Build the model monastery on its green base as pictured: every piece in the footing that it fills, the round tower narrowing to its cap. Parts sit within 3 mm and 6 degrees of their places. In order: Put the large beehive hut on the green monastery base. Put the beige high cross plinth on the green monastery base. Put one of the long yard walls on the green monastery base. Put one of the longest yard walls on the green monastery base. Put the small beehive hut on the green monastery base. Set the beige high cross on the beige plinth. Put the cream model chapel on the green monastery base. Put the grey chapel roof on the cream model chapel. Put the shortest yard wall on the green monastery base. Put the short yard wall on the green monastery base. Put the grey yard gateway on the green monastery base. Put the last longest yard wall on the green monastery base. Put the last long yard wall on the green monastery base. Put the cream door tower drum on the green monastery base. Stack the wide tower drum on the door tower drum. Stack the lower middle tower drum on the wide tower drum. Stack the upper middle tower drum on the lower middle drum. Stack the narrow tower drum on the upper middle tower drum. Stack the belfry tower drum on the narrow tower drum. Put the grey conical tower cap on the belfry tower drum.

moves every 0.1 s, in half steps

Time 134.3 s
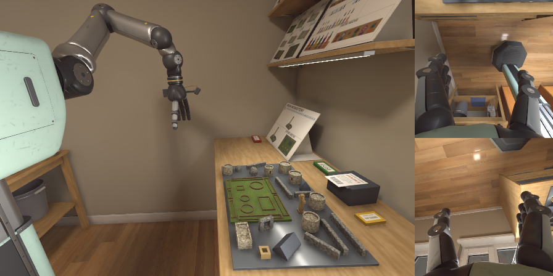C519 R478540237500600500512500599126t500425645i523574647m500574647r477574647e410445214 L470543440500600500488500401126t500576645i523426647m500426647r477426647e404441463

R497498499 L497498499
B501502502
B505508508
B510516516
B515524524
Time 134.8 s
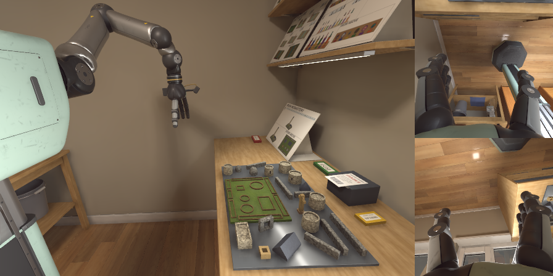C519 R484540244500600501509499600126t500425645i523574647m500574647r477574647e416445219 L469543447500600501492501400126t500576645i523426647m500426647r477426647e403441467

B520532531
B524540538
R500498507 B527545544
B530551550
B532554552
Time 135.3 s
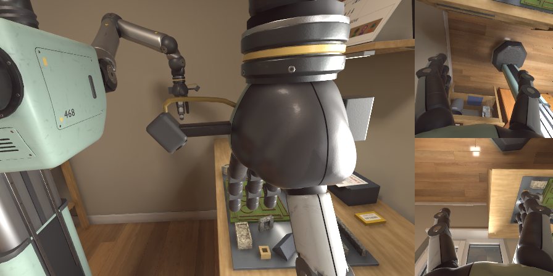C519 R515540287500600500492500600126t500425645i523574647m500574647r477574647e449445248 L467543484500600500508500400126t500576645i523426647m500426647r477426647e399441491

B533557555
B533559557
B534560558
B534559557
B533557555
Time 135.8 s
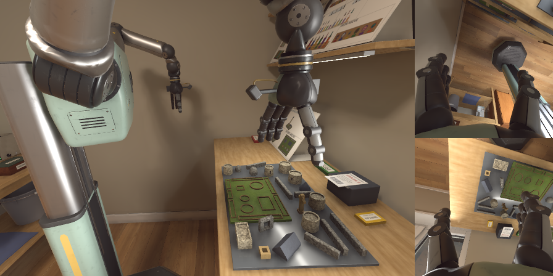C519 R543540350500600500471500596126t500425645i523574647m500574647r477574647e487445297 L454544533500600500529500404126t500576645i523426647m500426647r477426647e386441525

B531553552
B528548548
B526543543
B523538536
B518530529
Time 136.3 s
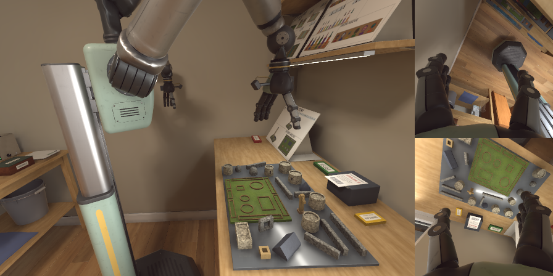C519 R555540402500600499456500590126t500425645i523574647m500574647r477574647e509445342 L437544567500600500544500410126t500576645i523426647m500426647r477426647e370441549

B514522522
B509515515
B504507507
hold
hold
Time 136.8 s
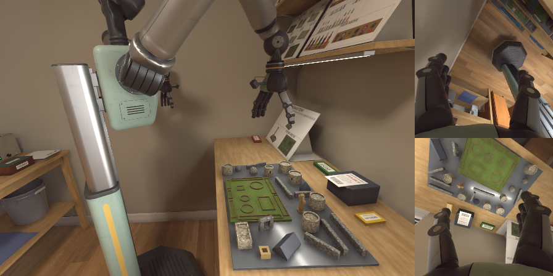C519 R557540412500600500453500588126t500425645i523574647m500574647r477574647e514445355 L433543574500600500548500412126t500576645i523426647m500426647r477426647e365441555

hold
hold
hold
hold
hold
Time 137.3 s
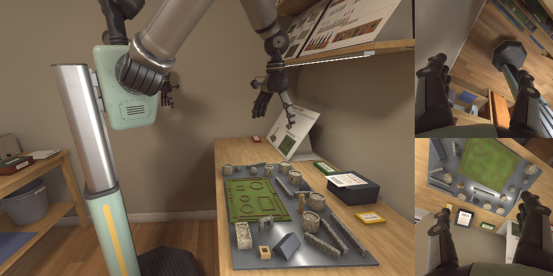C519 R557540413500600500453500588126t500425645i523574647m500574647r477574647e514445355 L433544574500600500548500412126t500576645i523426647m500426647r477426647e366441555

hold
hold
hold
hold
R501498497
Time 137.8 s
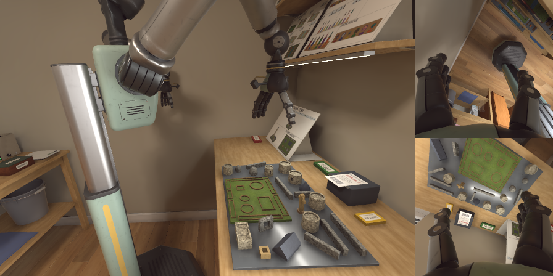C519 R557540412500600500453500588126t500425645i523574647m500574647r477574647e514445355 L433543574500600500548500412126t500576645i523426647m500426647r477426647e366441555

R500496493502502499500
R501496487504504499500
R503496483504504499500
R504494481506504498500
R505494478508504497500e486504475
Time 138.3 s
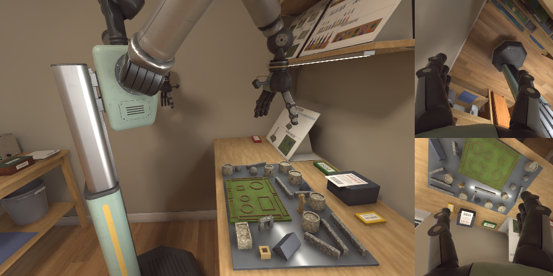C519 R558539409501600504456497590126t500425645i523574647m500574647r477574647e512447350 L433543574500600500548500412126t500576645i523426647m500426647r477426647e366441555

R505494478508504497500e484504472
R504496476509506499500e485510469
R504498473512506500500e484518465
R504498473513506498500e481522460
R501498473513508498500e481526457
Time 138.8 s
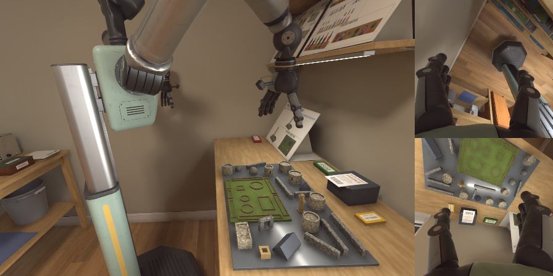C519 R560538403503599515460488591126t500425645i523574647m500574647r477574647e507451340 L433543574500600500548500412126t500576645i523426647m500426647r477426647e366441555

R501502476514508500500e481528457
R501506480516506499500e481534457
R499508484518504498500e480542455
R495510489521504498500e481548457
R495512496522502500500e485552459
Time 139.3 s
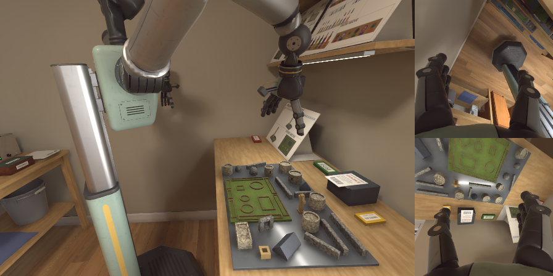C519 R560540399504596529465474590126t500425645i523574647m500574647r477574647e501462328 L433543574500600500548500412126t500576645i523426647m500426647r477426647e366441555

R493516504523500502500e489558464
R493518514524500501500e491566468
R490518525524498501500e496572472
R488518537526494500500e500576478
R485518550529492500500e503576486
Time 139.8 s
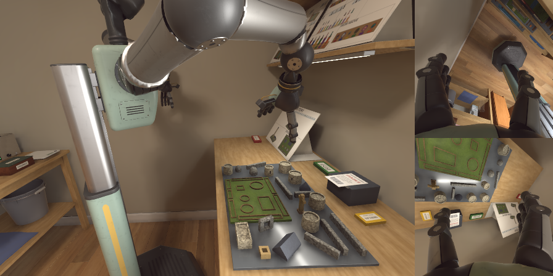C519 R558546407502585553462452579126t500425645i523574647m500574647r477574647e499480319 L433543573500600500548500412126t500576645i523426647m500426647r477426647e366441555

R481514563529490500500e509578496
R479510574528486499500e520584506
R476502587528484499500e527586516
R469498599528480499500e532586527
R464488610528476496500e539576537
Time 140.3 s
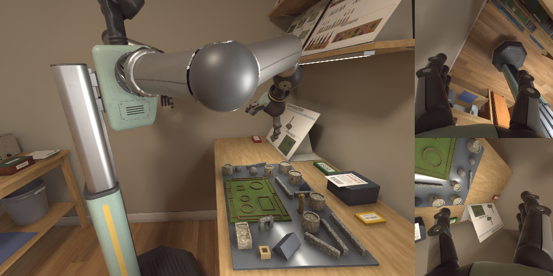C519 R551547431493568573451434557126t500425645i523574647m500574647r477574647e505502321 L433543573500600500548500412126t500576645i523426647m500426647r477426647e366441555

R458480618528474496500e546568549
R450472621527472494500e549560556
R441464625525468491500e554550568
R430458623524466489500e557536575
R418452623523464487500e558526584
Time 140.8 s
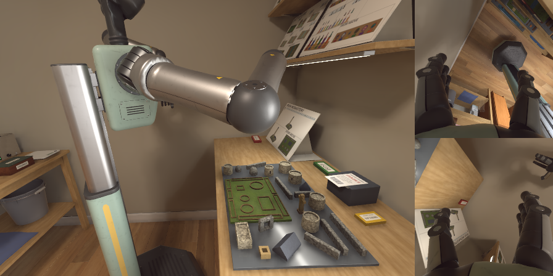C519 R535538466474551582434429523126t500425645i523574647m500574647r477574647e519517338 L433543574500600500548500412126t500576645i523426647m500426647r477426647e366441555

R409450617521462484500e559514593
R399448609517460482500e557500599
R388450602516460480500e555486605
R381452592515460478500e550472609
R377460578511458476500e542460609
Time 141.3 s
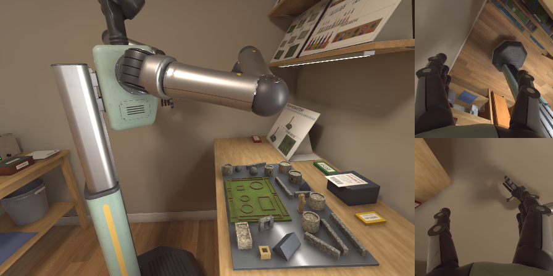C519 R506525494452547574420442485126t500425645i523574647m500574647r477574647e535516365 L433543574500600500548500412126t500576645i523426647m500426647r477426647e366441555

R374470563507458474500e535446608
R374478552505460471500e527430607
R375488539504460469500e518426608
R381500526502460467500e506422601
R389510513501462466500e495410591
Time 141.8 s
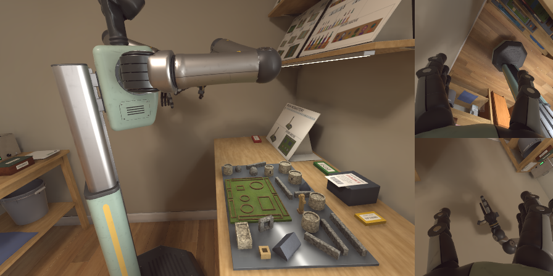C519 R472522506442561555419467451126t500425645i523574647m500574647r477574647e541497395 L433543574500600500548500412126t500576645i523426647m500426647r477426647e366441555

R400516504501462466500e489406581
R410522494501462466500e478408576
R422526487502464467500e469408566
R434530479501466468500e464408555
R444534472499468469500e456410550
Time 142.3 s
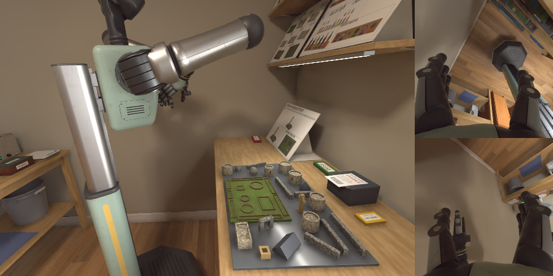C519 R451530504449578536434491426126t500425645i523574647m500574647r477574647e534471415 L433544574500600500548500412126t500576645i523426647m500426647r477426647e366441555

R457536471499470472500e454418542
R466538470499470472500e449420538
R476538468497472473500e445426533
R486540464495474474500e440430529
R496540464495476474500e440434525
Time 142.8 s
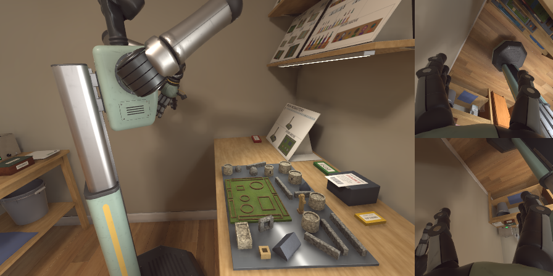C519 R445542495463590521455503411126t500425645i523574647m500574647r477574647e520450425 L433544574500600500548500412126t500576645i523426647m500426647r477426647e366441555

R504538466495478477500e440442522
R511536466493480478500e441448520
R519534466493484478500e440452518
R522530469493486478500e441456515
R525524472494486480500e444464513
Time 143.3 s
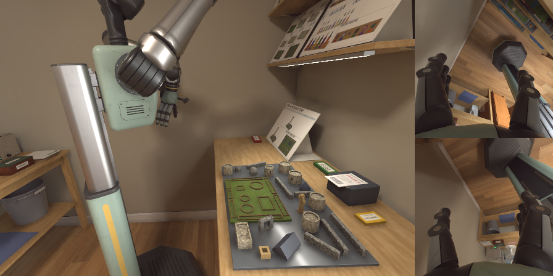C519 R449551488478597511470504405126t500425645i523574647m500574647r477574647e504435429 L433543574500600500548500412126t500576645i523426647m500426647r477426647e366441555

R527522472493488483500e447468511
R528520474493492483500e450472511
R527516475495492484500e453476509
R526512478494494487500e458480509
R526510481495494489500e461484506
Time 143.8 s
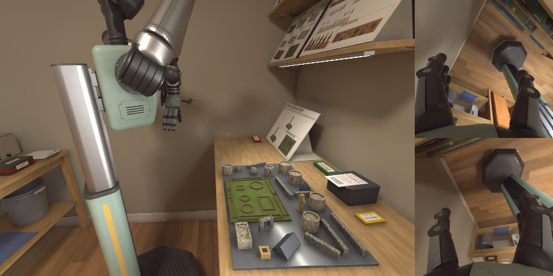C519 R458556481493600503479502402126t500425645i523574647m500574647r477574647e490428432 L433543574500600500548500412126t500576645i523426647m500426647r477426647e366441555

R522508483496496491500e467488505
R519506485496496491500e473490506
R516504487497498492500e477492505
R512502490497498495500e482494505
R509502492498498497500e488496503
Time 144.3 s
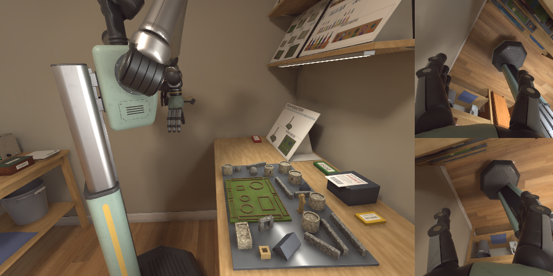C519 R463558478499600500482500402126t500425645i523574647m500574647r477574647e483425433 L433543574500600500548500412126t500576645i523426647m500426647r477426647e366441555

hold
hold
R499498496
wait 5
R499498496
hold
R498498497
R498498497
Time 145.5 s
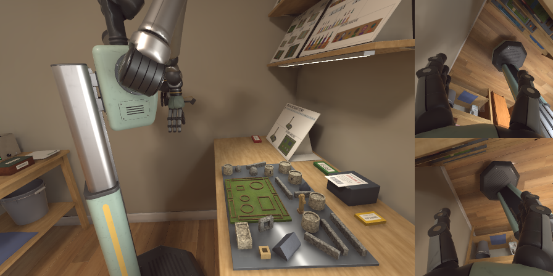C519 R463558478500600500482500402126t500425645i523574647m500574647r477574647e483425432 L433543574500600500548500412126t500576645i523426647m500426647r477426647e366441555

hold
R504496495t500503500i500497500m500497500r500497500
R511488495t500507500i500493500m500493500r500493500e514500488
R526490492t500509500i500491500m500491500r500491500e535508484
R546504489500502500500t500510500i500490500m500490500r500490500e544514488
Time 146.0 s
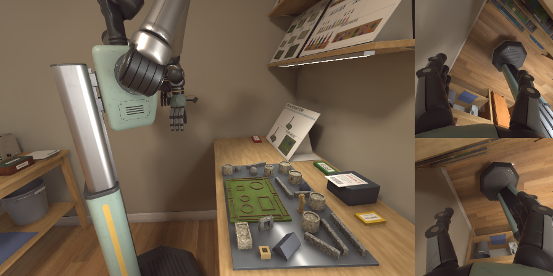C519 R467557477500600500482500402115t500433645i523565647m500565647r477565647e486425430 L433543574500600500548500412126t500576645i523426647m500426647r477426647e366441555

R561518487t500495500i500507500m500507500r500507500
R569528486502502499500t500490499i500507500m500507500r500507500
R571534484502502499500t500500499i500496499m500496499r500496499
R571536484500504500500t500509499i500489499m500489499r500489499
R573536483t500512499i500490499m500490499r500490499
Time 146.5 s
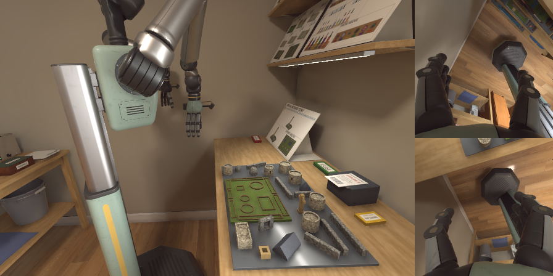C519 R486565473499600500480500402108t500434645i523561647m500561647r477561647e498431428 L433543574500600500548500412126t500576645i523426647m500426647r477426647e366441555

R576538484501502497500t500510500i500492500m500492500r500492500e566542488
R576538484501502497500t500508500i500492500m500492500r500492500e583556477
R576538484502504499500t500506500i500490500m500490500r500490500e582560468
R576538484t500507500i500489500m500489500r500489500e573562466
R573538483t500508500i500489500m500489500r500489500e568566465
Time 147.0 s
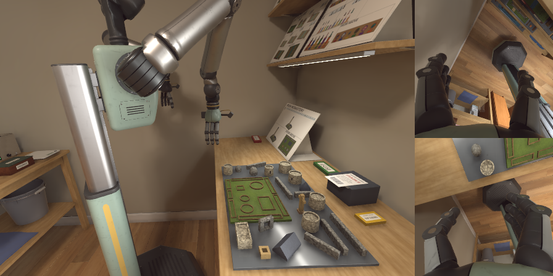C519 R507576469500600500478500402084t500445645i523547647m500547647r477547647e518445421 L433543574500600500548500412126t500576645i523426647m500426647r477426647e366441555

R571536484499502498500t500508500i500489500m500489500r500489500e561568462
R574536485499504498500t500509500i500490500m500490500r500490500e556570461
R574538485t500509500i500495500m500495500r500495500e550568460
R576538484502504499500t500510500i500496500m500496500r500496500e543568460
R576538484t500510500e537568461
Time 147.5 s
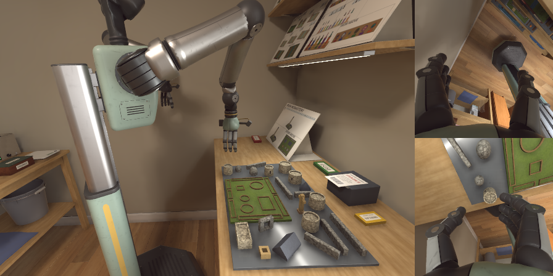C519 R528587466500600500475500403061t500457645i523536647m500536647r477536647e533464409 L433544574500600500548500412126t500576645i523426647m500426647r477426647e365441555

R573538483t500501500i500497500m500497500r500497500e530566466
R571538484501502497500t500508498i500493499m500493499r500493499e527570468
R571540484501504497500t500502500i500499500m500499500r500499500e521570474
R567542485t500505499i500499500m500499500r500499500e516566477
R556542487500502500500t500501500i500503500m500503500r500503500e511554491
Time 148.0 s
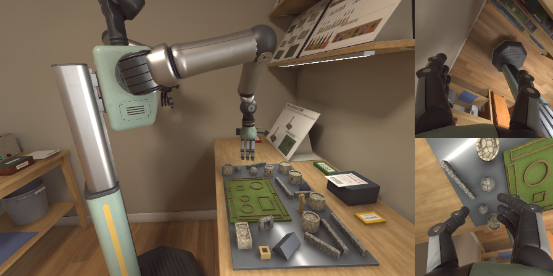C519 R547598462500600500473500404051t500463645i523533646m500533646r477533646e539482401 L433544574500600500548500412126t500576645i523426647m500426647r477426647e365441554

R541538490
R524532494i500502500m500502500r500502500
R511522495
hold
hold
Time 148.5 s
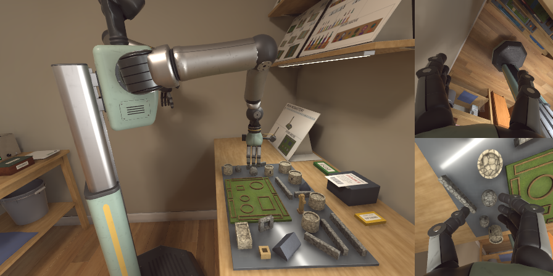C519 R552604461500600500473500404053t500464645i523535646m500535646r477535646e540488401 L433544574500600500548500412126t500576645i523426647m500426647r477426647e365441555

hold
hold
R498510489499502498500
R495524482
R495538482e503536493
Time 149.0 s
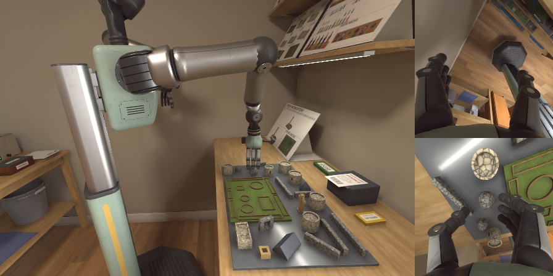C519 R551608459501600499472499404053t500464645i523535646m500535646r477535646e540489401 L433544574500600500548500412126t500576645i523426647m500426647r477426647e365441555

R498546489e502550496
R498544494
R501530497
R499516498
hold
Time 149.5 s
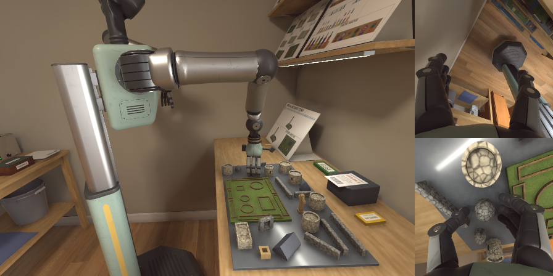C519 R551617458501600499472499404053t500464645i523535646m500535646r477535646e541498401 L433544574500600500548500412126t500576645i523426647m500426647r477426647e366441555

hold
Rt500501500i500499500m500499500r500499500
Rt500505500i500495500m500495500r500495500
Rt500508500i500492500m500492500r500492500
Rt500511500i500489500m500489500r500489500
Rt500501500i500499500m500499500r500499500
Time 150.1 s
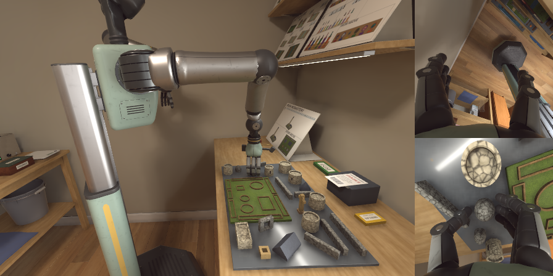C519 R551617458501600499472500404040t500470645i523527646m500528646r477527646e541498401 L433543574500600500548500412126t500576645i523426647m500426647r477426647e366441555

Rt500504500i500498500m500498500r500498500
R499496498t500506498i500498499m500497499r500498499
R499480498
R497464492t500506499i500497500m500496500r500497500
R490454471m500495499
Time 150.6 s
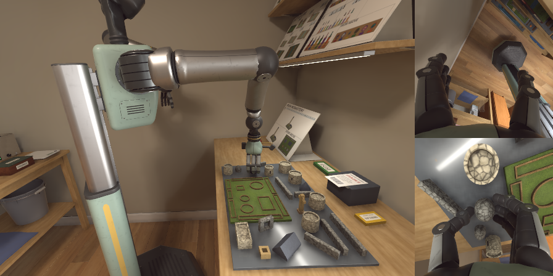C519 R551613458501600499472500404036t500474644i523524646m500528647r477524646e541495399 L433544574500600500548500412126t500576645i523426647m500426647r477426647e366441555

R482452443m500494499
R473464415i500498500m500492499r500498500e498486410
R466482398500500500500e493506395
R466494390t500505499e486508392
R466496390i500499500m500492498r500499500e478512390
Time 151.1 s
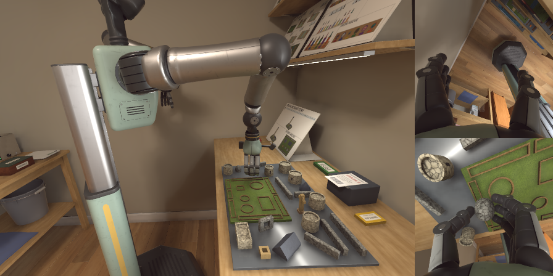C519 R544605436501600500472500404036t500474644i523522646m500527647r477522646e539492374 L433543574500600500548500412126t500576645i523426647m500426647r477426647e365441554

R465498392e469516391
R464498394
R464498394e451514393
R467496395e440518391
R466504398e433522401
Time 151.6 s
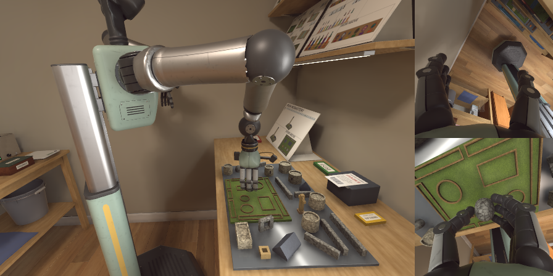C519 R534605407501600500472500404035t500474644i523521646m500527647r477521646e526496343 L433543574500600500548500412126t500576645i523426647m500426647r477426647e366441555

R469512405e434516414
R478522433
R488528463
R495518484
hold
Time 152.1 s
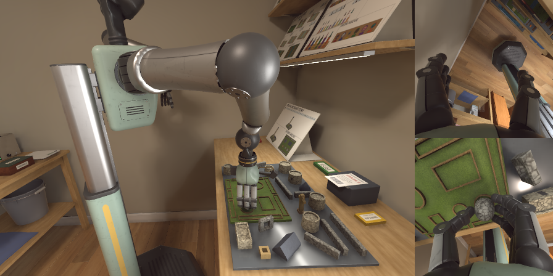C519 R529610391500600500472500404035t500474644i523521646m500527647r477521646e515500330 L433543574500600500548500412126t500576645i523426647m500426647r477426647e366441555

R499498498499500498500
R497498499
hold
hold
R498504501498500504500
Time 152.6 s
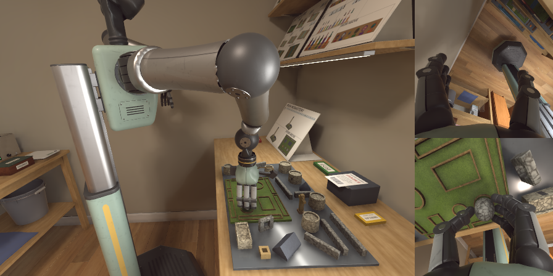C519 R529610391501600499473499404035t500474644i523521646m500527647r477521646e515500330 L433543574500600500548500412126t500576645i523426647m500426647r477426647e366441555

R498508504494498506500
R499510503496498505500
R497510499
R496508498
R496506498
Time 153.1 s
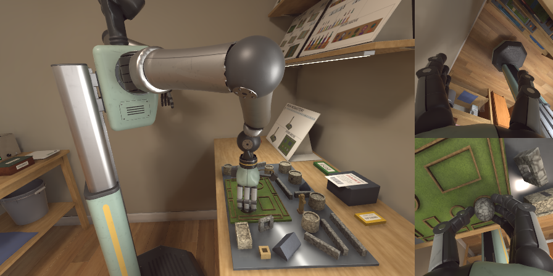C519 R529613392498600497473496404035t500474644i523521646m500527647r477521646e519500334 L433543574500600500548500412126t500576645i523426647m500426647r477426647e366441555

R499504498
R500504500
R500504500
hold
hold
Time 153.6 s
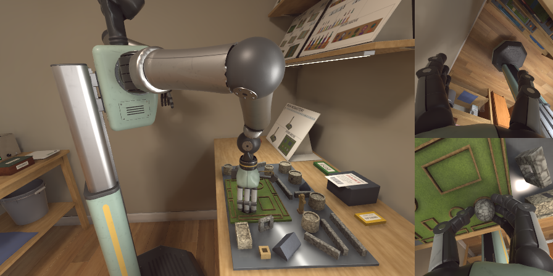C519 R529614392498600497473496404035t500474644i523521646m500527647r477521646e519500334 L433543574500600500548500412126t500576645i523426647m500426647r477426647e366441555

Rt500504500m500494499
Rt500501500m500498500
Rt500499500m500501500
Ri500501500r500501500
Rt500499500i500502500m500501500r500502500
Rt500499500m500501500
Rt500497500i500504500m500503500r500504500
Rt500494500i500508500m500505500r500508500
Rm500503499
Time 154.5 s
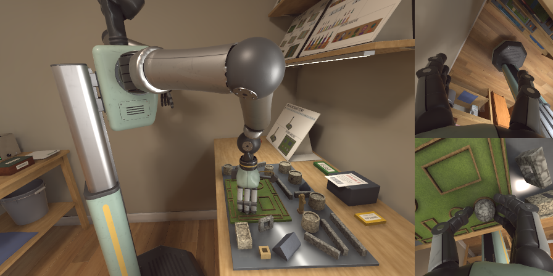C519 R529614392498600497473496404045t500469645i523528646m500532647r477528646e519501334 L433543574500600500548500412126t500576645i523426647m500426647r477426647e366441555

Rt500497500m500500499
hold
Rt500499500i500501500r500501500
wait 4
R497498499
hold
R498498501
hold
hold
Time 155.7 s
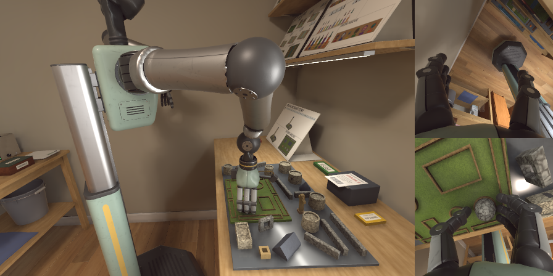C519 R529614392498600497473496404047t500467645i523531646m500532646r477531646e519501334 L433543574500600500548500412126t500576645i523426647m500426647r477426647e366441555

R497480499t500502500i500499500m500499500r500499500
R497458495t500501500i500501500m500500501r500501500
R499440477500496500500t500504499i500499500m500498500r500499500
R503436453500492500500t500501500m500499500
R502460422502488499500i500500501r500500501
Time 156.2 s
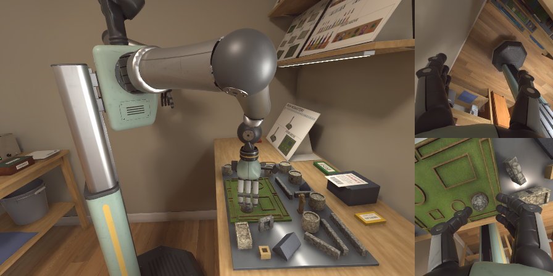C519 R529603387498600497476496403044t500469644i523530646m500531647r477530646e512498327 L433543574500600500548500412126t500576645i523426647m500426647r477426647e366441555

R504488397502484499500t500503500i500498500m500498500r500498500
R505508384502482499500t500501500i500499500m500499500r500499500
R506514389502482499500t500501500
R506520393501482497500t500504500i500497500m500497500r500497500
R507526405501484497500t500501500i500499500m500499500r500499500e431508471
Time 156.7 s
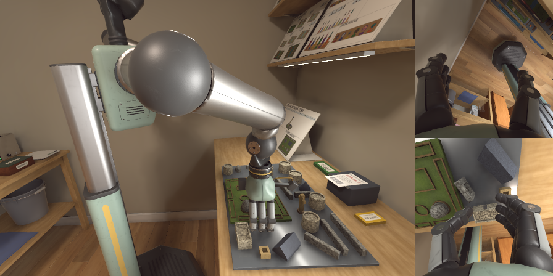C519 R531604358499600499492499400040t500471645i523529646m500529647r477529646e486501311 L433543573500600500548500412126t500576645i523426647m500426647r477426647e366441555

R503530428501488497500t500504500i500498500m500498500r500498500e457510485
R500530457t500498500i500500501m500499500r500500501
R500520481499496498500i500500501m500499500r500500501
Ri500501500m500501500r500501500
R497498499500500500500i500500499m500501500r500500499
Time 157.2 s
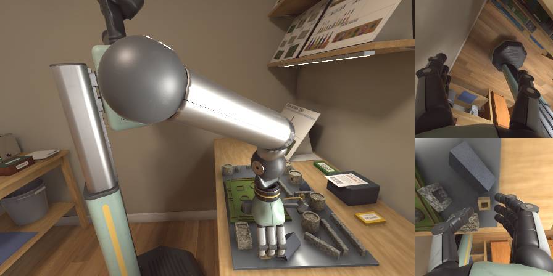C519 R532610348500600499498499400039t500471645i523528647m500527647r477528647e480502309 L433543573500600500548500412126t500576645i523426647m500426647r477426647e366441555

hold
hold
R497512502
R497526502500502500500
R498528501
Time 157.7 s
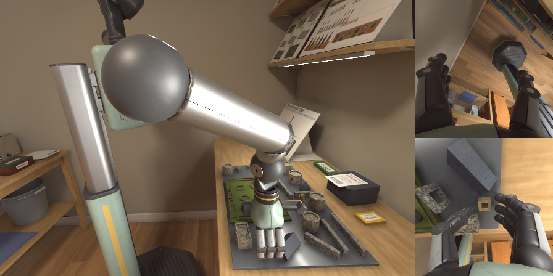C519 R531613348500600499498499400040t500470645i523528646m500528647r477528646e482502309 L433543573500600500548500412126t500576645i523426647m500426647r477426647e366441555

R500524500e518492505
R500514500e511492502
Re506496501
hold
Rt500501500i500499500m500498500r500499500
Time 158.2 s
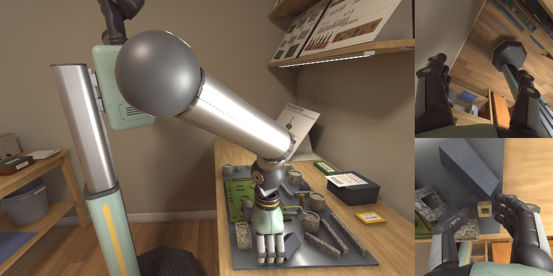C519 R531616348500600499497499400040t500470645i523528646m500528647r477528646e484501310 L433543573500600500548500412126t500576645i523426647m500426647r477426647e366441555

R497498499t500505500i500496500m500495500r500496500
Rt500508500i500492500m500492500r500492500
Rt500511500i500490500m500490500r500490500
Rt500502500i500499500m500499500r500499500
Rt500505499i500498500m500497499r500498500
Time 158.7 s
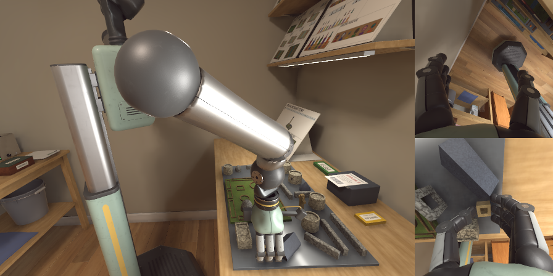C519 R531616348500600499497499400024t500478645i523520646m500520647r477520646e484501310 L433543573500600500548500412126t500576645i523426647m500426647r477426647e366441555

R497496499t500505498i500498499m500496498r500498499
R498482501t500506498m500495499
R499462503
R498436516t500504499
R496422534
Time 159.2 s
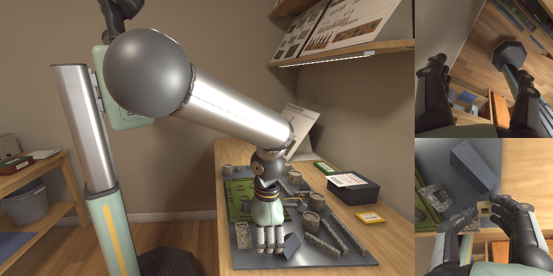C519 R531608349500600500497500400022t500481644i523518645m500521647r477518645e481500309 L433543573500600500548500412126t500576645i523426647m500426647r477426647e366441555

R495438565
R493460595i500499500m500494498r500499500
R494482611
R495496613
R495502613
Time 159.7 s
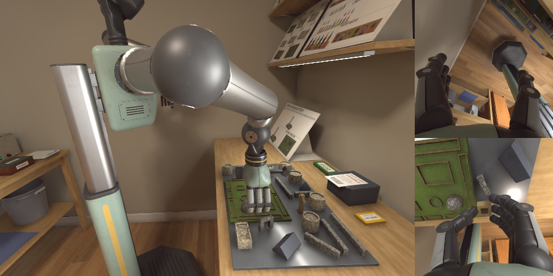C519 R531599374501600499497499400022t500481644i523518645m500520647r477518645e497499316 L433543574500600500548500412126t500576645i523426647m500426647r477426647e366441555

R492502615
R491500611e600494583
R491500614e596490592
R494502614e588496602
R492508613e580502610
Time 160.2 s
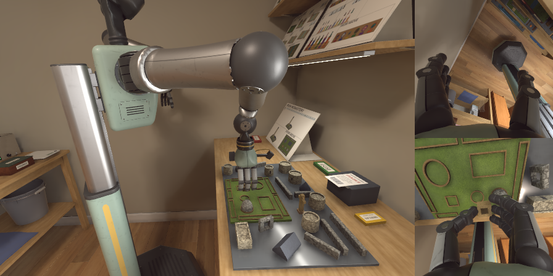C519 R529600405501600499497499400022t500481644i523517645m500520647r477517645e523498339 L433543574500600500548500412126t500576645i523426647m500426647r477426647e366441555

R493518603e565506606
R494532590
R496542560
R498540525
R497526507
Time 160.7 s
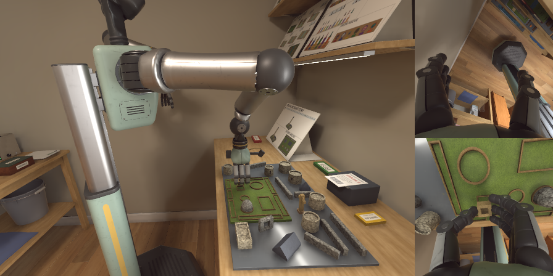C519 R529609425500600499497499400022t500481644i523517645m500520646r477517645e535503361 L433544574500600500548500412126t500576645i523426647m500426647r477426647e366441555

hold
hold
hold
hold
hold
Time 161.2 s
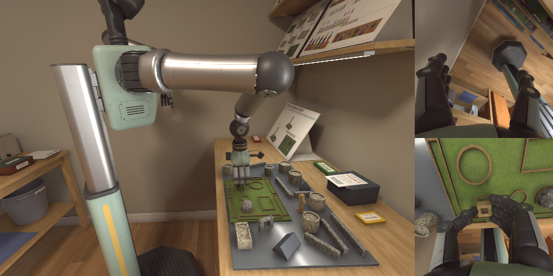C519 R528610426501600499497499400022t500481644i523517645m500520646r477517645e535503361 L433543574500600500548500412126t500576645i523426647m500426647r477426647e366441555

R499504498496500501500
R500508500490502499500
hold
hold
R498504497
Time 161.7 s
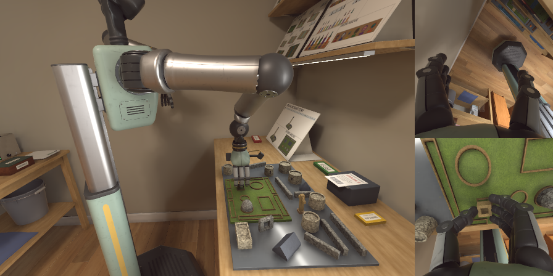C519 R529611426501600495496495400022t500481644i523517645m500520646r477517645e537504365 L433544574500600500548500412126t500576645i523426647m500426647r477426647e366441555

R498508497
R501508497
R501506497
R497502499
R494502499
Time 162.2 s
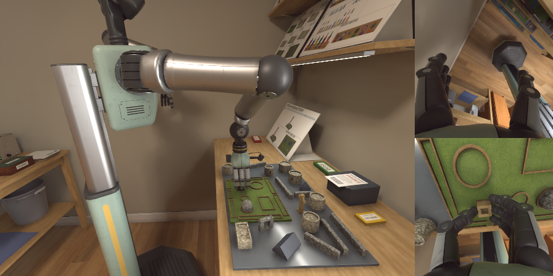C519 R529613425501600495496495400022t500481644i523517645m500520646r477517645e536505366 L433543574500600500548500412126t500576645i523426647m500426647r477426647e366441555

R496504501
R497506499m500493498
Rt500502500
R499502498
hold
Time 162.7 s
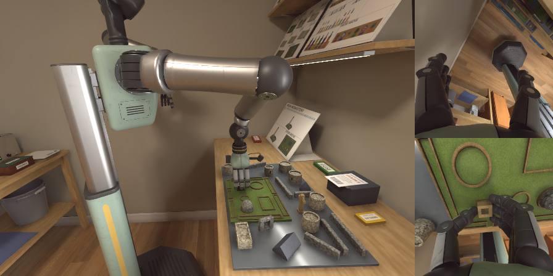C519 R528614425501600495496495400022t500481644i523517645m500521646r477517645e537505366 L433543574500600500548500412126t500576645i523426647m500426647r477426647e366441555

hold
Rt500501499m500496499
Rt500500499m500500501
Rt500499500i500501500m500501500r500501500
hold
Rt500499500i500502500m500501499r500502500
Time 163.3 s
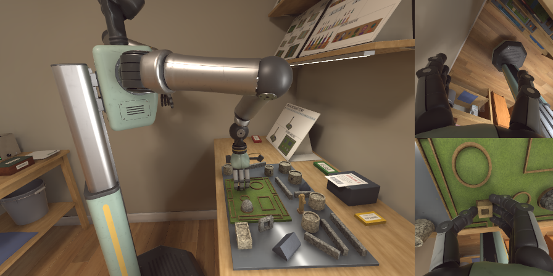C519 R528614426501600495496495400025t500480644i523518645m500522647r477518645e537506366 L433543574500600500548500412126t500576645i523426647m500426647r477426647e366441555

Rt500498500i500502500r500502500
Rt500497500i500503500m500503500r500503500
hold
Rt500497500i500503500m500501500r500503500
Rt500497501i500503501r500503501
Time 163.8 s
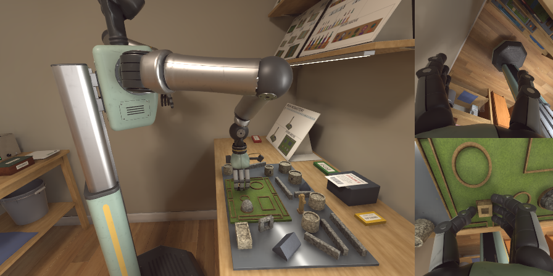C519 R528614426501600495496495400031t500476644i523522646m500525646r477522646e537506366 L433543574500600500548500412126t500576645i523426647m500426647r477426647e366441555

Rt500497501
Ri500502501r500502501
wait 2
R500482500t500503500i500497500m500497500r500497500
R504464507500498500500t500502500i500499500m500499500r500499500
R518460531500494500500t500505499i500497500m500498500r500497500
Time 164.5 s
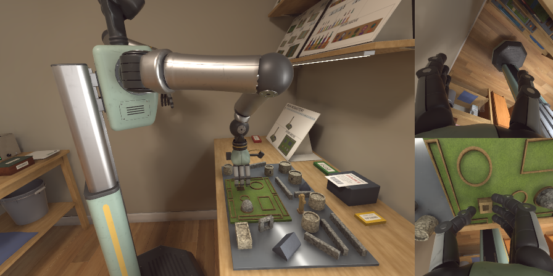C519 R530610427501600495498495400029t500476645i523522646m500523646r477522646e537504366 L433543574500600500548500412126t500576645i523426647m500426647r477426647e366441555

R533464557501488502500t500501500i500499500m500498500r500499500
R545476576503486501500t500502500i500499500m500499500r500499500
R551486586503484501500t500505499i500497500m500498500r500497500e514490577
R553492588503482501500t500499500i500499500r500499500e512490583
R551494589503484501500e508494588
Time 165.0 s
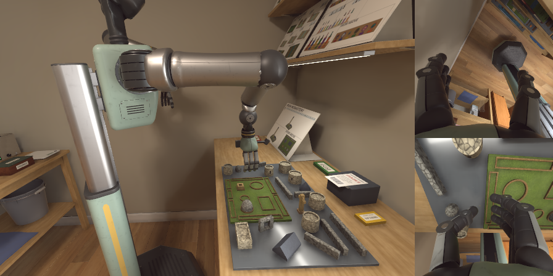C519 R543605449500600497512497401024t500479644i523520646m500521646r477520646e540500383 L433543574500600500548500412126t500576645i523426647m500426647r477426647e366441555

R551494589503484498500i500501500r500501500
R553494588503482498500
R550498584504484499500
R546506577503486501500
R533518555502488499500
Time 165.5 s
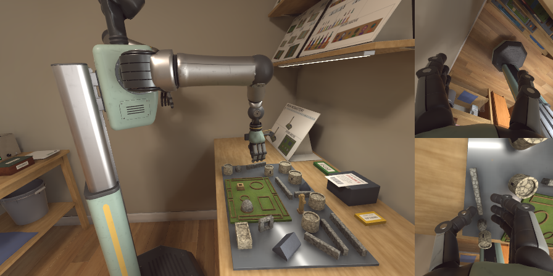C519 R557606472500600499527499404026t500477644i523521647m500521646r477521647e540501407 L433544574500600500548500412126t500576645i523426647m500426647r477426647e366441555

R520524530
R508516509502498499500
hold
hold
hold
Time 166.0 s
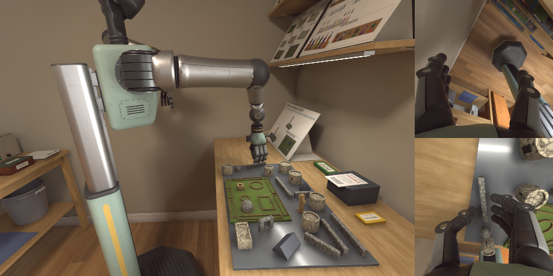C519 R558609474500600499528499404026t500477644i523521647m500521646r477521647e538503412 L433543574500600500548500412126t500576645i523426647m500426647r477426647e365441555

R499514498
R500530500
R497534499
R499528498501500497500t500501500i500498500m500499500r500498500
R499516496t500504500i500495500m500496500r500495500
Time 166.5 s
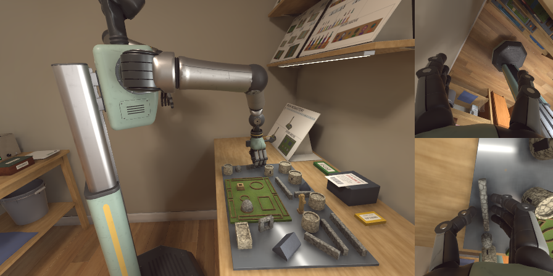C519 R558616475501600499528499404025t500478644i523520647m500520646r477520647e537507414 L433544574500600500548500412126t500576645i523426647m500426647r477426647e365441555

hold
Rt500504500i500495500m500496500r500495500
Rt500504500i500495500m500496500r500495500
Rt500504500i500495500m500496500r500495500
Rt500504500i500495500m500496500r500495500
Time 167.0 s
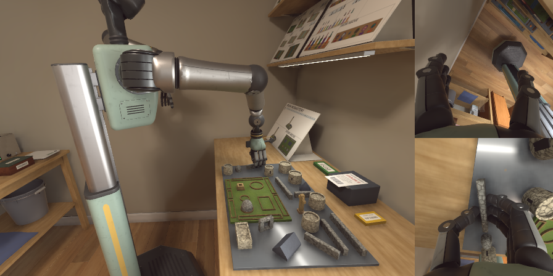C519 R558616475502600499528499404014t500483644i523513647m500515646r477513647e537507413 L433543574500600500548500412126t500576645i523426647m500426647r477426647e365441555

Rt500504500i500495500m500496500r500495500
Rt500499501i500499500m500496501r500499500
Rm500496500r500500499
Rt500499500m500498500
R499500498t500505498i500497499m500499499r500497499
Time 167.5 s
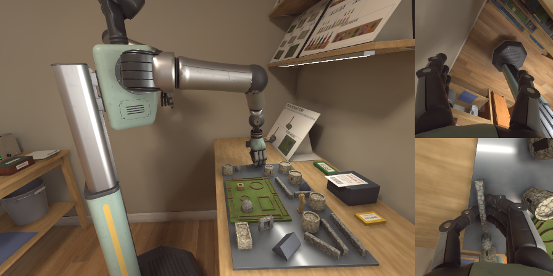C519 R558616475502600499528499404010t500482645i523511647m500511647r477512646e537507413 L433543574500600500548500412126t500576645i523426647m500426647r477426647e365441555

Rt500509497i500495499m500498499r500495499
Rt500508497
R498496497m500497499
R498480497t500506498i500496498
R500458493500502500500r500495498
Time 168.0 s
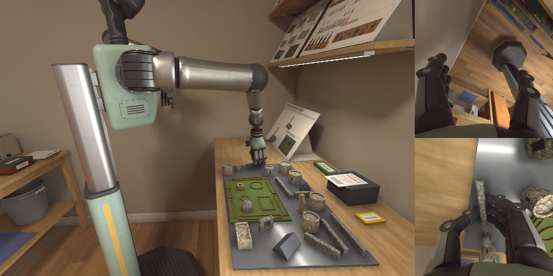C519 R558614475502600499528499404008t500485645i523510647m500511647r477511647e538507413 L433544574500600500548500412126t500576645i523426647m500426647r477426647e365441555

R501438476501516502500
R500432450501532502500
R501450418500552500500
R501476396500568500500
R503490384500576500500
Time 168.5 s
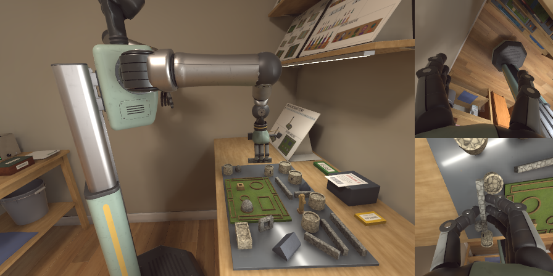C519 R559601455502600499484500401008t500485645i523510647m500511647r477511647e541501393 L433543574500600500548500412126t500576645i523426647m500426647r477426647e365441555

R501496382500576500500
R502498386501576502500
R502496386501576502500e481500402
R501496385498576501500e475496404
R503496384500578500500e469498405 Le504504499
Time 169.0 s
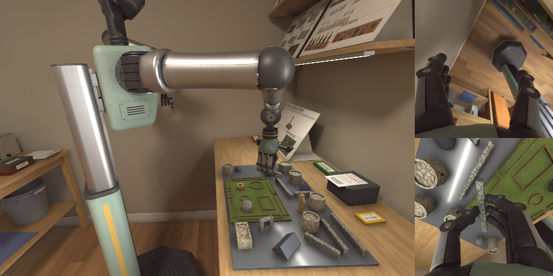C519 R559601424501600499422500437008t500485645i523510647m500511647r477511647e536501364 L433544574500600500548500412126t500576645i523426647m500426647r477426647e365441555

R503496384500578500500
R503498388500574500500
R499516393498570501500
R501526403498564501500
R501538435500542500500
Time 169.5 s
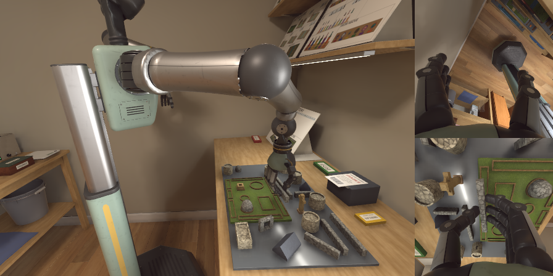C519 R560605396500600499400500497008t500485645i523510647m500511647r477511647e525502341 L433543573500600500548500412126t500576645i523426647m500426647r477426647e366441555

R500542471500520500500
R498528489
hold
hold
hold
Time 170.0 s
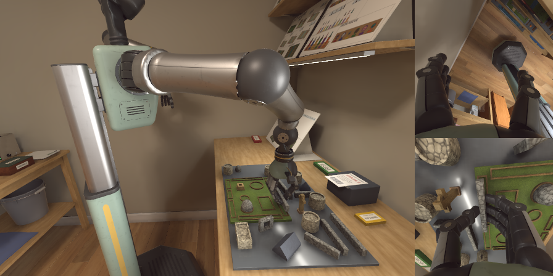C519 R560610394500600498400500502008t500485645i523510647m500511647r477511647e524504340 L433543574500600500548500412126t500576645i523426647m500426647r477426647e366441555

hold
hold
R497504499
R494508502
R494506502
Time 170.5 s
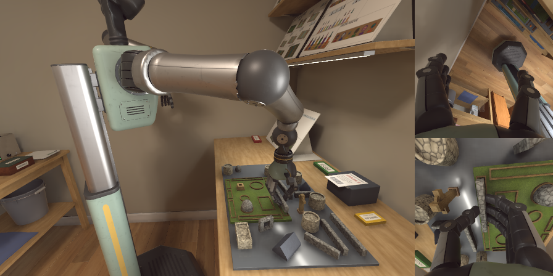C519 R559611394500600498400500502008t500485645i523510647m500511647r477511647e524505340 L433543574500600500548500412126t500576645i523426647m500426647r477426647e366441555

R497502499
R499504498
R499506498
R498506497
R498504497
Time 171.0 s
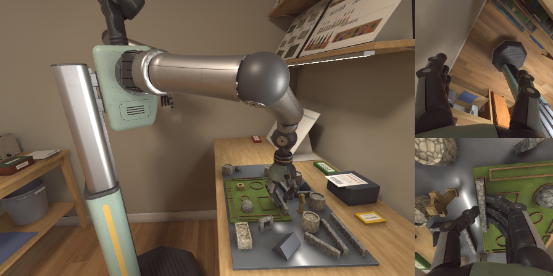C519 R559613394500600498400500502008t500485645i523510647m500511647r477511647e524505341 L433543574500600500548500412126t500576645i523426647m500426647r477426647e366441555

R498502501
R496502505
R497502502
R499504498
hold
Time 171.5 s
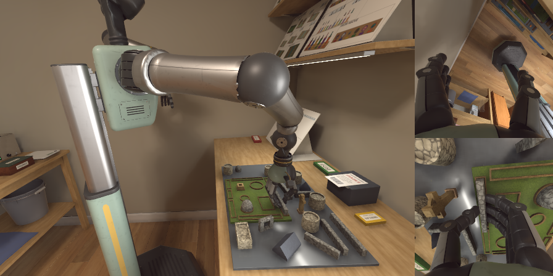C519 R559614394500600499400500502008t500485645i523510647m500511647r477510647e524506341 L433543574500600500548500412126t500576645i523426647m500426647r477426647e366441555

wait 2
Rt500504499i500497499m500498499
Rt500501500i500499500m500499500r500499500
Rt500499500i500501500m500501500r500501500
hold
Rt500499500i500501500m500501500r500501500
Rt500499500i500501500m500501500r500501500
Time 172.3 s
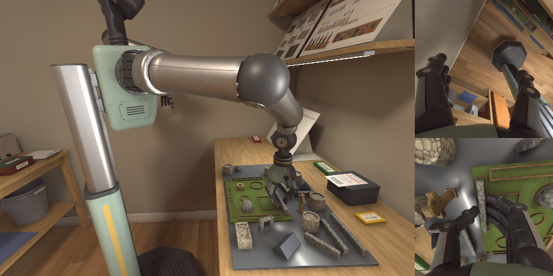C519 R559614394500600498400500502011t500483645i523512647m500512647r477512647e524506341 L433543574500600500548500412126t500576645i523426647m500426647r477426647e366441555

Rt500497500i500503500m500503500r500503500
Rt500496500i500504500m500504500r500503500
Rt500498500i500505500m500505500r500505500
hold
Rt500501500
hold
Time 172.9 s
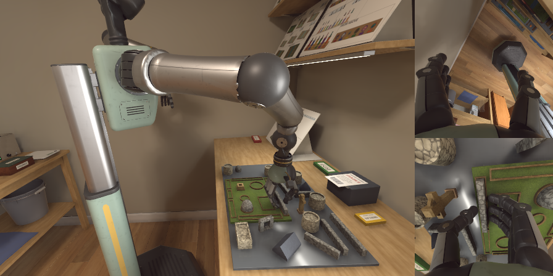C519 R559614394500600498400500502019t500480645i523517647m500518647r477517647e524506341 L433543574500600500548500412126t500576645i523426647m500426647r477426647e366441555

hold
R501478504t500497500i500503500m500503500r500503500
R504458514r500504500
R521456546501496502500r500503500e526484536
R538466580501494502500t500498500
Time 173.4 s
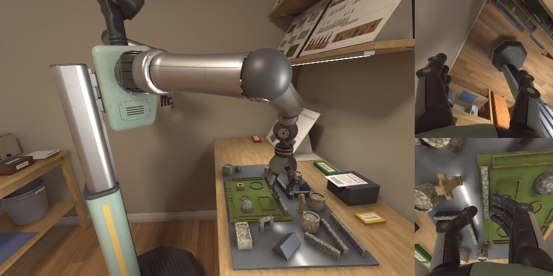C519 R563606401499600499400499500024t500478645i523520647m500520647r477521647e526504343 L433543573500600500548500412126t500576645i523426647m500426647r477426647e366441555

R550480599500492500500
R546496596499492498500
R534512573500492500500
R521522546
R509516521
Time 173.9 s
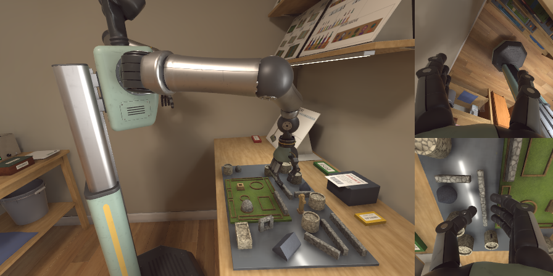C519 R572608420499600499400499495025t500477645i523520647m500520647r477521647e536506365 L433544574500600500548500412126t500576645i523426647m500426647r477426647e365441554

hold
hold
hold
R499516498
R499530498
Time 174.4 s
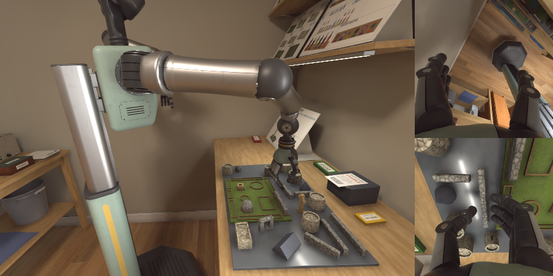C519 R573611421499600499400499495025t500477645i523520647m500520647r477521647e536507366 L433543574500600500548500412126t500576645i523426647m500426647r477426647e365441554

R499534498499498498500
R499528498t500502500i500497500m500497500r500498500
R499518498t500505500i500494500m500494500r500494500
Rt500505500i500494500
Rt500505500i500493500m500494500r500494500
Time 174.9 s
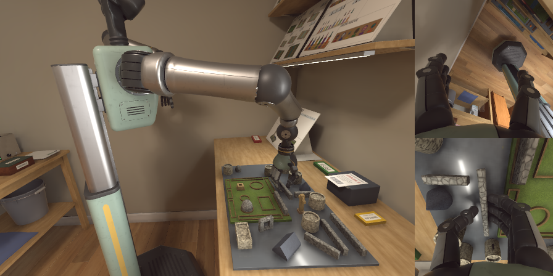C519 R573616421500600498400500494016t500481645i523515647m500515647r477516647e537510368 L433543574500600500548500412126t500576645i523426647m500426647r477426647e365441554

Rt500505500i500493500m500494500r500494500
Rt500505500i500493500m500494500r500494500
Rt500505500i500496500m500494500r500494500
Rt500502499i500497499m500498499r500498499
Rt500505498i500496498m500497498r500498498
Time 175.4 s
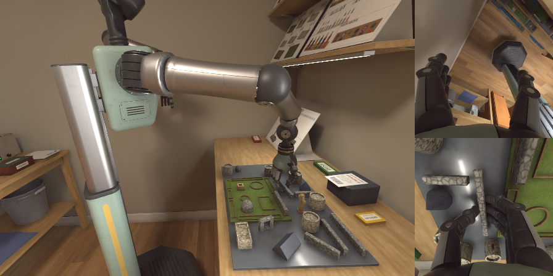C519 R573616421500600498400500494009t500484646i523510648m500511647r477511647e536510367 L433543574500600500548500412126t500576645i523426647m500426647r477426647e365441554

Rt500508497i500495498m500496498r500496498
R497496499t500508497i500496498
R497480499
R496460501500504500500
R486440507500520500500
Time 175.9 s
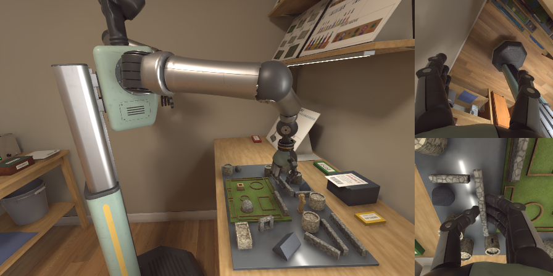C519 R572610421500600498400500497008t500485645i523510647m500511647r477511647e536508366 L433543574500600500548500412126t500576645i523426647m500426647r477426647e365441554

R469432515500538500500
R456448524500558500500e502478499
R448472530500572500500e503478505
R444488535500576500500e505486516
R443494533501576502500e507492517
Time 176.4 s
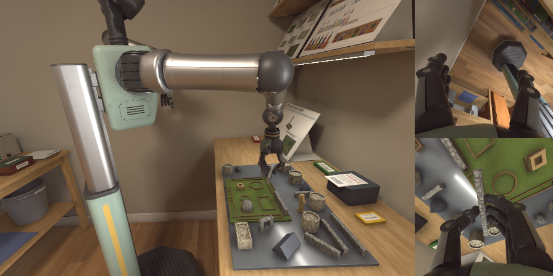C519 R561601428500600499412501547008t500485645i523510647m500511647r477511647e537503365 L433544574500600500548500412126t500576645i523426647m500426647r477426647e366441555

R444496535501578502500e506496520
R443500530500576500500e507494522
R443496533500578500500e508494526
R443500530501578502500e506500524
R444510532501574502500e507500529
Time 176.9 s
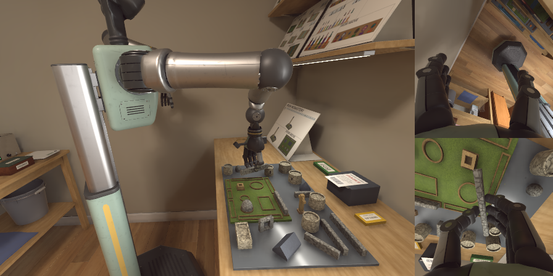C519 R545601438500600500472500596008t500485645i523510647m500511647r477511647e538501370 L433543574500600500548500412126t500576645i523426647m500426647r477426647e366441555

R451524527500568500500e506510532
R465538520500548500500
R481544508501524502500
R493528500501510502500
hold
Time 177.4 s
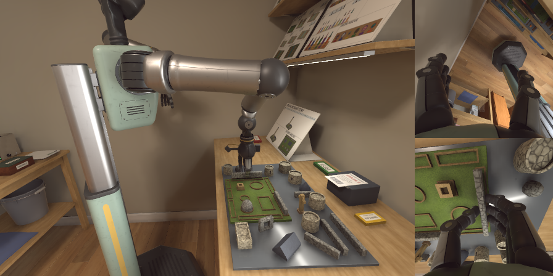C519 R538610442499600500503500600008t500485645i523510647m500511647r477511647e539506376 L433543574500600500548500412126t500576645i523426647m500426647r477426647e366441555

hold
hold
R500504500494502499500
R501510502487504499500
hold
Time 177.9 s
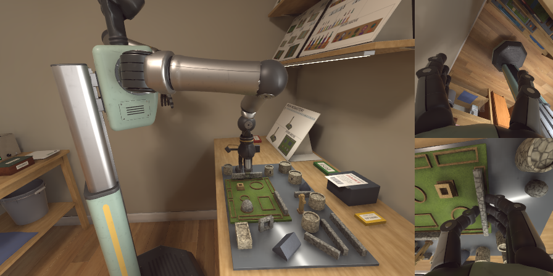C519 R539611442499600494504506600008t500485645i523510647m500511647r477511647e540507380 L433543574500600500548500412126t500576645i523426647m500426647r477426647e365441555

R498502501496502498500
R499502498
R498506497
R501508497
R502506499
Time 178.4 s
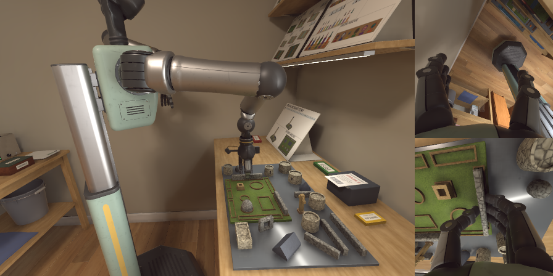C519 R539613442500600494505506600008t500485645i523510647m500511647r477511647e540508382 L433543574500600500548500412126t500576645i523426647m500426647r477426647e365441555

R499502498
R493500497
R496502498
R501506497
hold
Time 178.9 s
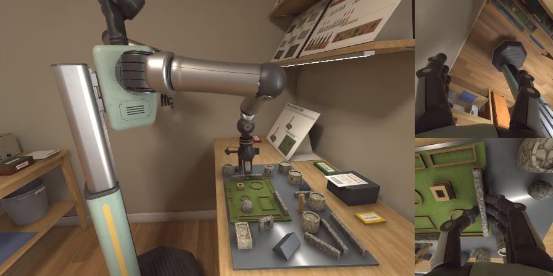C519 R539614442500600494505506600008t500485645i523510647m500510647r477511647e540508382 L433543574500600500548500412126t500576645i523426647m500426647r477426647e365441555

hold
Rt500505498i500497499m500497499r500497499
Rt500502500i500499500m500499500r500499500
Rt500499500i500501500m500501500r500501500
hold
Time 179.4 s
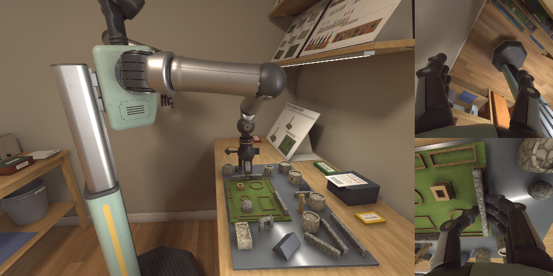C519 R539614442500600494505506600010t500483646i523511647m500511647r477512647e540508382 L433543574500600500548500412126t500576645i523426647m500426647r477426647e366441555

Rt500499500i500501500m500501500r500501500
Ri500501500m500501500r500501500
Rt500497500i500503500m500503500r500503500
Rt500495500i500507500m500506500r500505500
Rt500496499
Rt500499499i500504499
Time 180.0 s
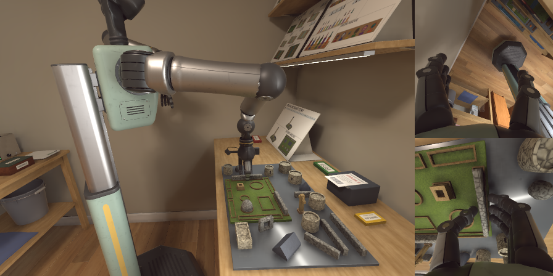C519 R539614442500600494505506600020t500479645i523517647m500517647r477517647e540508382 L433543574500600500548500412126t500576645i523426647m500426647r477426647e365441555

Rt500501499m500501499
hold
Rt500501500
Rr500500499
hold
R499496498t500498500i500502500m500503500r500503499
R498480501t500495500i500506500m500506500r500506500
R497462509500504500500t500491500i500509500m500509500r500509500e503478505
R487454539503518501500t500489500i500511500m500511500r500511500e506464532
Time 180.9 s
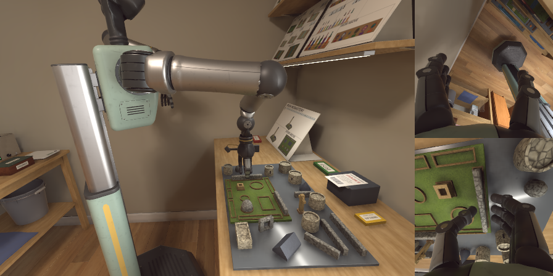C519 R539611443500600494505506600025t500478645i523521646m500521646r477521646e540506382 L433543574500600500548500412126t500576645i523426647m500426647r477426647e365441555

R479456571504534499500r500508500e506468561
R477468589506542498500e503490570
R475484593506542498500e499496575
R481506570504532499500e496496567
R489516545504522499500e496502548
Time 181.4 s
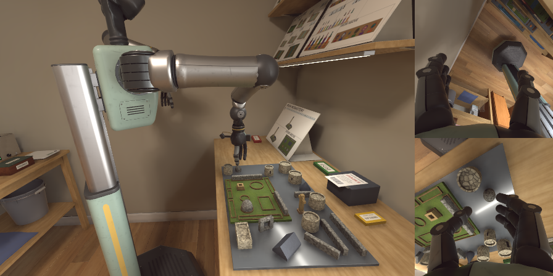C519 R533604465500600498539501592045t500468645i523530646m500530646r477530646e540501400 L433543574500600500548500412126t500576645i523426647m500426647r477426647e366441555

R494516516503510501500
R497506502503504501500
hold
hold
hold
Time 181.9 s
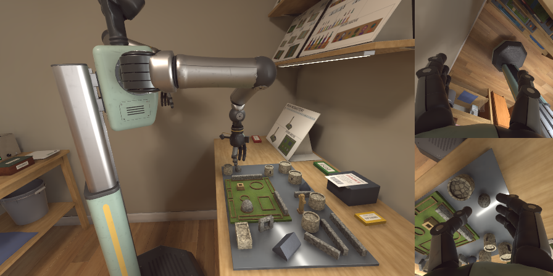C519 R533606468500600500544500590045t500468645i523530646m500531646r477530646e540502402 L433543574500600500548500412126t500576645i523426647m500426647r477426647e365441554

hold
R499520496
R499540496
R499548496
R501542497t500502500i500499500m500499500r500499500
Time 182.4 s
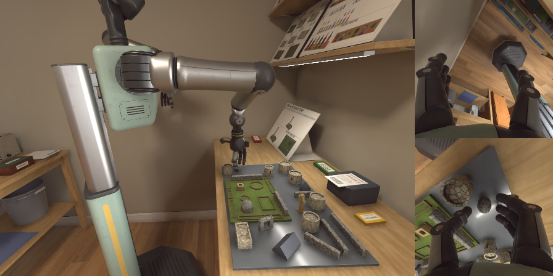C519 R533613468499600500544500590045t500468645i523531646m500531646r477530646e540507403 L433543574500600500548500412126t500576645i523426647m500426647r477426647e365441554

R501524497t500505500i500495500m500495500r500495500
Rt500508500i500492500m500492500r500492500
Rt500511500i500489500m500490500r500490500
R498498497t500503500i500499500m500499500r500500501
Rt500504499i500498500m500498500r500498500
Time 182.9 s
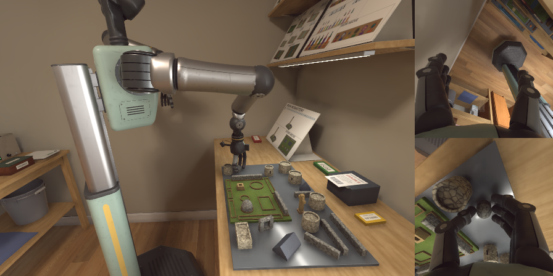C519 R533616468500600500544500590029t500476645i523522646m500523647r477522647e539509403 L433543574500600500548500412126t500576645i523426647m500426647r477426647e365441554

R499496498t500506498i500498499m500497499r500497499
R499480498m500496499
R498460494m500496499
R497442471i500498500m500495499e507462471
R495436441499502498500r500499500
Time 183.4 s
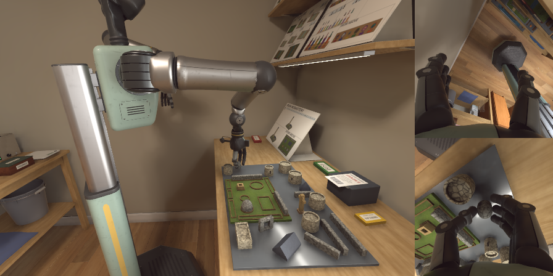C519 R532609465500600500544500590027t500479644i523520646m500523647r477520646e540504400 L433544574500600500548500412126t500576645i523426647m500426647r477426647e365441554

R496454410500506500500
R495482391500508500500t500504499m500494499
R493496380500508500500r500499500
R493502380500508500500e481494388
R492504381500508500500e473492389
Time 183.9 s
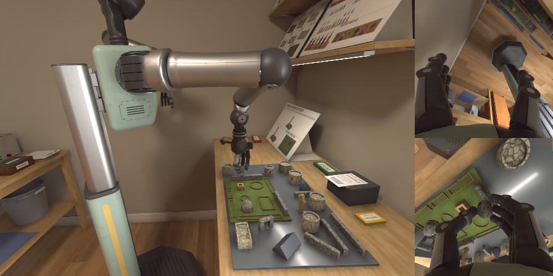C519 R531603437500600500550500587027t500479644i523519646m500523647r477518646e538500371 L433543574500600500548500412126t500576645i523426647m500426647r477426647e365441555

R492504381500508500500
R492510386498506501500i500499500
R493516395498506501500
R495526422
R496532454500502500500
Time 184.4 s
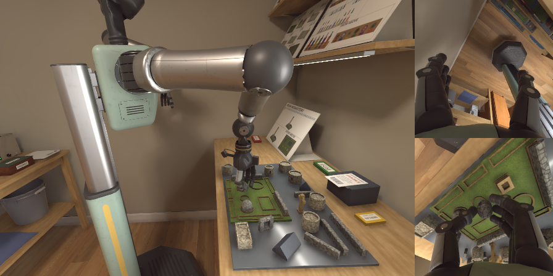C519 R529607409500600500554500584027t500479644i523518646m500523647r477518646e526501344 L433543573500600500548500412126t500576645i523426647m500426647r477426647e366441555

R498522479
R499506496
hold
hold
R497502499502502496500
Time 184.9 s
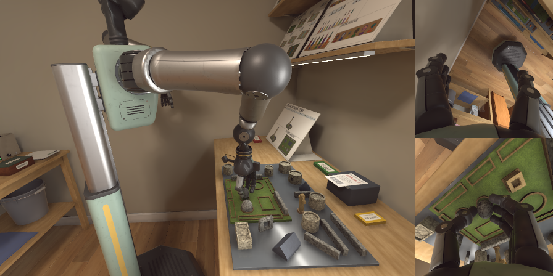C519 R529610407500600500555500584027t500479644i523518646m500523647r477518646e525502342 L433543574500600500548500412126t500576645i523426647m500426647r477426647e366441555

R496506498506502494500
R496510498
R499510498
R500508500
R498506501
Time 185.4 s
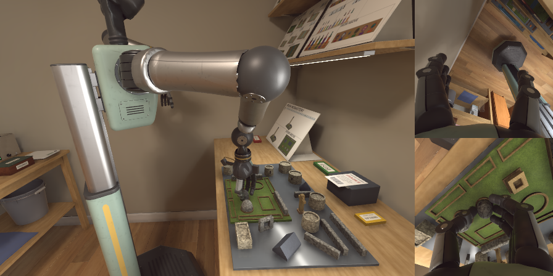C519 R529613407503600502555497583027t500479644i523518646m500523647r477518646e524503341 L433543574500600500548500412126t500576645i523426647m500426647r477426647e366441555

R497506499
R499506498
R499504498
hold
hold
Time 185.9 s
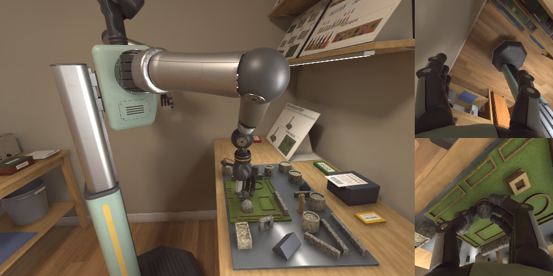C519 R528614406503600502556496583027t500479644i523518646m500523647r477518646e524504341 L433543574500600500548500412126t500576645i523426647m500426647r477426647e366441555

Rt500502500m500497499
Rt500501500m500500501
Rt500499500i500501500m500501500r500501500
Rm500501500
Rt500499500i500502500m500501500r500502500
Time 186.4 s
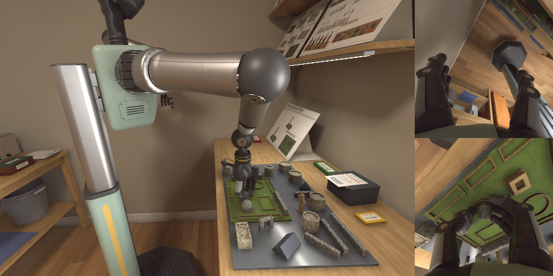C519 R528614407503600502556497583030t500477645i523519646m500524647r477519646e524504341 L433543574500600500548500412126t500576645i523426647m500426647r477426647e366441555

Ri500502500m500502500r500502500
Rt500496500i500505500m500504500r500505500
Rt500495499i500504500m500503500r500504500
Rt500496499
Rt500498500i500503501r500503501
Ri500503501r500503501
hold
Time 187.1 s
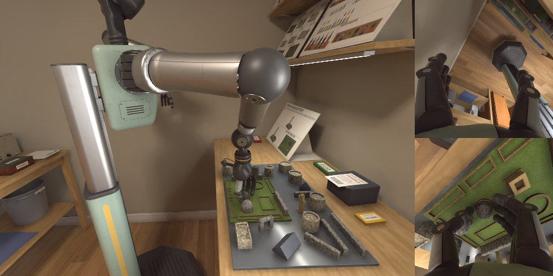C519 R528614407503600502555497583038t500472644i523526647m500527647r477526647e524504341 L433543574500600500548500412126t500576645i523426647m500426647r477426647e366441555

Ri500502500r500502500
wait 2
R499496498
R498494497i500498500m500497499r500498500
Rt500504500i500495500m500494499r500495500
Rt500508501i500492500r500492500
Rt500509500i500495500m500495500r500495500
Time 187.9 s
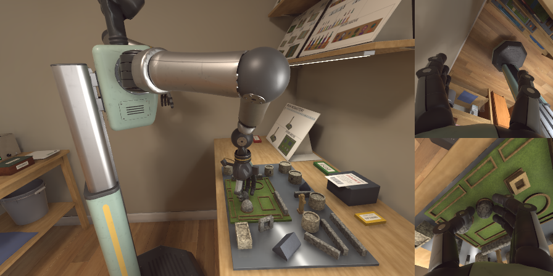C519 R528613406503600502555497583031t500475645i523522647m500523646r477523647e524503341 L433543574500600500548500412126t500576645i523426647m500426647r477426647e366441555

Rt500504500i500495500m500496500r500495500
Rt500501500i500499500m500499500r500499500
Rt500503499i500499500m500497499r500499500
Rt500505498i500499499m500496498r500499499
hold
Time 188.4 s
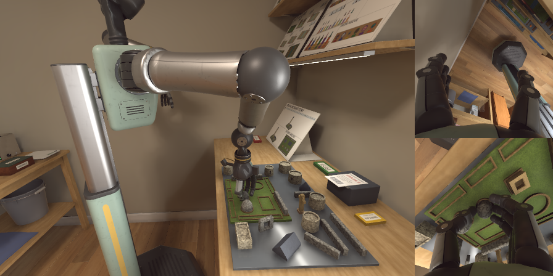C519 R528613406503600502555497583027t500478645i523518646m500523647r477519646e524503341 L433543574500600500548500412126t500576645i523426647m500426647r477426647e366441555

R498498497t500506498i500497499m500494499r500497499
R497498495
hold
hold
R498502501t500504499m500492498
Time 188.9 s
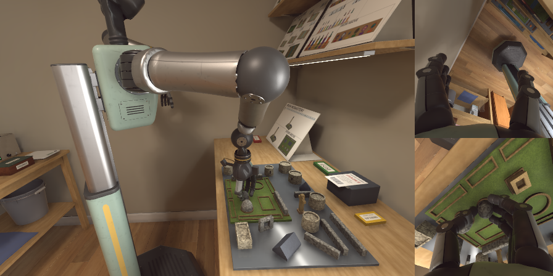C519 R528613406503600502555496583026t500480644i523516645m500524647r477516645e524503340 L433543574500600500548500412126t500576645i523426647m500426647r477426647e366441555

R499502503
R501502502
R501502502
hold
hold
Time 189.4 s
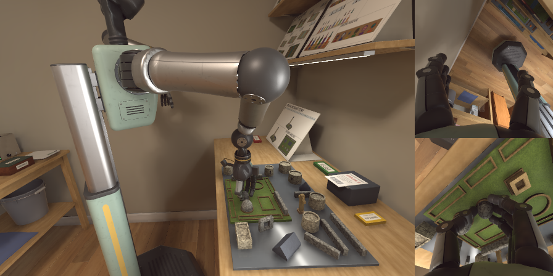C519 R528614406503600502556497583026t500480644i523516645m500524647r477516645e524504341 L433543574500600500548500412126t500576645i523426647m500426647r477426647e366441555

Rt500503499m500494498
Rt500501500m500498500
Rt500499500m500501500
Ri500501500r500501500
Rt500499500i500502500m500501500r500502500
R499500498m500501500
Rt500497500i500504500m500503500r500504500
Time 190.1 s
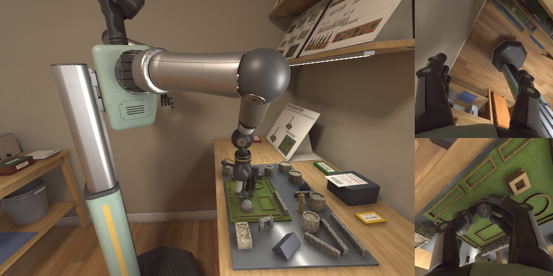C519 R529614407503600502556497583030t500477645i523517645m500525647r477518645e524504341 L433543574500600500548500412126t500576645i523426647m500426647r477426647e366441555

Rt500494500i500508501m500505500r500508501
Rt500494500i500508501m500503500r500508501
Rt500496500i500506501m500500499
hold
Ri500502500r500502500
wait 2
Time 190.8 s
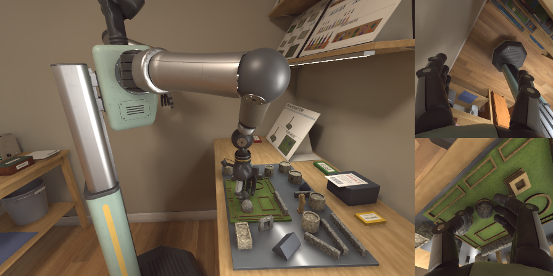C519 R529614406503600502555497583038t500472645i523526646m500527646r477527646e524504341 L433543574500600500548500412126t500576645i523426647m500426647r477426647e366441555

R499476498t500496500i500504500m500503500r500504500
R505452497500498500500t500493500i500507500m500507500r500507500
R524430489500492500500i500507500e487468477
R547424477500482500500e482466476
R575438465498472501500
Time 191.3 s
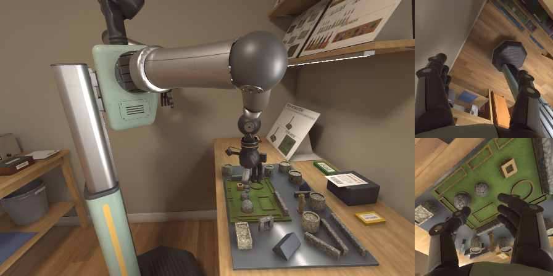C519 R536599403502600503547496588050t500465645i523534646m500534646r477533646e521498336 L433544574500600500548500412126t500576645i523426647m500426647r477426647e366441555

R597460455497466502500
R609474450497462502500
R609480450497462499500
R604484454497462499500
R599490454497464499500e520488527
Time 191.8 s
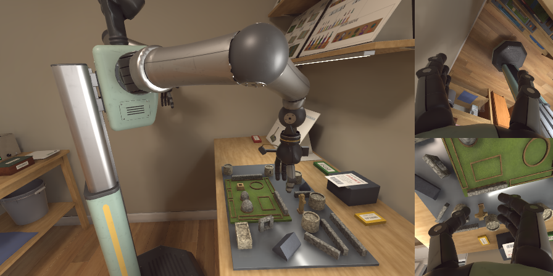C519 R562593391500600501517499598051t500465645i523534646m500534646r477533646e521495336 L433543574500600500548500412126t500576645i523426647m500426647r477426647e366441555

R573506466498472501500
R548518478497482499500
R521516489
R502504496499498498500
R497498499
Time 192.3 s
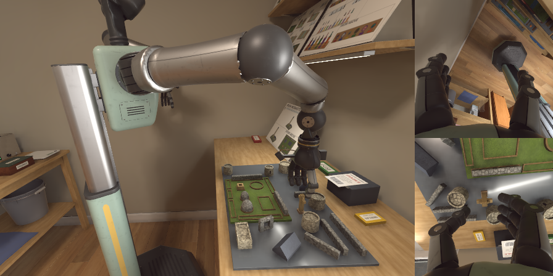C519 R574596386499600500503500600051t500465645i523534646m500534646r477533646e524495341 L433543574500600500548500412126t500576645i523426647m500426647r477426647e366441554

R497498499
R497502499
R499520498
R500536500
R497544499
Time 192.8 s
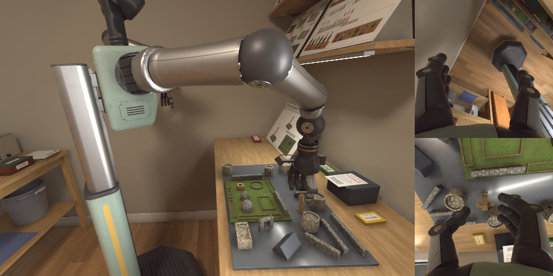C519 R574602386499600500503500600051t500465645i523534646m500534646r477533646e525496342 L433543574500600500548500412126t500576645i523426647m500426647r477426647e366441554

R497538499t500501500i500499500m500499500r500499500
R499522498t500505500i500495500m500495500r500495500
R497506499t500508500i500492500m500492500r500492500
Rt500511500i500489500m500489500r500489500
Rt500502500i500499500m500500501r500499500
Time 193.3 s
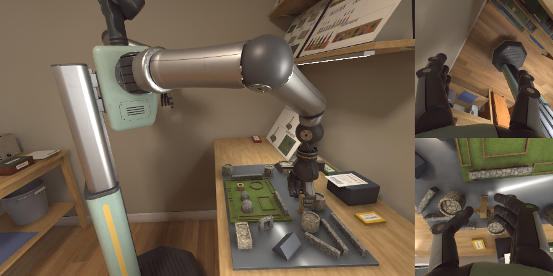C519 R574606386500600500503500600036t500472645i523525646m500526647r477525646e526498343 L433543574500600500548500412126t500576645i523426647m500426647r477426647e366441554

Rt500504499i500498500m500498500r500498500
R500496500t500505499i500498500m500497499r500499500
R499480498t500507499m500495499r500496500
R495462503i500497499r500497499
R473452520i500497499m500494499r500497499
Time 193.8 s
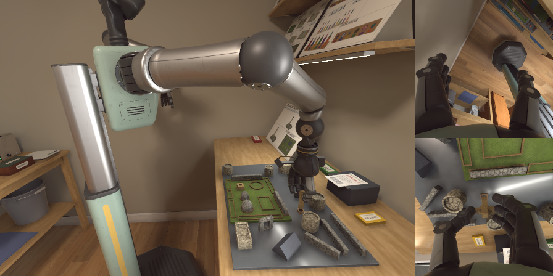C519 R574601386500600500503500600034t500475644i523523646m500527647r477522646e525497341 L433543574500600500548500412126t500576645i523426647m500426647r477426647e366441554

R450448540t500505499m500493499
R427460557e497486495
R415478568r500499500e505490508
R411486573m500492498e512496518
R410490574e518496527
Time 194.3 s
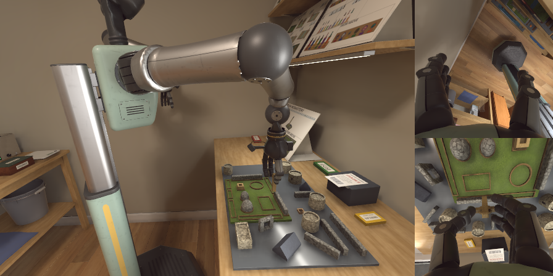C519 R553593404500600500503500600034t500476644i523521646m500527647r477521646e525494341 L433543574500600500548500412126t500576645i523426647m500426647r477426647e366441555

R408492572e522498533
R408492572e527498545
R412496570e531498554
R422504563e531502554
R443516544e523510547
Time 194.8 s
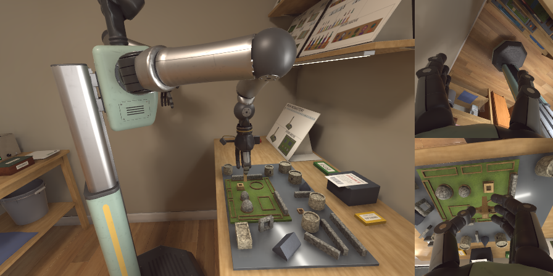C519 R531593422500600500503500600034t500476645i523521646m500527647r477521646e532494353 L433544574500600500548500412126t500576645i523426647m500426647r477426647e366441555

R464526526e516514535
R485518510
hold
R499500498
hold
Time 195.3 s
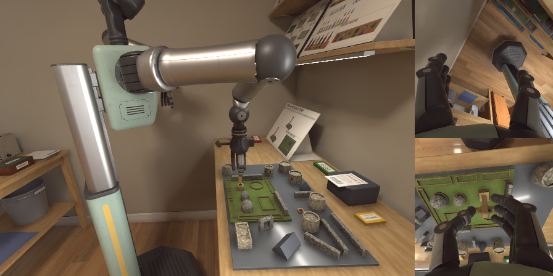C519 R528596425500600500503500600034t500476645i523521646m500527647r477521646e534496358 L433543574500600500548500412126t500576645i523426647m500426647r477426647e366441555

hold
R499504498
R501510497
R501512497
R501510497
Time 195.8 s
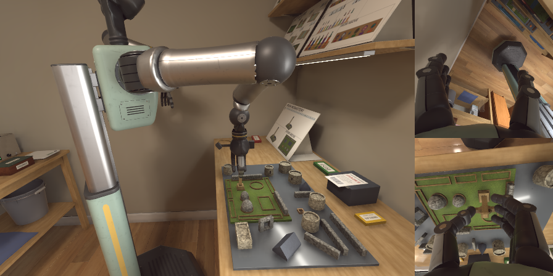C519 R528598425500600500503500600034t500476645i523521646m500527647r477521646e534497358 L433543574500600500548500412126t500576645i523426647m500426647r477426647e366441555

R499506498
R497504499
hold
R501502497
R501504497
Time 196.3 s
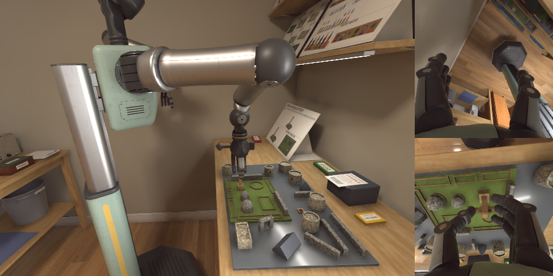C519 R528600425500600500503500600034t500476645i523521646m500527647r477521646e534498358 L433543574500600500548500412126t500576645i523426647m500426647r477426647e366441555

R499508498
R497508499
R499506498
R499504498
hold
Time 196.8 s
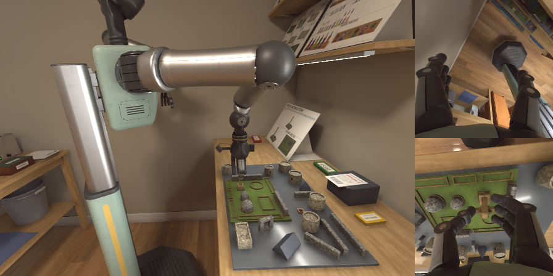C519 R528602425500600500503500600033t500476645i523521646m500527647r477521646e534499359 L433543574500600500548500412126t500576645i523426647m500426647r477426647e366441555

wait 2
Rt500502499m500496499
Rt500499500m500499500
Ri500501500m500501500r500501500
hold
Rt500499500i500502500m500501500r500502500
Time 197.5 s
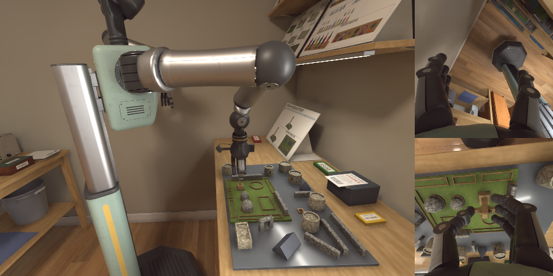C519 R528602425500600500503500600036t500474645i523522646m500528647r477521646e534499359 L433543574500600500548500412126t500576645i523426647m500426647r477426647e366441555

Ri500502500m500501500r500502500
Rt500494500i500506500m500505500r500506500
Ri500506501m500504500r500507501
Ri500505501m500502500r500506501
Ri500503501m500499500
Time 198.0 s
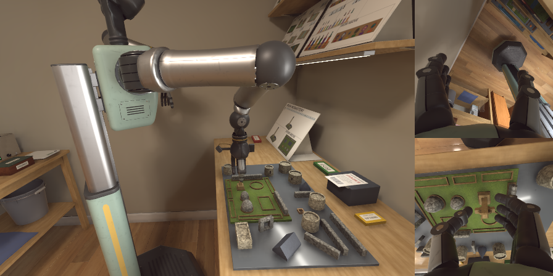C519 R528602425500600500503500600045t500469645i523529647m500532647r477529646e534499359 L433543574500600500548500412126t500576645i523426647m500426647r477426647e366441555

Ri500502500r500502500
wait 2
R499480498t500496500i500504500m500503499r500504500
R498462494t500493500i500507500m500506499r500507500
R495446474t500490500i500510500m500509500r500510500
R492442451t500488500i500511500m500511500r500511500
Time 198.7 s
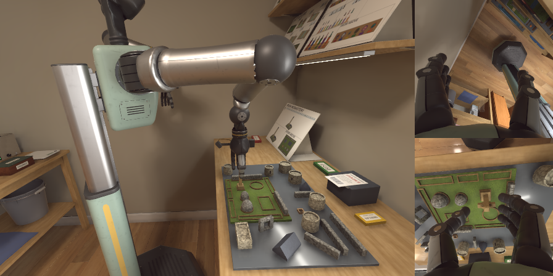C519 R528597424500600500503500600053t500464645i523534646m500535646r477534646e533496355 L433543574500600500548500412126t500576645i523426647m500426647r477426647e366441555

R488462424t500488500i500512500m500511500r500512500
R484492403t500489500i500511500m500510500r500511500
R483512394i500507500m500507500r500507500
R485520393
R485524397
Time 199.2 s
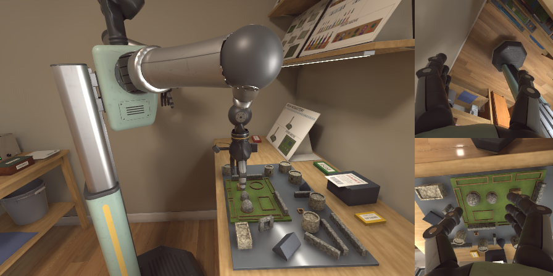C519 R524592401500600500503500600081t500450645i523549647m500549647r477549647e515497329 L433543573500600500548500412126t500576645i523426647m500426647r477426647e366441555

R484524398
R484524398
R484526398e395514438
R486528402
R487532415
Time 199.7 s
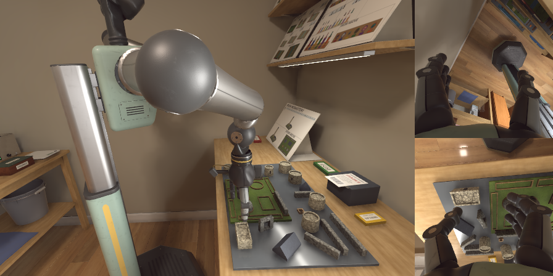C519 R520600371500600500503500600083t500449645i523550647m500550647r477550647e487501311 L433543573500600500548500412126t500576645i523426647m500426647r477426647e366441555

R490534437
R493532464
R497518485
hold
hold
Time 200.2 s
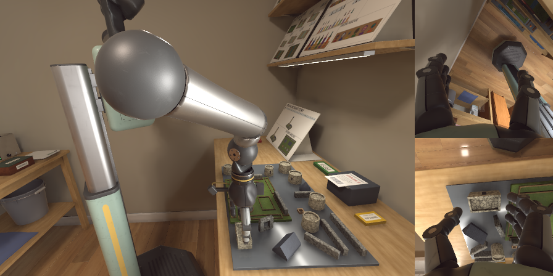C519 R519607361499600500503500600083t500449645i523550647m500550647r477550647e480501309 L433543574500600500548500412126t500576645i523426647m500426647r477426647e366441555

hold
R498514501
R498530501
R498534501
R498528501
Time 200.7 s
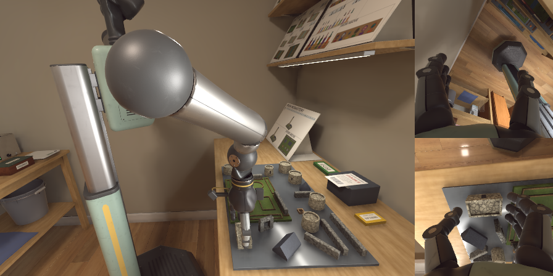C519 R519612361499600500503500600083t500449645i523550647m500550647r477550647e483501310 L433543574500600500548500412126t500576645i523426647m500426647r477426647e366441555

R497516499
hold
hold
Rt500504500i500498500m500498500r500498500
Rt500508500i500495500m500495500r500495500
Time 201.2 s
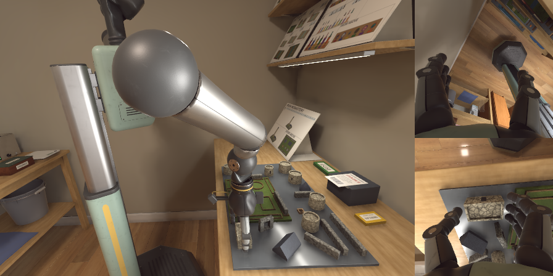C519 R518614361499600500503500600083t500449645i523550647m500550647r477550647e484501310 L433543573500600500548500412126t500576645i523426647m500426647r477426647e366441555

Rt500510500i500491500m500491500r500491500
Rt500510500i500489500m500489500r500489500
Ri500495500m500495500r500495500
Rt500494500i500495500m500501500r500501500
Rt500502500i500499500m500499500r500499500
Rt500506500i500498500m500497500r500497500
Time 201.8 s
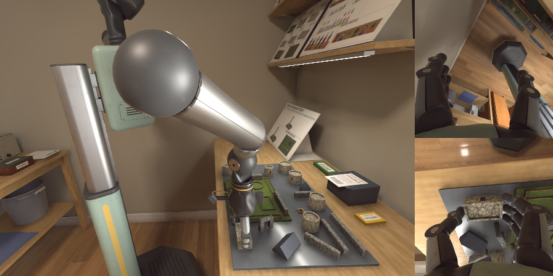C519 R518614361499600500503500600069t500455645i523540647m500542647r477542647e484501310 L433543574500600500548500412126t500576645i523426647m500426647r477426647e366441555

R497496499t500508500i500497500m500496500r500496500
R497484499m500496500r500496500
R501466502i500496500r500495500
R505442508t500507500m500496500
R510426519t500507499
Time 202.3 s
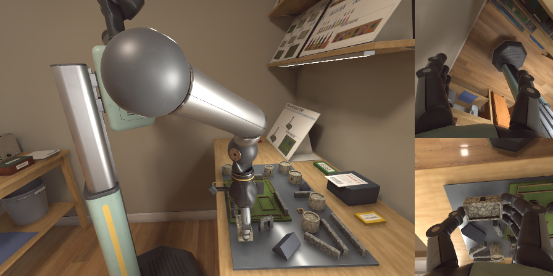C519 R519605363500600500503500600066t500457645i523539647m500541647r477541647e481500309 L433543573500600500548500412126t500576645i523426647m500426647r477426647e366441555

R530436542
R550456565
R563478581
R564496583
R564504583
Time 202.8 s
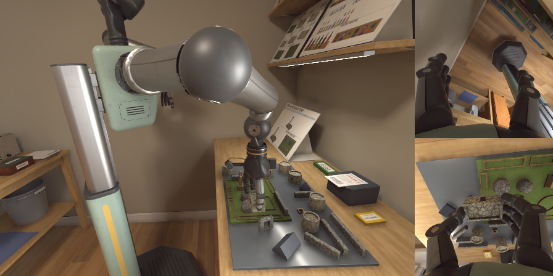C519 R535597381499600500503500600066t500457645i523539647m500541647r477541647e502499319 L433543574500600500548500412126t500576645i523426647m500426647r477426647e366441555

R557508580
R554520575e582496573
R545534561e567498569
R531540540
R514538517
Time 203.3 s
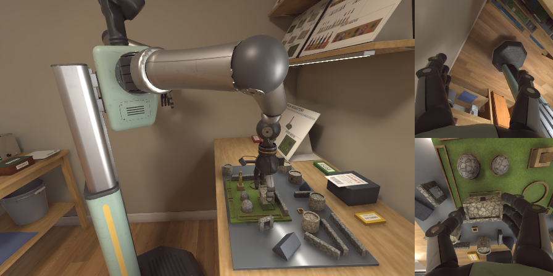C519 R547606397499600499503501600066t500457645i523539647m500541647r477541647e521499337 L433544574500600500548500412126t500576645i523426647m500426647r477426647e366441555

R502522503
hold
hold
hold
R498502501502498499500
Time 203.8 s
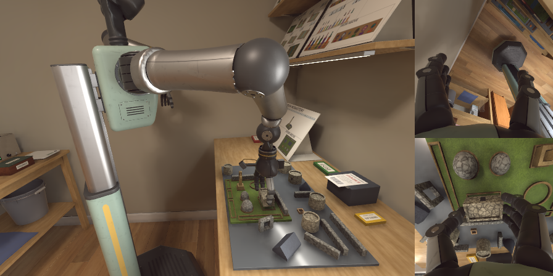C519 R547608398500600500502500600066t500457645i523539647m500541647r477541647e522500338 L433543574500600500548500412126t500576645i523426647m500426647r477426647e366441554

R498506501
R499508498
R497508499
R496506501
R496504501
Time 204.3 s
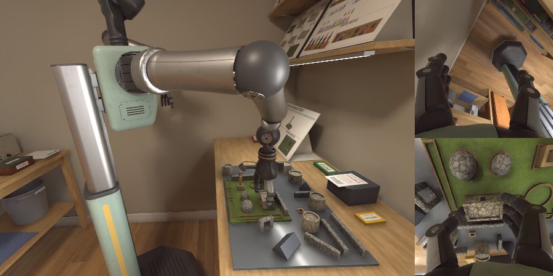C519 R547610398500600500502500600066t500457645i523539647m500541647r477541647e522501338 L433543574500600500548500412126t500576645i523426647m500426647r477426647e366441554

R499502498
R502500496
R502504496
R499504498
R497502499
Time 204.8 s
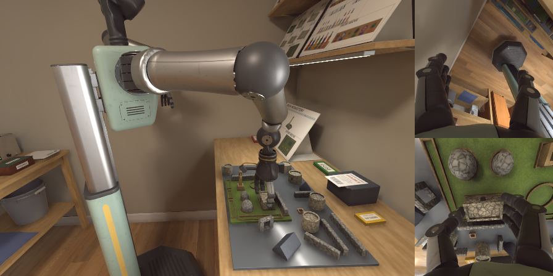C519 R547611398500600500502500600066t500457645i523539647m500541647r477541647e523502338 L433543574500600500548500412126t500576645i523426647m500426647r477426647e366441554

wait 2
R497500499t500503500i500498500m500498500r500498500
Rt500501500i500500501m500499500r500499500
Rt500499500i500501500m500501500r500501500
Ri500501500
Rt500499500i500501500m500502500r500502500
Rt500499500i500502500m500502500
Rt500495500i500505500m500505500r500504500
Rt500496500m500503500
Ri500504500m500502500
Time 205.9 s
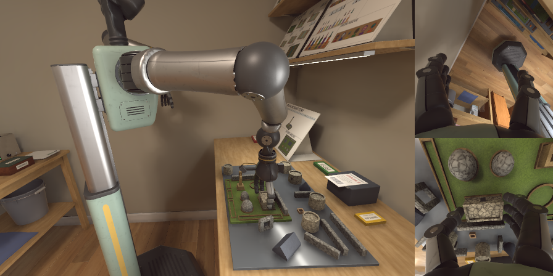C519 R547612398500600500502500600075t500453645i523544647m500546647r477545647e523502338 L433543574500600500548500412126t500576645i523426647m500426647r477426647e366441555

Rt500499500
hold
hold
R499480498t500496500i500504500m500504500r500504500
R498462489500504500500t500494500i500506500m500506500r500506500
R498458461500522500500
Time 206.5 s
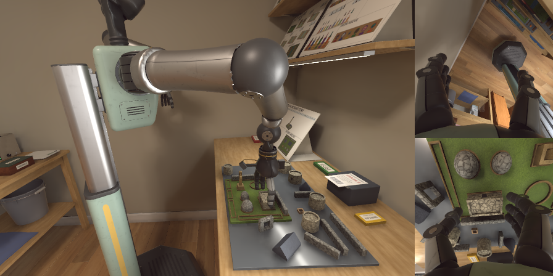C519 R547608397500600500503500600082t500450645i523549647m500549647r477549647e521501337 L433543574500600500548500412126t500576645i523426647m500426647r477426647e366441554

R497464430498538501500i500503499
R499474407500548500500
R500484395500554500500
R500490390500558500500
R499492393500558500500
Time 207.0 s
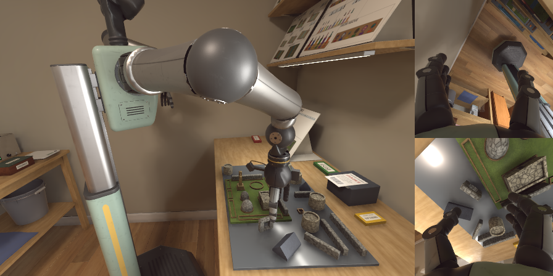C519 R547601369500600500552499586087t500447645i523552646m500551647r477552647e504499321 L433543573500600500548500412126t500576645i523426647m500426647r477426647e366441554

R499498396500556500500
R499504407500550500500
R499514433500536500500
R501522461499522498500
R500516481497510499500
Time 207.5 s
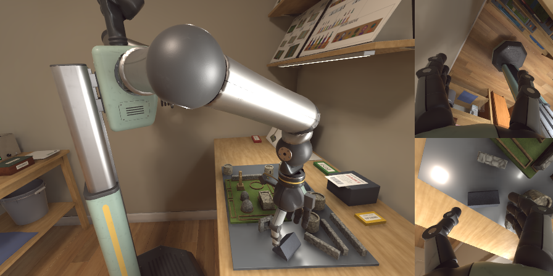C519 R547605351500600500578499562087t500446645i523552646m500551647r477552647e493499314 L433543573500600500548500412126t500576645i523426647m500426647r477426647e366441555

hold
hold
R496498501
hold
hold
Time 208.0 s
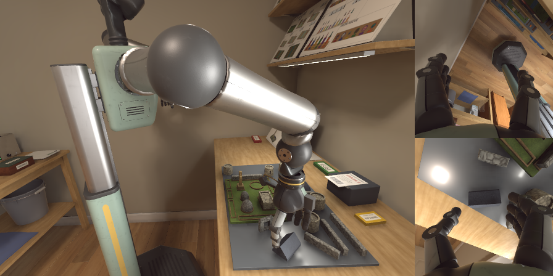C519 R547605351500600500578500562087t500446645i523552646m500551647r477552647e493499314 L433543573500600500548500412126t500576645i523426647m500426647r477426647e366441555

R498518501
R498538501
R500542500
R500538500t500504500i500498500m500499500r500499500
R497522499t500508500i500494500m500496500r500496500
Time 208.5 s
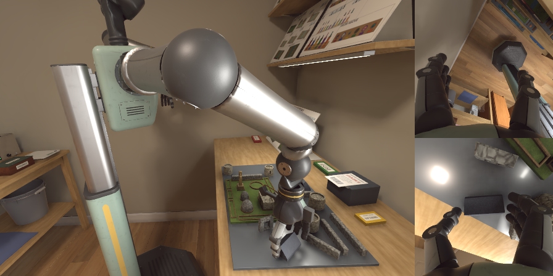C519 R547614351500600500578500563085t500448645i523551646m500551647r477551647e497500316 L433543574500600500548500412126t500576645i523426647m500426647r477426647e366441555

Rt500511500i500491500m500492500r500492500
Rt500510500i500489500m500490500r500490500
Ri500495500m500490500r500490500
Rt500495500i500495500m500501500r500495500
Rt500495500i500499500m500500499r500501500
Rt500500499i500498500m500499500r500501500
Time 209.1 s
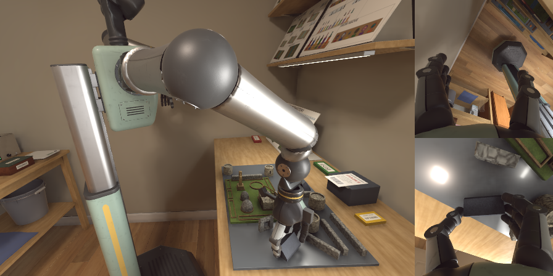C519 R547614351500600500578500563074t500452645i523540646m500545647r477542647e497500316 L433543574500600500548500412126t500576645i523426647m500426647r477426647e366441555

R497496499t500504500i500498500m500496500r500498500
R497480499
R498460504500498500500t500506500i500495500m500494500r500494500
R498438523501488502500t500506500
R499426549500474500500i500496500m500493500
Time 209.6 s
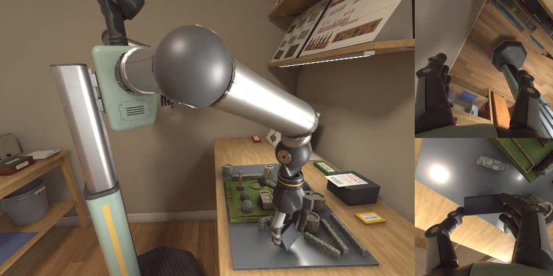C519 R547605354500600500574500567070t500456645i523535646m500544647r477537647e494499315 L433543573500600500548500412126t500576645i523426647m500426647r477426647e366441555

R498442580500458500500t500506500i500497500m500492500r500497500
R498464606500444500500r500497499
R498482614498438501500t500507499i500498499
R497488616500438500500m500491499e578494557
R497492612501440502500e577490562
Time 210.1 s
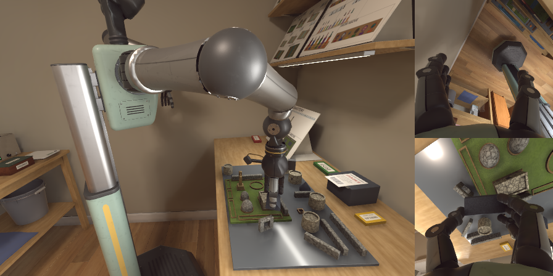C519 R547597383500600500529500596069t500457645i523532646m500544647r477534646e508499324 L433543574500600500548500412126t500576645i523426647m500426647r477426647e366441555

R496498608501442502500e574494569
R496514574500460500500e552502554
R496524541502478499500e529506534
R497520517502490499500e514506517
Re507500507
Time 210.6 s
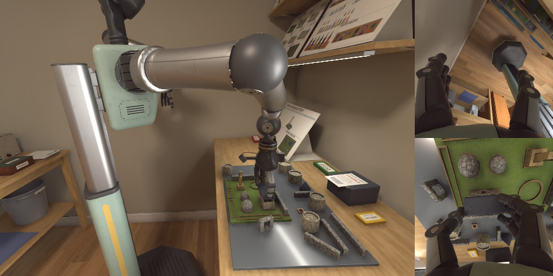C519 R547601397500600500502500600069t500457645i523532646m500544647r477534646e521499336 L433543574500600500548500412126t500576645i523426647m500426647r477426647e366441555

hold
hold
R501504497503500501500
R504510495504500502500
R501510494504500502500
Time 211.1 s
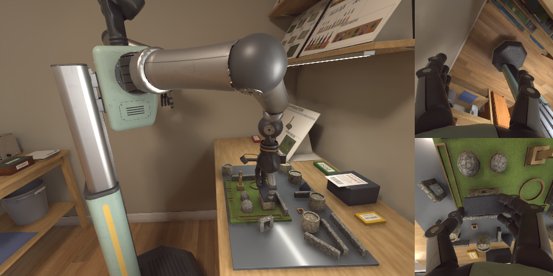C519 R548603397499600502502498600069t500457645i523532646m500544647r477534646e520499336 L433543574500600500548500412126t500576645i523426647m500426647r477426647e366441554

R499508498
R496506501
R496506501
R502504499
R505502497
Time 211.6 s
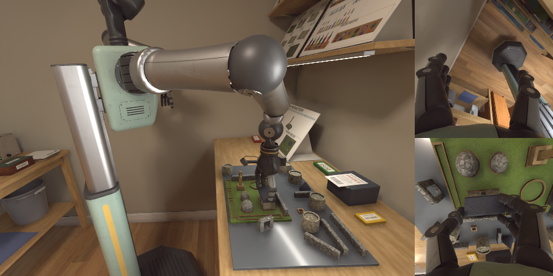C519 R548604397499600503502497600069t500457645i523532646m500544647r477534646e520500335 L433543574500600500548500412126t500576645i523426647m500426647r477426647e366441554

R501504497
R497506499
R497506499
R497506499
hold
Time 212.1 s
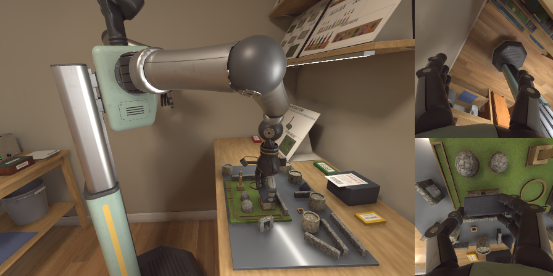C519 R548605397499600503502497600069t500457644i523532646m500544646r477533646e520500336 L433543574500600500548500412126t500576645i523426647m500426647r477426647e366441555

hold
Rt500504500m500492500r500500501
Rt500502500m500497500r500500501
Rt500499500m500501500r500501500
Ri500501500
Rt500499500i500502500m500501500r500502500
Rt500499500m500501500r500503500
Rt500497500i500505500m500503500r500505500
Rt500494500i500512501m500506500r500512501
Rt500494500i500520501m500507500r500519501
Rt500497500i500521501r500519501
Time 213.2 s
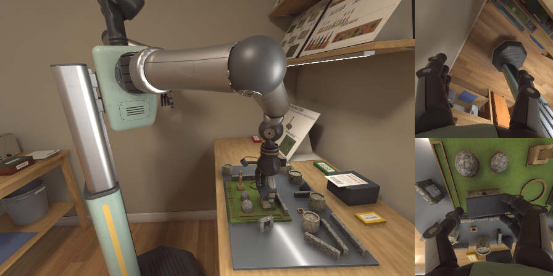C519 R548605397499600503502497600083t500451645i523541646m500552647r477542646e520500335 L433543574500600500548500412126t500576645i523426647m500426647r477426647e366441555

Rm500502500r500514500
Ri500501500m500499500r500501500
Ri500495500r500496500
Rm500497500r500495500
hold
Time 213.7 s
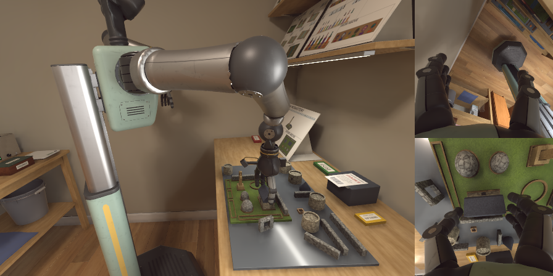C519 R548606397499600503502497600083t500450644i523550646m500552646r477550646e520500336 L433543574500600500548500412126t500576645i523426647m500426647r477426647e366441554

Rm500497500r500498500
hold
R500496500i500498500r500498500
R500482500
R503464501500496500500t500504500i500497500m500497500r500497500
R517454503500478500500t500499500i500499500m500499500r500499500
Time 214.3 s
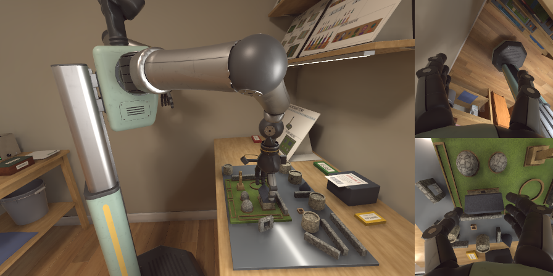C519 R548602397499600503501497600080t500450645i523547646m500549646r477548646e520499335 L433543574500600500548500412126t500576645i523426647m500426647r477426647e366441554

R537452509499456498500t500503500i500498500m500498500r500497500
R550470515499442498500t500500501i500500501m500499500r500500501
R559490517499434498500t500501500
R561504517499430498500r500501500
R561508517501430497500e531492547
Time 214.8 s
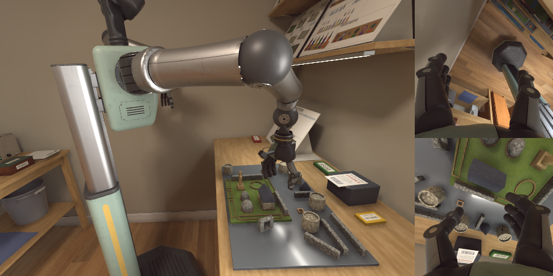C519 R562596401498600501450498586078t500452645i523547647m500547646r477547647e526497343 L433543574500600500548500412126t500576645i523426647m500426647r477426647e366441555

R559508517501430497500e530488550
R558506515499430498500
R559508517499430498500i500500499
R560512515501430497500
R558524515501432497500
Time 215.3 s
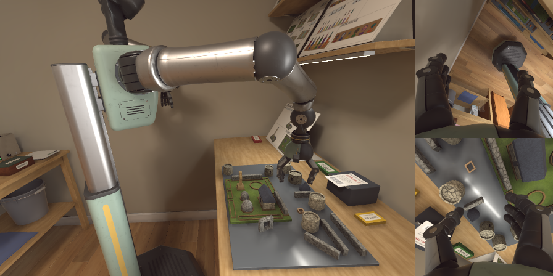C519 R579599405498600500407498538077t500452645i523547646m500547646r477547647e534495357 L433543574500600500548500412126t500576645i523426647m500426647r477426647e366441555

R552536514499438498500
R534540509499458498500
R517540503499478498500
R504524499
hold
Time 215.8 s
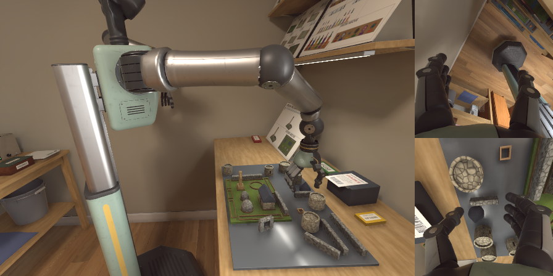C519 R587608408498600499400498505077t500452645i523547646m500547646r477547647e538499368 L433543574500600500548500412126t500576645i523426647m500426647r477426647e365441555

R499498498501500497500
hold
hold
R497512499
R497528499
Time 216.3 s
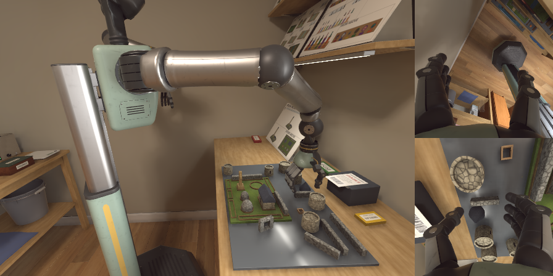C519 R587610408500600499400500505077t500452645i523547646m500547646r477547647e537500368 L433543574500600500548500412126t500576645i523426647m500426647r477426647e366441555

R498532497
R499526498t500501500i500498500m500498500r500498500
R497516499t500505500i500494500m500494500r500495500
Rt500508500i500491500m500491500r500491500
Rt500511500i500489500m500489500r500489500
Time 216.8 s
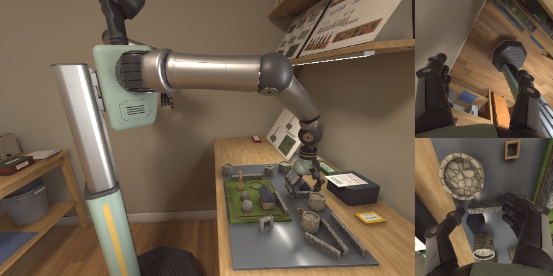C519 R587616407499600499400499505069t500455645i523542646m500542646r477543647e538503369 L433543574500600500548500412126t500576645i523426647m500426647r477426647e365441555

Rt500510500i500495500m500495500r500495500
R499498498t500504500i500495500m500495500r500495500
Rt500501500i500500501m500498500r500499500
Rt500504500i500498500m500495500r500498500
R497496499t500506500r500498500
R497480499t500506499
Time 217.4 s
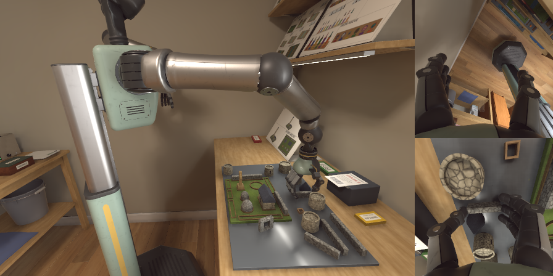C519 R587616407499600499400500505060t500461645i523535646m500539647r477535647e538503369 L433543574500600500548500412126t500576645i523426647m500426647r477426647e365441555

R497460499t500506499i500497500m500493499r500497500
R488432503500494500500t500506499m500491499e496460483
R471418510500482500500i500497500r500497500e495448474
R441424520500464500500t500506499
R413444528501446502500
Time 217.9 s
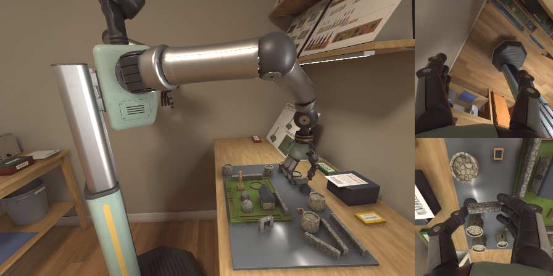C519 R581599410500600499400500490060t500462645i523532646m500540647r477532647e536493362 L433543574500600500548500412126t500576645i523426647m500426647r477426647e365441555

R400466534501438502500
R395478537500434500500
R393484537498432501500
R394484539498432501500
R392484540501430502500e503482512
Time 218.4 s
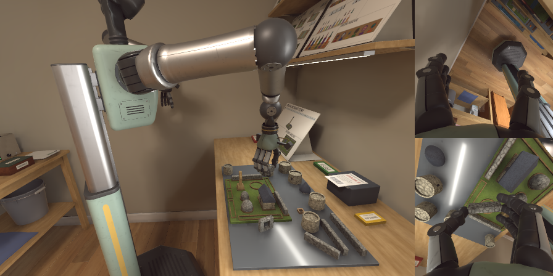C519 R553593420500600499425499434059t500462645i523532646m500540647r477531647e534489358 L433543574500600500548500412126t500576645i523426647m500426647r477426647e366441555

R389482539501430502500
R393484537500432500500
R393488537501434502500
R396504535499436503500
R405526531498440501500
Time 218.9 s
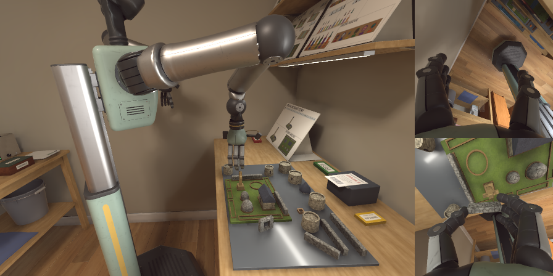C519 R524590431501600499480499402059t500462645i523532646m500540647r477531647e537486367 L433543574500600500548500412126t500576645i523426647m500426647r477426647e366441555

R439560521500462500500e518530560
R475584509501484502500e512546540
R496578501
R499558496
R499530496
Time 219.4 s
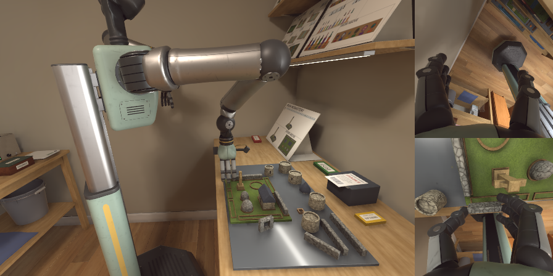C519 R516608434500600499498499400059t500462645i523532646m500540647r477531647e540496378 L433543574500600500548500412126t500576645i523426647m500426647r477426647e366441555

hold
hold
hold
R502502499
R502508496501498502500
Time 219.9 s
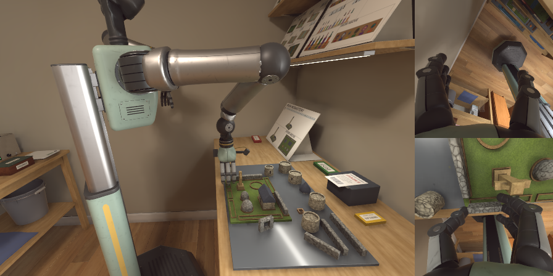C519 R516610434500600499498499400059t500462645i523532646m500540647r477531647e540497378 L433543574500600500548500412126t500576645i523426647m500426647r477426647e366441555

R499510496
R498510497
R499508496
hold
R500502500
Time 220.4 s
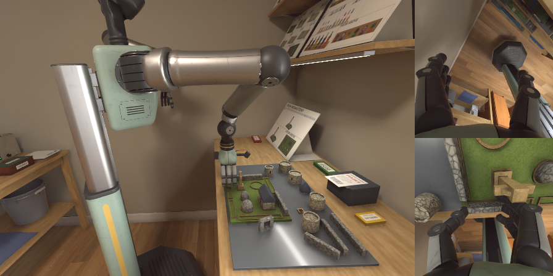C519 R516612433499600499499499400059t500462645i523532646m500540647r477531647e540499377 L433543574500600500548500412126t500576645i523426647m500426647r477426647e366441555

R498502504
R497504502
R499504498
R501504497
hold
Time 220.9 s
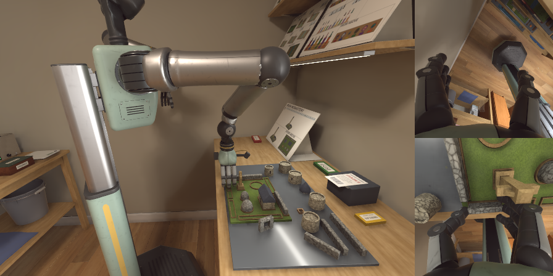C519 R516613434499600499499499400059t500463645i523532646m500540647r477531647e540499377 L433543574500600500548500412126t500576645i523426647m500426647r477426647e366441555

hold
hold
Rt500504500m500492500
Rt500501500m500497500
Rt500499500m500501500
Ri500501500r500501500
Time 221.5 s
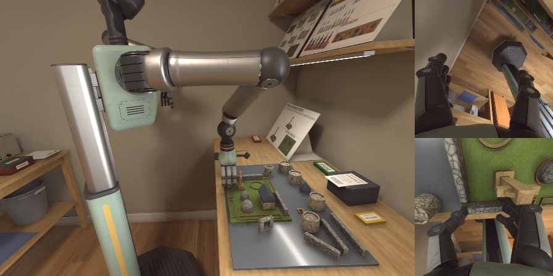C519 R516613434499600499499499400062t500462645i523532646m500541647r477531647e540499378 L433543574500600500548500412126t500576645i523426647m500426647r477426647e366441555

Rt500499500i500502500m500501500r500502500
Rt500499500m500501500
Rt500497500i500504500m500503500r500504500
Rt500494500i500509500m500506500r500509500
Rt500494500i500510500r500510500
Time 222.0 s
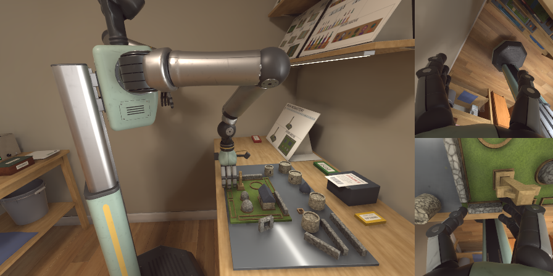C519 R516613434499600499499499400070t500458645i523538646m500546647r477538647e540499378 L433543574500600500548500412126t500576645i523426647m500426647r477426647e366441555

Rm500503500
Rm500500499
Rm500498500
Rm500498500
Rm500497500
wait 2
R499478498t500504500i500496500m500497500r500497500
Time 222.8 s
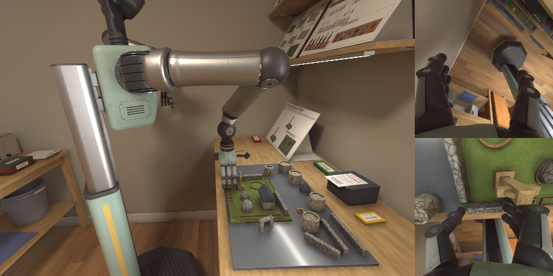C519 R516613434499600499499499400071t500455645i523543646m500544646r477543647e540499378 L433543574500600500548500412126t500576645i523426647m500426647r477426647e366441555

R501456497t500507500i500493500m500494500r500493500
R502428492500502500500t500510500i500490500m500491500r500490500
R506412484500504500500t500512500i500489500m500489500r500489500
R524418460500512500500t500512500i500488500m500489500r500488500e481444438
R541436435498520501500t500512500i500488500m500489500r500488500e471458412
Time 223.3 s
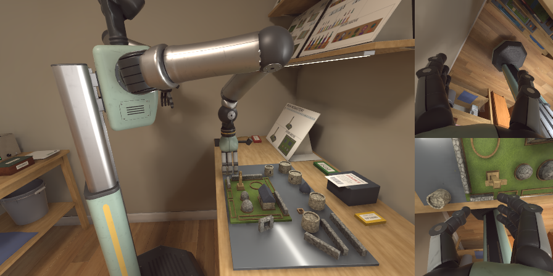C519 R518597432500600500496500400051t500465645i523532646m500534647r477532647e537488368 L433544574500600500548500412126t500576645i523426647m500426647r477426647e366441555

R553470417498526501500t500510500i500495500m500489500r500495500
R558498407500530500500t500505500i500495500m500495500r500495500
R562510402499530498500t500504500m500495500
R563512403499530498500t500503500m500499500
R562512405499530498500t500501500i500499500m500499500
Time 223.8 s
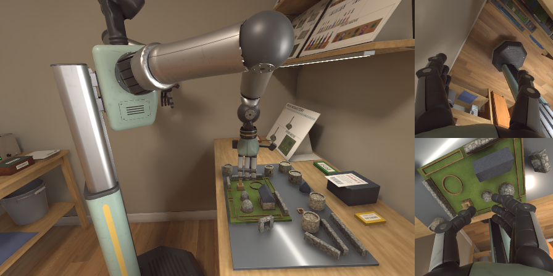C519 R535593406499600499468499405028t500476645i523522646m500522647r477522647e524490340 L433543573500600500548500412126t500576645i523426647m500426647r477426647e366441555

R562512405499530498500t500502500i500499500m500499500r500499500
R562510405499530498500t500501500
R560510408500530500500
R560512408500530500500
R562512405499532498500
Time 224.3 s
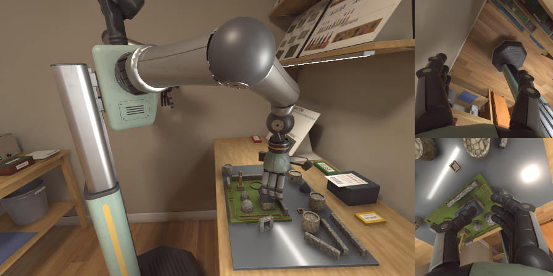C519 R552596380499600500442499418026t500478645i523521646m500521647r477521647e512495326 L433543574500600500548500412126t500576645i523426647m500426647r477426647e366441555

R560512406499530498500t500499500
R560514406499530498500
R556524413497528499500
R549536425497524499500
R532544450499516498500
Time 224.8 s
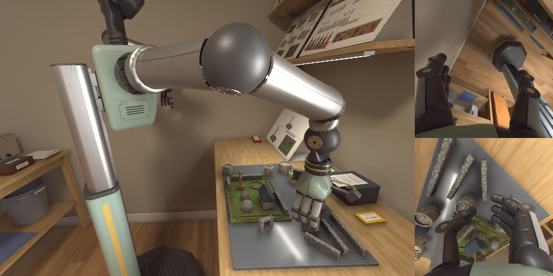C519 R566601358499600499424498435026t500477645i523521646m500521647r477521647e510497325 L433543573500600500548500412126t500576645i523426647m500426647r477426647e366441555

R514542474499508498500
R503524491
hold
R498496501501500497500
hold
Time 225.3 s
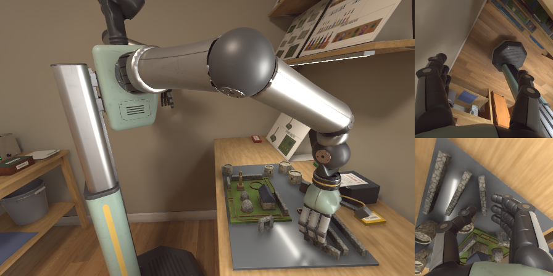C519 R569609352499600499420499439026t500477645i523521646m500521647r477521647e512498327 L433543573500600500548500412126t500576645i523426647m500426647r477426647e366441555

R498498501
hold
hold
hold
R497498502
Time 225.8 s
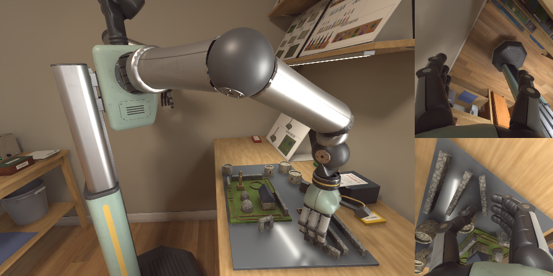C519 R570609352500600499420499439026t500477645i523521646m500521647r477521647e512498327 L433543573500600500548500412126t500576645i523426647m500426647r477426647e366441555

hold
hold
hold
R497512499
R497528499
R499532498
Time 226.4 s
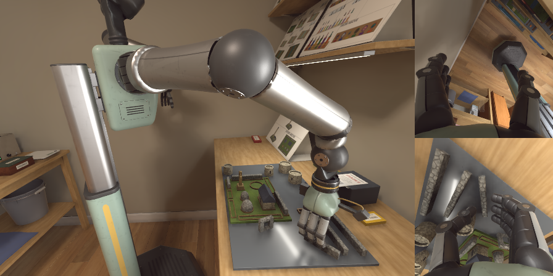C519 R569612353500600499421499439026t500477645i523521646m500521647r477521647e513499328 L433543573500600500548500412126t500576645i523426647m500426647r477426647e366441555

R499528498t500502500i500499500m500498500r500498500
R497518499t500505500i500496500m500495500r500495500e506514506
Ri500496500r500495500
Rt500505500i500495500m500495500r500495500
Rt500505500i500495500m500495500r500495500
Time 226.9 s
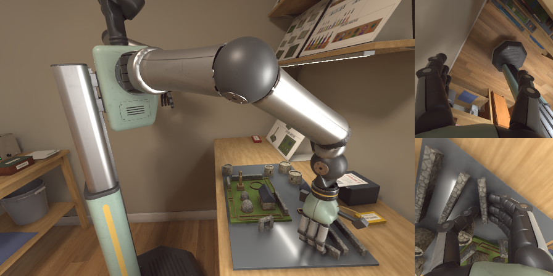C519 R570616353499600499420499439017t500481645i523517646m500516647r477516647e514501329 L433543573500600500548500412126t500576645i523426647m500426647r477426647e366441555

Rt500505500i500495500m500495500r500495500
Rt500505500i500495500m500495500r500495500
Rt500505500i500495500m500495500r500495500
Rt500501500i500499500m500499500r500499500
Rt500504498i500499499m500498499r500498499
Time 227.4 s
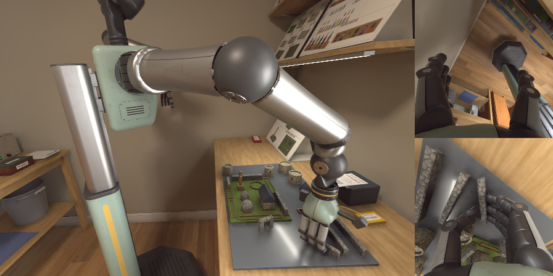C519 R569616353500600499420499439009t500485646i523513647m500512647r477512647e514501329 L433543573500600500548500412126t500576645i523426647m500426647r477426647e366441555

Rt500507497i500497499m500497498r500497498
hold
R497494499t500507497m500496498r500496498
R497478499i500496499r500496499
R495460503500502500500
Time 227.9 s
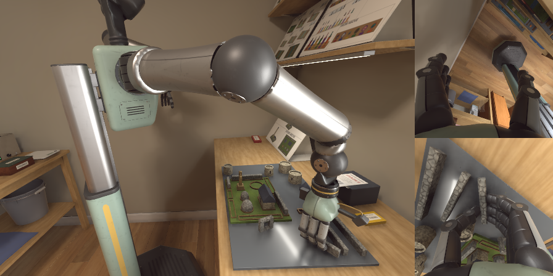C519 R570613353500600499420499439008t500486645i523513647m500512647r477511647e513500328 L433543573500600500548500412126t500576645i523426647m500426647r477426647e366441555

R479442516500508500500
R459432532500514500500
R434448548498522501500
R417474564498528501500
R408490572500532500500
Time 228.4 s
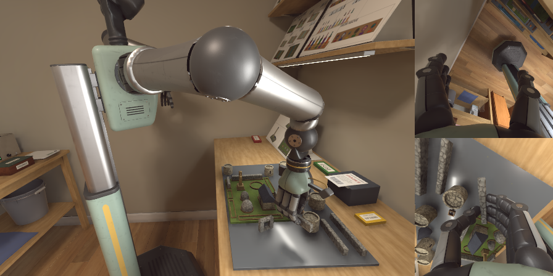C519 R557601363500600498412499453008t500486645i523512647m500512647r477511647e505499322 L433543573500600500548500412126t500576645i523426647m500426647r477426647e366441555

R405496574501532502500
R407496570501532502500
R407496573501532502500
R408498572501532502500
R407500573500534500500e537498528
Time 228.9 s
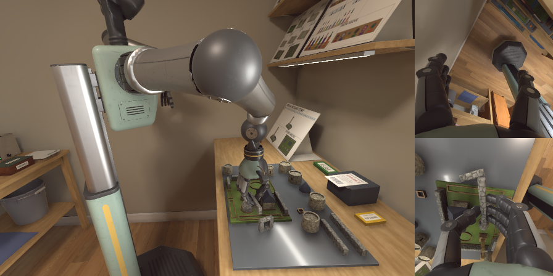C519 R529601385500600499401499485008t500486645i523512647m500512647r477511647e506499322 L433543574500600500548500412126t500576645i523426647m500426647r477426647e366441555

R415512568500532500500e547498539
R422526560501528502500
R446540538501518502500
R475542516501508502500
R491526504
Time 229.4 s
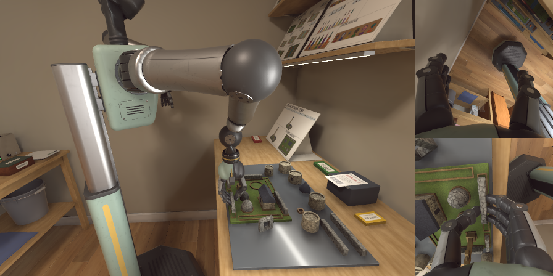C519 R515609396499600499400499502008t500486645i523512647m500512647r477511647e517502332 L433543574500600500548500412126t500576645i523426647m500426647r477426647e366441555

hold
R499500498
hold
hold
R500502500499498506500t500506498i500495498m500496499
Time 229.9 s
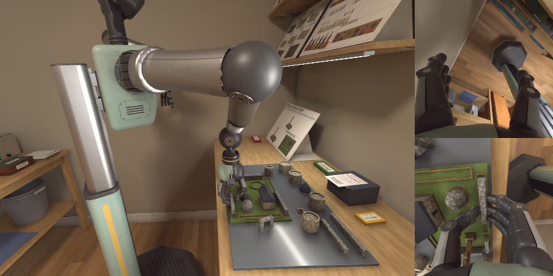C519 R515610396498600499400498502008t500486645i523512647m500512647r477511647e517502332 L433543574500600500548500412126t500576645i523426647m500426647r477426647e366441555

R500506500498496508500
R499506498
hold
R499504498
R499508498
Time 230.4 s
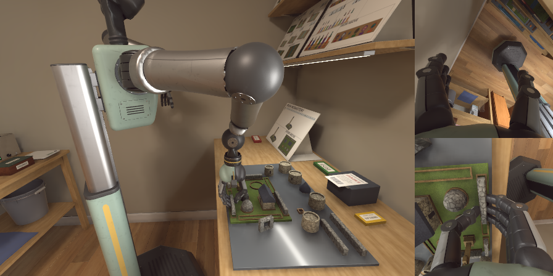C519 R515612396495600498400495500008t500486645i523512647m500512647r477511647e518502334 L433543574500600500548500412126t500576645i523426647m500426647r477426647e366441555

R499508496
R499504496
R497502499
R496502505
R497504502
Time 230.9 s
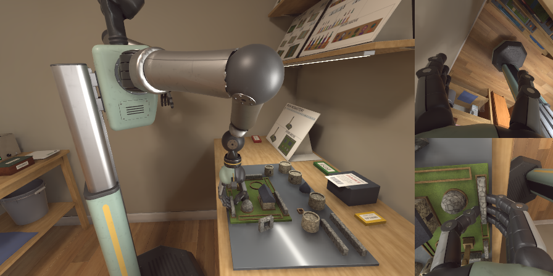C519 R515613396495600498400495500008t500486645i523512647m500512647r477511647e519503334 L433543574500600500548500412126t500576645i523426647m500426647r477426647e366441555

R500504500
hold
R500500500
R500500500500500500500
hold
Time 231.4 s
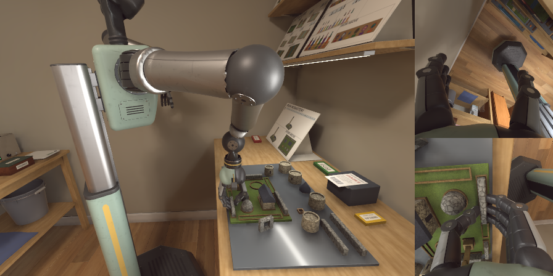C519 R515614396495600498400495500008t500486645i523512647m500512647r477511647e519503334 L433543574500600500548500412126t500576645i523426647m500426647r477426647e366441555

Rt500505498i500497499m500497499r500497499
Rt500502500i500499500m500499500r500499500
Rt500499500i500501500m500501500r500501500
hold
Rt500499500i500501500m500501500r500501500
Rt500499500i500501500m500501500r500501500
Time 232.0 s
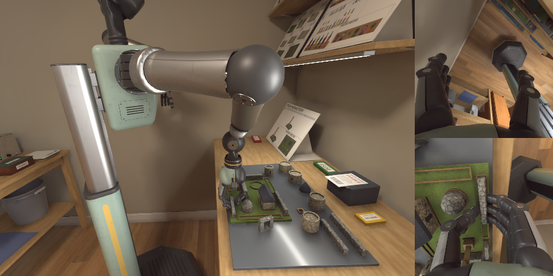C519 R515614396495600498400495500011t500485645i523514647m500513647r477513647e519503334 L433543574500600500548500412126t500576645i523426647m500426647r477426647e366441555

Rt500497500i500503500m500503500r500503500
Rt500496500i500504500m500504500r500504500
Rr500504500
hold
hold
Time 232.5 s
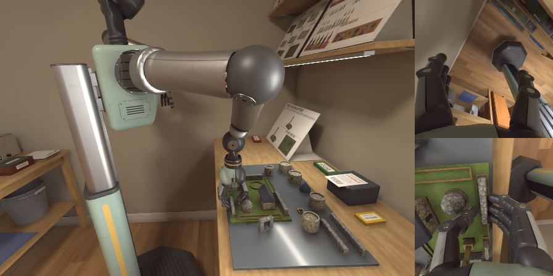C519 R515614396495600498400495500019t500481645i523518647m500517647r477518647e519503334 L433543574500600500548500412126t500576645i523426647m500426647r477426647e366441555

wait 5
R498500497
hold
hold
hold
R499476498500502500500t500498500i500502500m500503500r500502500
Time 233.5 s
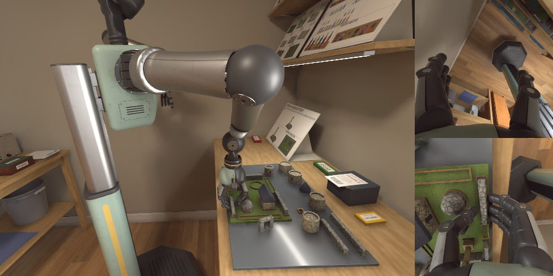C519 R515613396495600498400495500019t500481645i523518647m500518647r477518647e519503334 L433543574500600500548500412126t500576645i523426647m500426647r477426647e366441555

R503454493500506500500t500497500i500503500r500503500
R518440476499528498500
R533440459498554497500r500502499
R544454447498570497500
R550472441498576497500
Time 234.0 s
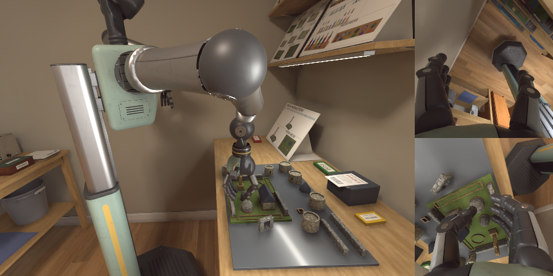C519 R523599387497600499409497542025t500478645i523521647m500520647r477521646e509499324 L433543574500600500548500412126t500576645i523426647m500426647r477426647e366441555

R553480439498580497500
R552484440498578497500
R550492441499578496500
R546506446501572497500
R531526460499550498500
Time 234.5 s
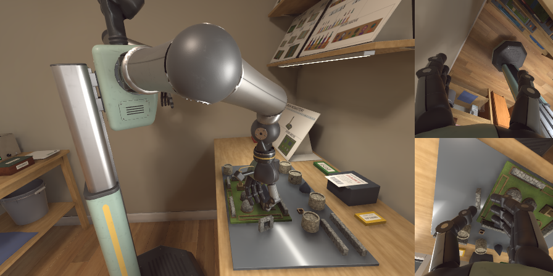C519 R536598373499600500454499589025t500478645i523521647m500520647r477521646e498499317 L433543574500600500548500412126t500576645i523426647m500426647r477426647e366441555

R516538477499528498500
R506528491499514498500
R501508497
hold
hold
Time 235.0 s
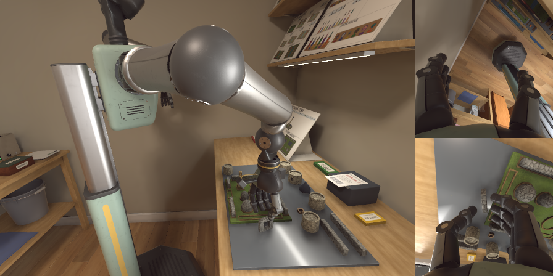C519 R538603369499600499467500594025t500478645i523521647m500520647r477521646e499499317 L433543574500600500548500412126t500576645i523426647m500426647r477426647e366441555

hold
hold
R498498501
R499498503
hold
hold
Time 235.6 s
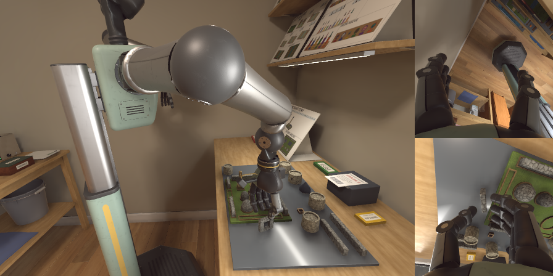C519 R539603370499600499467500594025t500478645i523521647m500520647r477521646e499499317 L433543574500600500548500412126t500576645i523426647m500426647r477426647e366441555

hold
R497512499
R497526499
R497530499
R496526498t500503499i500497499m500497499r500499500
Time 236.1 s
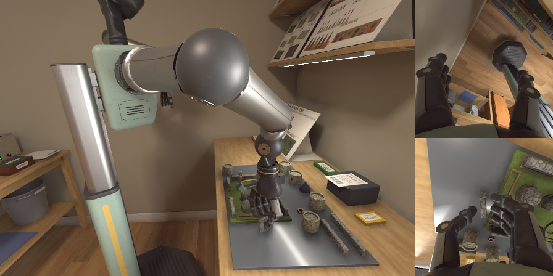C519 R538609370499600499467500594025t500478645i523521647m500520647r477521646e501500319 L433543574500600500548500412126t500576645i523426647m500426647r477426647e366441555

R499514498502500499500t500506499i500494499m500494499r500496500
Rt500506500i500494500
Ri500495500m500495500r500496500
Rt500504500i500495500m500496500r500496500
Rt500505500i500495500m500496500r500496500
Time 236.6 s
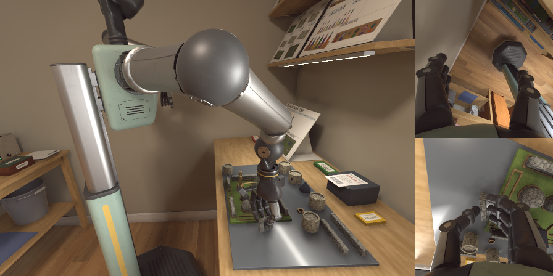C519 R538610370499600500467500594011t500484645i523513647m500513646r477516646e501500319 L433543573500600500548500412126t500576645i523426647m500426647r477426647e366441555

Rt500505500i500495500m500495500r500496500
Rt500500499i500495500m500500501r500496500
Rt500499500i500500499m500501500r500495500
Rt500504499i500499499m500498499r500500499
Rt500508497i500498499m500496498r500500499
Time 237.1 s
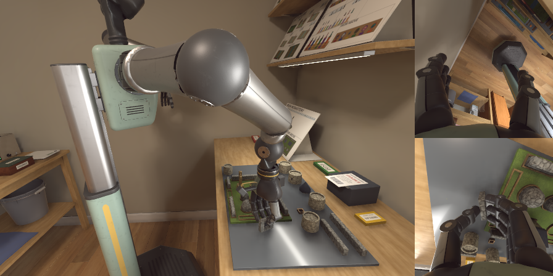C519 R538610370500600500467500594009t500485645i523511647m500512647r477513646e501500319 L433543574500600500548500412126t500576645i523426647m500426647r477426647e366441555

Rt500510497i500496499m500495499
R497496499t500508497r500497499
R497480499
R497460502500498500500m500495498
R492436513500490500500i500495498
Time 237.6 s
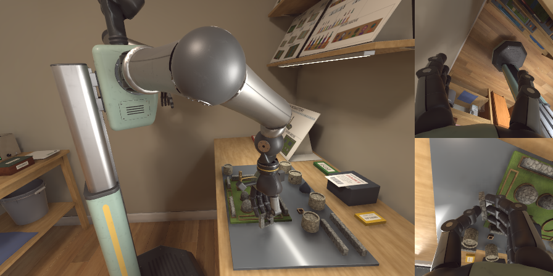C519 R538604370499600500465500594008t500487645i523511647m500512647r477514646e500499318 L433543573500600500548500412126t500576645i523426647m500426647r477426647e366441555

R484420527500480500500
R470436553500458500500
R457464581498438501500
R451486597498426501500
R449500598500424500500
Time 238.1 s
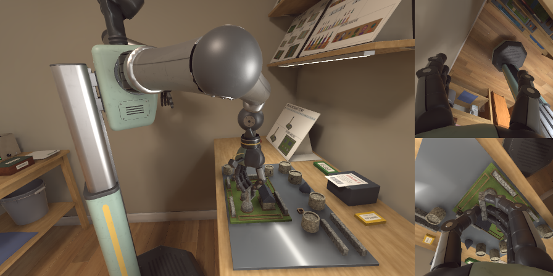C519 R529593389500600499424500565008t500487645i523511647m500512647r477514646e506498322 L433543574500600500548500412126t500576645i523426647m500426647r477426647e366441555

R448504596500426500500e578500568
R447506594501426502500e580498582
R451518589501430502500
R457534576501440502500
R472544549500460500500
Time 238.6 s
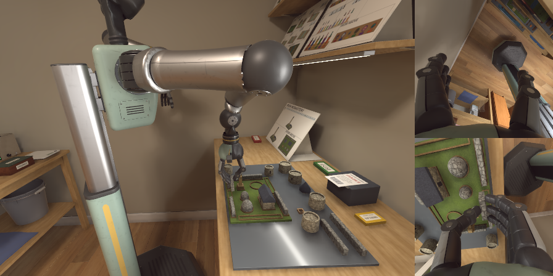C519 R517598413499600499400499507008t500487645i523511647m500512647r477514646e527501344 L433543574500600500548500412126t500576645i523426647m500426647r477426647e366441555

R485544522500480500500
R495528503
hold
hold
hold
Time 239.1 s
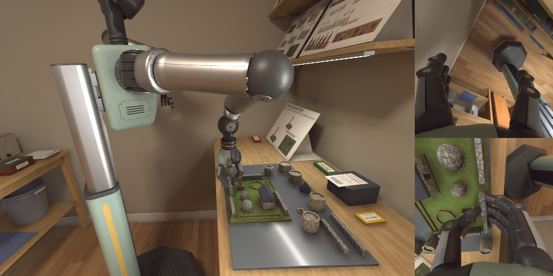C519 R516603414499600499400499502008t500487645i523511647m500512647r477514646e529504349 L433543573500600500548500412126t500576645i523426647m500426647r477426647e366441555

R498504501501506504500
R499508503501512509500
R500506500500510507500
hold
R499504498
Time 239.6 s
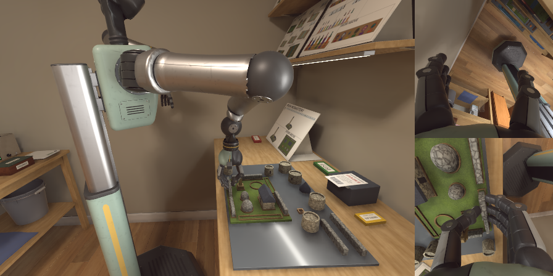C519 R516605415495600499400495508008t500487645i523511647m500512647r477514646e529504349 L433543574500600500548500412126t500576645i523426647m500426647r477426647e366441555

R497508499
R498508497
R499504496
R500502500
R498500504
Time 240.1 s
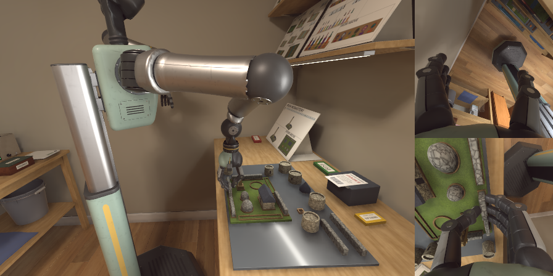C519 R516607415495600499400495508008t500487645i523511647m500512647r477514646e529505349 L433543574500600500548500412126t500576645i523426647m500426647r477426647e366441555

R497502502
R499504498t500506498i500496499m500494498r500496499
R501504497
hold
hold
Rt500505498i500497499m500496498r500498499
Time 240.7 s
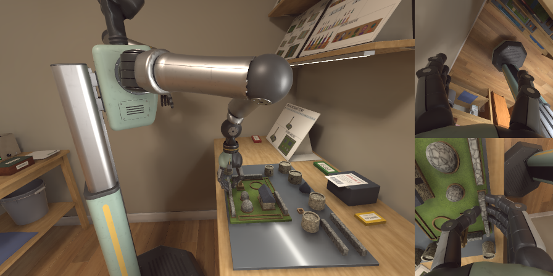C519 R516607415495600499400495508008t500486645i523510647m500512647r477513646e529506349 L433543574500600500548500412126t500576645i523426647m500426647r477426647e366441555

Rt500502500i500499500m500499500r500499500
Rt500499500i500501500m500501500r500501500
hold
Rt500499500i500501500m500501500r500501500
Rt500499500i500501500m500501500r500501500
Rt500497500i500503500m500503500r500503500
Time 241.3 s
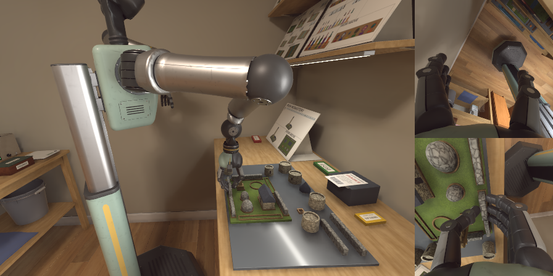C519 R516607415495600499400495508012t500484646i523512647m500514647r477515647e529506349 L433543574500600500548500412126t500576645i523426647m500426647r477426647e366441555

Rt500496500i500504500m500504500r500504500
Ri500505500m500504500r500503500
Rr500501500
Rr500499500
Rr500499500
Rt500500499
Rm500500499
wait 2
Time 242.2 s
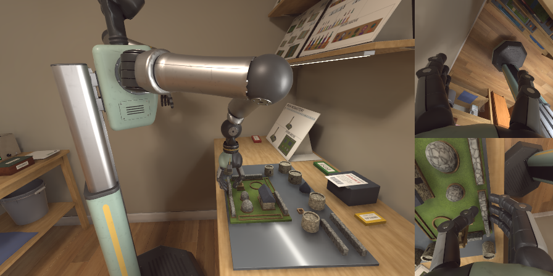C519 R516607415495600499400495508019t500481645i523518647m500518646r477517647e529506349 L433543574500600500548500412126t500576645i523426647m500426647r477426647e366441555

hold
hold
hold
R498500497
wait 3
R499478498t500499500i500501499m500501500r500501500
R504456495
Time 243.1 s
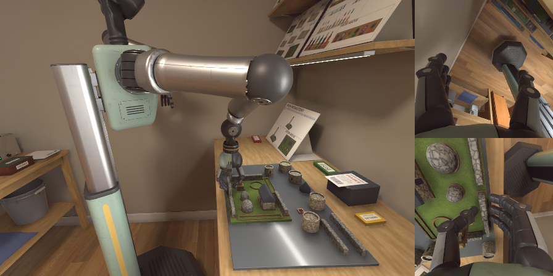C519 R516606415495600499400495508019t500481645i523518647m500518646r477517647e529505349 L433543574500600500548500412126t500576645i523426647m500426647r477426647e366441555

R522440483i500501500
R545436466500498500500
R570454450e468472451
R587480436499498498500e465482451
R597500432501498497500e469490460
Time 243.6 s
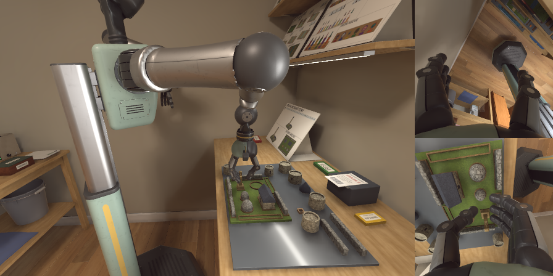C519 R530594404495600499400495507021t500480645i523519647m500519646r477518647e522498337 L433543574500600500548500412126t500576645i523426647m500426647r477426647e366441555

R595508433
R593508434501498497500
R593508434
R593506434499498496500
R594508431
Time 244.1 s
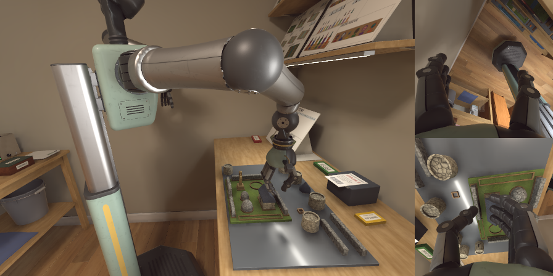C519 R554596388496600500400496506021t500480645i523519647m500519646r477518647e517498332 L433543574500600500548500412126t500576645i523426647m500426647r477426647e366441555

R594508431498498497500
R593508434
R594508436501498497500e527500530
R591510435499498496500e531500537
R588520437499498496500e535504549
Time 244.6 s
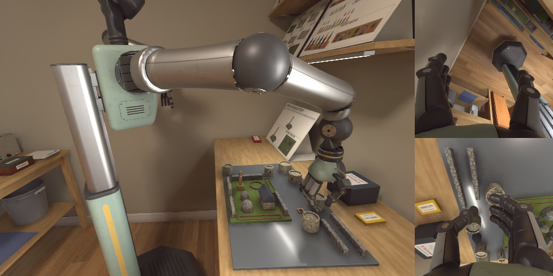C519 R583599367498600500400498503021t500480645i523519647m500519646r477518647e523499339 L433543573500600500548500412126t500576645i523426647m500426647r477426647e366441555

R575532446e536516558
R551540464498498497500
R524542482
R507526493
hold
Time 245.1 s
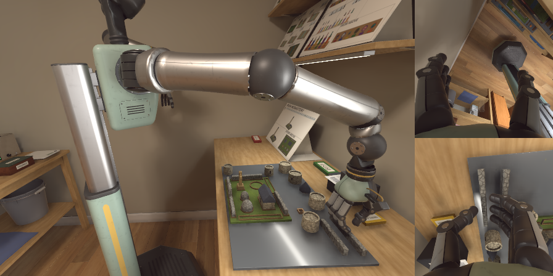C519 R595609359499600499400499502021t500480645i523519647m500519646r477518647e530503350 L433543574500600500548500412126t500576645i523426647m500426647r477426647e366441555

R497498499
hold
R498500501
R498514501
R498528501
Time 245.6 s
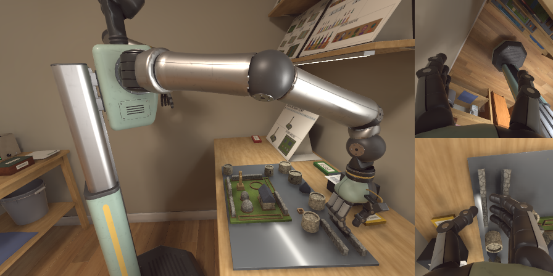C519 R595610359499600499400499502021t500480645i523519647m500519646r477518647e530504350 L433543573500600500548500412126t500576645i523426647m500426647r477426647e366441555

R497532499
R496528501t500501500i500498500m500499500r500498500
R497516499t500504500i500494500m500496500r500495500
Rr500495500
Rt500504500i500494500m500496500r500495500
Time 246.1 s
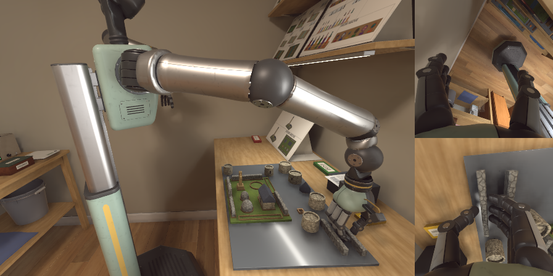C519 R595616359499600499400499502016t500482645i523515647m500516646r477515647e531508352 L433543573500600500548500412126t500576645i523426647m500426647r477426647e366441555

Rt500504500i500494500m500496500r500495500
Rt500504500i500494500m500496500r500495500
Rt500499500i500499499m500496500r500497499
Rt500499500m500496500r500500499
R498498501m500495500
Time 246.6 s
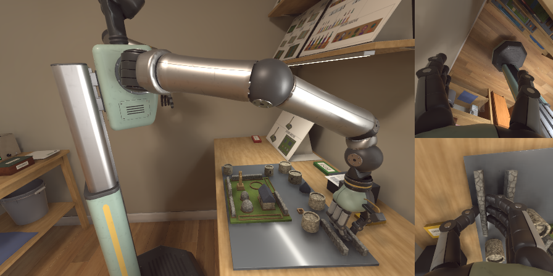C519 R595616359499600499400499502010t500483645i523511647m500511647r477511647e531508352 L433543573500600500548500412126t500576645i523426647m500426647r477426647e366441555

Rt500502499i500498500m500501500r500499500
Rt500506498i500497499m500499499r500497499
Rt500508497i500496499m500498498r500496499
R497494499r500496499
R497480499t500506498m500497499
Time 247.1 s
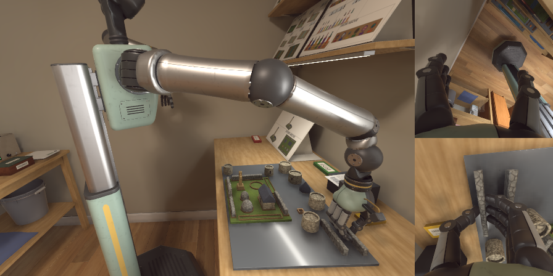C519 R595616359499600499400499502008t500485645i523510647m500511646r477511647e531507352 L433543573500600500548500412126t500576645i523426647m500426647r477426647e366441555

R494460502500498500500
R477438508500486500500
R457428514500468500500
R430448522501448502500
R410472530501432502500
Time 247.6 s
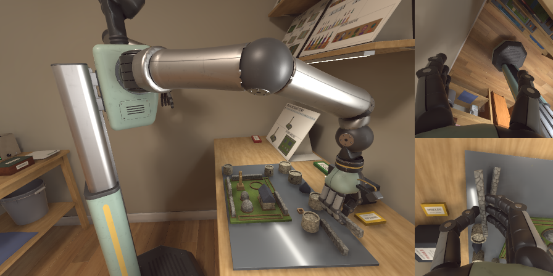C519 R587602362499600499402499479008t500485645i523510647m500511646r477511647e524499340 L433543573500600500548500412126t500576645i523426647m500426647r477426647e366441555

R400490534500426500500
R399494535500424500500
R403496535501426502500
R402496536501424502500
R399498535501424502500
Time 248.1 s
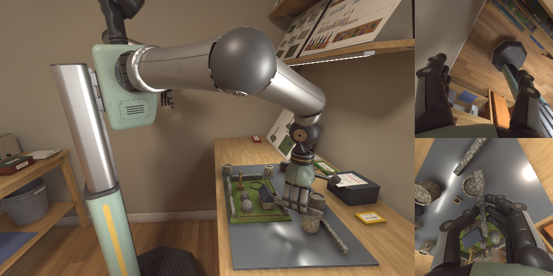C519 R561601372500600499440499420008t500485645i523510647m500511646r477511647e512498327 L433543573500600500548500412126t500576645i523426647m500426647r477426647e366441555

R402500533501426502500
R407512530501430502500
R418526528501436502500
R444540520501456502500
R473542510500480500500
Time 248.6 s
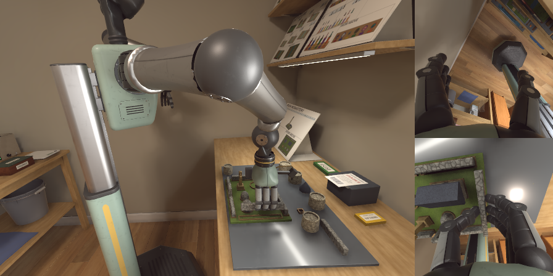C519 R538606380500600499495499400008t500485645i523510647m500511646r477511647e507500323 L433543574500600500548500412126t500576645i523426647m500426647r477426647e366441555

R491526501
hold
R499498498
hold
hold
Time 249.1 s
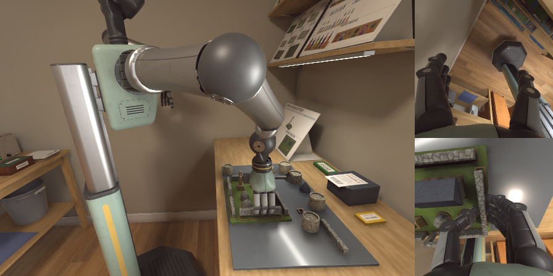C519 R537610380500600499498499400008t500485645i523510647m500511646r477511647e508500324 L433543573500600500548500412126t500576645i523426647m500426647r477426647e366441555

hold
hold
R501498502
hold
hold
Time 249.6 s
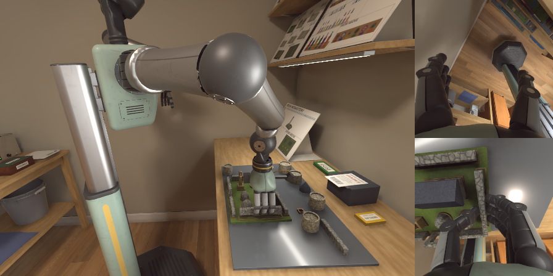C519 R538610380500600499497499400008t500485645i523510647m500511646r477511647e508500324 L433543574500600500548500412126t500576645i523426647m500426647r477426647e366441555

Rt500505499i500496498r500495498
hold
R497502499498500501500
R499508498496500501500
R501512497496502501500
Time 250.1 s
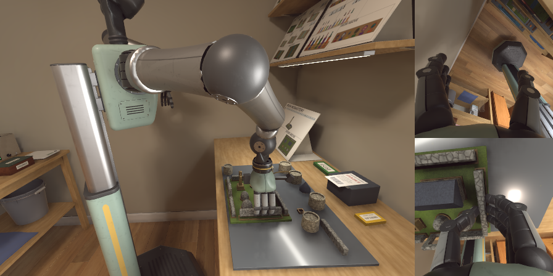C519 R538611380500600497497497400009t500484645i523510646m500510646r477510646e510501325 L433543574500600500548500412126t500576645i523426647m500426647r477426647e366441555

R499510498e514496510
R497508499
R502504499
R499504498
R494500499
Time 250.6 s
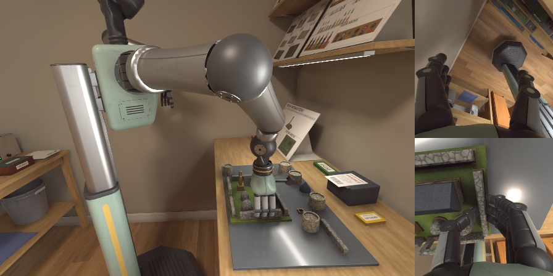C519 R538613380500600496497496400008t500484645i523510646m500510646r477510646e511500326 L433543574500600500548500412126t500576645i523426647m500426647r477426647e366441555

R494502499
R497504499
R500504500
hold
hold
Rt500503499i500499500m500499500r500498500
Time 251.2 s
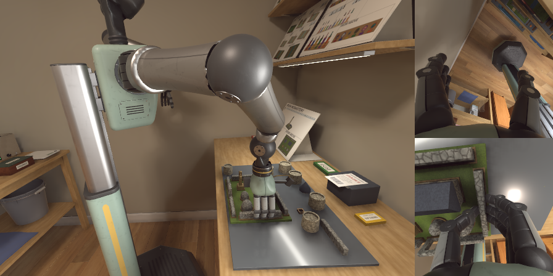C519 R538614380499600496496496400008t500484645i523510646m500510646r477510646e512500327 L433543574500600500548500412126t500576645i523426647m500426647r477426647e366441555

Rt500501500i500499500m500499500r500499500
Rt500499500i500501500m500501500r500501500
hold
Rt500498500i500501500m500501500r500501500
Ri500501500m500502500r500501500
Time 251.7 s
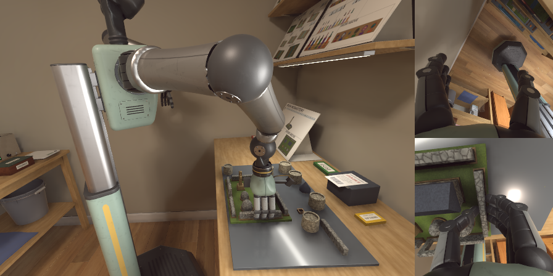C519 R538614380499600496496496400011t500483645i523511646m500512647r477512647e512500327 L433543574500600500548500412126t500576645i523426647m500426647r477426647e366441555

Rt500496500i500504500m500504500r500504500
Rt500497500
Rt500499500m500503500
Ri500503500m500503500r500503500
hold
Ri500502500
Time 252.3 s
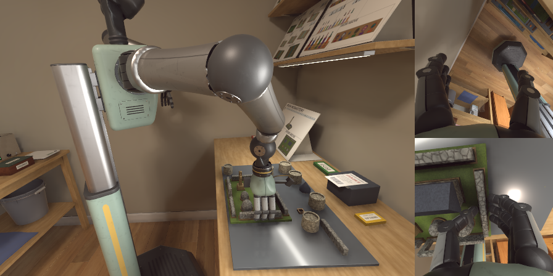C519 R538614380499600496497496400019t500480646i523517646m500517647r477517647e512500327 L433543574500600500548500412126t500576645i523426647m500426647r477426647e366441555

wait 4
R497500499
Rt500501499
hold
hold
R499480498t500497500i500503500m500503500r500503500
R502460496500504500500t500496500i500504500m500504500r500504500
R521448484500522500500m500503500
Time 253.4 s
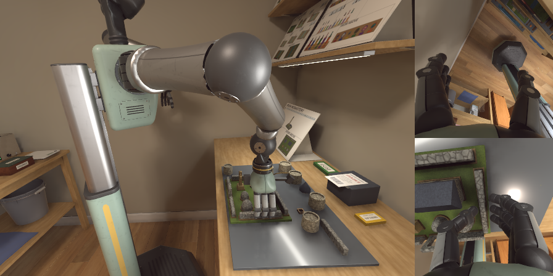C519 R538610379499600496495496400022t500479645i523519646m500519647r477519647e510500325 L433543574500600500548500412126t500576645i523426647m500426647r477426647e366441555

R540444474500540500500
R558460464502556499500
R569480459501566497500
R574492456501572497500
R571494456501572497500
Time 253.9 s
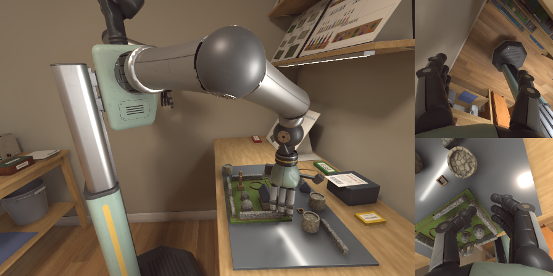C519 R554601370499600498445498417026t500477645i523521646m500521647r477521647e508498324 L433543574500600500548500412126t500576645i523426647m500426647r477426647e366441555

R570494457500570500500
R571494456500570500500
R571496456501572497500
R570498457501570497500e528496525
R568508458499566498500
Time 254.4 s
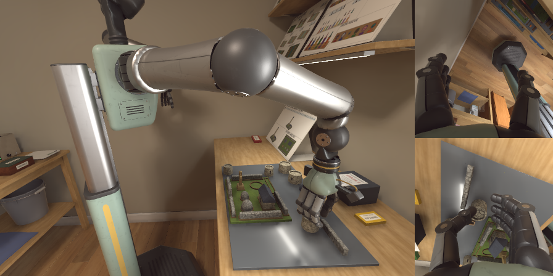C519 R572601359499600499407499464026t500477645i523521646m500521647r477521647e514498329 L433543573500600500548500412126t500576645i523426647m500426647r477426647e366441555

R561522462499560498500
R540536474499542498500
R520536487499520498500
R504522495499506498500
hold
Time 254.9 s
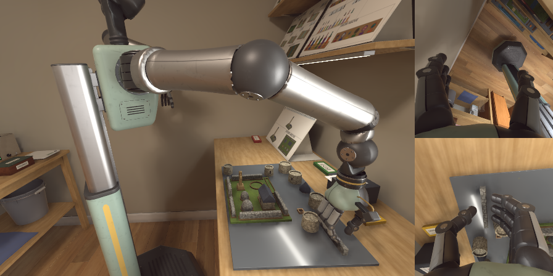C519 R584609351499600499400499502026t500477645i523521646m500521647r477521647e521501336 L433543573500600500548500412126t500576645i523426647m500426647r477426647e366441555

hold
hold
hold
hold
R500512500
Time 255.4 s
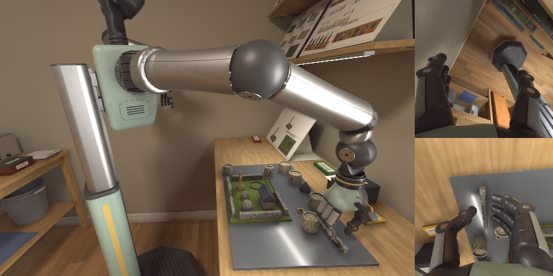C519 R584609352499600499400499502026t500477645i523521646m500521647r477521647e521501336 L433543573500600500548500412126t500576645i523426647m500426647r477426647e366441555

R498528501503500501500
R497534499
R497528499500500500500
R497516499
hold
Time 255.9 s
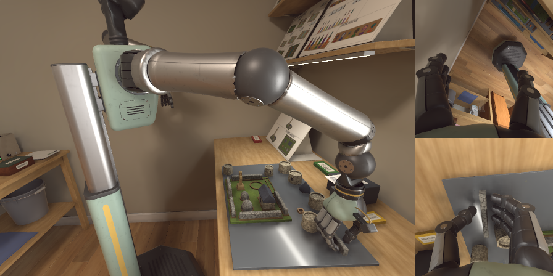C519 R584616351499600500400499502026t500477645i523521646m500521647r477521647e522504339 L433543573500600500548500412126t500576645i523426647m500426647r477426647e366441555

R498498501
Rt500501500i500499500m500498500r500498500
Rt500505500i500495500m500495500r500494500
Rm500495500
Rt500505500i500495500m500495500r500494500
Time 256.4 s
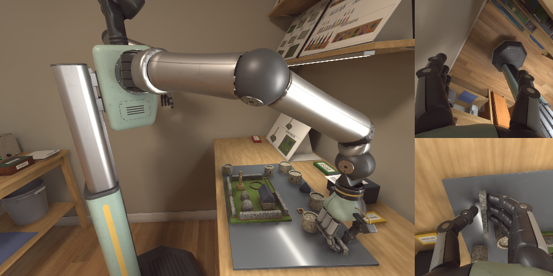C519 R584616352499600500400499502018t500481645i523517647m500517647r477516647e523504339 L433543573500600500548500412126t500576645i523426647m500426647r477426647e366441555

Rt500505500i500495500m500495500r500494500
Rt500505500i500495500m500495500r500494500
Rt500505500i500495500m500495500r500494500
Rt500502500i500495500m500495500r500499499
Ri500499500m500499500r500498499
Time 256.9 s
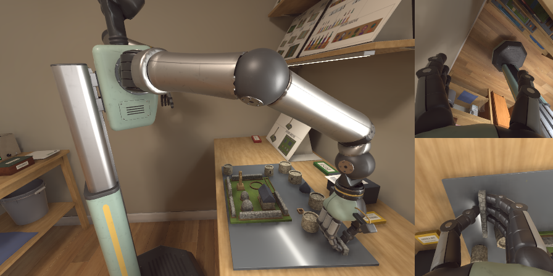C519 R584616352499600500400499502009t500485645i523512647m500511647r477511647e522504339 L433543573500600500548500412126t500576645i523426647m500426647r477426647e366441555

Rt500505498i500499499m500498499r500496498
R497496499t500507497i500498498m500497498r500495498
R497482499
R498462501i500496499r500496499
R493438512t500507498m500496499
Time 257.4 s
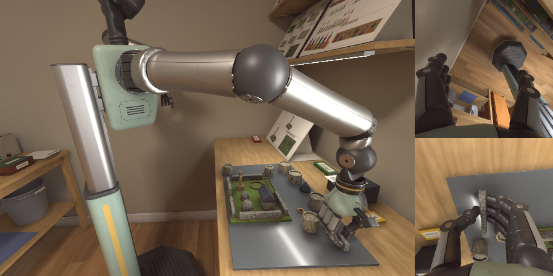C519 R584611352499600500400499502008t500485645i523512646m500511647r477511647e522503337 L433543573500600500548500412126t500576645i523426647m500426647r477426647e366441555

R489424527
R477434556
R469456585
R465480597e512488514
R463494603
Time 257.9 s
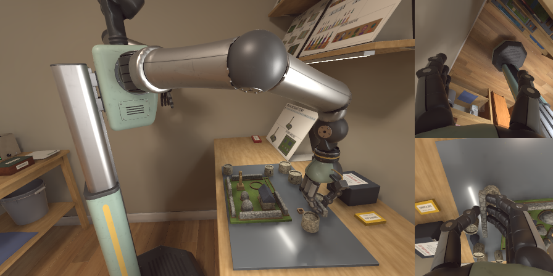C519 R577599371499600499400499502008t500486645i523512647m500511647r477511647e520498335 L433543573500600500548500412126t500576645i523426647m500426647r477426647e366441555

R462500606
R460502600
R461500605
R463502601
R463504601e532500553
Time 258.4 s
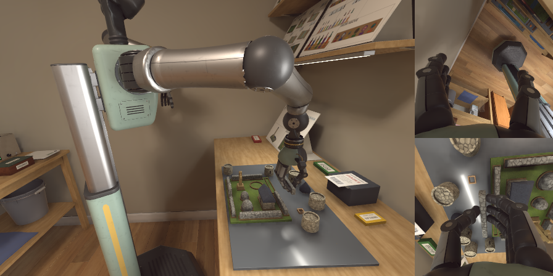C519 R568600400499600499400499502008t500486645i523512647m500511647r477511647e527499345 L433543574500600500548500412126t500576645i523426647m500426647r477426647e366441555

R462508599500500500500e536500562
R464518595
R468532583
R481540551
R491540523
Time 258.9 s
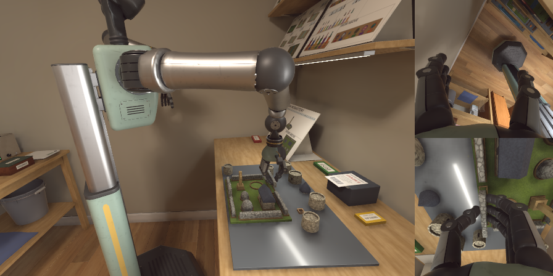C519 R560608420499600499400499502008t500486645i523512647m500511647r477511647e535502360 L433544574500600500548500412126t500576645i523426647m500426647r477426647e366441555

R495524503
R499506498
hold
hold
R497502499500498500500
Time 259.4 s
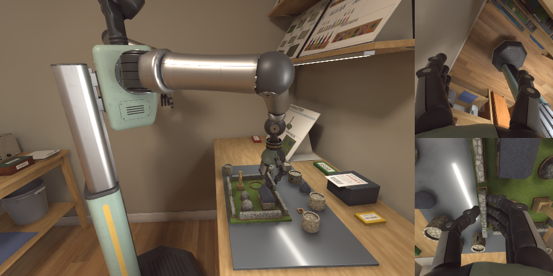C519 R560610421499600499400499502008t500486645i523512647m500511647r477511647e535503361 L433543574500600500548500412126t500576645i523426647m500426647r477426647e366441555

R497506499500494500500
R497510499
R498510497
R499506496
R499504496
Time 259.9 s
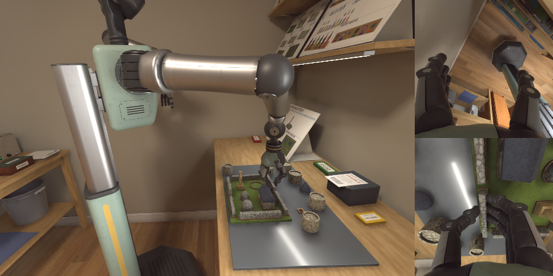C519 R560612420499600499400499499008t500486645i523512647m500511647r477511647e535505361 L433543574500600500548500412126t500576645i523426647m500426647r477426647e366441555

R497502499
R496500505
R498502504
R499504498
hold
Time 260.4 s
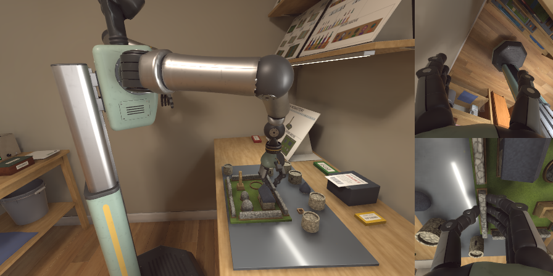C519 R560613421499600499400499500008t500486645i523512647m500511647r477511647e535505362 L433543574500600500548500412126t500576645i523426647m500426647r477426647e366441555

R499500498
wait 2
Rt500505498i500497499m500497499r500497499
Rt500502500i500499500m500499500r500499500
Rt500499500i500501500m500501500r500501500
hold
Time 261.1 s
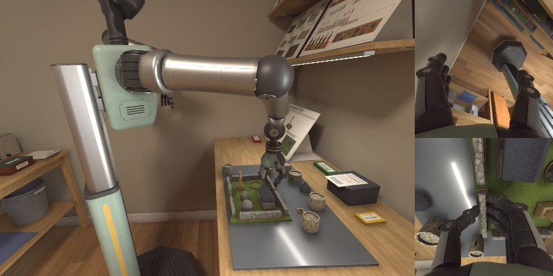C519 R560613421499600499400499500010t500484645i523513647m500513647r477512647e535505362 L433543574500600500548500412126t500576645i523426647m500426647r477426647e366441555

Rt500499500i500501500m500501500r500501500
Rt500499500i500501500m500501500r500501500
Rt500497500i500503500m500503500r500503500
Rt500495500i500504500m500505500r500506500
Rt500497499m500504499
Rr500503499
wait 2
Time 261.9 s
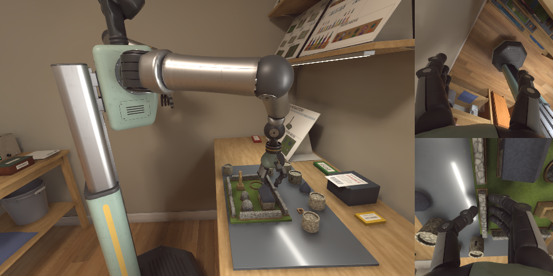C519 R560613421499600499400499500019t500481645i523517647m500517646r477518646e535505362 L433543574500600500548500412126t500576645i523426647m500426647r477426647e366441555

hold
Rt500501500
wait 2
R499488498t500496500i500504499m500504500r500504500
R500474500t500492500i500508499m500508500r500508500
R509464513500498500500t500489500i500510499m500510500r500510500
R520462527500494500500t500488500i500512500m500511500r500511500
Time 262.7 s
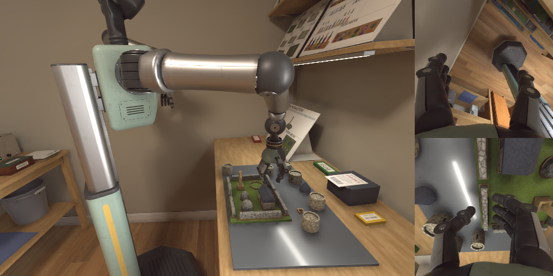C519 R562608423499600499400499498035t500473645i523525646m500526646r477526646e535503362 L433543573500600500548500412126t500576645i523426647m500426647r477426647e366441555

R533466543500492500500t500488500i500512500m500512500r500511500
R542474556500490500500t500488500i500512500m500512500r500512500
R546480563500488500500t500488500i500512500m500512500r500512500e521490579
R549484564500488500500t500490500i500509500m500509500r500510500e513486582
R549484564501488497500r500506500e510494582
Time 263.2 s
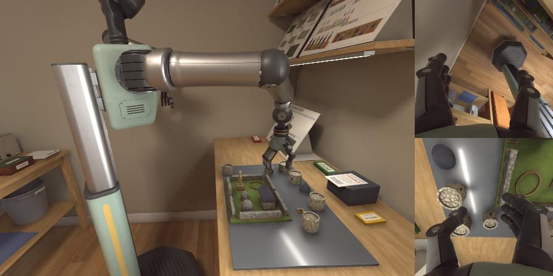C519 R574602439499600499401499488067t500457645i523542646m500542647r477542647e540500379 L433543574500600500548500412126t500576645i523426647m500426647r477426647e366441555

R546486563501488497500e509498587
R547488560500488500500
R551486563500488500500
R543496555500490500500
R535504546501492497500
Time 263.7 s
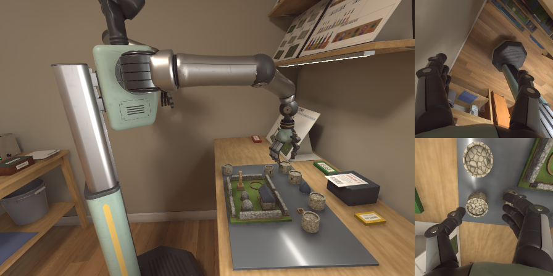C519 R587600455499600499403499478070t500455645i523543646m500543646r477543647e540501404 L433544574500600500548500412126t500576645i523426647m500426647r477426647e365441555

R524512532501494497500
R513518516
R505512504502498499500
hold
hold
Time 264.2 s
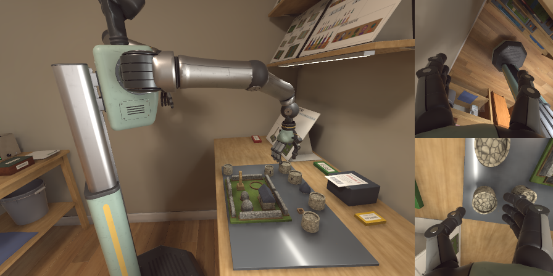C519 R590603459499600499403499475070t500455645i523543646m500543646r477543647e538504414 L433543574500600500548500412126t500576645i523426647m500426647r477426647e365441555

hold
hold
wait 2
R498498494
hold
hold
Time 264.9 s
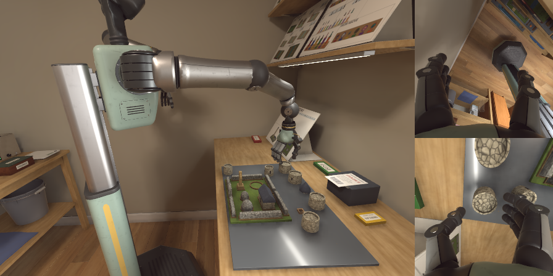C519 R590603459500600499403500475070t500455645i523543646m500543646r477543647e538504413 L433543574500600500548500412126t500576645i523426647m500426647r477426647e365441555

hold
R498518497
R498536497
R498542497
R499536498499500498500t500502500i500498500m500498500r500498500
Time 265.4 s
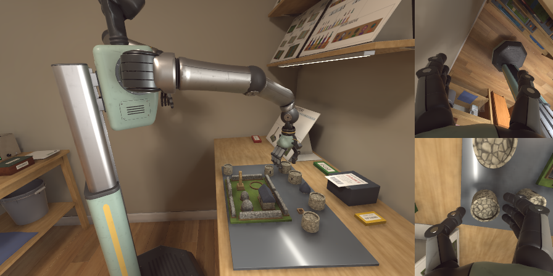C519 R590610459500600499403499475070t500455645i523543646m500543646r477543647e537508416 L433543574500600500548500412126t500576645i523426647m500426647r477426647e365441555

R498522497t500506500i500494500m500495500r500495500
Rt500509500i500491500m500491500r500491500
Rt500511500i500489500m500489500r500489500
Rt500502500i500499500m500499500r500499500
Rt500502500i500501500m500500499r500501500
R498496497t500503499i500501500m500499500r500501500
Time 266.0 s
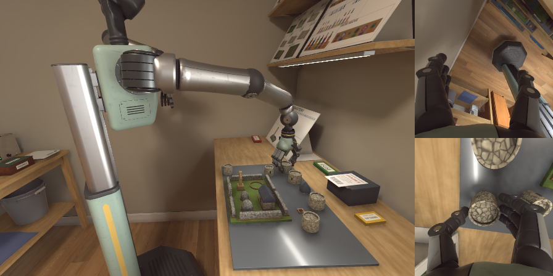C519 R590612459500600499403500475056t500463645i523535646m500537646r477536647e536510418 L433543574500600500548500412126t500576645i523426647m500426647r477426647e365441555

R496480498t500507499i500496500m500495500r500496500
R494462494
R481440486500492500500i500496500m500495500
R464432471501484502500t500506499i500497499m500493499r500497499
R438446452501472502500t500505500i500497500r500497500
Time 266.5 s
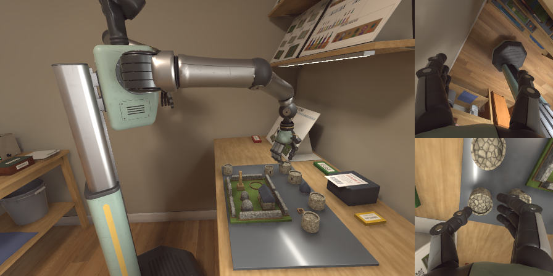C519 R587601456500600499405500470044t500469644i523531646m500532646r477532646e540501406 L433544574500600500548500412126t500576645i523426647m500426647r477426647e365441555

R418468437501462502500t500505500i500496500m500496500r500496500
R429488446500466500500t500497501i500500501m500500501r500499501
R461496473500482500500t500497501
R490500495499494503500m500501500
hold
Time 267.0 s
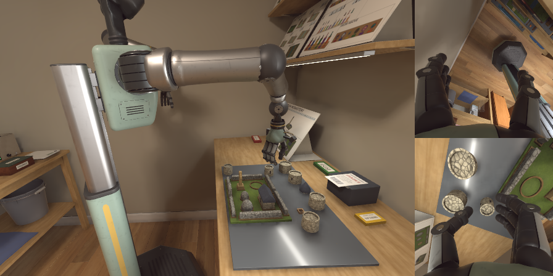C519 R573597446500600499414500449042t500470645i523530647m500530647r477530647e541496387 L433543573500600500548500412126t500576645i523426647m500426647r477426647e366441555

R498500501t500499500
hold
hold
R506486501500504500500t500497500i500502500m500502500r500502500
R515478509500508500500t500494500i500506500m500506500r500505500
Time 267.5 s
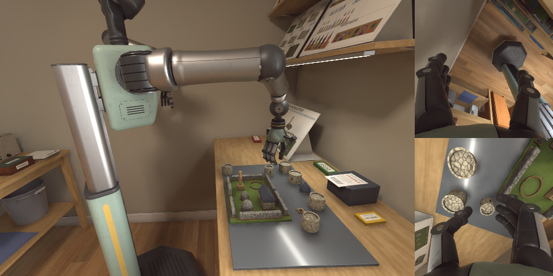C519 R573597447500600499414499450043t500469645i523530647m500530646r477530647e541496388 L433543574500600500548500412126t500576645i523426647m500426647r477426647e365441555

R535486525500518500500t500491500i500509500m500509500r500508500
R553502537500526500500t500489500i500511500m500511500r500511500
R559520543500530500500t500490500i500509500m500509500r500509500
R557532539499528498500
R539534527501520497500
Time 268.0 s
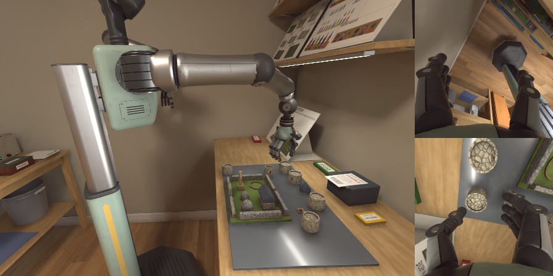C519 R587599456499600498404498471068t500456645i523542647m500542647r477542647e539501408 L433544574500600500548500412126t500576645i523426647m500426647r477426647e365441555

R519528511501510497500
R507518500
R501504497502502499500
hold
hold
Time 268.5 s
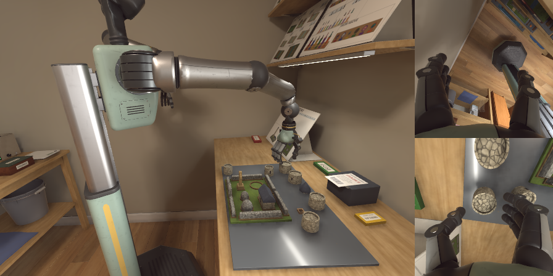C519 R590603458500600499403499476070t500455645i523543647m500543647r477543647e538504413 L433543574500600500548500412126t500576645i523426647m500426647r477426647e365441555

R499518498
R499538498
R499544498
R499538498t500502500i500498500m500498500r500499500
R498520497t500505500i500495500m500495500r500495500
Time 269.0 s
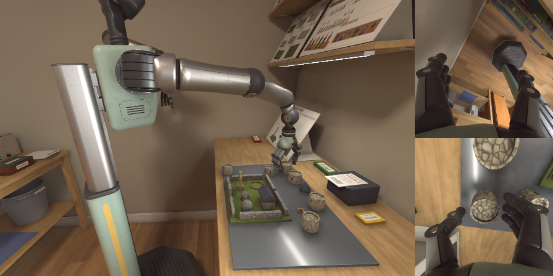C519 R591611459499600499403499476070t500455645i523543647m500543647r477543647e536510418 L433544574500600500548500412126t500576645i523426647m500426647r477426647e365441555

Rt500509500i500492500m500491500r500492500
Rt500511500i500490500m500489500r500489500
R498498497t500502500i500499500m500499500r500499500
Rt500503499i500500499m500499499r500500499
R498496497t500503499i500500499m500499499r500501499
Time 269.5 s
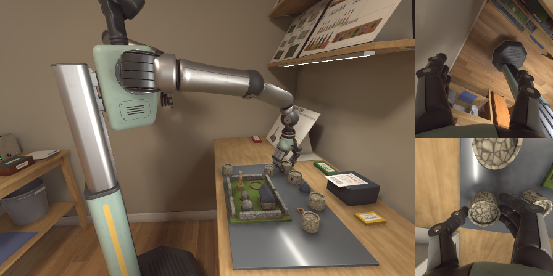C519 R591612459500600499403500476056t500463645i523536647m500536646r477536647e536511418 L433543574500600500548500412126t500576645i523426647m500426647r477426647e365441555

R498480497t500507499i500495499m500495499r500496499
R494462494499498498500i500496500m500495500
R480442484500492500500r500496500
R463432472500484500500t500505500i500497500m500494500r500497500
R439444454500470500500m500493499r500497500
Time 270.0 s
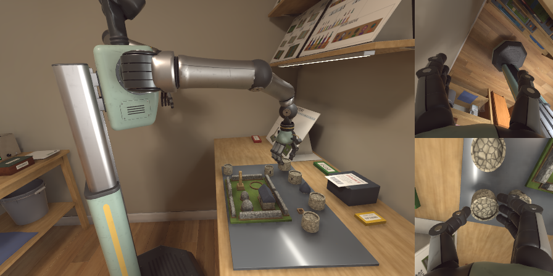C519 R587601456501600499405500470051t500466644i523531646m500536647r477531646e540502406 L433544574500600500548500412126t500576645i523426647m500426647r477426647e365441555

R419468438501460502500t500505499i500497500m500492499
R407484432501456502500t500506499r500498500e503474391 Le505500504
R406492433501454502500e496476402
R405498435499454503500i500499500m500492499
R407500434499454503500r500499500
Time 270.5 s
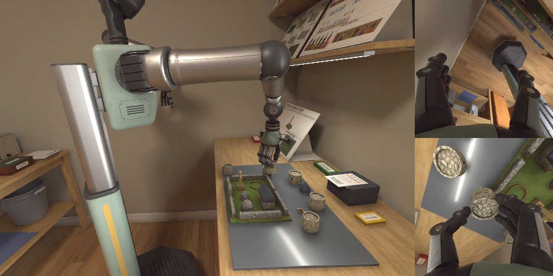C519 R563597439501600499424500435051t500467645i523529646m500535647r477529646e540495376 L433543574500600500548500412126t500576645i523426647m500426647r477426647e365441555

R412512438498458501500
R423526445500464500500
R450538464501476502500
R476540482499488503500
R492528496
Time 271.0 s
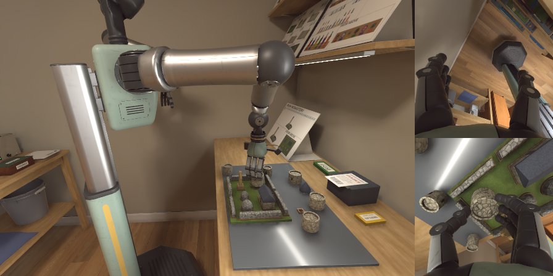C519 R547605428500600499445499416051t500467645i523528646m500535647r477529646e536499364 L433543573500600500548500412126t500576645i523426647m500426647r477426647e366441555

hold
hold
hold
R504496495507502514500
R506492494512500526500
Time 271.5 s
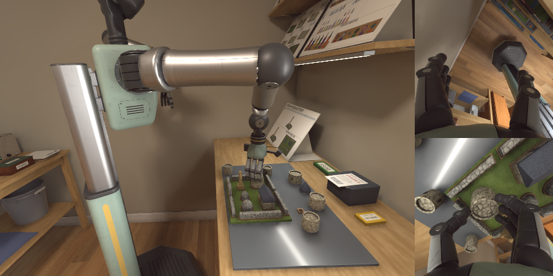C519 R547605428496600501445498416050t500467645i523528646m500535647r477529646e536499363 L433544574500600500548500412126t500576645i523426647m500426647r477426647e366441555

R504492495510500519500
R502494499
R498498501
R497502499
R499504498
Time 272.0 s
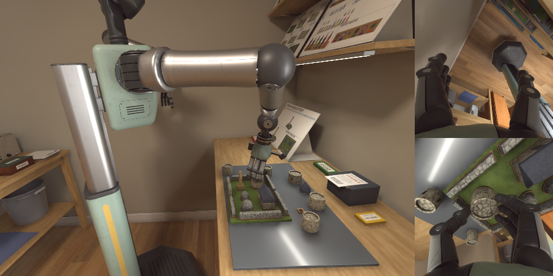C519 R547605428487599505446497416050t500467645i523528646m500535647r477529646e535500362 L433543574500600500548500412126t500576645i523426647m500426647r477426647e366441555

R501504497
R499502498
R497502499
R498502501
R499504498
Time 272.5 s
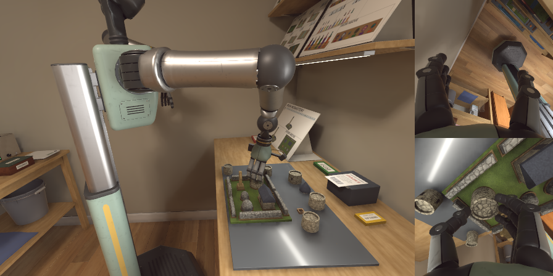C519 R547606428487599505446497416051t500467645i523528646m500535647r477529646e536500362 L433543574500600500548500412126t500576645i523426647m500426647r477426647e366441555

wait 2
R501502497
hold
R499502498t500504499m500493499
Rt500501500m500498500
Rt500499500m500501500r500501500
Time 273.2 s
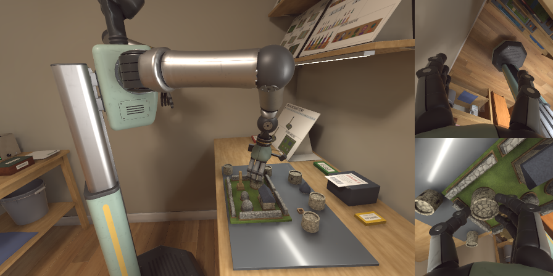C519 R547607428487599505446497416051t500467645i523528646m500536647r477529646e536500362 L433543574500600500548500412126t500576645i523426647m500426647r477426647e366441555

Ri500501500
Rt500499500i500502500m500501500r500501500
Rt500499500m500501500r500501500
Rt500496500i500504500m500503500r500504500
Rt500492500i500509500m500506500r500510500
Rt500493500i500509500r500510500
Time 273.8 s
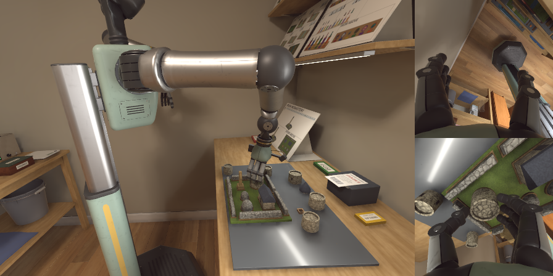C519 R547607428487599505446497416059t500463645i523533646m500540647r477534646e536500362 L433543574500600500548500412126t500576645i523426647m500426647r477426647e366441555

Rt500496500m500503500r500506500
Rt500498500m500499500
hold
Rm500498500
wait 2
R501482497t500498500i500503500m500501500r500503500
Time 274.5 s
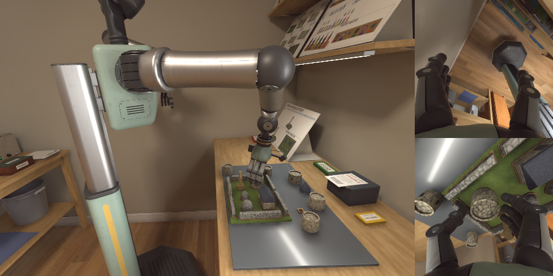C519 R547607428487599505446497416064t500458645i523539646m500541647r477540646e536500362 L433543574500600500548500412126t500576645i523426647m500426647r477426647e366441555

R507464500497506499500
R537460505494528499500
R566466509492548496500m500501500e511482528
R584480512490560495500
R596490516490568495500
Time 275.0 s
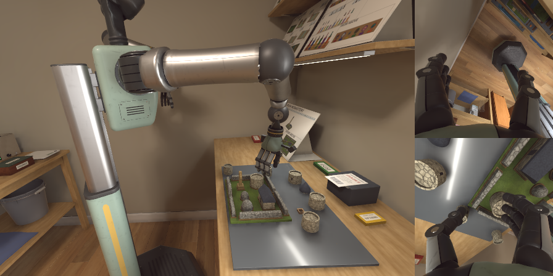C519 R563599430491600502418494443067t500457645i523542646m500542647r477542646e537497367 L433543574500600500548500412126t500576645i523426647m500426647r477426647e366441555

R597498513491570494500
R597498513492572491500
R591502512495568492500
R584508512495562492500
R562518507496546493500
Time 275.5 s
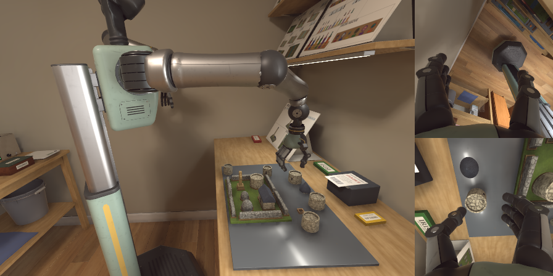C519 R588600433498600499400498502067t500457645i523542646m500542647r477542646e541500384 L433543574500600500548500412126t500576645i523426647m500426647r477426647e365441555

R538524506498528494500
R516518502499512496500
hold
hold
hold
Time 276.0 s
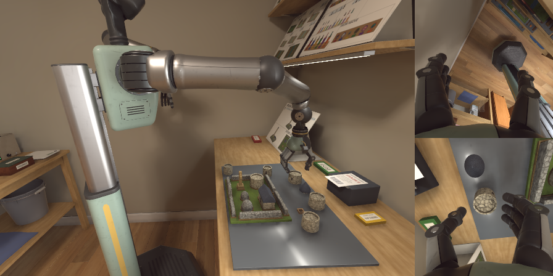C519 R592603434500600499401500510067t500457645i523542646m500542647r477542646e541503389 L433543574500600500548500412126t500576645i523426647m500426647r477426647e365441554

R498518497500500500500
R498536497
R499542498
R500534500
R497522499
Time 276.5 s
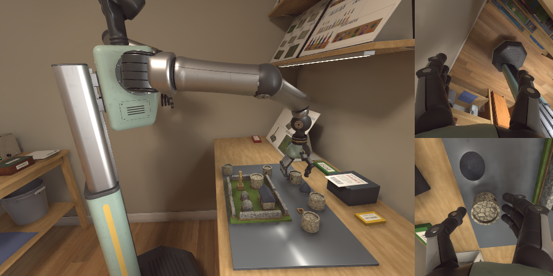C519 R592612434500600499401500510067t500457645i523542646m500542647r477542646e540508391 L433543574500600500548500412126t500576645i523426647m500426647r477426647e365441555

hold
hold
Rt500502500i500498500m500498500r500498500
Rt500505500i500495500m500495500r500495500
Rt500509500i500491500m500491500r500491500
Rt500511500i500489500m500489500r500489500
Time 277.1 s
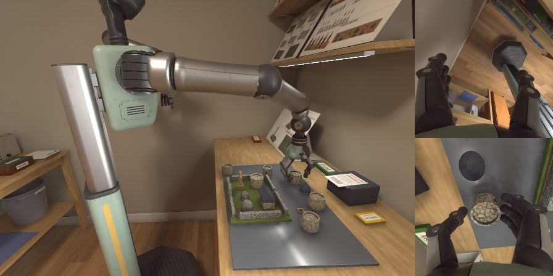C519 R592612434500600499401500510062t500459645i523539646m500539647r477539646e540509392 L433543574500600500548500412126t500576645i523426647m500426647r477426647e365441555

Rt500501500i500500501m500499500r500499500
Rt500502499i500501500m500500499r500501500
R498494497t500503499i500501500m500500499r500501500
R498480497t500507499i500496499m500495499r500496500
R493464497
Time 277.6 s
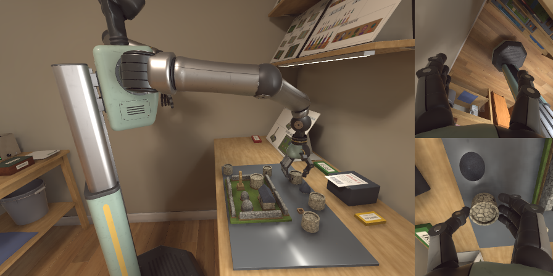C519 R592611434500600499401500510050t500466644i523534646m500534646r477534646e540508391 L433543574500600500548500412126t500576645i523426647m500426647r477426647e365441555

R471448495i500496500
R444438491t500505500i500497500m500495500r500497500e500456442
R418444484t500505500i500497500m500496500r500497500
R400456482t500504500i500497500m500496500r500497500e492466429
R411474484t500499501i500500501m500500501r500499500e492476448
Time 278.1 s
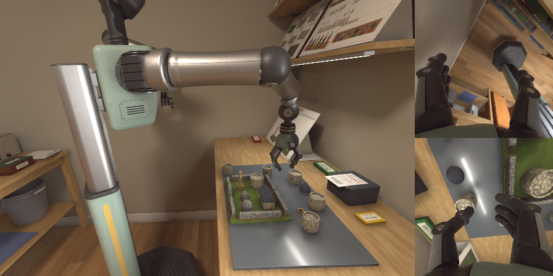C519 R575597431501600499401501510037t500473644i523529646m500528646r477529646e539498374 L433543574500600500548500412126t500576645i523426647m500426647r477426647e365441555

R451488491i500499501m500500501r500499500e497486478
hold
Ri500499500
R500500500t500499500
hold
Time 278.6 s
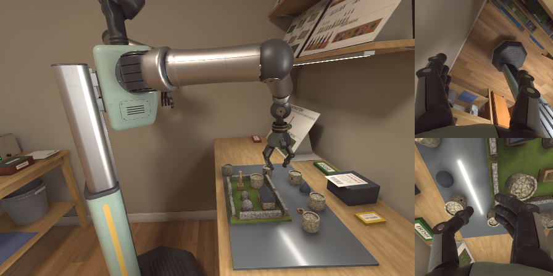C519 R569596430500600499401500510039t500471645i523528647m500528647r477528646e538496370 L433544574500600500548500412126t500576645i523426647m500426647r477426647e366441555

hold
R503492498t500496500i500504500m500503500r500503500
R514482500t500493500i500507500m500507500r500507500
R538486506t500490500i500510500m500510500r500510500e507480529
R563498512t500488500i500511500m500511500r500511500e511484550
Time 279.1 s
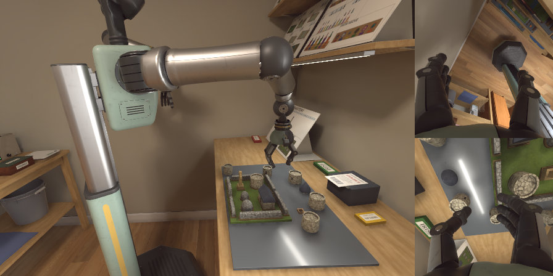C519 R574594431500600499401500510051t500465645i523534647m500534647r477534646e539494373 L433543574500600500548500412126t500576645i523426647m500426647r477426647e365441555

R576516514r500508500e512502569
R578530513e512522576
R561536510
R535536503
R514524500
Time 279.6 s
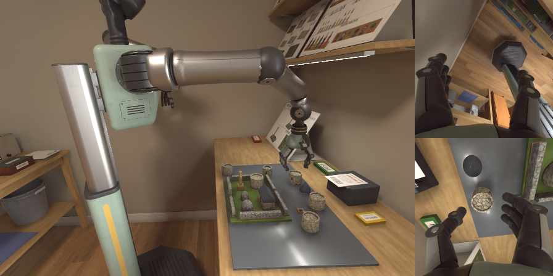C519 R591602434499600499401499510067t500457645i523541647m500541647r477541646e541498389 L433544574500600500548500412126t500576645i523426647m500426647r477426647e365441555

R503508498
hold
hold
hold
hold
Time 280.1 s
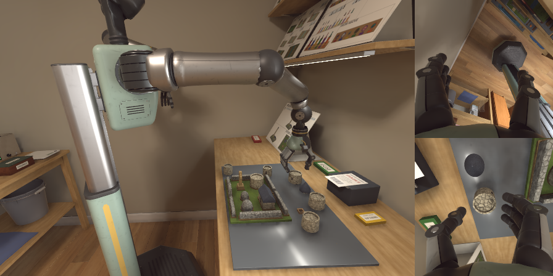C519 R592603434500600499401500510067t500457645i523542647m500541647r477541646e541499390 L433543574500600500548500412126t500576645i523426647m500426647r477426647e365441555

R499520498
R499538498503500501500
R496544498
R498538497
R499522498
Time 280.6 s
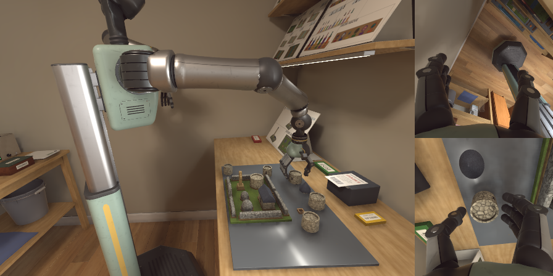C519 R592611434499600500401499510067t500457645i523542647m500541647r477541646e541505392 L433543574500600500548500412126t500576645i523426647m500426647r477426647e365441555

hold
hold
Rt500502500i500498500m500498500r500498500
Rt500505500i500495500m500495500r500495500
Rt500509500i500491500m500491500r500491500
Rt500511500i500489500m500489500r500489500
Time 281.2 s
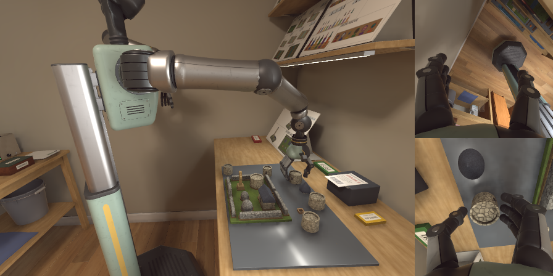C519 R592612434500600500401500510062t500459645i523539647m500539647r477539646e540505393 L433543574500600500548500412126t500576645i523426647m500426647r477426647e365441555

Rt500502500i500499500m500499500r500499500
Rt500506499i500497499m500496499r500497500
Rt500510498i500496499m500494499r500496500
Rt500514497i500493499m500493499r500493499
Rt500511498m500492499r500495499
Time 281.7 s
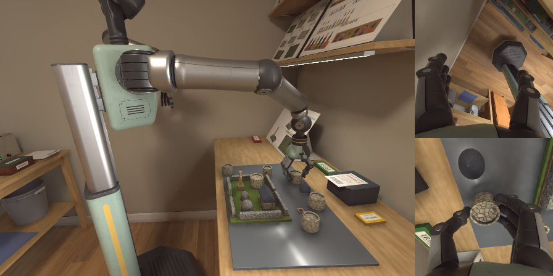C519 R592612434500600500401500510048t500468644i523528646m500535647r477528646e540505393 L433543574500600500548500412126t500576645i523426647m500426647r477426647e365441555

Rt500512498i500495499m500488498r500495499
Ri500496500m500486498r500495500
R498496497t500512498
R498494497m500485497r500495499
R499488498r500496499
R497484499
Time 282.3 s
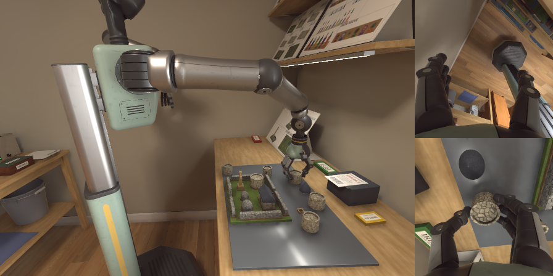C519 R592611434500600500401500510048t500469645i523525646m500534647r477527646e541505392 L433543574500600500548500412126t500576645i523426647m500426647r477426647e365441555

R497482499t500511497m500487497r500497499
R498482497i500499500m500487498
hold
Rt500510498
hold
hold
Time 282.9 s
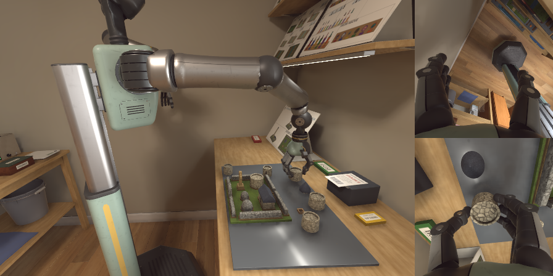C519 R592608434500600500401500510048t500468645i523526646m500534647r477527646e541503391 L433543574500600500548500412126t500576645i523426647m500426647r477426647e365441555

R489482498
R476468496
R454460492
R430462484
R414462482
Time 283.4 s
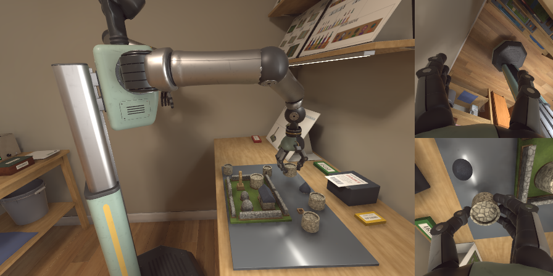C519 R583601433500600500401500510048t500468645i523525646m500534647r477527646e540498380 L433543574500600500548500412126t500576645i523426647m500426647r477426647e365441555

R403464483
R401468484
R400472482
R405478483
R411488484499500503500
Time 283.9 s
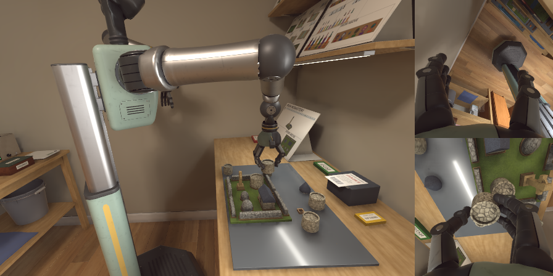C519 R556593429500600500401500510048t500468645i523525646m500534647r477527646e536495363 L433543574500600500548500412126t500576645i523426647m500426647r477426647e366441555

R437504488
R462518494
R483514497
R494504499
hold
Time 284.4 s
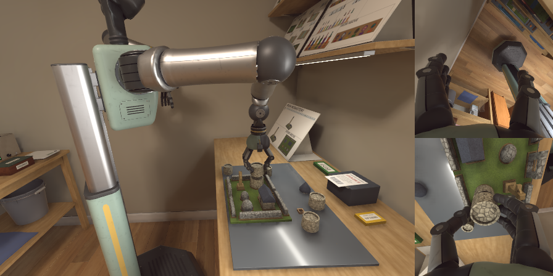C519 R547596427499600500401499510048t500468645i523525646m500534647r477527646e535496360 L433543574500600500548500412126t500576645i523426647m500426647r477426647e366441555

hold
R496504498
R498508497500502500500
R499510498
R500510500
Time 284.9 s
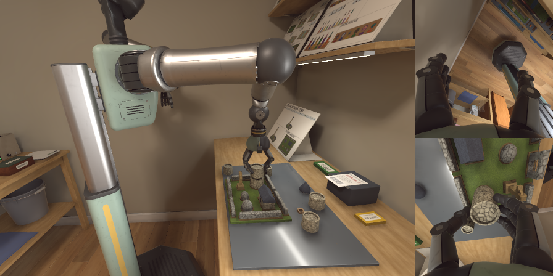C519 R547598427499600500401499511048t500468645i523525646m500534647r477527646e535497361 L433543574500600500548500412126t500576645i523426647m500426647r477426647e366441555

R499508498
R496502498
R497500499
R498500501
R498504501
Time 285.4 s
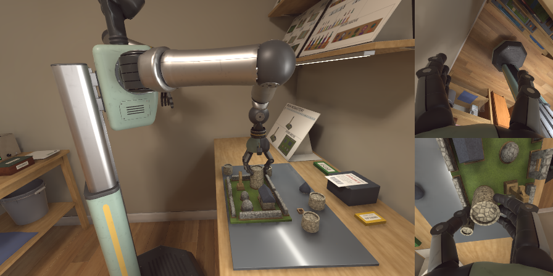C519 R547599427499600500401499511048t500468645i523525646m500534647r477527646e535498361 L433543574500600500548500412126t500576645i523426647m500426647r477426647e366441555

R499506498
R498504497
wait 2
Rt500508498i500499499m500490498r500498500
Rt500503500m500497500r500499500
R498500497499500498500t500499500i500501500m500501500r500501500
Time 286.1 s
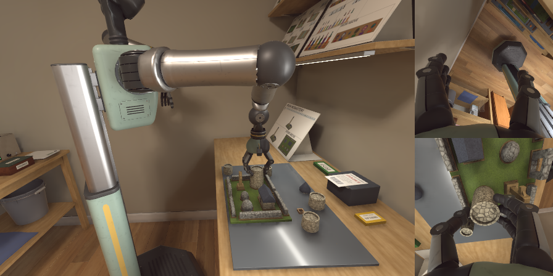C519 R547600427499600500401499511049t500468645i523525646m500534647r477527646e535499361 L433543574500600500548500412126t500576645i523426647m500426647r477426647e366441555

hold
Rt500499500i500502501m500501500r500501500
Rm500501500r500501500
Rt500497500i500504500m500503500r500504500
Rt500493500i500509500m500506500r500509500
Rt500493500i500511500r500509500
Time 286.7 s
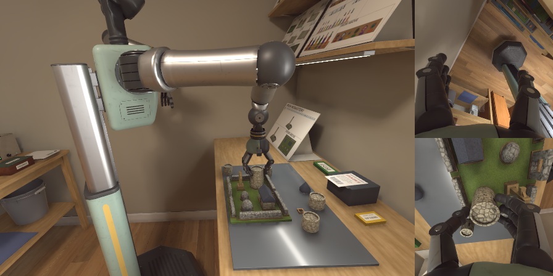C519 R547600427500600499401500511057t500464645i523530646m500538647r477532646e535499361 L433543574500600500548500412126t500576645i523426647m500426647r477426647e366441555

Rt500496499m500503499
Rt500498500m500500499
Rm500498500
Rm500498500
hold
Rm500499500
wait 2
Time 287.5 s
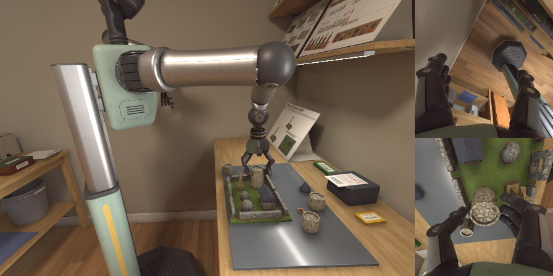C519 R547600427500600499401500511062t500459645i523538646m500539647r477538646e535499361 L433543574500600500548500412126t500576645i523426647m500426647r477426647e366441555

R499480498t500498500i500502500m500501500r500503501e501484502 Le503500501
R504460495500504500500
R526450478500518500500
R551454457500534500500m500501500r500501500e488466474
R569476441501546502500e487472473
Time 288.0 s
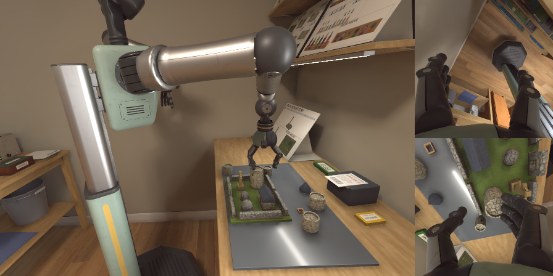C519 R554590421500600499404500529064t500458645i523540646m500540647r477540647e534493357 L433543574500600500548500412126t500576645i523426647m500426647r477426647e366441555

R583494434500556500500
R587508429500558500500
R587512429500558500500
R585510430500558500500
R585512430499558498500
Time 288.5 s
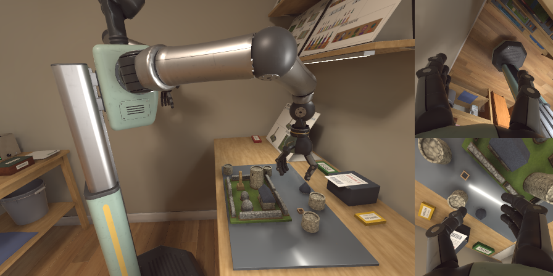C519 R578593402499600500433499574064t500458645i523540646m500540647r477541647e531494352 L433543574500600500548500412126t500576645i523426647m500426647r477426647e366441555

R580524436499554498500
R568536443499548498500
R544542464499530498500
R520540482499514498500
R506524494
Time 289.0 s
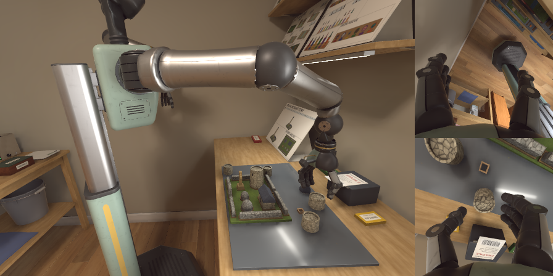C519 R591603391499600500459500591064t500458645i523540646m500540647r477541647e534499357 L433543574500600500548500412126t500576645i523426647m500426647r477426647e366441555

R498506497
R497498499
hold
R498502501
R498518501
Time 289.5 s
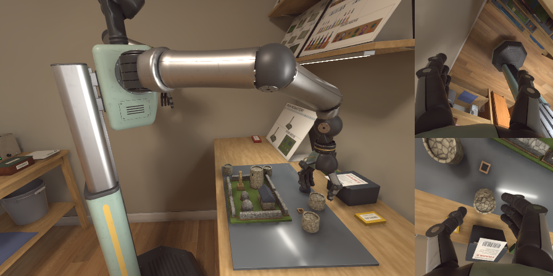C519 R591604392499600500459500591064t500458645i523540646m500540647r477541647e534500357 L433543574500600500548500412126t500576645i523426647m500426647r477426647e366441555

R497534499e504512514
R497540499e504514517
R500534500502500499500t500502500i500498500m500498500r500498500
R499520498t500505500i500495500m500495500r500495500
Rt500509500i500491500m500491500r500492500
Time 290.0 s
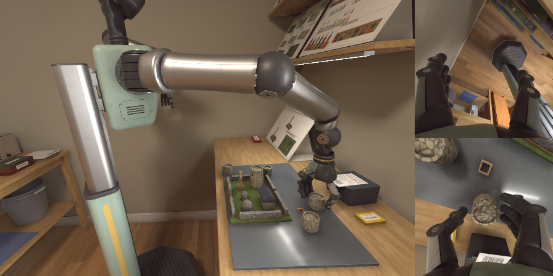C519 R591612391499600500459500591059t500460645i523537646m500537647r477538647e535504360 L433543574500600500548500412126t500576645i523426647m500426647r477426647e366441555

Rt500511500i500489500m500489500r500490500
Rt500501500i500499500m500499500r500499500
Rt500502500i500501500m500500499r500500499
Rt500506498i500500499m500498499r500498499
Rt500515497i500492499m500491499r500491499
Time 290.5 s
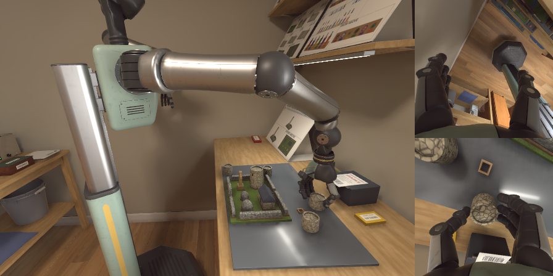C519 R591612391500600500459500591047t500468644i523531646m500533646r477532646e535504360 L433543574500600500548500412126t500576645i523426647m500426647r477426647e366441555

Rr500492499
Ri500493500m500490499
R497496502t500511498i500495500m500486498r500495500
R498482501r500495499
R497462499500498500500t500511497i500497499m500485497r500494499
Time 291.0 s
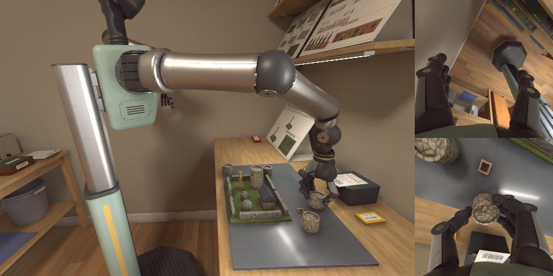C519 R592610392500600500459500591045t500470645i523523646m500533647r477526646e534503359 L433543574500600500548500412126t500576645i523426647m500426647r477426647e366441555

R487440506500484500500t500512497r500495499
R478428514500466500500
R469436523500446500500
R461456528500432500500
R459474529500428500500e497476495
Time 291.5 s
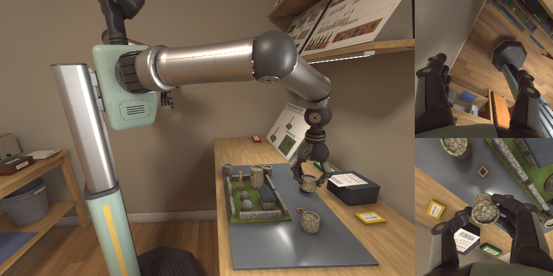C519 R584595397500600500423500564045t500470645i523522645m500533647r477526646e532495354 L433543574500600500548500412126t500576645i523426647m500426647r477426647e366441555

R460480531500426500500
R460482531500426500500i500499500
R459484529500428500500
R460484531500428500500
R460482531501426502500
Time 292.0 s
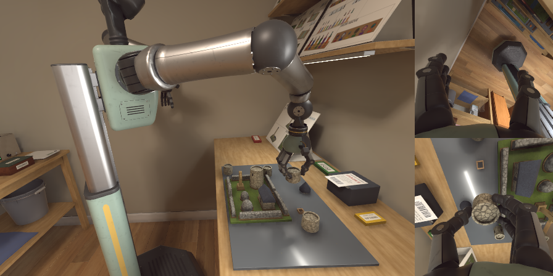C519 R574591406500600500400500500045t500470645i523523645m500533647r477526646e531491353 L433543574500600500548500412126t500576645i523426647m500426647r477426647e366441555

R460482531501426502500e503482508
R460482531500426500500e503480508
R462482530500428500500e504484514
R459484529500428500500e503484512
R459484529500428500500
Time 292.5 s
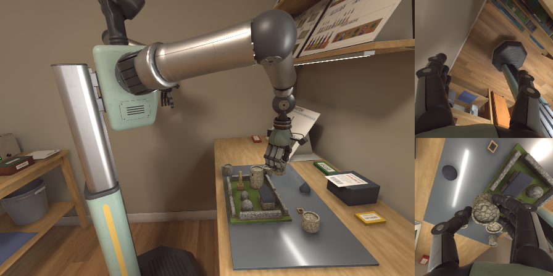C519 R564587414500600499424499435045t500470645i523523645m500533647r477526646e532486354 L433543574500600500548500412126t500576645i523426647m500426647r477426647e366441555

R462482530500428500500
R462484530501428502500
R460484531501426502500
R459484529500426500500
R459484529500426500500e506482524
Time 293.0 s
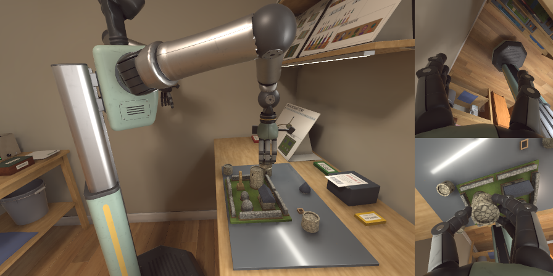C519 R553583423500600499484499401045t500470645i523523645m500533647r477526646e533483358 L433543574500600500548500412126t500576645i523426647m500426647r477426647e366441555

R463490527501430502500e505480523
R466498525501436502500
R474512519500452500500
R483522511502470499500
R491518504502486499500
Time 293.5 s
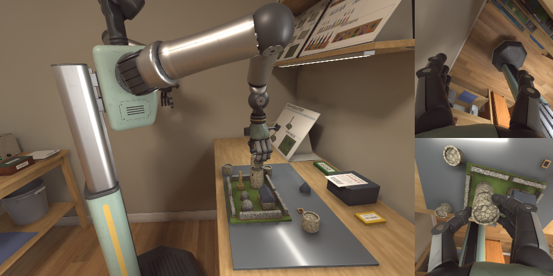C519 R547586428500600499529499404045t500470645i523523645m500533647r477526646e535481363 L433543574500600500548500412126t500576645i523426647m500426647r477426647e366441555

hold
hold
hold
R499502498496502498500
R499506498493502497500t500511497i500500501m500485497r500496499
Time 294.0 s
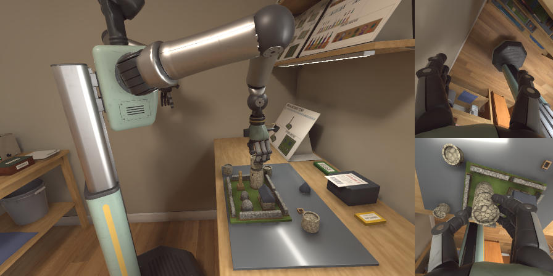C519 R547587428501600497529497404045t500470645i523523646m500533647r477526646e535481364 L433543574500600500548500412126t500576645i523426647m500426647r477426647e366441555

R500510500493500497500
R500510500
R499508498
hold
R496500498t500510498i500499499m500486497
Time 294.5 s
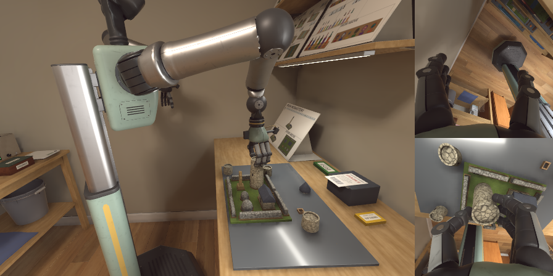C519 R547589428502600495529495405045t500470645i523523646m500533647r477526646e536482367 L433543574500600500548500412126t500576645i523426647m500426647r477426647e366441555

R496500498r500497499
R497504499i500500499
R499506498
R501504497
Rt500511498i500498500
hold
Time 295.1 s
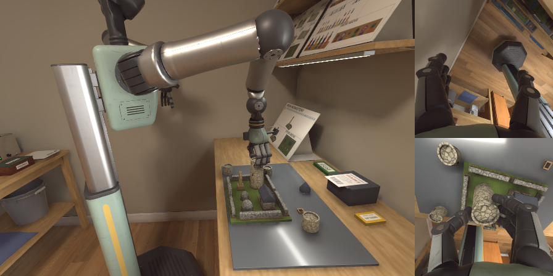C519 R547590428502600495529495405045t500470645i523523646m500533647r477526646e536482367 L433543574500600500548500412126t500576645i523426647m500426647r477426647e366441555

Rt500512497m500485496r500496499
Rt500509498i500499500m500489498r500497500
Rt500503500i500500499m500496500r500499500
Rt500499500i500501500m500501500r500501500
hold
Rt500499500i500502500m500501500r500501500
Rt500499500m500501500r500501500
R499500498t500497500i500504500m500503500r500504500
Rt500493500i500509501m500506500r500509500
Rt500493500i500511501
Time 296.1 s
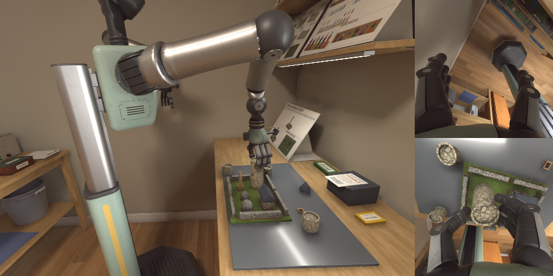C519 R547590428502600495529495405056t500464645i523529646m500538647r477533646e536483368 L433543574500600500548500412126t500576645i523426647m500426647r477426647e366441555

Rt500495500i500509501m500503500
Rt500498500m500500499
Ri500503500m500498500
Rm500498500r500501501
Rm500498500
Rr500501500
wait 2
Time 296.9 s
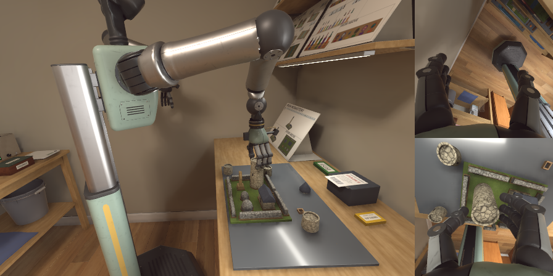C519 R547590428502600495529495405058t500462645i523537647m500537647r477537646e536483368 L433543574500600500548500412126t500576645i523426647m500426647r477426647e366441555

R499480498t500498500i500502500m500502500r500502500
R500460493
R509446473502506499500
R521448448503514501500
R532474424503522501500e472498432
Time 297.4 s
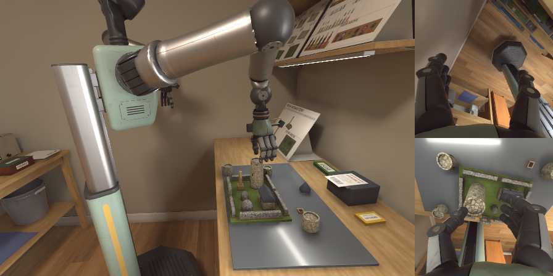C519 R550579421502600497523496403061t500460645i523539647m500539646r477538646e533479359 L433543574500600500548500412126t500576645i523426647m500426647r477426647e366441555

R540508407501526502500e472514432
R545530401500526500500e473524437
R543538402502526499500e471528440
R543538405502526499500
R541534406502526499500
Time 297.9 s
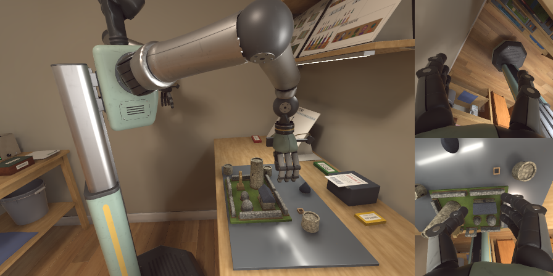C519 R562588395500600498498498400061t500460645i523539647m500539646r477539646e524485342 L433543574500600500548500412126t500576645i523426647m500426647r477426647e366441555

R542536403500526500500
R541536406500526500500
R539540410502526499500e481536472
R536542419502522499500e487536480
R523542440500516500500
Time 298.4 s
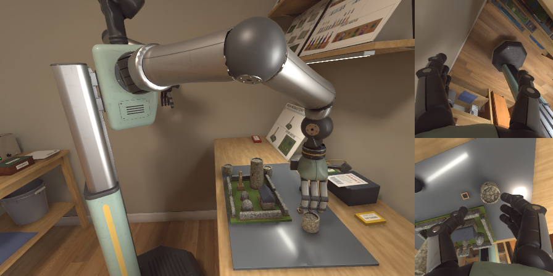C519 R573599371499600499476499403061t500460645i523539647m500539646r477539646e519494334 L433543573500600500548500412126t500576645i523426647m500426647r477426647e366441555

R514536467499510498500
R504520488
hold
hold
R497498499
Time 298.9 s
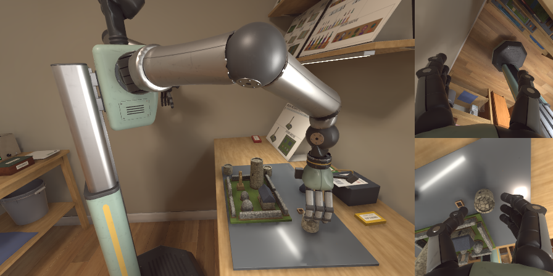C519 R574603368500600499473499404061t500460645i523539647m500539646r477539646e519495334 L433543574500600500548500412126t500576645i523426647m500426647r477426647e366441555

hold
hold
R498498501
R498498504
hold
hold
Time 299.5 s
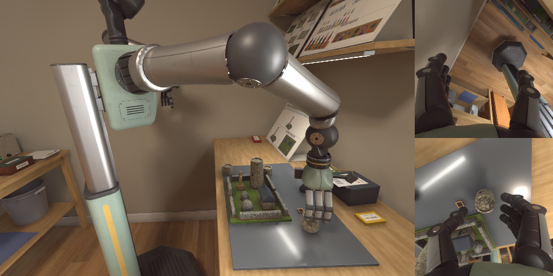C519 R574603369500600499473499404061t500460645i523539647m500539646r477539646e519495334 L433543574500600500548500412126t500576645i523426647m500426647r477426647e366441555

hold
R499516498
R499536498
R497542499
R498536501t500502500i500498500m500498500r500498500
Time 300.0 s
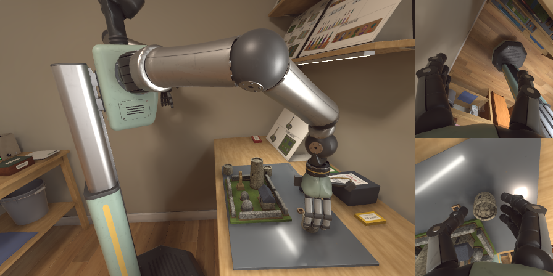C519 R574611369500600499473499404061t500460645i523539647m500539646r477539646e521497336 L433543574500600500548500412126t500576645i523426647m500426647r477426647e366441555

R497520499t500505500i500495500m500495500r500495500
Rt500509500i500491500m500491500r500491500
Rt500511500i500489500m500489500r500489500
Rt500502500i500499500m500499500r500499500
R500498500t500504499i500499500m500499500r500499500
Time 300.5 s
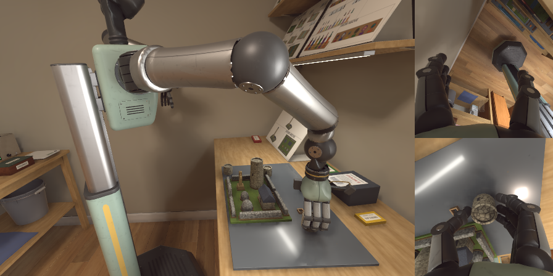C519 R573612368500600499473499404045t500468645i523529647m500531647r477529647e521498337 L433543573500600500548500412126t500576645i523426647m500426647r477426647e366441555

Rt500508498i500498499m500497499r500498499
Rt500514496i500492498m500491498r500492498
Rr500493499
Ri500494499m500490498r500495499
R497496499t500510498m500488498r500496500
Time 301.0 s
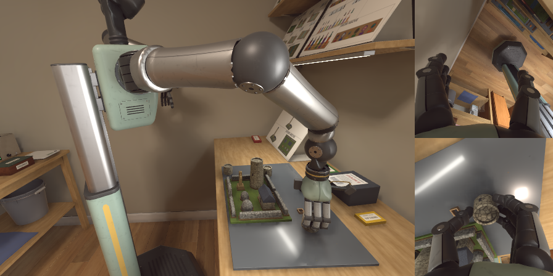C519 R574612369500600499473499404042t500473644i523523645m500532647r477525646e521498337 L433543574500600500548500412126t500576645i523426647m500426647r477426647e366441555

R497480499m500487498
R497460502500504500500
R491444515500522500500t500511497i500499500r500496499
R484438530500544500500
R480444539500560500500
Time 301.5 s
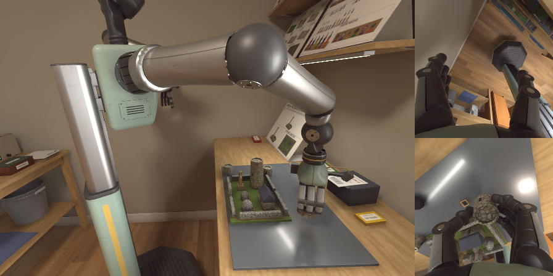C519 R572600373500600499452499412042t500473644i523521645m500532647r477525646e519496334 L433543573500600500548500412126t500576645i523426647m500426647r477426647e366441555

R477456546500570500500
R475464550500574500500
R474468548500576500500
R472468549501576502500
R472468549501574502500
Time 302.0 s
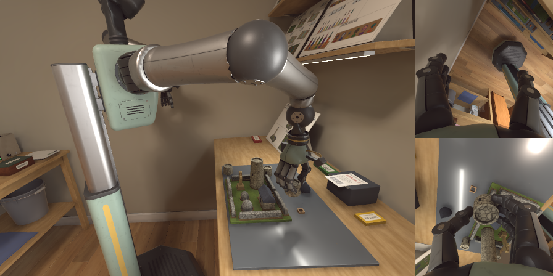C519 R565591386500600499407500465042t500473644i523521645m500532647r477525646e520494335 L433543574500600500548500412126t500576645i523426647m500426647r477426647e366441555

R474468548500574500500e513488516
R475468550500576500500e515486519
R475468550500576500500e516484521
R472468549501576502500e516480525
R474468551501576502500e518470527
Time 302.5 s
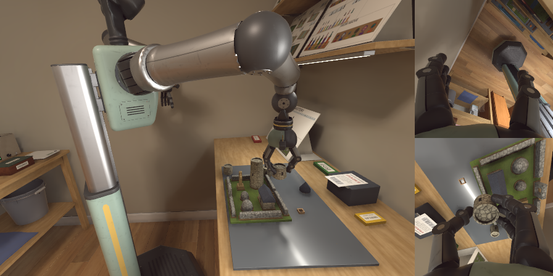C519 R560584399500600499404500528042t500473644i523521645m500532647r477525646e523491339 L433543574500600500548500412126t500576645i523426647m500426647r477426647e366441555

R474468548500574500500e518470531
R475468550500576500500e517466530
R474470548501576502500e516470532
R474468548501576502500e515472531
R474468548500576500500e515466538
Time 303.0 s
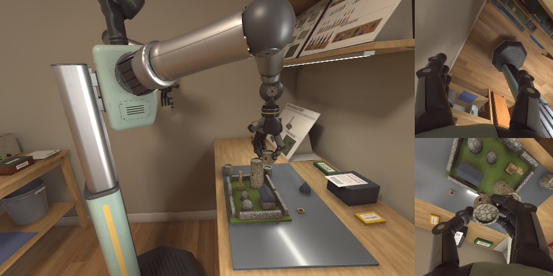C519 R553575412500600500445500584042t500473644i523521645m500532647r477525646e527482347 L433543574500600500548500412126t500576645i523426647m500426647r477426647e366441555

R474470548500576500500e515472538
R474472548500576500500e514472539
R475484545501574502500e513474542
R478498543501568502500e515484541
R482518531501548502500
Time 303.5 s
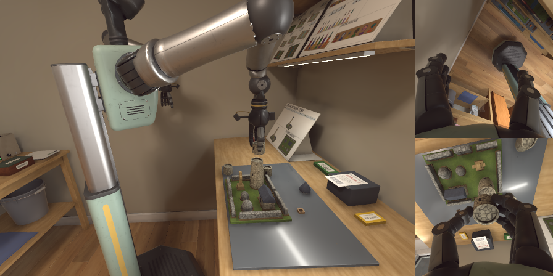C519 R547571426500600500515500599042t500473644i523521645m500532647r477525646e531475358 L433543574500600500548500412126t500576645i523426647m500426647r477426647e366441555

R490532514500526500500
R495526503502512499500
hold
hold
hold
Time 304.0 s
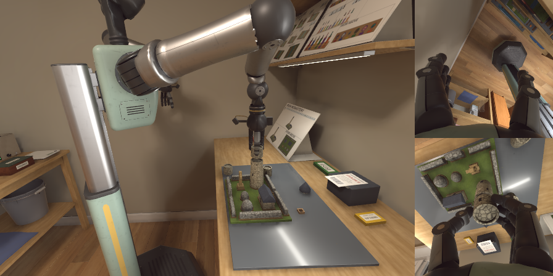C519 R546576427500600500523500597042t500473644i523521645m500532647r477525646e533478360 L433543574500600500548500412126t500576645i523426647m500426647r477426647e366441555

Rt500511498m500486497r500495499
R500498500
R499502498502500499500
R497508495505500497500
R496508493508500497500
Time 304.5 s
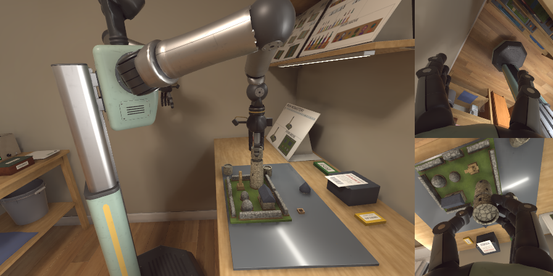C519 R546577427502600502523497597042t500472645i523521645m500532647r477524646e532478358 L433543574500600500548500412126t500576645i523426647m500426647r477426647e366441555

hold
R498502497
R500506500
R498508501
R496506501
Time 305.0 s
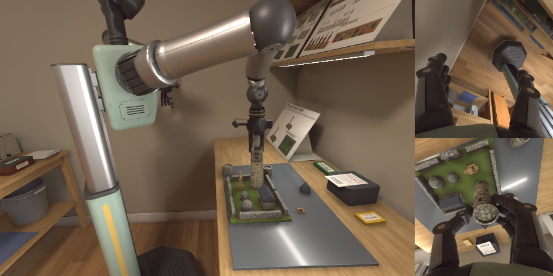C519 R546579427502600504523496597042t500472645i523521645m500532647r477524646e532480357 L433543574500600500548500412126t500576645i523426647m500426647r477426647e366441555

R496502498
R499500496
R502502496
R502506499
R498506501
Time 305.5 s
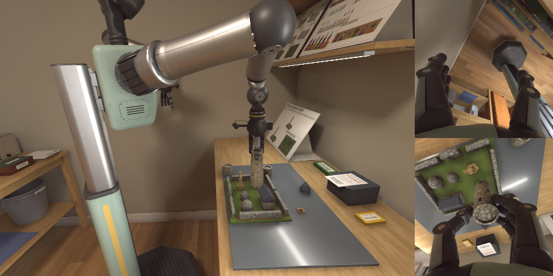C519 R546580427502600504523496597041t500473645i523521645m500532647r477524646e532481357 L433543574500600500548500412126t500576645i523426647m500426647r477426647e366441555

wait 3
Rt500505499m500493499r500498499
Rt500499500m500499500r500499500
Ri500501500m500501500r500501500
hold
Rt500499500i500502500m500501500r500501500
Ri500502500m500501500r500502500
Rt500495500i500506500m500505500r500506500
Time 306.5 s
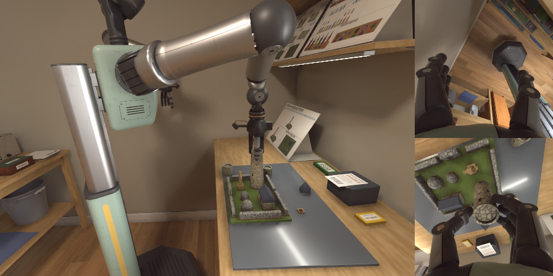C519 R546580427502600504523496597046t500470645i523523645m500534647r477526646e532481357 L433543574500600500548500412126t500576645i523426647m500426647r477426647e366441555

Rt500491500i500511501m500506500r500509500
Rt500493500
Rt500496500i500507501m500501499
Ri500504501
Rm500498500r500501501
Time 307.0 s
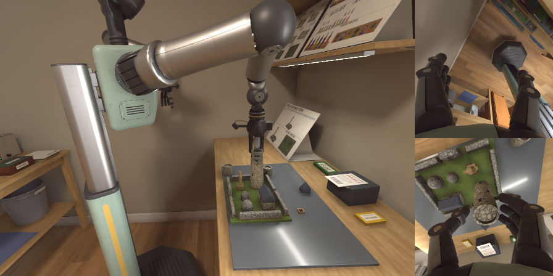C519 R546580427502600504523496597057t500463645i523534646m500538646r477535646e532481357 L433543574500600500548500412126t500576645i523426647m500426647r477426647e366441555

Rm500498500
Rm500497500
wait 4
R499498496
hold
hold
hold
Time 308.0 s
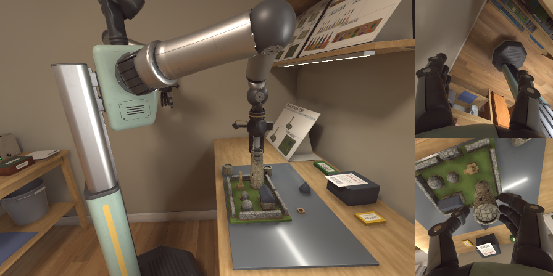C519 R546580427502600504523496597054t500463645i523535647m500536646r477536647e532481357 L433543574500600500548500412126t500576645i523426647m500426647r477426647e366441555

R497480499t500498500i500502500m500502500r500502500
R495462503
R479454523498500501500t500498500i500502500
R462462544e511468550
R449490564497502499500
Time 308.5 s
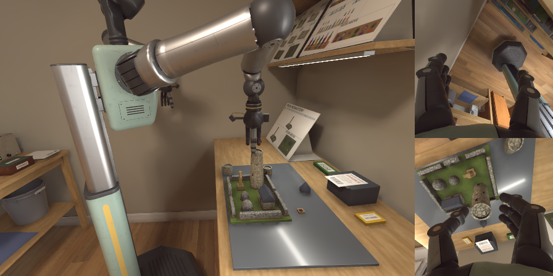C519 R543573430501600503523496597057t500462645i523537647m500537646r477537647e533476361 L433543573500600500548500412126t500576645i523426647m500426647r477426647e366441555

R441526574497504499500 L498500501
R439548578497504502500
R441554574
R443560571498504501500e518530601
R445564565e511536598
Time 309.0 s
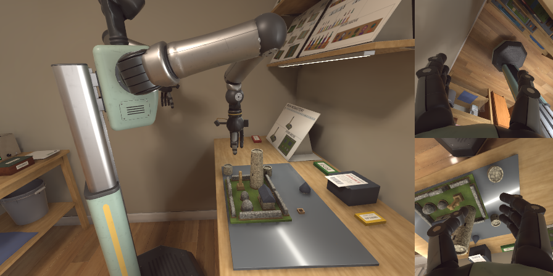C519 R527584452501600500526500597058t500462645i523537647m500537646r477537647e539480387 L433544574500600500548500412126t500576645i523426647m500426647r477426647e366441555

R454570554500502500500e505544585
R467574541501502502500e503550563
R479566523e500546540
R491550508
R497526499
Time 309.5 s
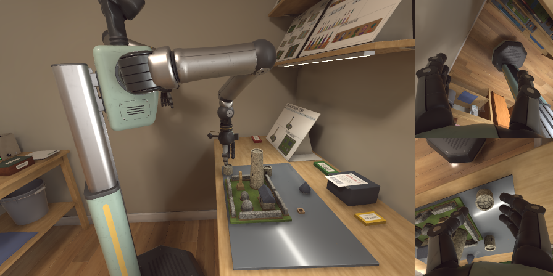C519 R519602463500600499527501596058t500462645i523537647m500537646r477537647e540492403 L433544574500600500548500412126t500576645i523426647m500426647r477426647e366441555

hold
hold
hold
R499516498
R501536497
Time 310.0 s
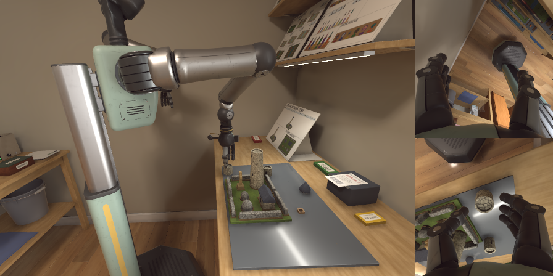C519 R519603463500600500527500596058t500462645i523537647m500537646r477537647e540493403 L433544574500600500548500412126t500576645i523426647m500426647r477426647e366441555

R499542496
R501536497t500502500i500498500m500498500r500498500
R499522498t500505500i500495500m500495500r500495500
Rt500509500i500491500m500492500r500491500
Rt500511500i500489500m500490500r500489500
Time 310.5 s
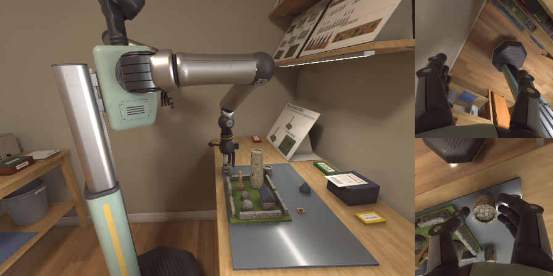C519 R519612463500600500527500596050t500465645i523533647m500533646r477533647e540499405 L433544574500600500548500412126t500576645i523426647m500426647r477426647e366441555

Rt500501500i500499500m500499500r500499500
Rt500505499i500498499m500498500r500498499
Rt500508498i500497499m500496499r500497499
Rt500514496i500492498m500492498r500492498
Rt500512497i500494499m500492499
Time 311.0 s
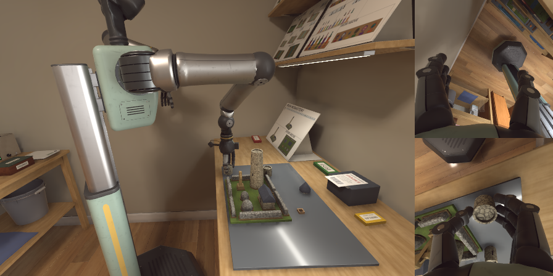C519 R519612463500600500527500596039t500473644i523525646m500530646r477525646e540499404 L433544574500600500548500412126t500576645i523426647m500426647r477426647e366441555

Ri500495499m500490498r500495499
R499496498t500510498i500497500m500487498r500496500
R499480498
R501460494499498498500i500498500m500486497e501468497
R508438487502484499500t500511497m500486497r500496499e501452483
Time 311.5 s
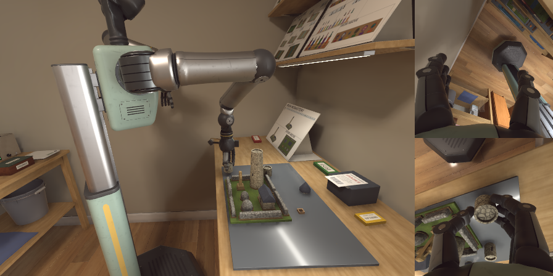C519 R519608462501600500527500596038t500474644i523520645m500531647r477523646e540496404 L433543574500600500548500412126t500576645i523426647m500426647r477426647e366441555

R517418475500464500500e503438460
R529410460500446500500e498430446
R536412453500434500500
R538418449500428500500
R541418447498424501500
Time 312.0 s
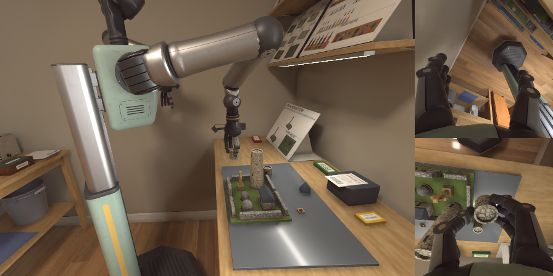C519 R526588454501600500483500599038t500475644i523519645m500531647r477522646e539478388 L433544574500600500548500412126t500576645i523426647m500426647r477426647e366441555

R539422446498424501500e481444434
R540424448500426500500e476448437
R538422449500426500500
R538422449499426498500
R540426448499426498500
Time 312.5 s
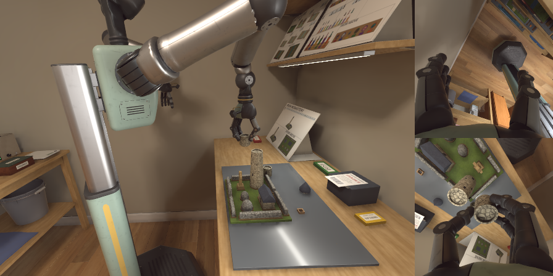C519 R538564438500600500419500558038t500475644i523519645m500531647r477522646e532465369 L433543574500600500548500412126t500576645i523426647m500426647r477426647e366441555

R540438448498426501500
R534480454498434501500e486490471
R530520461499444498500e495502484
R518542476499466498500
R508544490500486500500
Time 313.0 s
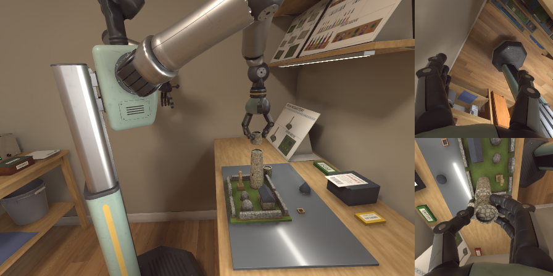C519 R547562427500600500400500508038t500475644i523519645m500531647r477522646e529464361 L433543574500600500548500412126t500576645i523426647m500426647r477426647e366441555

R501528497
hold
R496498498
hold
R499500498
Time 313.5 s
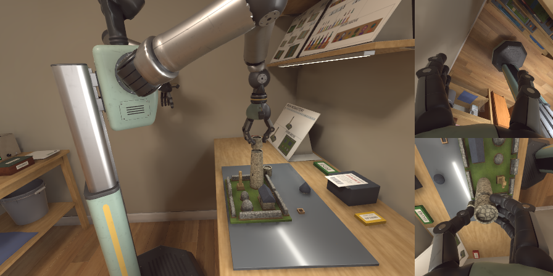C519 R547566427500600500400500506038t500475644i523519645m500531647r477522646e529466361 L433543574500600500548500412126t500576645i523426647m500426647r477426647e366441555

R501504497501500504500
R503508498500500507500
R502504496501500504500
R501502497
R498502497
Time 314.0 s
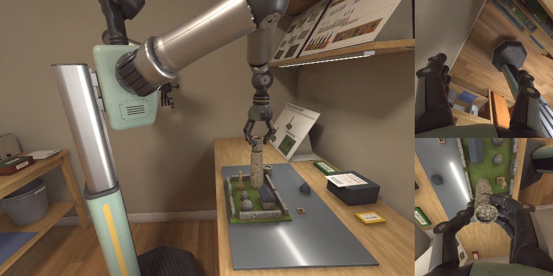C519 R548567427496600500400496506038t500475644i523519645m500531647r477522646e530467361 L433543574500600500548500412126t500576645i523426647m500426647r477426647e366441555

R496506498
R498506497
R499504498
R500502500
R499502503
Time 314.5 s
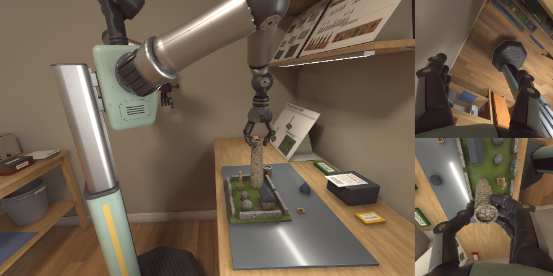C519 R548569427496600500400496506038t500475644i523519645m500531647r477522646e530468361 L433543574500600500548500412126t500576645i523426647m500426647r477426647e366441555

R500504500
R498506497
Rt500510498i500499500m500485497r500495499
hold
hold
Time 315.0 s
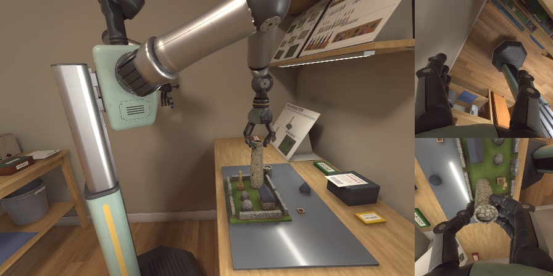C519 R548570427496600500400496506038t500474645i523519645m500530647r477522646e531468362 L433543574500600500548500412126t500576645i523426647m500426647r477426647e366441555

Rt500506499m500493499r500498500
R499500498t500501500i500501500m500501500r500501500
Rt500500499
Rt500499500i500502500m500501500r500501500
Ri500502500r500501500
Rt500499500i500502500m500501500r500502500
Rt500495500i500506501m500505500r500506500
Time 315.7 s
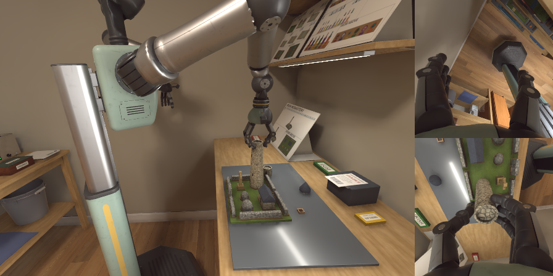C519 R548570427496600500400496506042t500472645i523521645m500533647r477524646e531468362 L433543574500600500548500412126t500576645i523426647m500426647r477426647e366441555

Rt500491500i500511501m500507499r500509500
Rt500493500i500511501m500505499
Rm500501500
Rm500498500
Ri500502500m500497500
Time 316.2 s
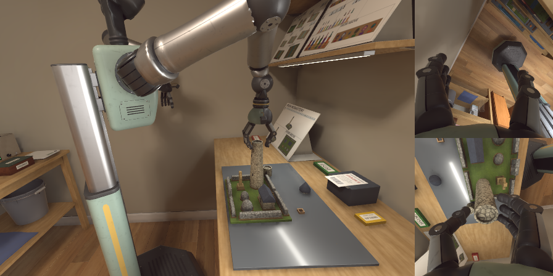C519 R548570427496600500400496506055t500465645i523532646m500538647r477533646e531468362 L433543574500600500548500412126t500576645i523426647m500426647r477426647e366441555

Rm500497500
Rm500497500
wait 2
R499480498t500498500i500503500m500501500r500503500
R497464507
R494470535
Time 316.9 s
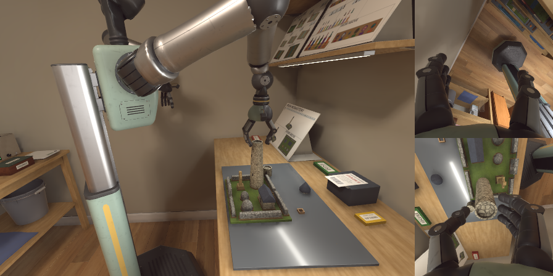C519 R548566428496600500400496506053t500464645i523535646m500535647r477535646e530467361 L433543574500600500548500412126t500576645i523426647m500426647r477426647e366441555

R493488567499502498500
R505516585499504498500e523494590
R522542584499504498500
R543560565501504497500
R560568540e524556558
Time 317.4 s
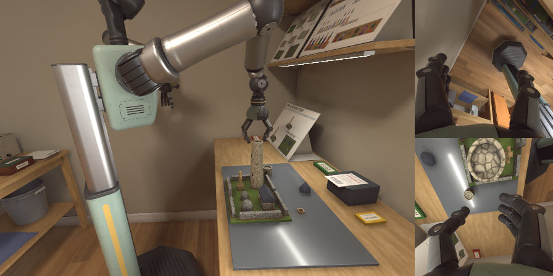C519 R552573448498600499400498509054t500463645i523536646m500535647r477536646e536468383 L433544574500600500548500412126t500576645i523426647m500426647r477426647e366441555

R565578519501502497500e522566548
R558586508501502497500
R543588503502502496500e513566527
R526588500e511572517
R512572497501500497500e507558514
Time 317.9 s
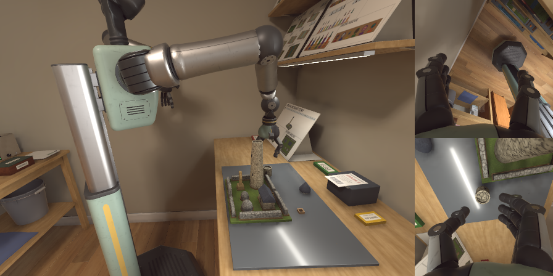C519 R566596451499600499401499510054t500463645i523536646m500535647r477536646e540486392 L433544574500600500548500412126t500576645i523426647m500426647r477426647e365441555

R502550496
R499526496
hold
hold
hold
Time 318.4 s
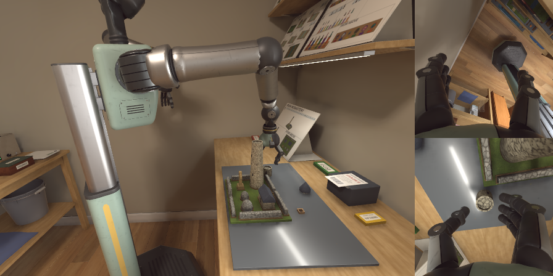C519 R566603451500600499401500510054t500463645i523536646m500535647r477536646e541491393 L433544574500600500548500412126t500576645i523426647m500426647r477426647e366441555

R498516494503500498500
R498534494506500498500
R498542494
R499536496t500502500i500499500m500498500r500499500
R498522497t500505500i500495500m500495500r500495500
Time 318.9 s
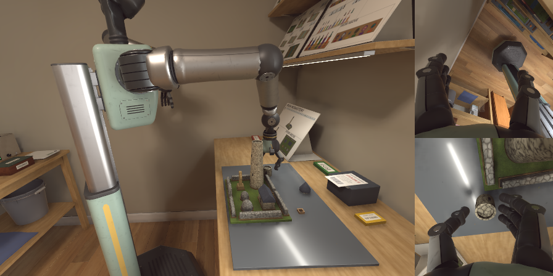C519 R566611450500600502401500510054t500463645i523536646m500535647r477536646e541496393 L433543574500600500548500412126t500576645i523426647m500426647r477426647e366441555

Rt500508500i500492500m500491500r500492500
Rt500511500i500489500m500489500r500489500
Rt500501500i500500501m500499500r500500501
R499498498t500502499i500501500m500500499r500501500
Rt500506498i500500499m500498498r500500499
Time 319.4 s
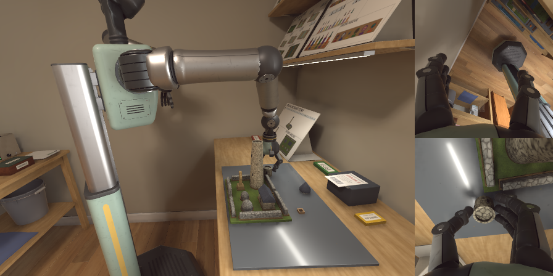C519 R566612450500600502401500510040t500470645i523529647m500528647r477529647e541497393 L433543574500600500548500412126t500576645i523426647m500426647r477426647e366441555

Rt500514496i500492498m500491498r500492498
hold
Rt500510498m500491499
R499496498t500509498i500497500m500488498r500497500
R499482498m500486497r500497500
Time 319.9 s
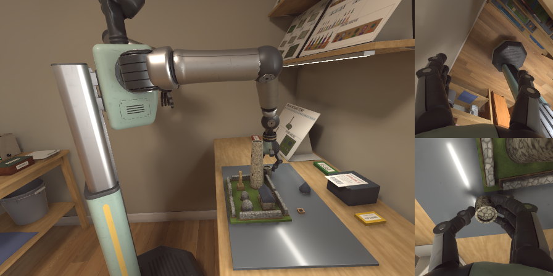C519 R566612450500600502401500510035t500476644i523522645m500529647r477523645e541496393 L433544574500600500548500412126t500576645i523426647m500426647r477426647e366441555

R499462498t500509498i500498500
R499436498t500510498r500496500
R496414498
R498398497e494440487
R496392493498498501500t500511497i500499500m500485497r500497499
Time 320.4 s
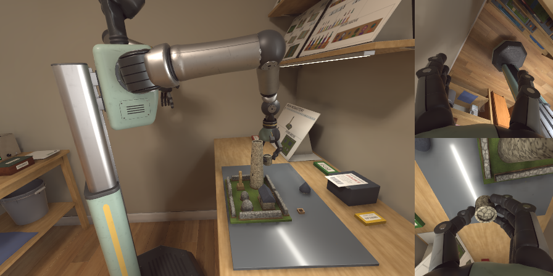C519 R566594450501600502401500510035t500476644i523520645m500529647r477522646e540486388 L433544574500600500548500412126t500576645i523426647m500426647r477426647e366441555

R493388490498494501500
R488392486498490501500
R483394478498486501500
R474398467498480501500
R461416451497470499500e476450449
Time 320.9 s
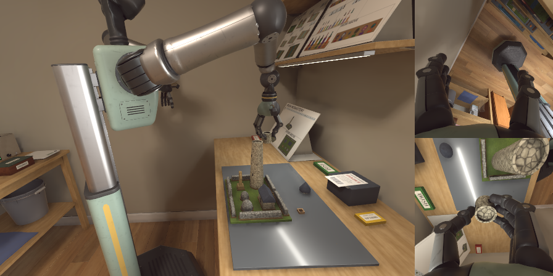C519 R562564446500600501400500499035t500476644i523519645m500528647r477521646e536470379 L433544574500600500548500412126t500576645i523426647m500426647r477426647e366441555

R449432437497460499500e469448439
R444450429498454501500e465454432
R444468429498454501500e468474430
R457496445498466501500e482496450
R475516466498478501500
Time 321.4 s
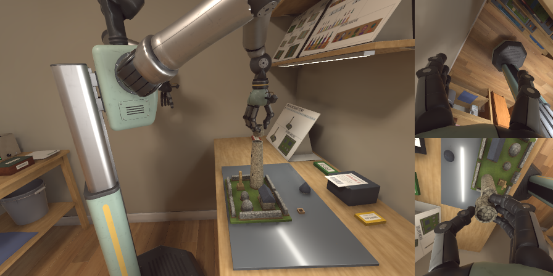C519 R549553429501600500407501462035t500476644i523519645m500528647r477521646e528462361 L433543574500600500548500412126t500576645i523426647m500426647r477426647e366441555

R490514485
hold
hold
hold
R496498498
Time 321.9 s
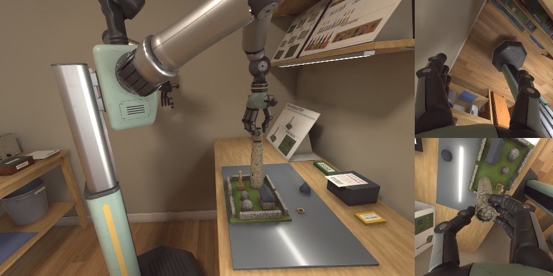C519 R548555427500600499409500458035t500476644i523519645m500528647r477521646e528463360 L433544574500600500548500412126t500576645i523426647m500426647r477426647e366441555

hold
R501502497501500504500
R503504498501500509500
R503506498501500509500
hold
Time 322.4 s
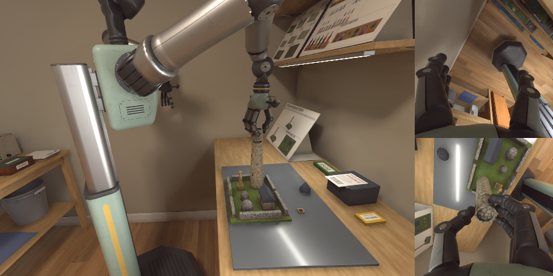C519 R548556427496600499409496458035t500476644i523519645m500528647r477521646e528463360 L433543574500600500548500412126t500576645i523426647m500426647r477426647e366441555

R498502497
R496504498
R498506497
R501506497
R499504498
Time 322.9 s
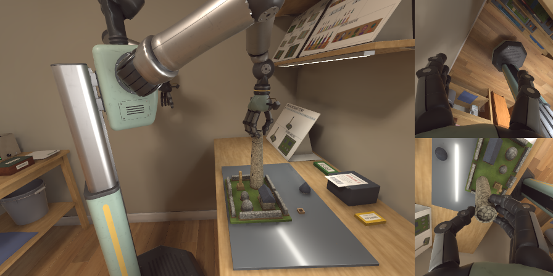C519 R548558427495600499409495458035t500476644i523519645m500528647r477521646e529464360 L433543574500600500548500412126t500576645i523426647m500426647r477426647e366441555

R498500501
R497502502
R497506499
R498506497
hold
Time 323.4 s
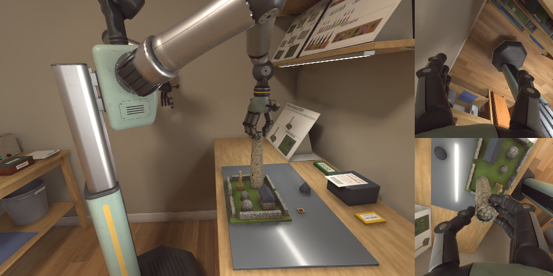C519 R548559427495600500409495458035t500476644i523519645m500528647r477521646e529465360 L433543574500600500548500412126t500576645i523426647m500426647r477426647e366441555

hold
Rt500505498m500492498r500498499
Rt500501500m500499500r500499500
Rt500499500i500501500m500501500r500501500
R498500497
Rt500499500i500502500m500501500r500502500
Rt500499500i500502500m500501500
Rt500495500i500506500m500505500r500506500
Rt500491500i500509501m500505499r500508500
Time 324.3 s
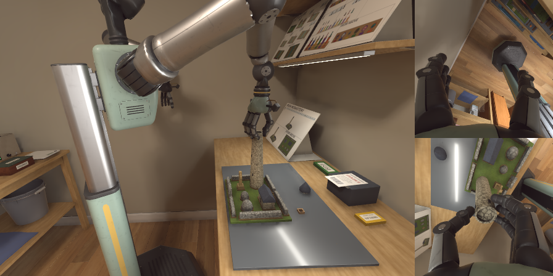C519 R548560427495600500409495458041t500473645i523522645m500532648r477525646e529465360 L433543574500600500548500412126t500576645i523426647m500426647r477426647e366441555

Rt500493500i500509501m500503499
Rt500496500m500500499
Ri500504501m500498500r500502501
Rm500498500
hold
hold
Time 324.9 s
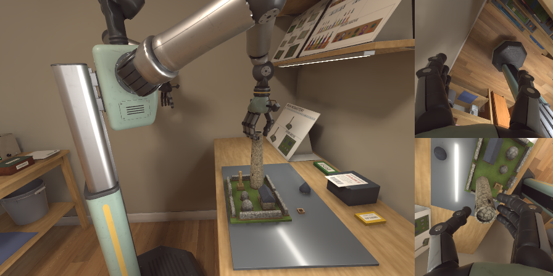C519 R548560427495600500409495458048t500467645i523532647m500533647r477532647e529465360 L433543574500600500548500412126t500576645i523426647m500426647r477426647e366441555

R499480498t500496500i500504500m500503500r500504500
R501462494
R514448481
R530448466
R548486452501500497500e490498481
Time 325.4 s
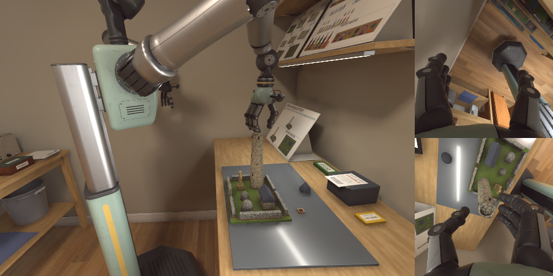C519 R551550424495600500409496458054t500463645i523535646m500535647r477535647e526462357 L433544574500600500548500412126t500576645i523426647m500426647r477426647e366441555

R561532443e498516482
R568562446
R570574457499500498500
R566576473498502497500
R568574487499502496500
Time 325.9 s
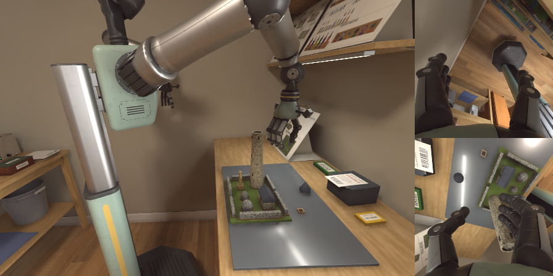C519 R570565411496600499409496459055t500463645i523535646m500535647r477536647e529469356 L433543574500600500548500412126t500576645i523426647m500426647r477426647e366441555

R569574500499500496500e532548541
R569576507499500496500e535560549
R569582514499500496500e534564559
R564580518e528568558
R550584518
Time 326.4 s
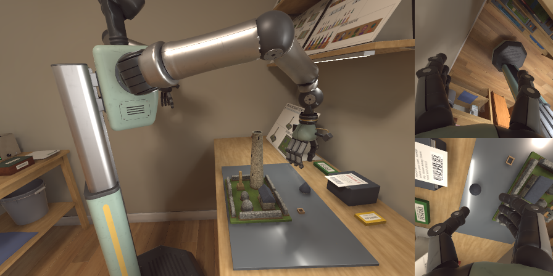C519 R587584413498600499409498459055t500463645i523535646m500535647r477536647e537485370 L433543574500600500548500412126t500576645i523426647m500426647r477426647e366441555

R535584513501502497500
R518566510
R504550502
R497526499
hold
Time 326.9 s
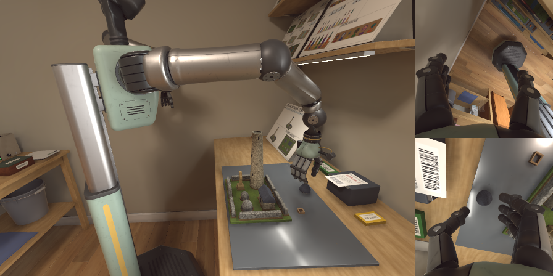C519 R594603415499600499409498459055t500463645i523535646m500535647r477536647e540495378 L433543574500600500548500412126t500576645i523426647m500426647r477426647e365441555

hold
hold
hold
hold
R498498501
hold
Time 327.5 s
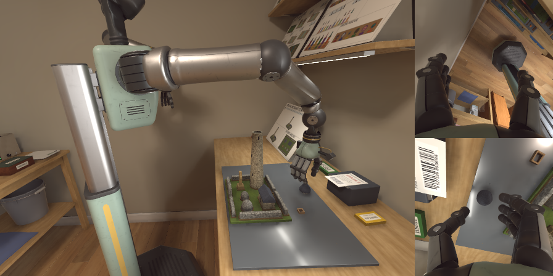C519 R594603416499600499409499459055t500463645i523535646m500535647r477536647e540495378 L433543574500600500548500412126t500576645i523426647m500426647r477426647e366441555

hold
hold
R499512498
R498528497
R498546497e502540513
R499554498
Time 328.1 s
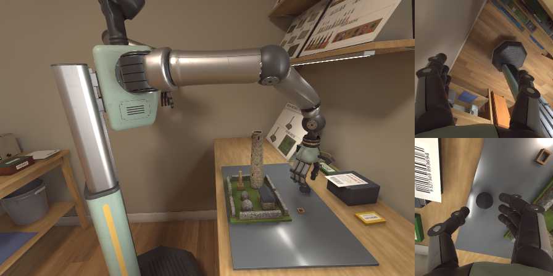C519 R594609416499600499409499459055t500463645i523535646m500535647r477536647e540499379 L433543574500600500548500412126t500576645i523426647m500426647r477426647e366441555

R498548497
R499532498
R497516499
hold
hold
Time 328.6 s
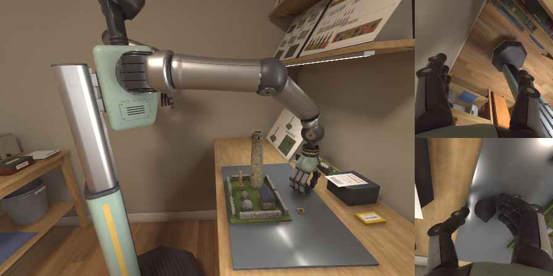C519 R594617416499600499409499459055t500463645i523535646m500535647r477536647e540505382 L433543574500600500548500412126t500576645i523426647m500426647r477426647e365441554

Rt500501500i500498500m500498500r500498500
Rt500505500i500495500m500495500r500495500
Rt500508500i500492500m500491500r500491500
Rt500511500i500490500m500489500r500489500
Rt500501500i500499500m500499500r500499500
Rt500505499i500497499m500498499r500497499
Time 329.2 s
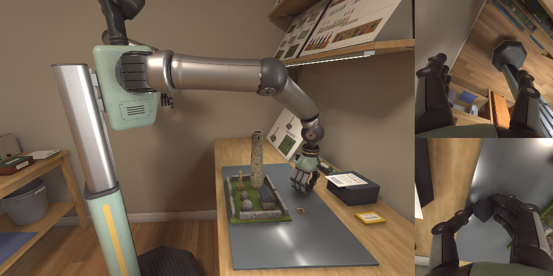C519 R594617416499600499409499459039t500470645i523527647m500527647r477526647e540505382 L433543574500600500548500412126t500576645i523426647m500426647r477426647e365441554

Rt500506499m500497499r500498499
Ri500497499
R497496499i500497500m500496500r500498500
R497482499t500505499m500494499r500498500
R499462498i500498500m500493499r500498500
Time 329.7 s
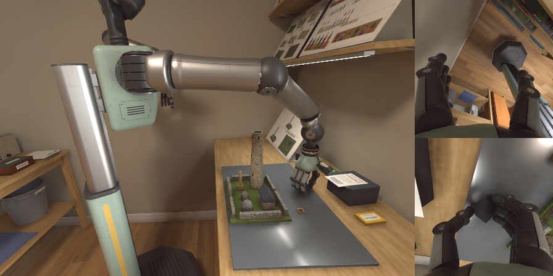C519 R594616416499600499409499459038t500473644i523524646m500528647r477524646e540504381 L433543574500600500548500412126t500576645i523426647m500426647r477426647e365441554

R496436498i500498500r500498500
R491414501t500505499m500492499
R485400503
R476394504r500499500
R467396508
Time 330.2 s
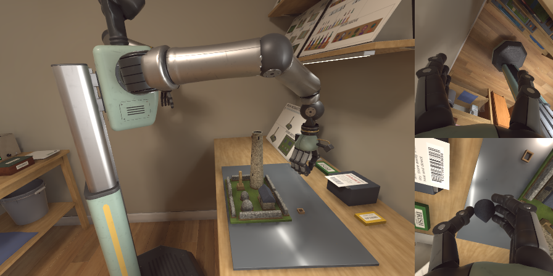C519 R591593416500600499409500459037t500473644i523522646m500528647r477522646e539491373 L433543574500600500548500412126t500576645i523426647m500426647r477426647e365441554

R458396509
R448402512e486446475
R441408515e483438478
R436414516e481434486
R432414516e478438485
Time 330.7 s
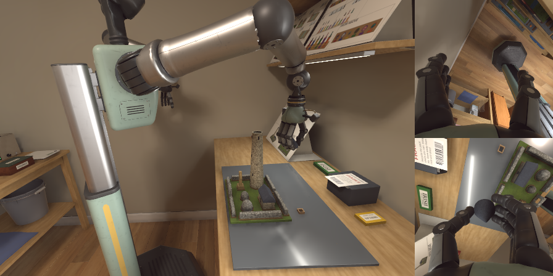C519 R577567420500600499409500459037t500473644i523522646m500528647r477522646e534475364 L433543574500600500548500412126t500576645i523426647m500426647r477426647e366441555

R427414517e476436489
R426418518e474436493
R424420519e470432498
R421428518e469434504
R423462517e479458502
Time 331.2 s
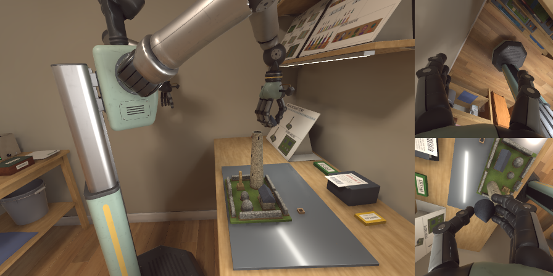C519 R557545425500600499408500460037t500473644i523522646m500528647r477522646e525458361 L433543574500600500548500412126t500576645i523426647m500426647r477426647e366441555

R427498517
R456528510
R482540502
R497526499
R499508498
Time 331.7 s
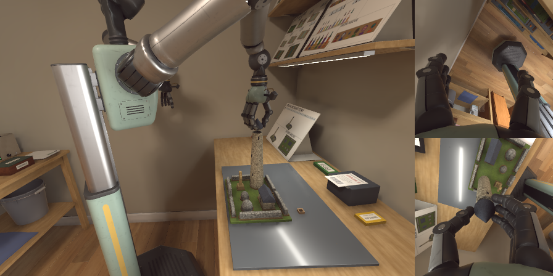C519 R547550428500600499408499460037t500473644i523522646m500528647r477522646e526458360 L433544574500600500548500412126t500576645i523426647m500426647r477426647e366441555

hold
R496498498
hold
hold
R501500497i500499500m500491498
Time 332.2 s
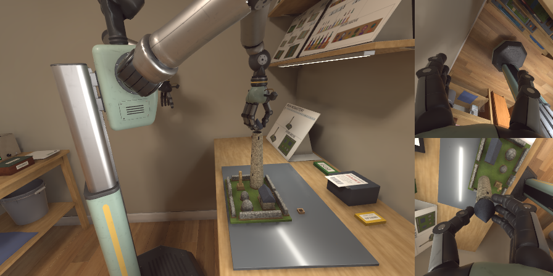C519 R547550428500600499409499460037t500473644i523522646m500528647r477522646e526459360 L433543574500600500548500412126t500576645i523426647m500426647r477426647e366441555

hold
R498500497
hold
hold
R499498498
R499500498499500503500
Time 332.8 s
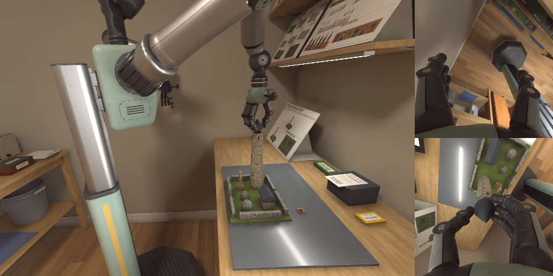C519 R547551427500600499409499460037t500473644i523521646m500528647r477522646e526459360 L433543574500600500548500412126t500576645i523426647m500426647r477426647e366441555

R499506498499498506500
R499506498500498507500
R499502498501500504500
R499502498
R498506497
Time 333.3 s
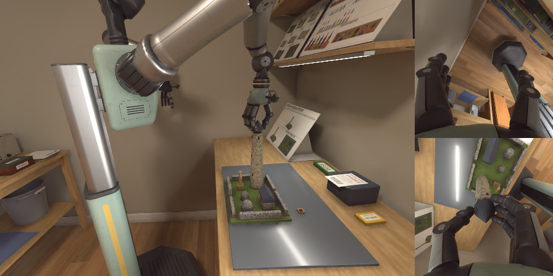C519 R548552428495600499409495459037t500473644i523521646m500528647r477522646e527459361 L433543574500600500548500412126t500576645i523426647m500426647r477426647e366441555

R498508497
R498506497
hold
R498500501
R498502501
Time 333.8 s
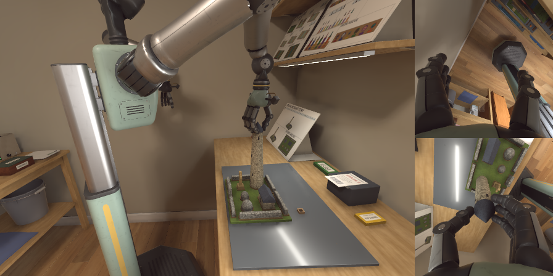C519 R547554427495600499409495459037t500473644i523521646m500528647r477522646e527460361 L433543574500600500548500412126t500576645i523426647m500426647r477426647e366441555

R499506498
R501506497
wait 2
Rt500504500m500493498
Rt500501500m500498500
Rt500499500m500501500
Ri500501500r500501500
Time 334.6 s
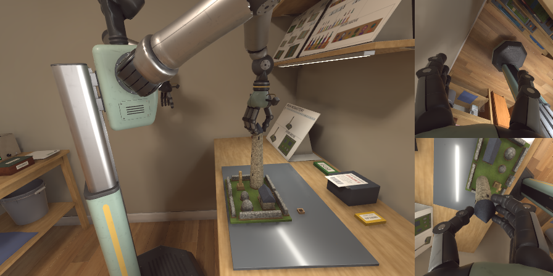C519 R548555428495600499409495459039t500472645i523521646m500529647r477522646e527461361 L433544574500600500548500412126t500576645i523426647m500426647r477426647e366441555

Rt500499500i500502500m500501500r500502500
R498500497t500499500
Rt500497500i500504500m500503500r500504500
Rt500494500i500508500m500505499r500508500
Ri500508500m500503499r500508500
Ri500506501m500501500
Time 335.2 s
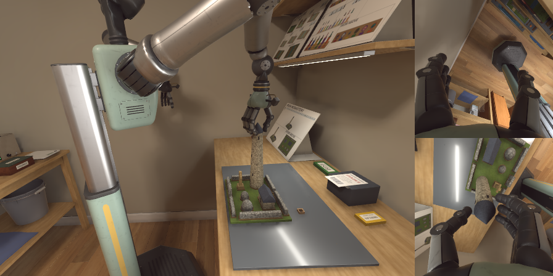C519 R548555427495600499409495459048t500467645i523530646m500534647r477530646e527461361 L433543574500600500548500412126t500576645i523426647m500426647r477426647e366441555

Rm500499500
hold
Ri500501500
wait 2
R499480498
R496460501t500498500i500502500m500501500r500502500
R486442507t500494500i500505500m500505500r500506500
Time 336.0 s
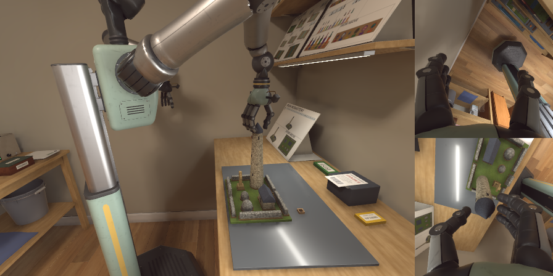C519 R548551428496600499409495459049t500466645i523533647m500533647r477532646e527459361 L433543574500600500548500412126t500576645i523426647m500426647r477426647e366441555

R472434516t500492500i500507500m500507500r500508500e483462511
R448444534499500498500i500506500e485458524
R425462549e484452537
R413474557501500497500e486454545
R414480559501500497500e493466548
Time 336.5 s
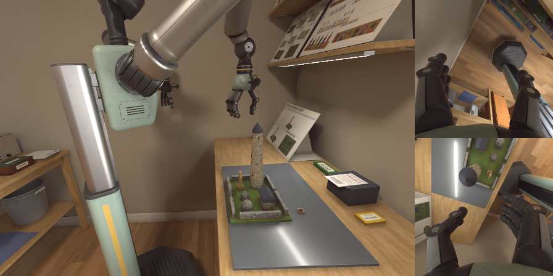C519 R532538438498600499409497459063t500459645i523539647m500539647r477540646e522448367 L433543574500600500548500412126t500576645i523426647m500426647r477426647e366441555

R419490555501500497500e499476553
R425500549e500484555
R442510536
R464518521
R484514508
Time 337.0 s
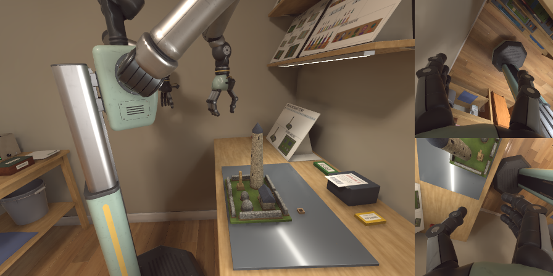C519 R516539451500600498409499459063t500458645i523540647m500540647r477540646e522444380 L433544574500600500548500412126t500576645i523426647m500426647r477426647e366441555

hold
hold
hold
hold
hold
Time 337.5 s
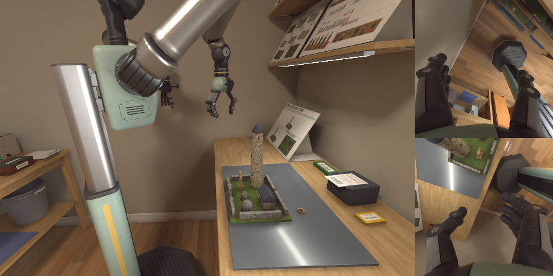C519 R515540451499600499409499459063t500458645i523540647m500540647r477540646e523444380 L433543574500600500548500412126t500576645i523426647m500426647r477426647e366441555

hold
hold
hold
hold
hold
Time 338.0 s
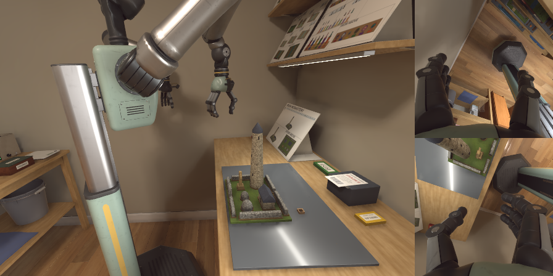C519 R515540451499600499409499459063t500458645i523540647m500540647r477540646e523444380 L433544574500600500548500412126t500576645i523426647m500426647r477426647e366441555

done
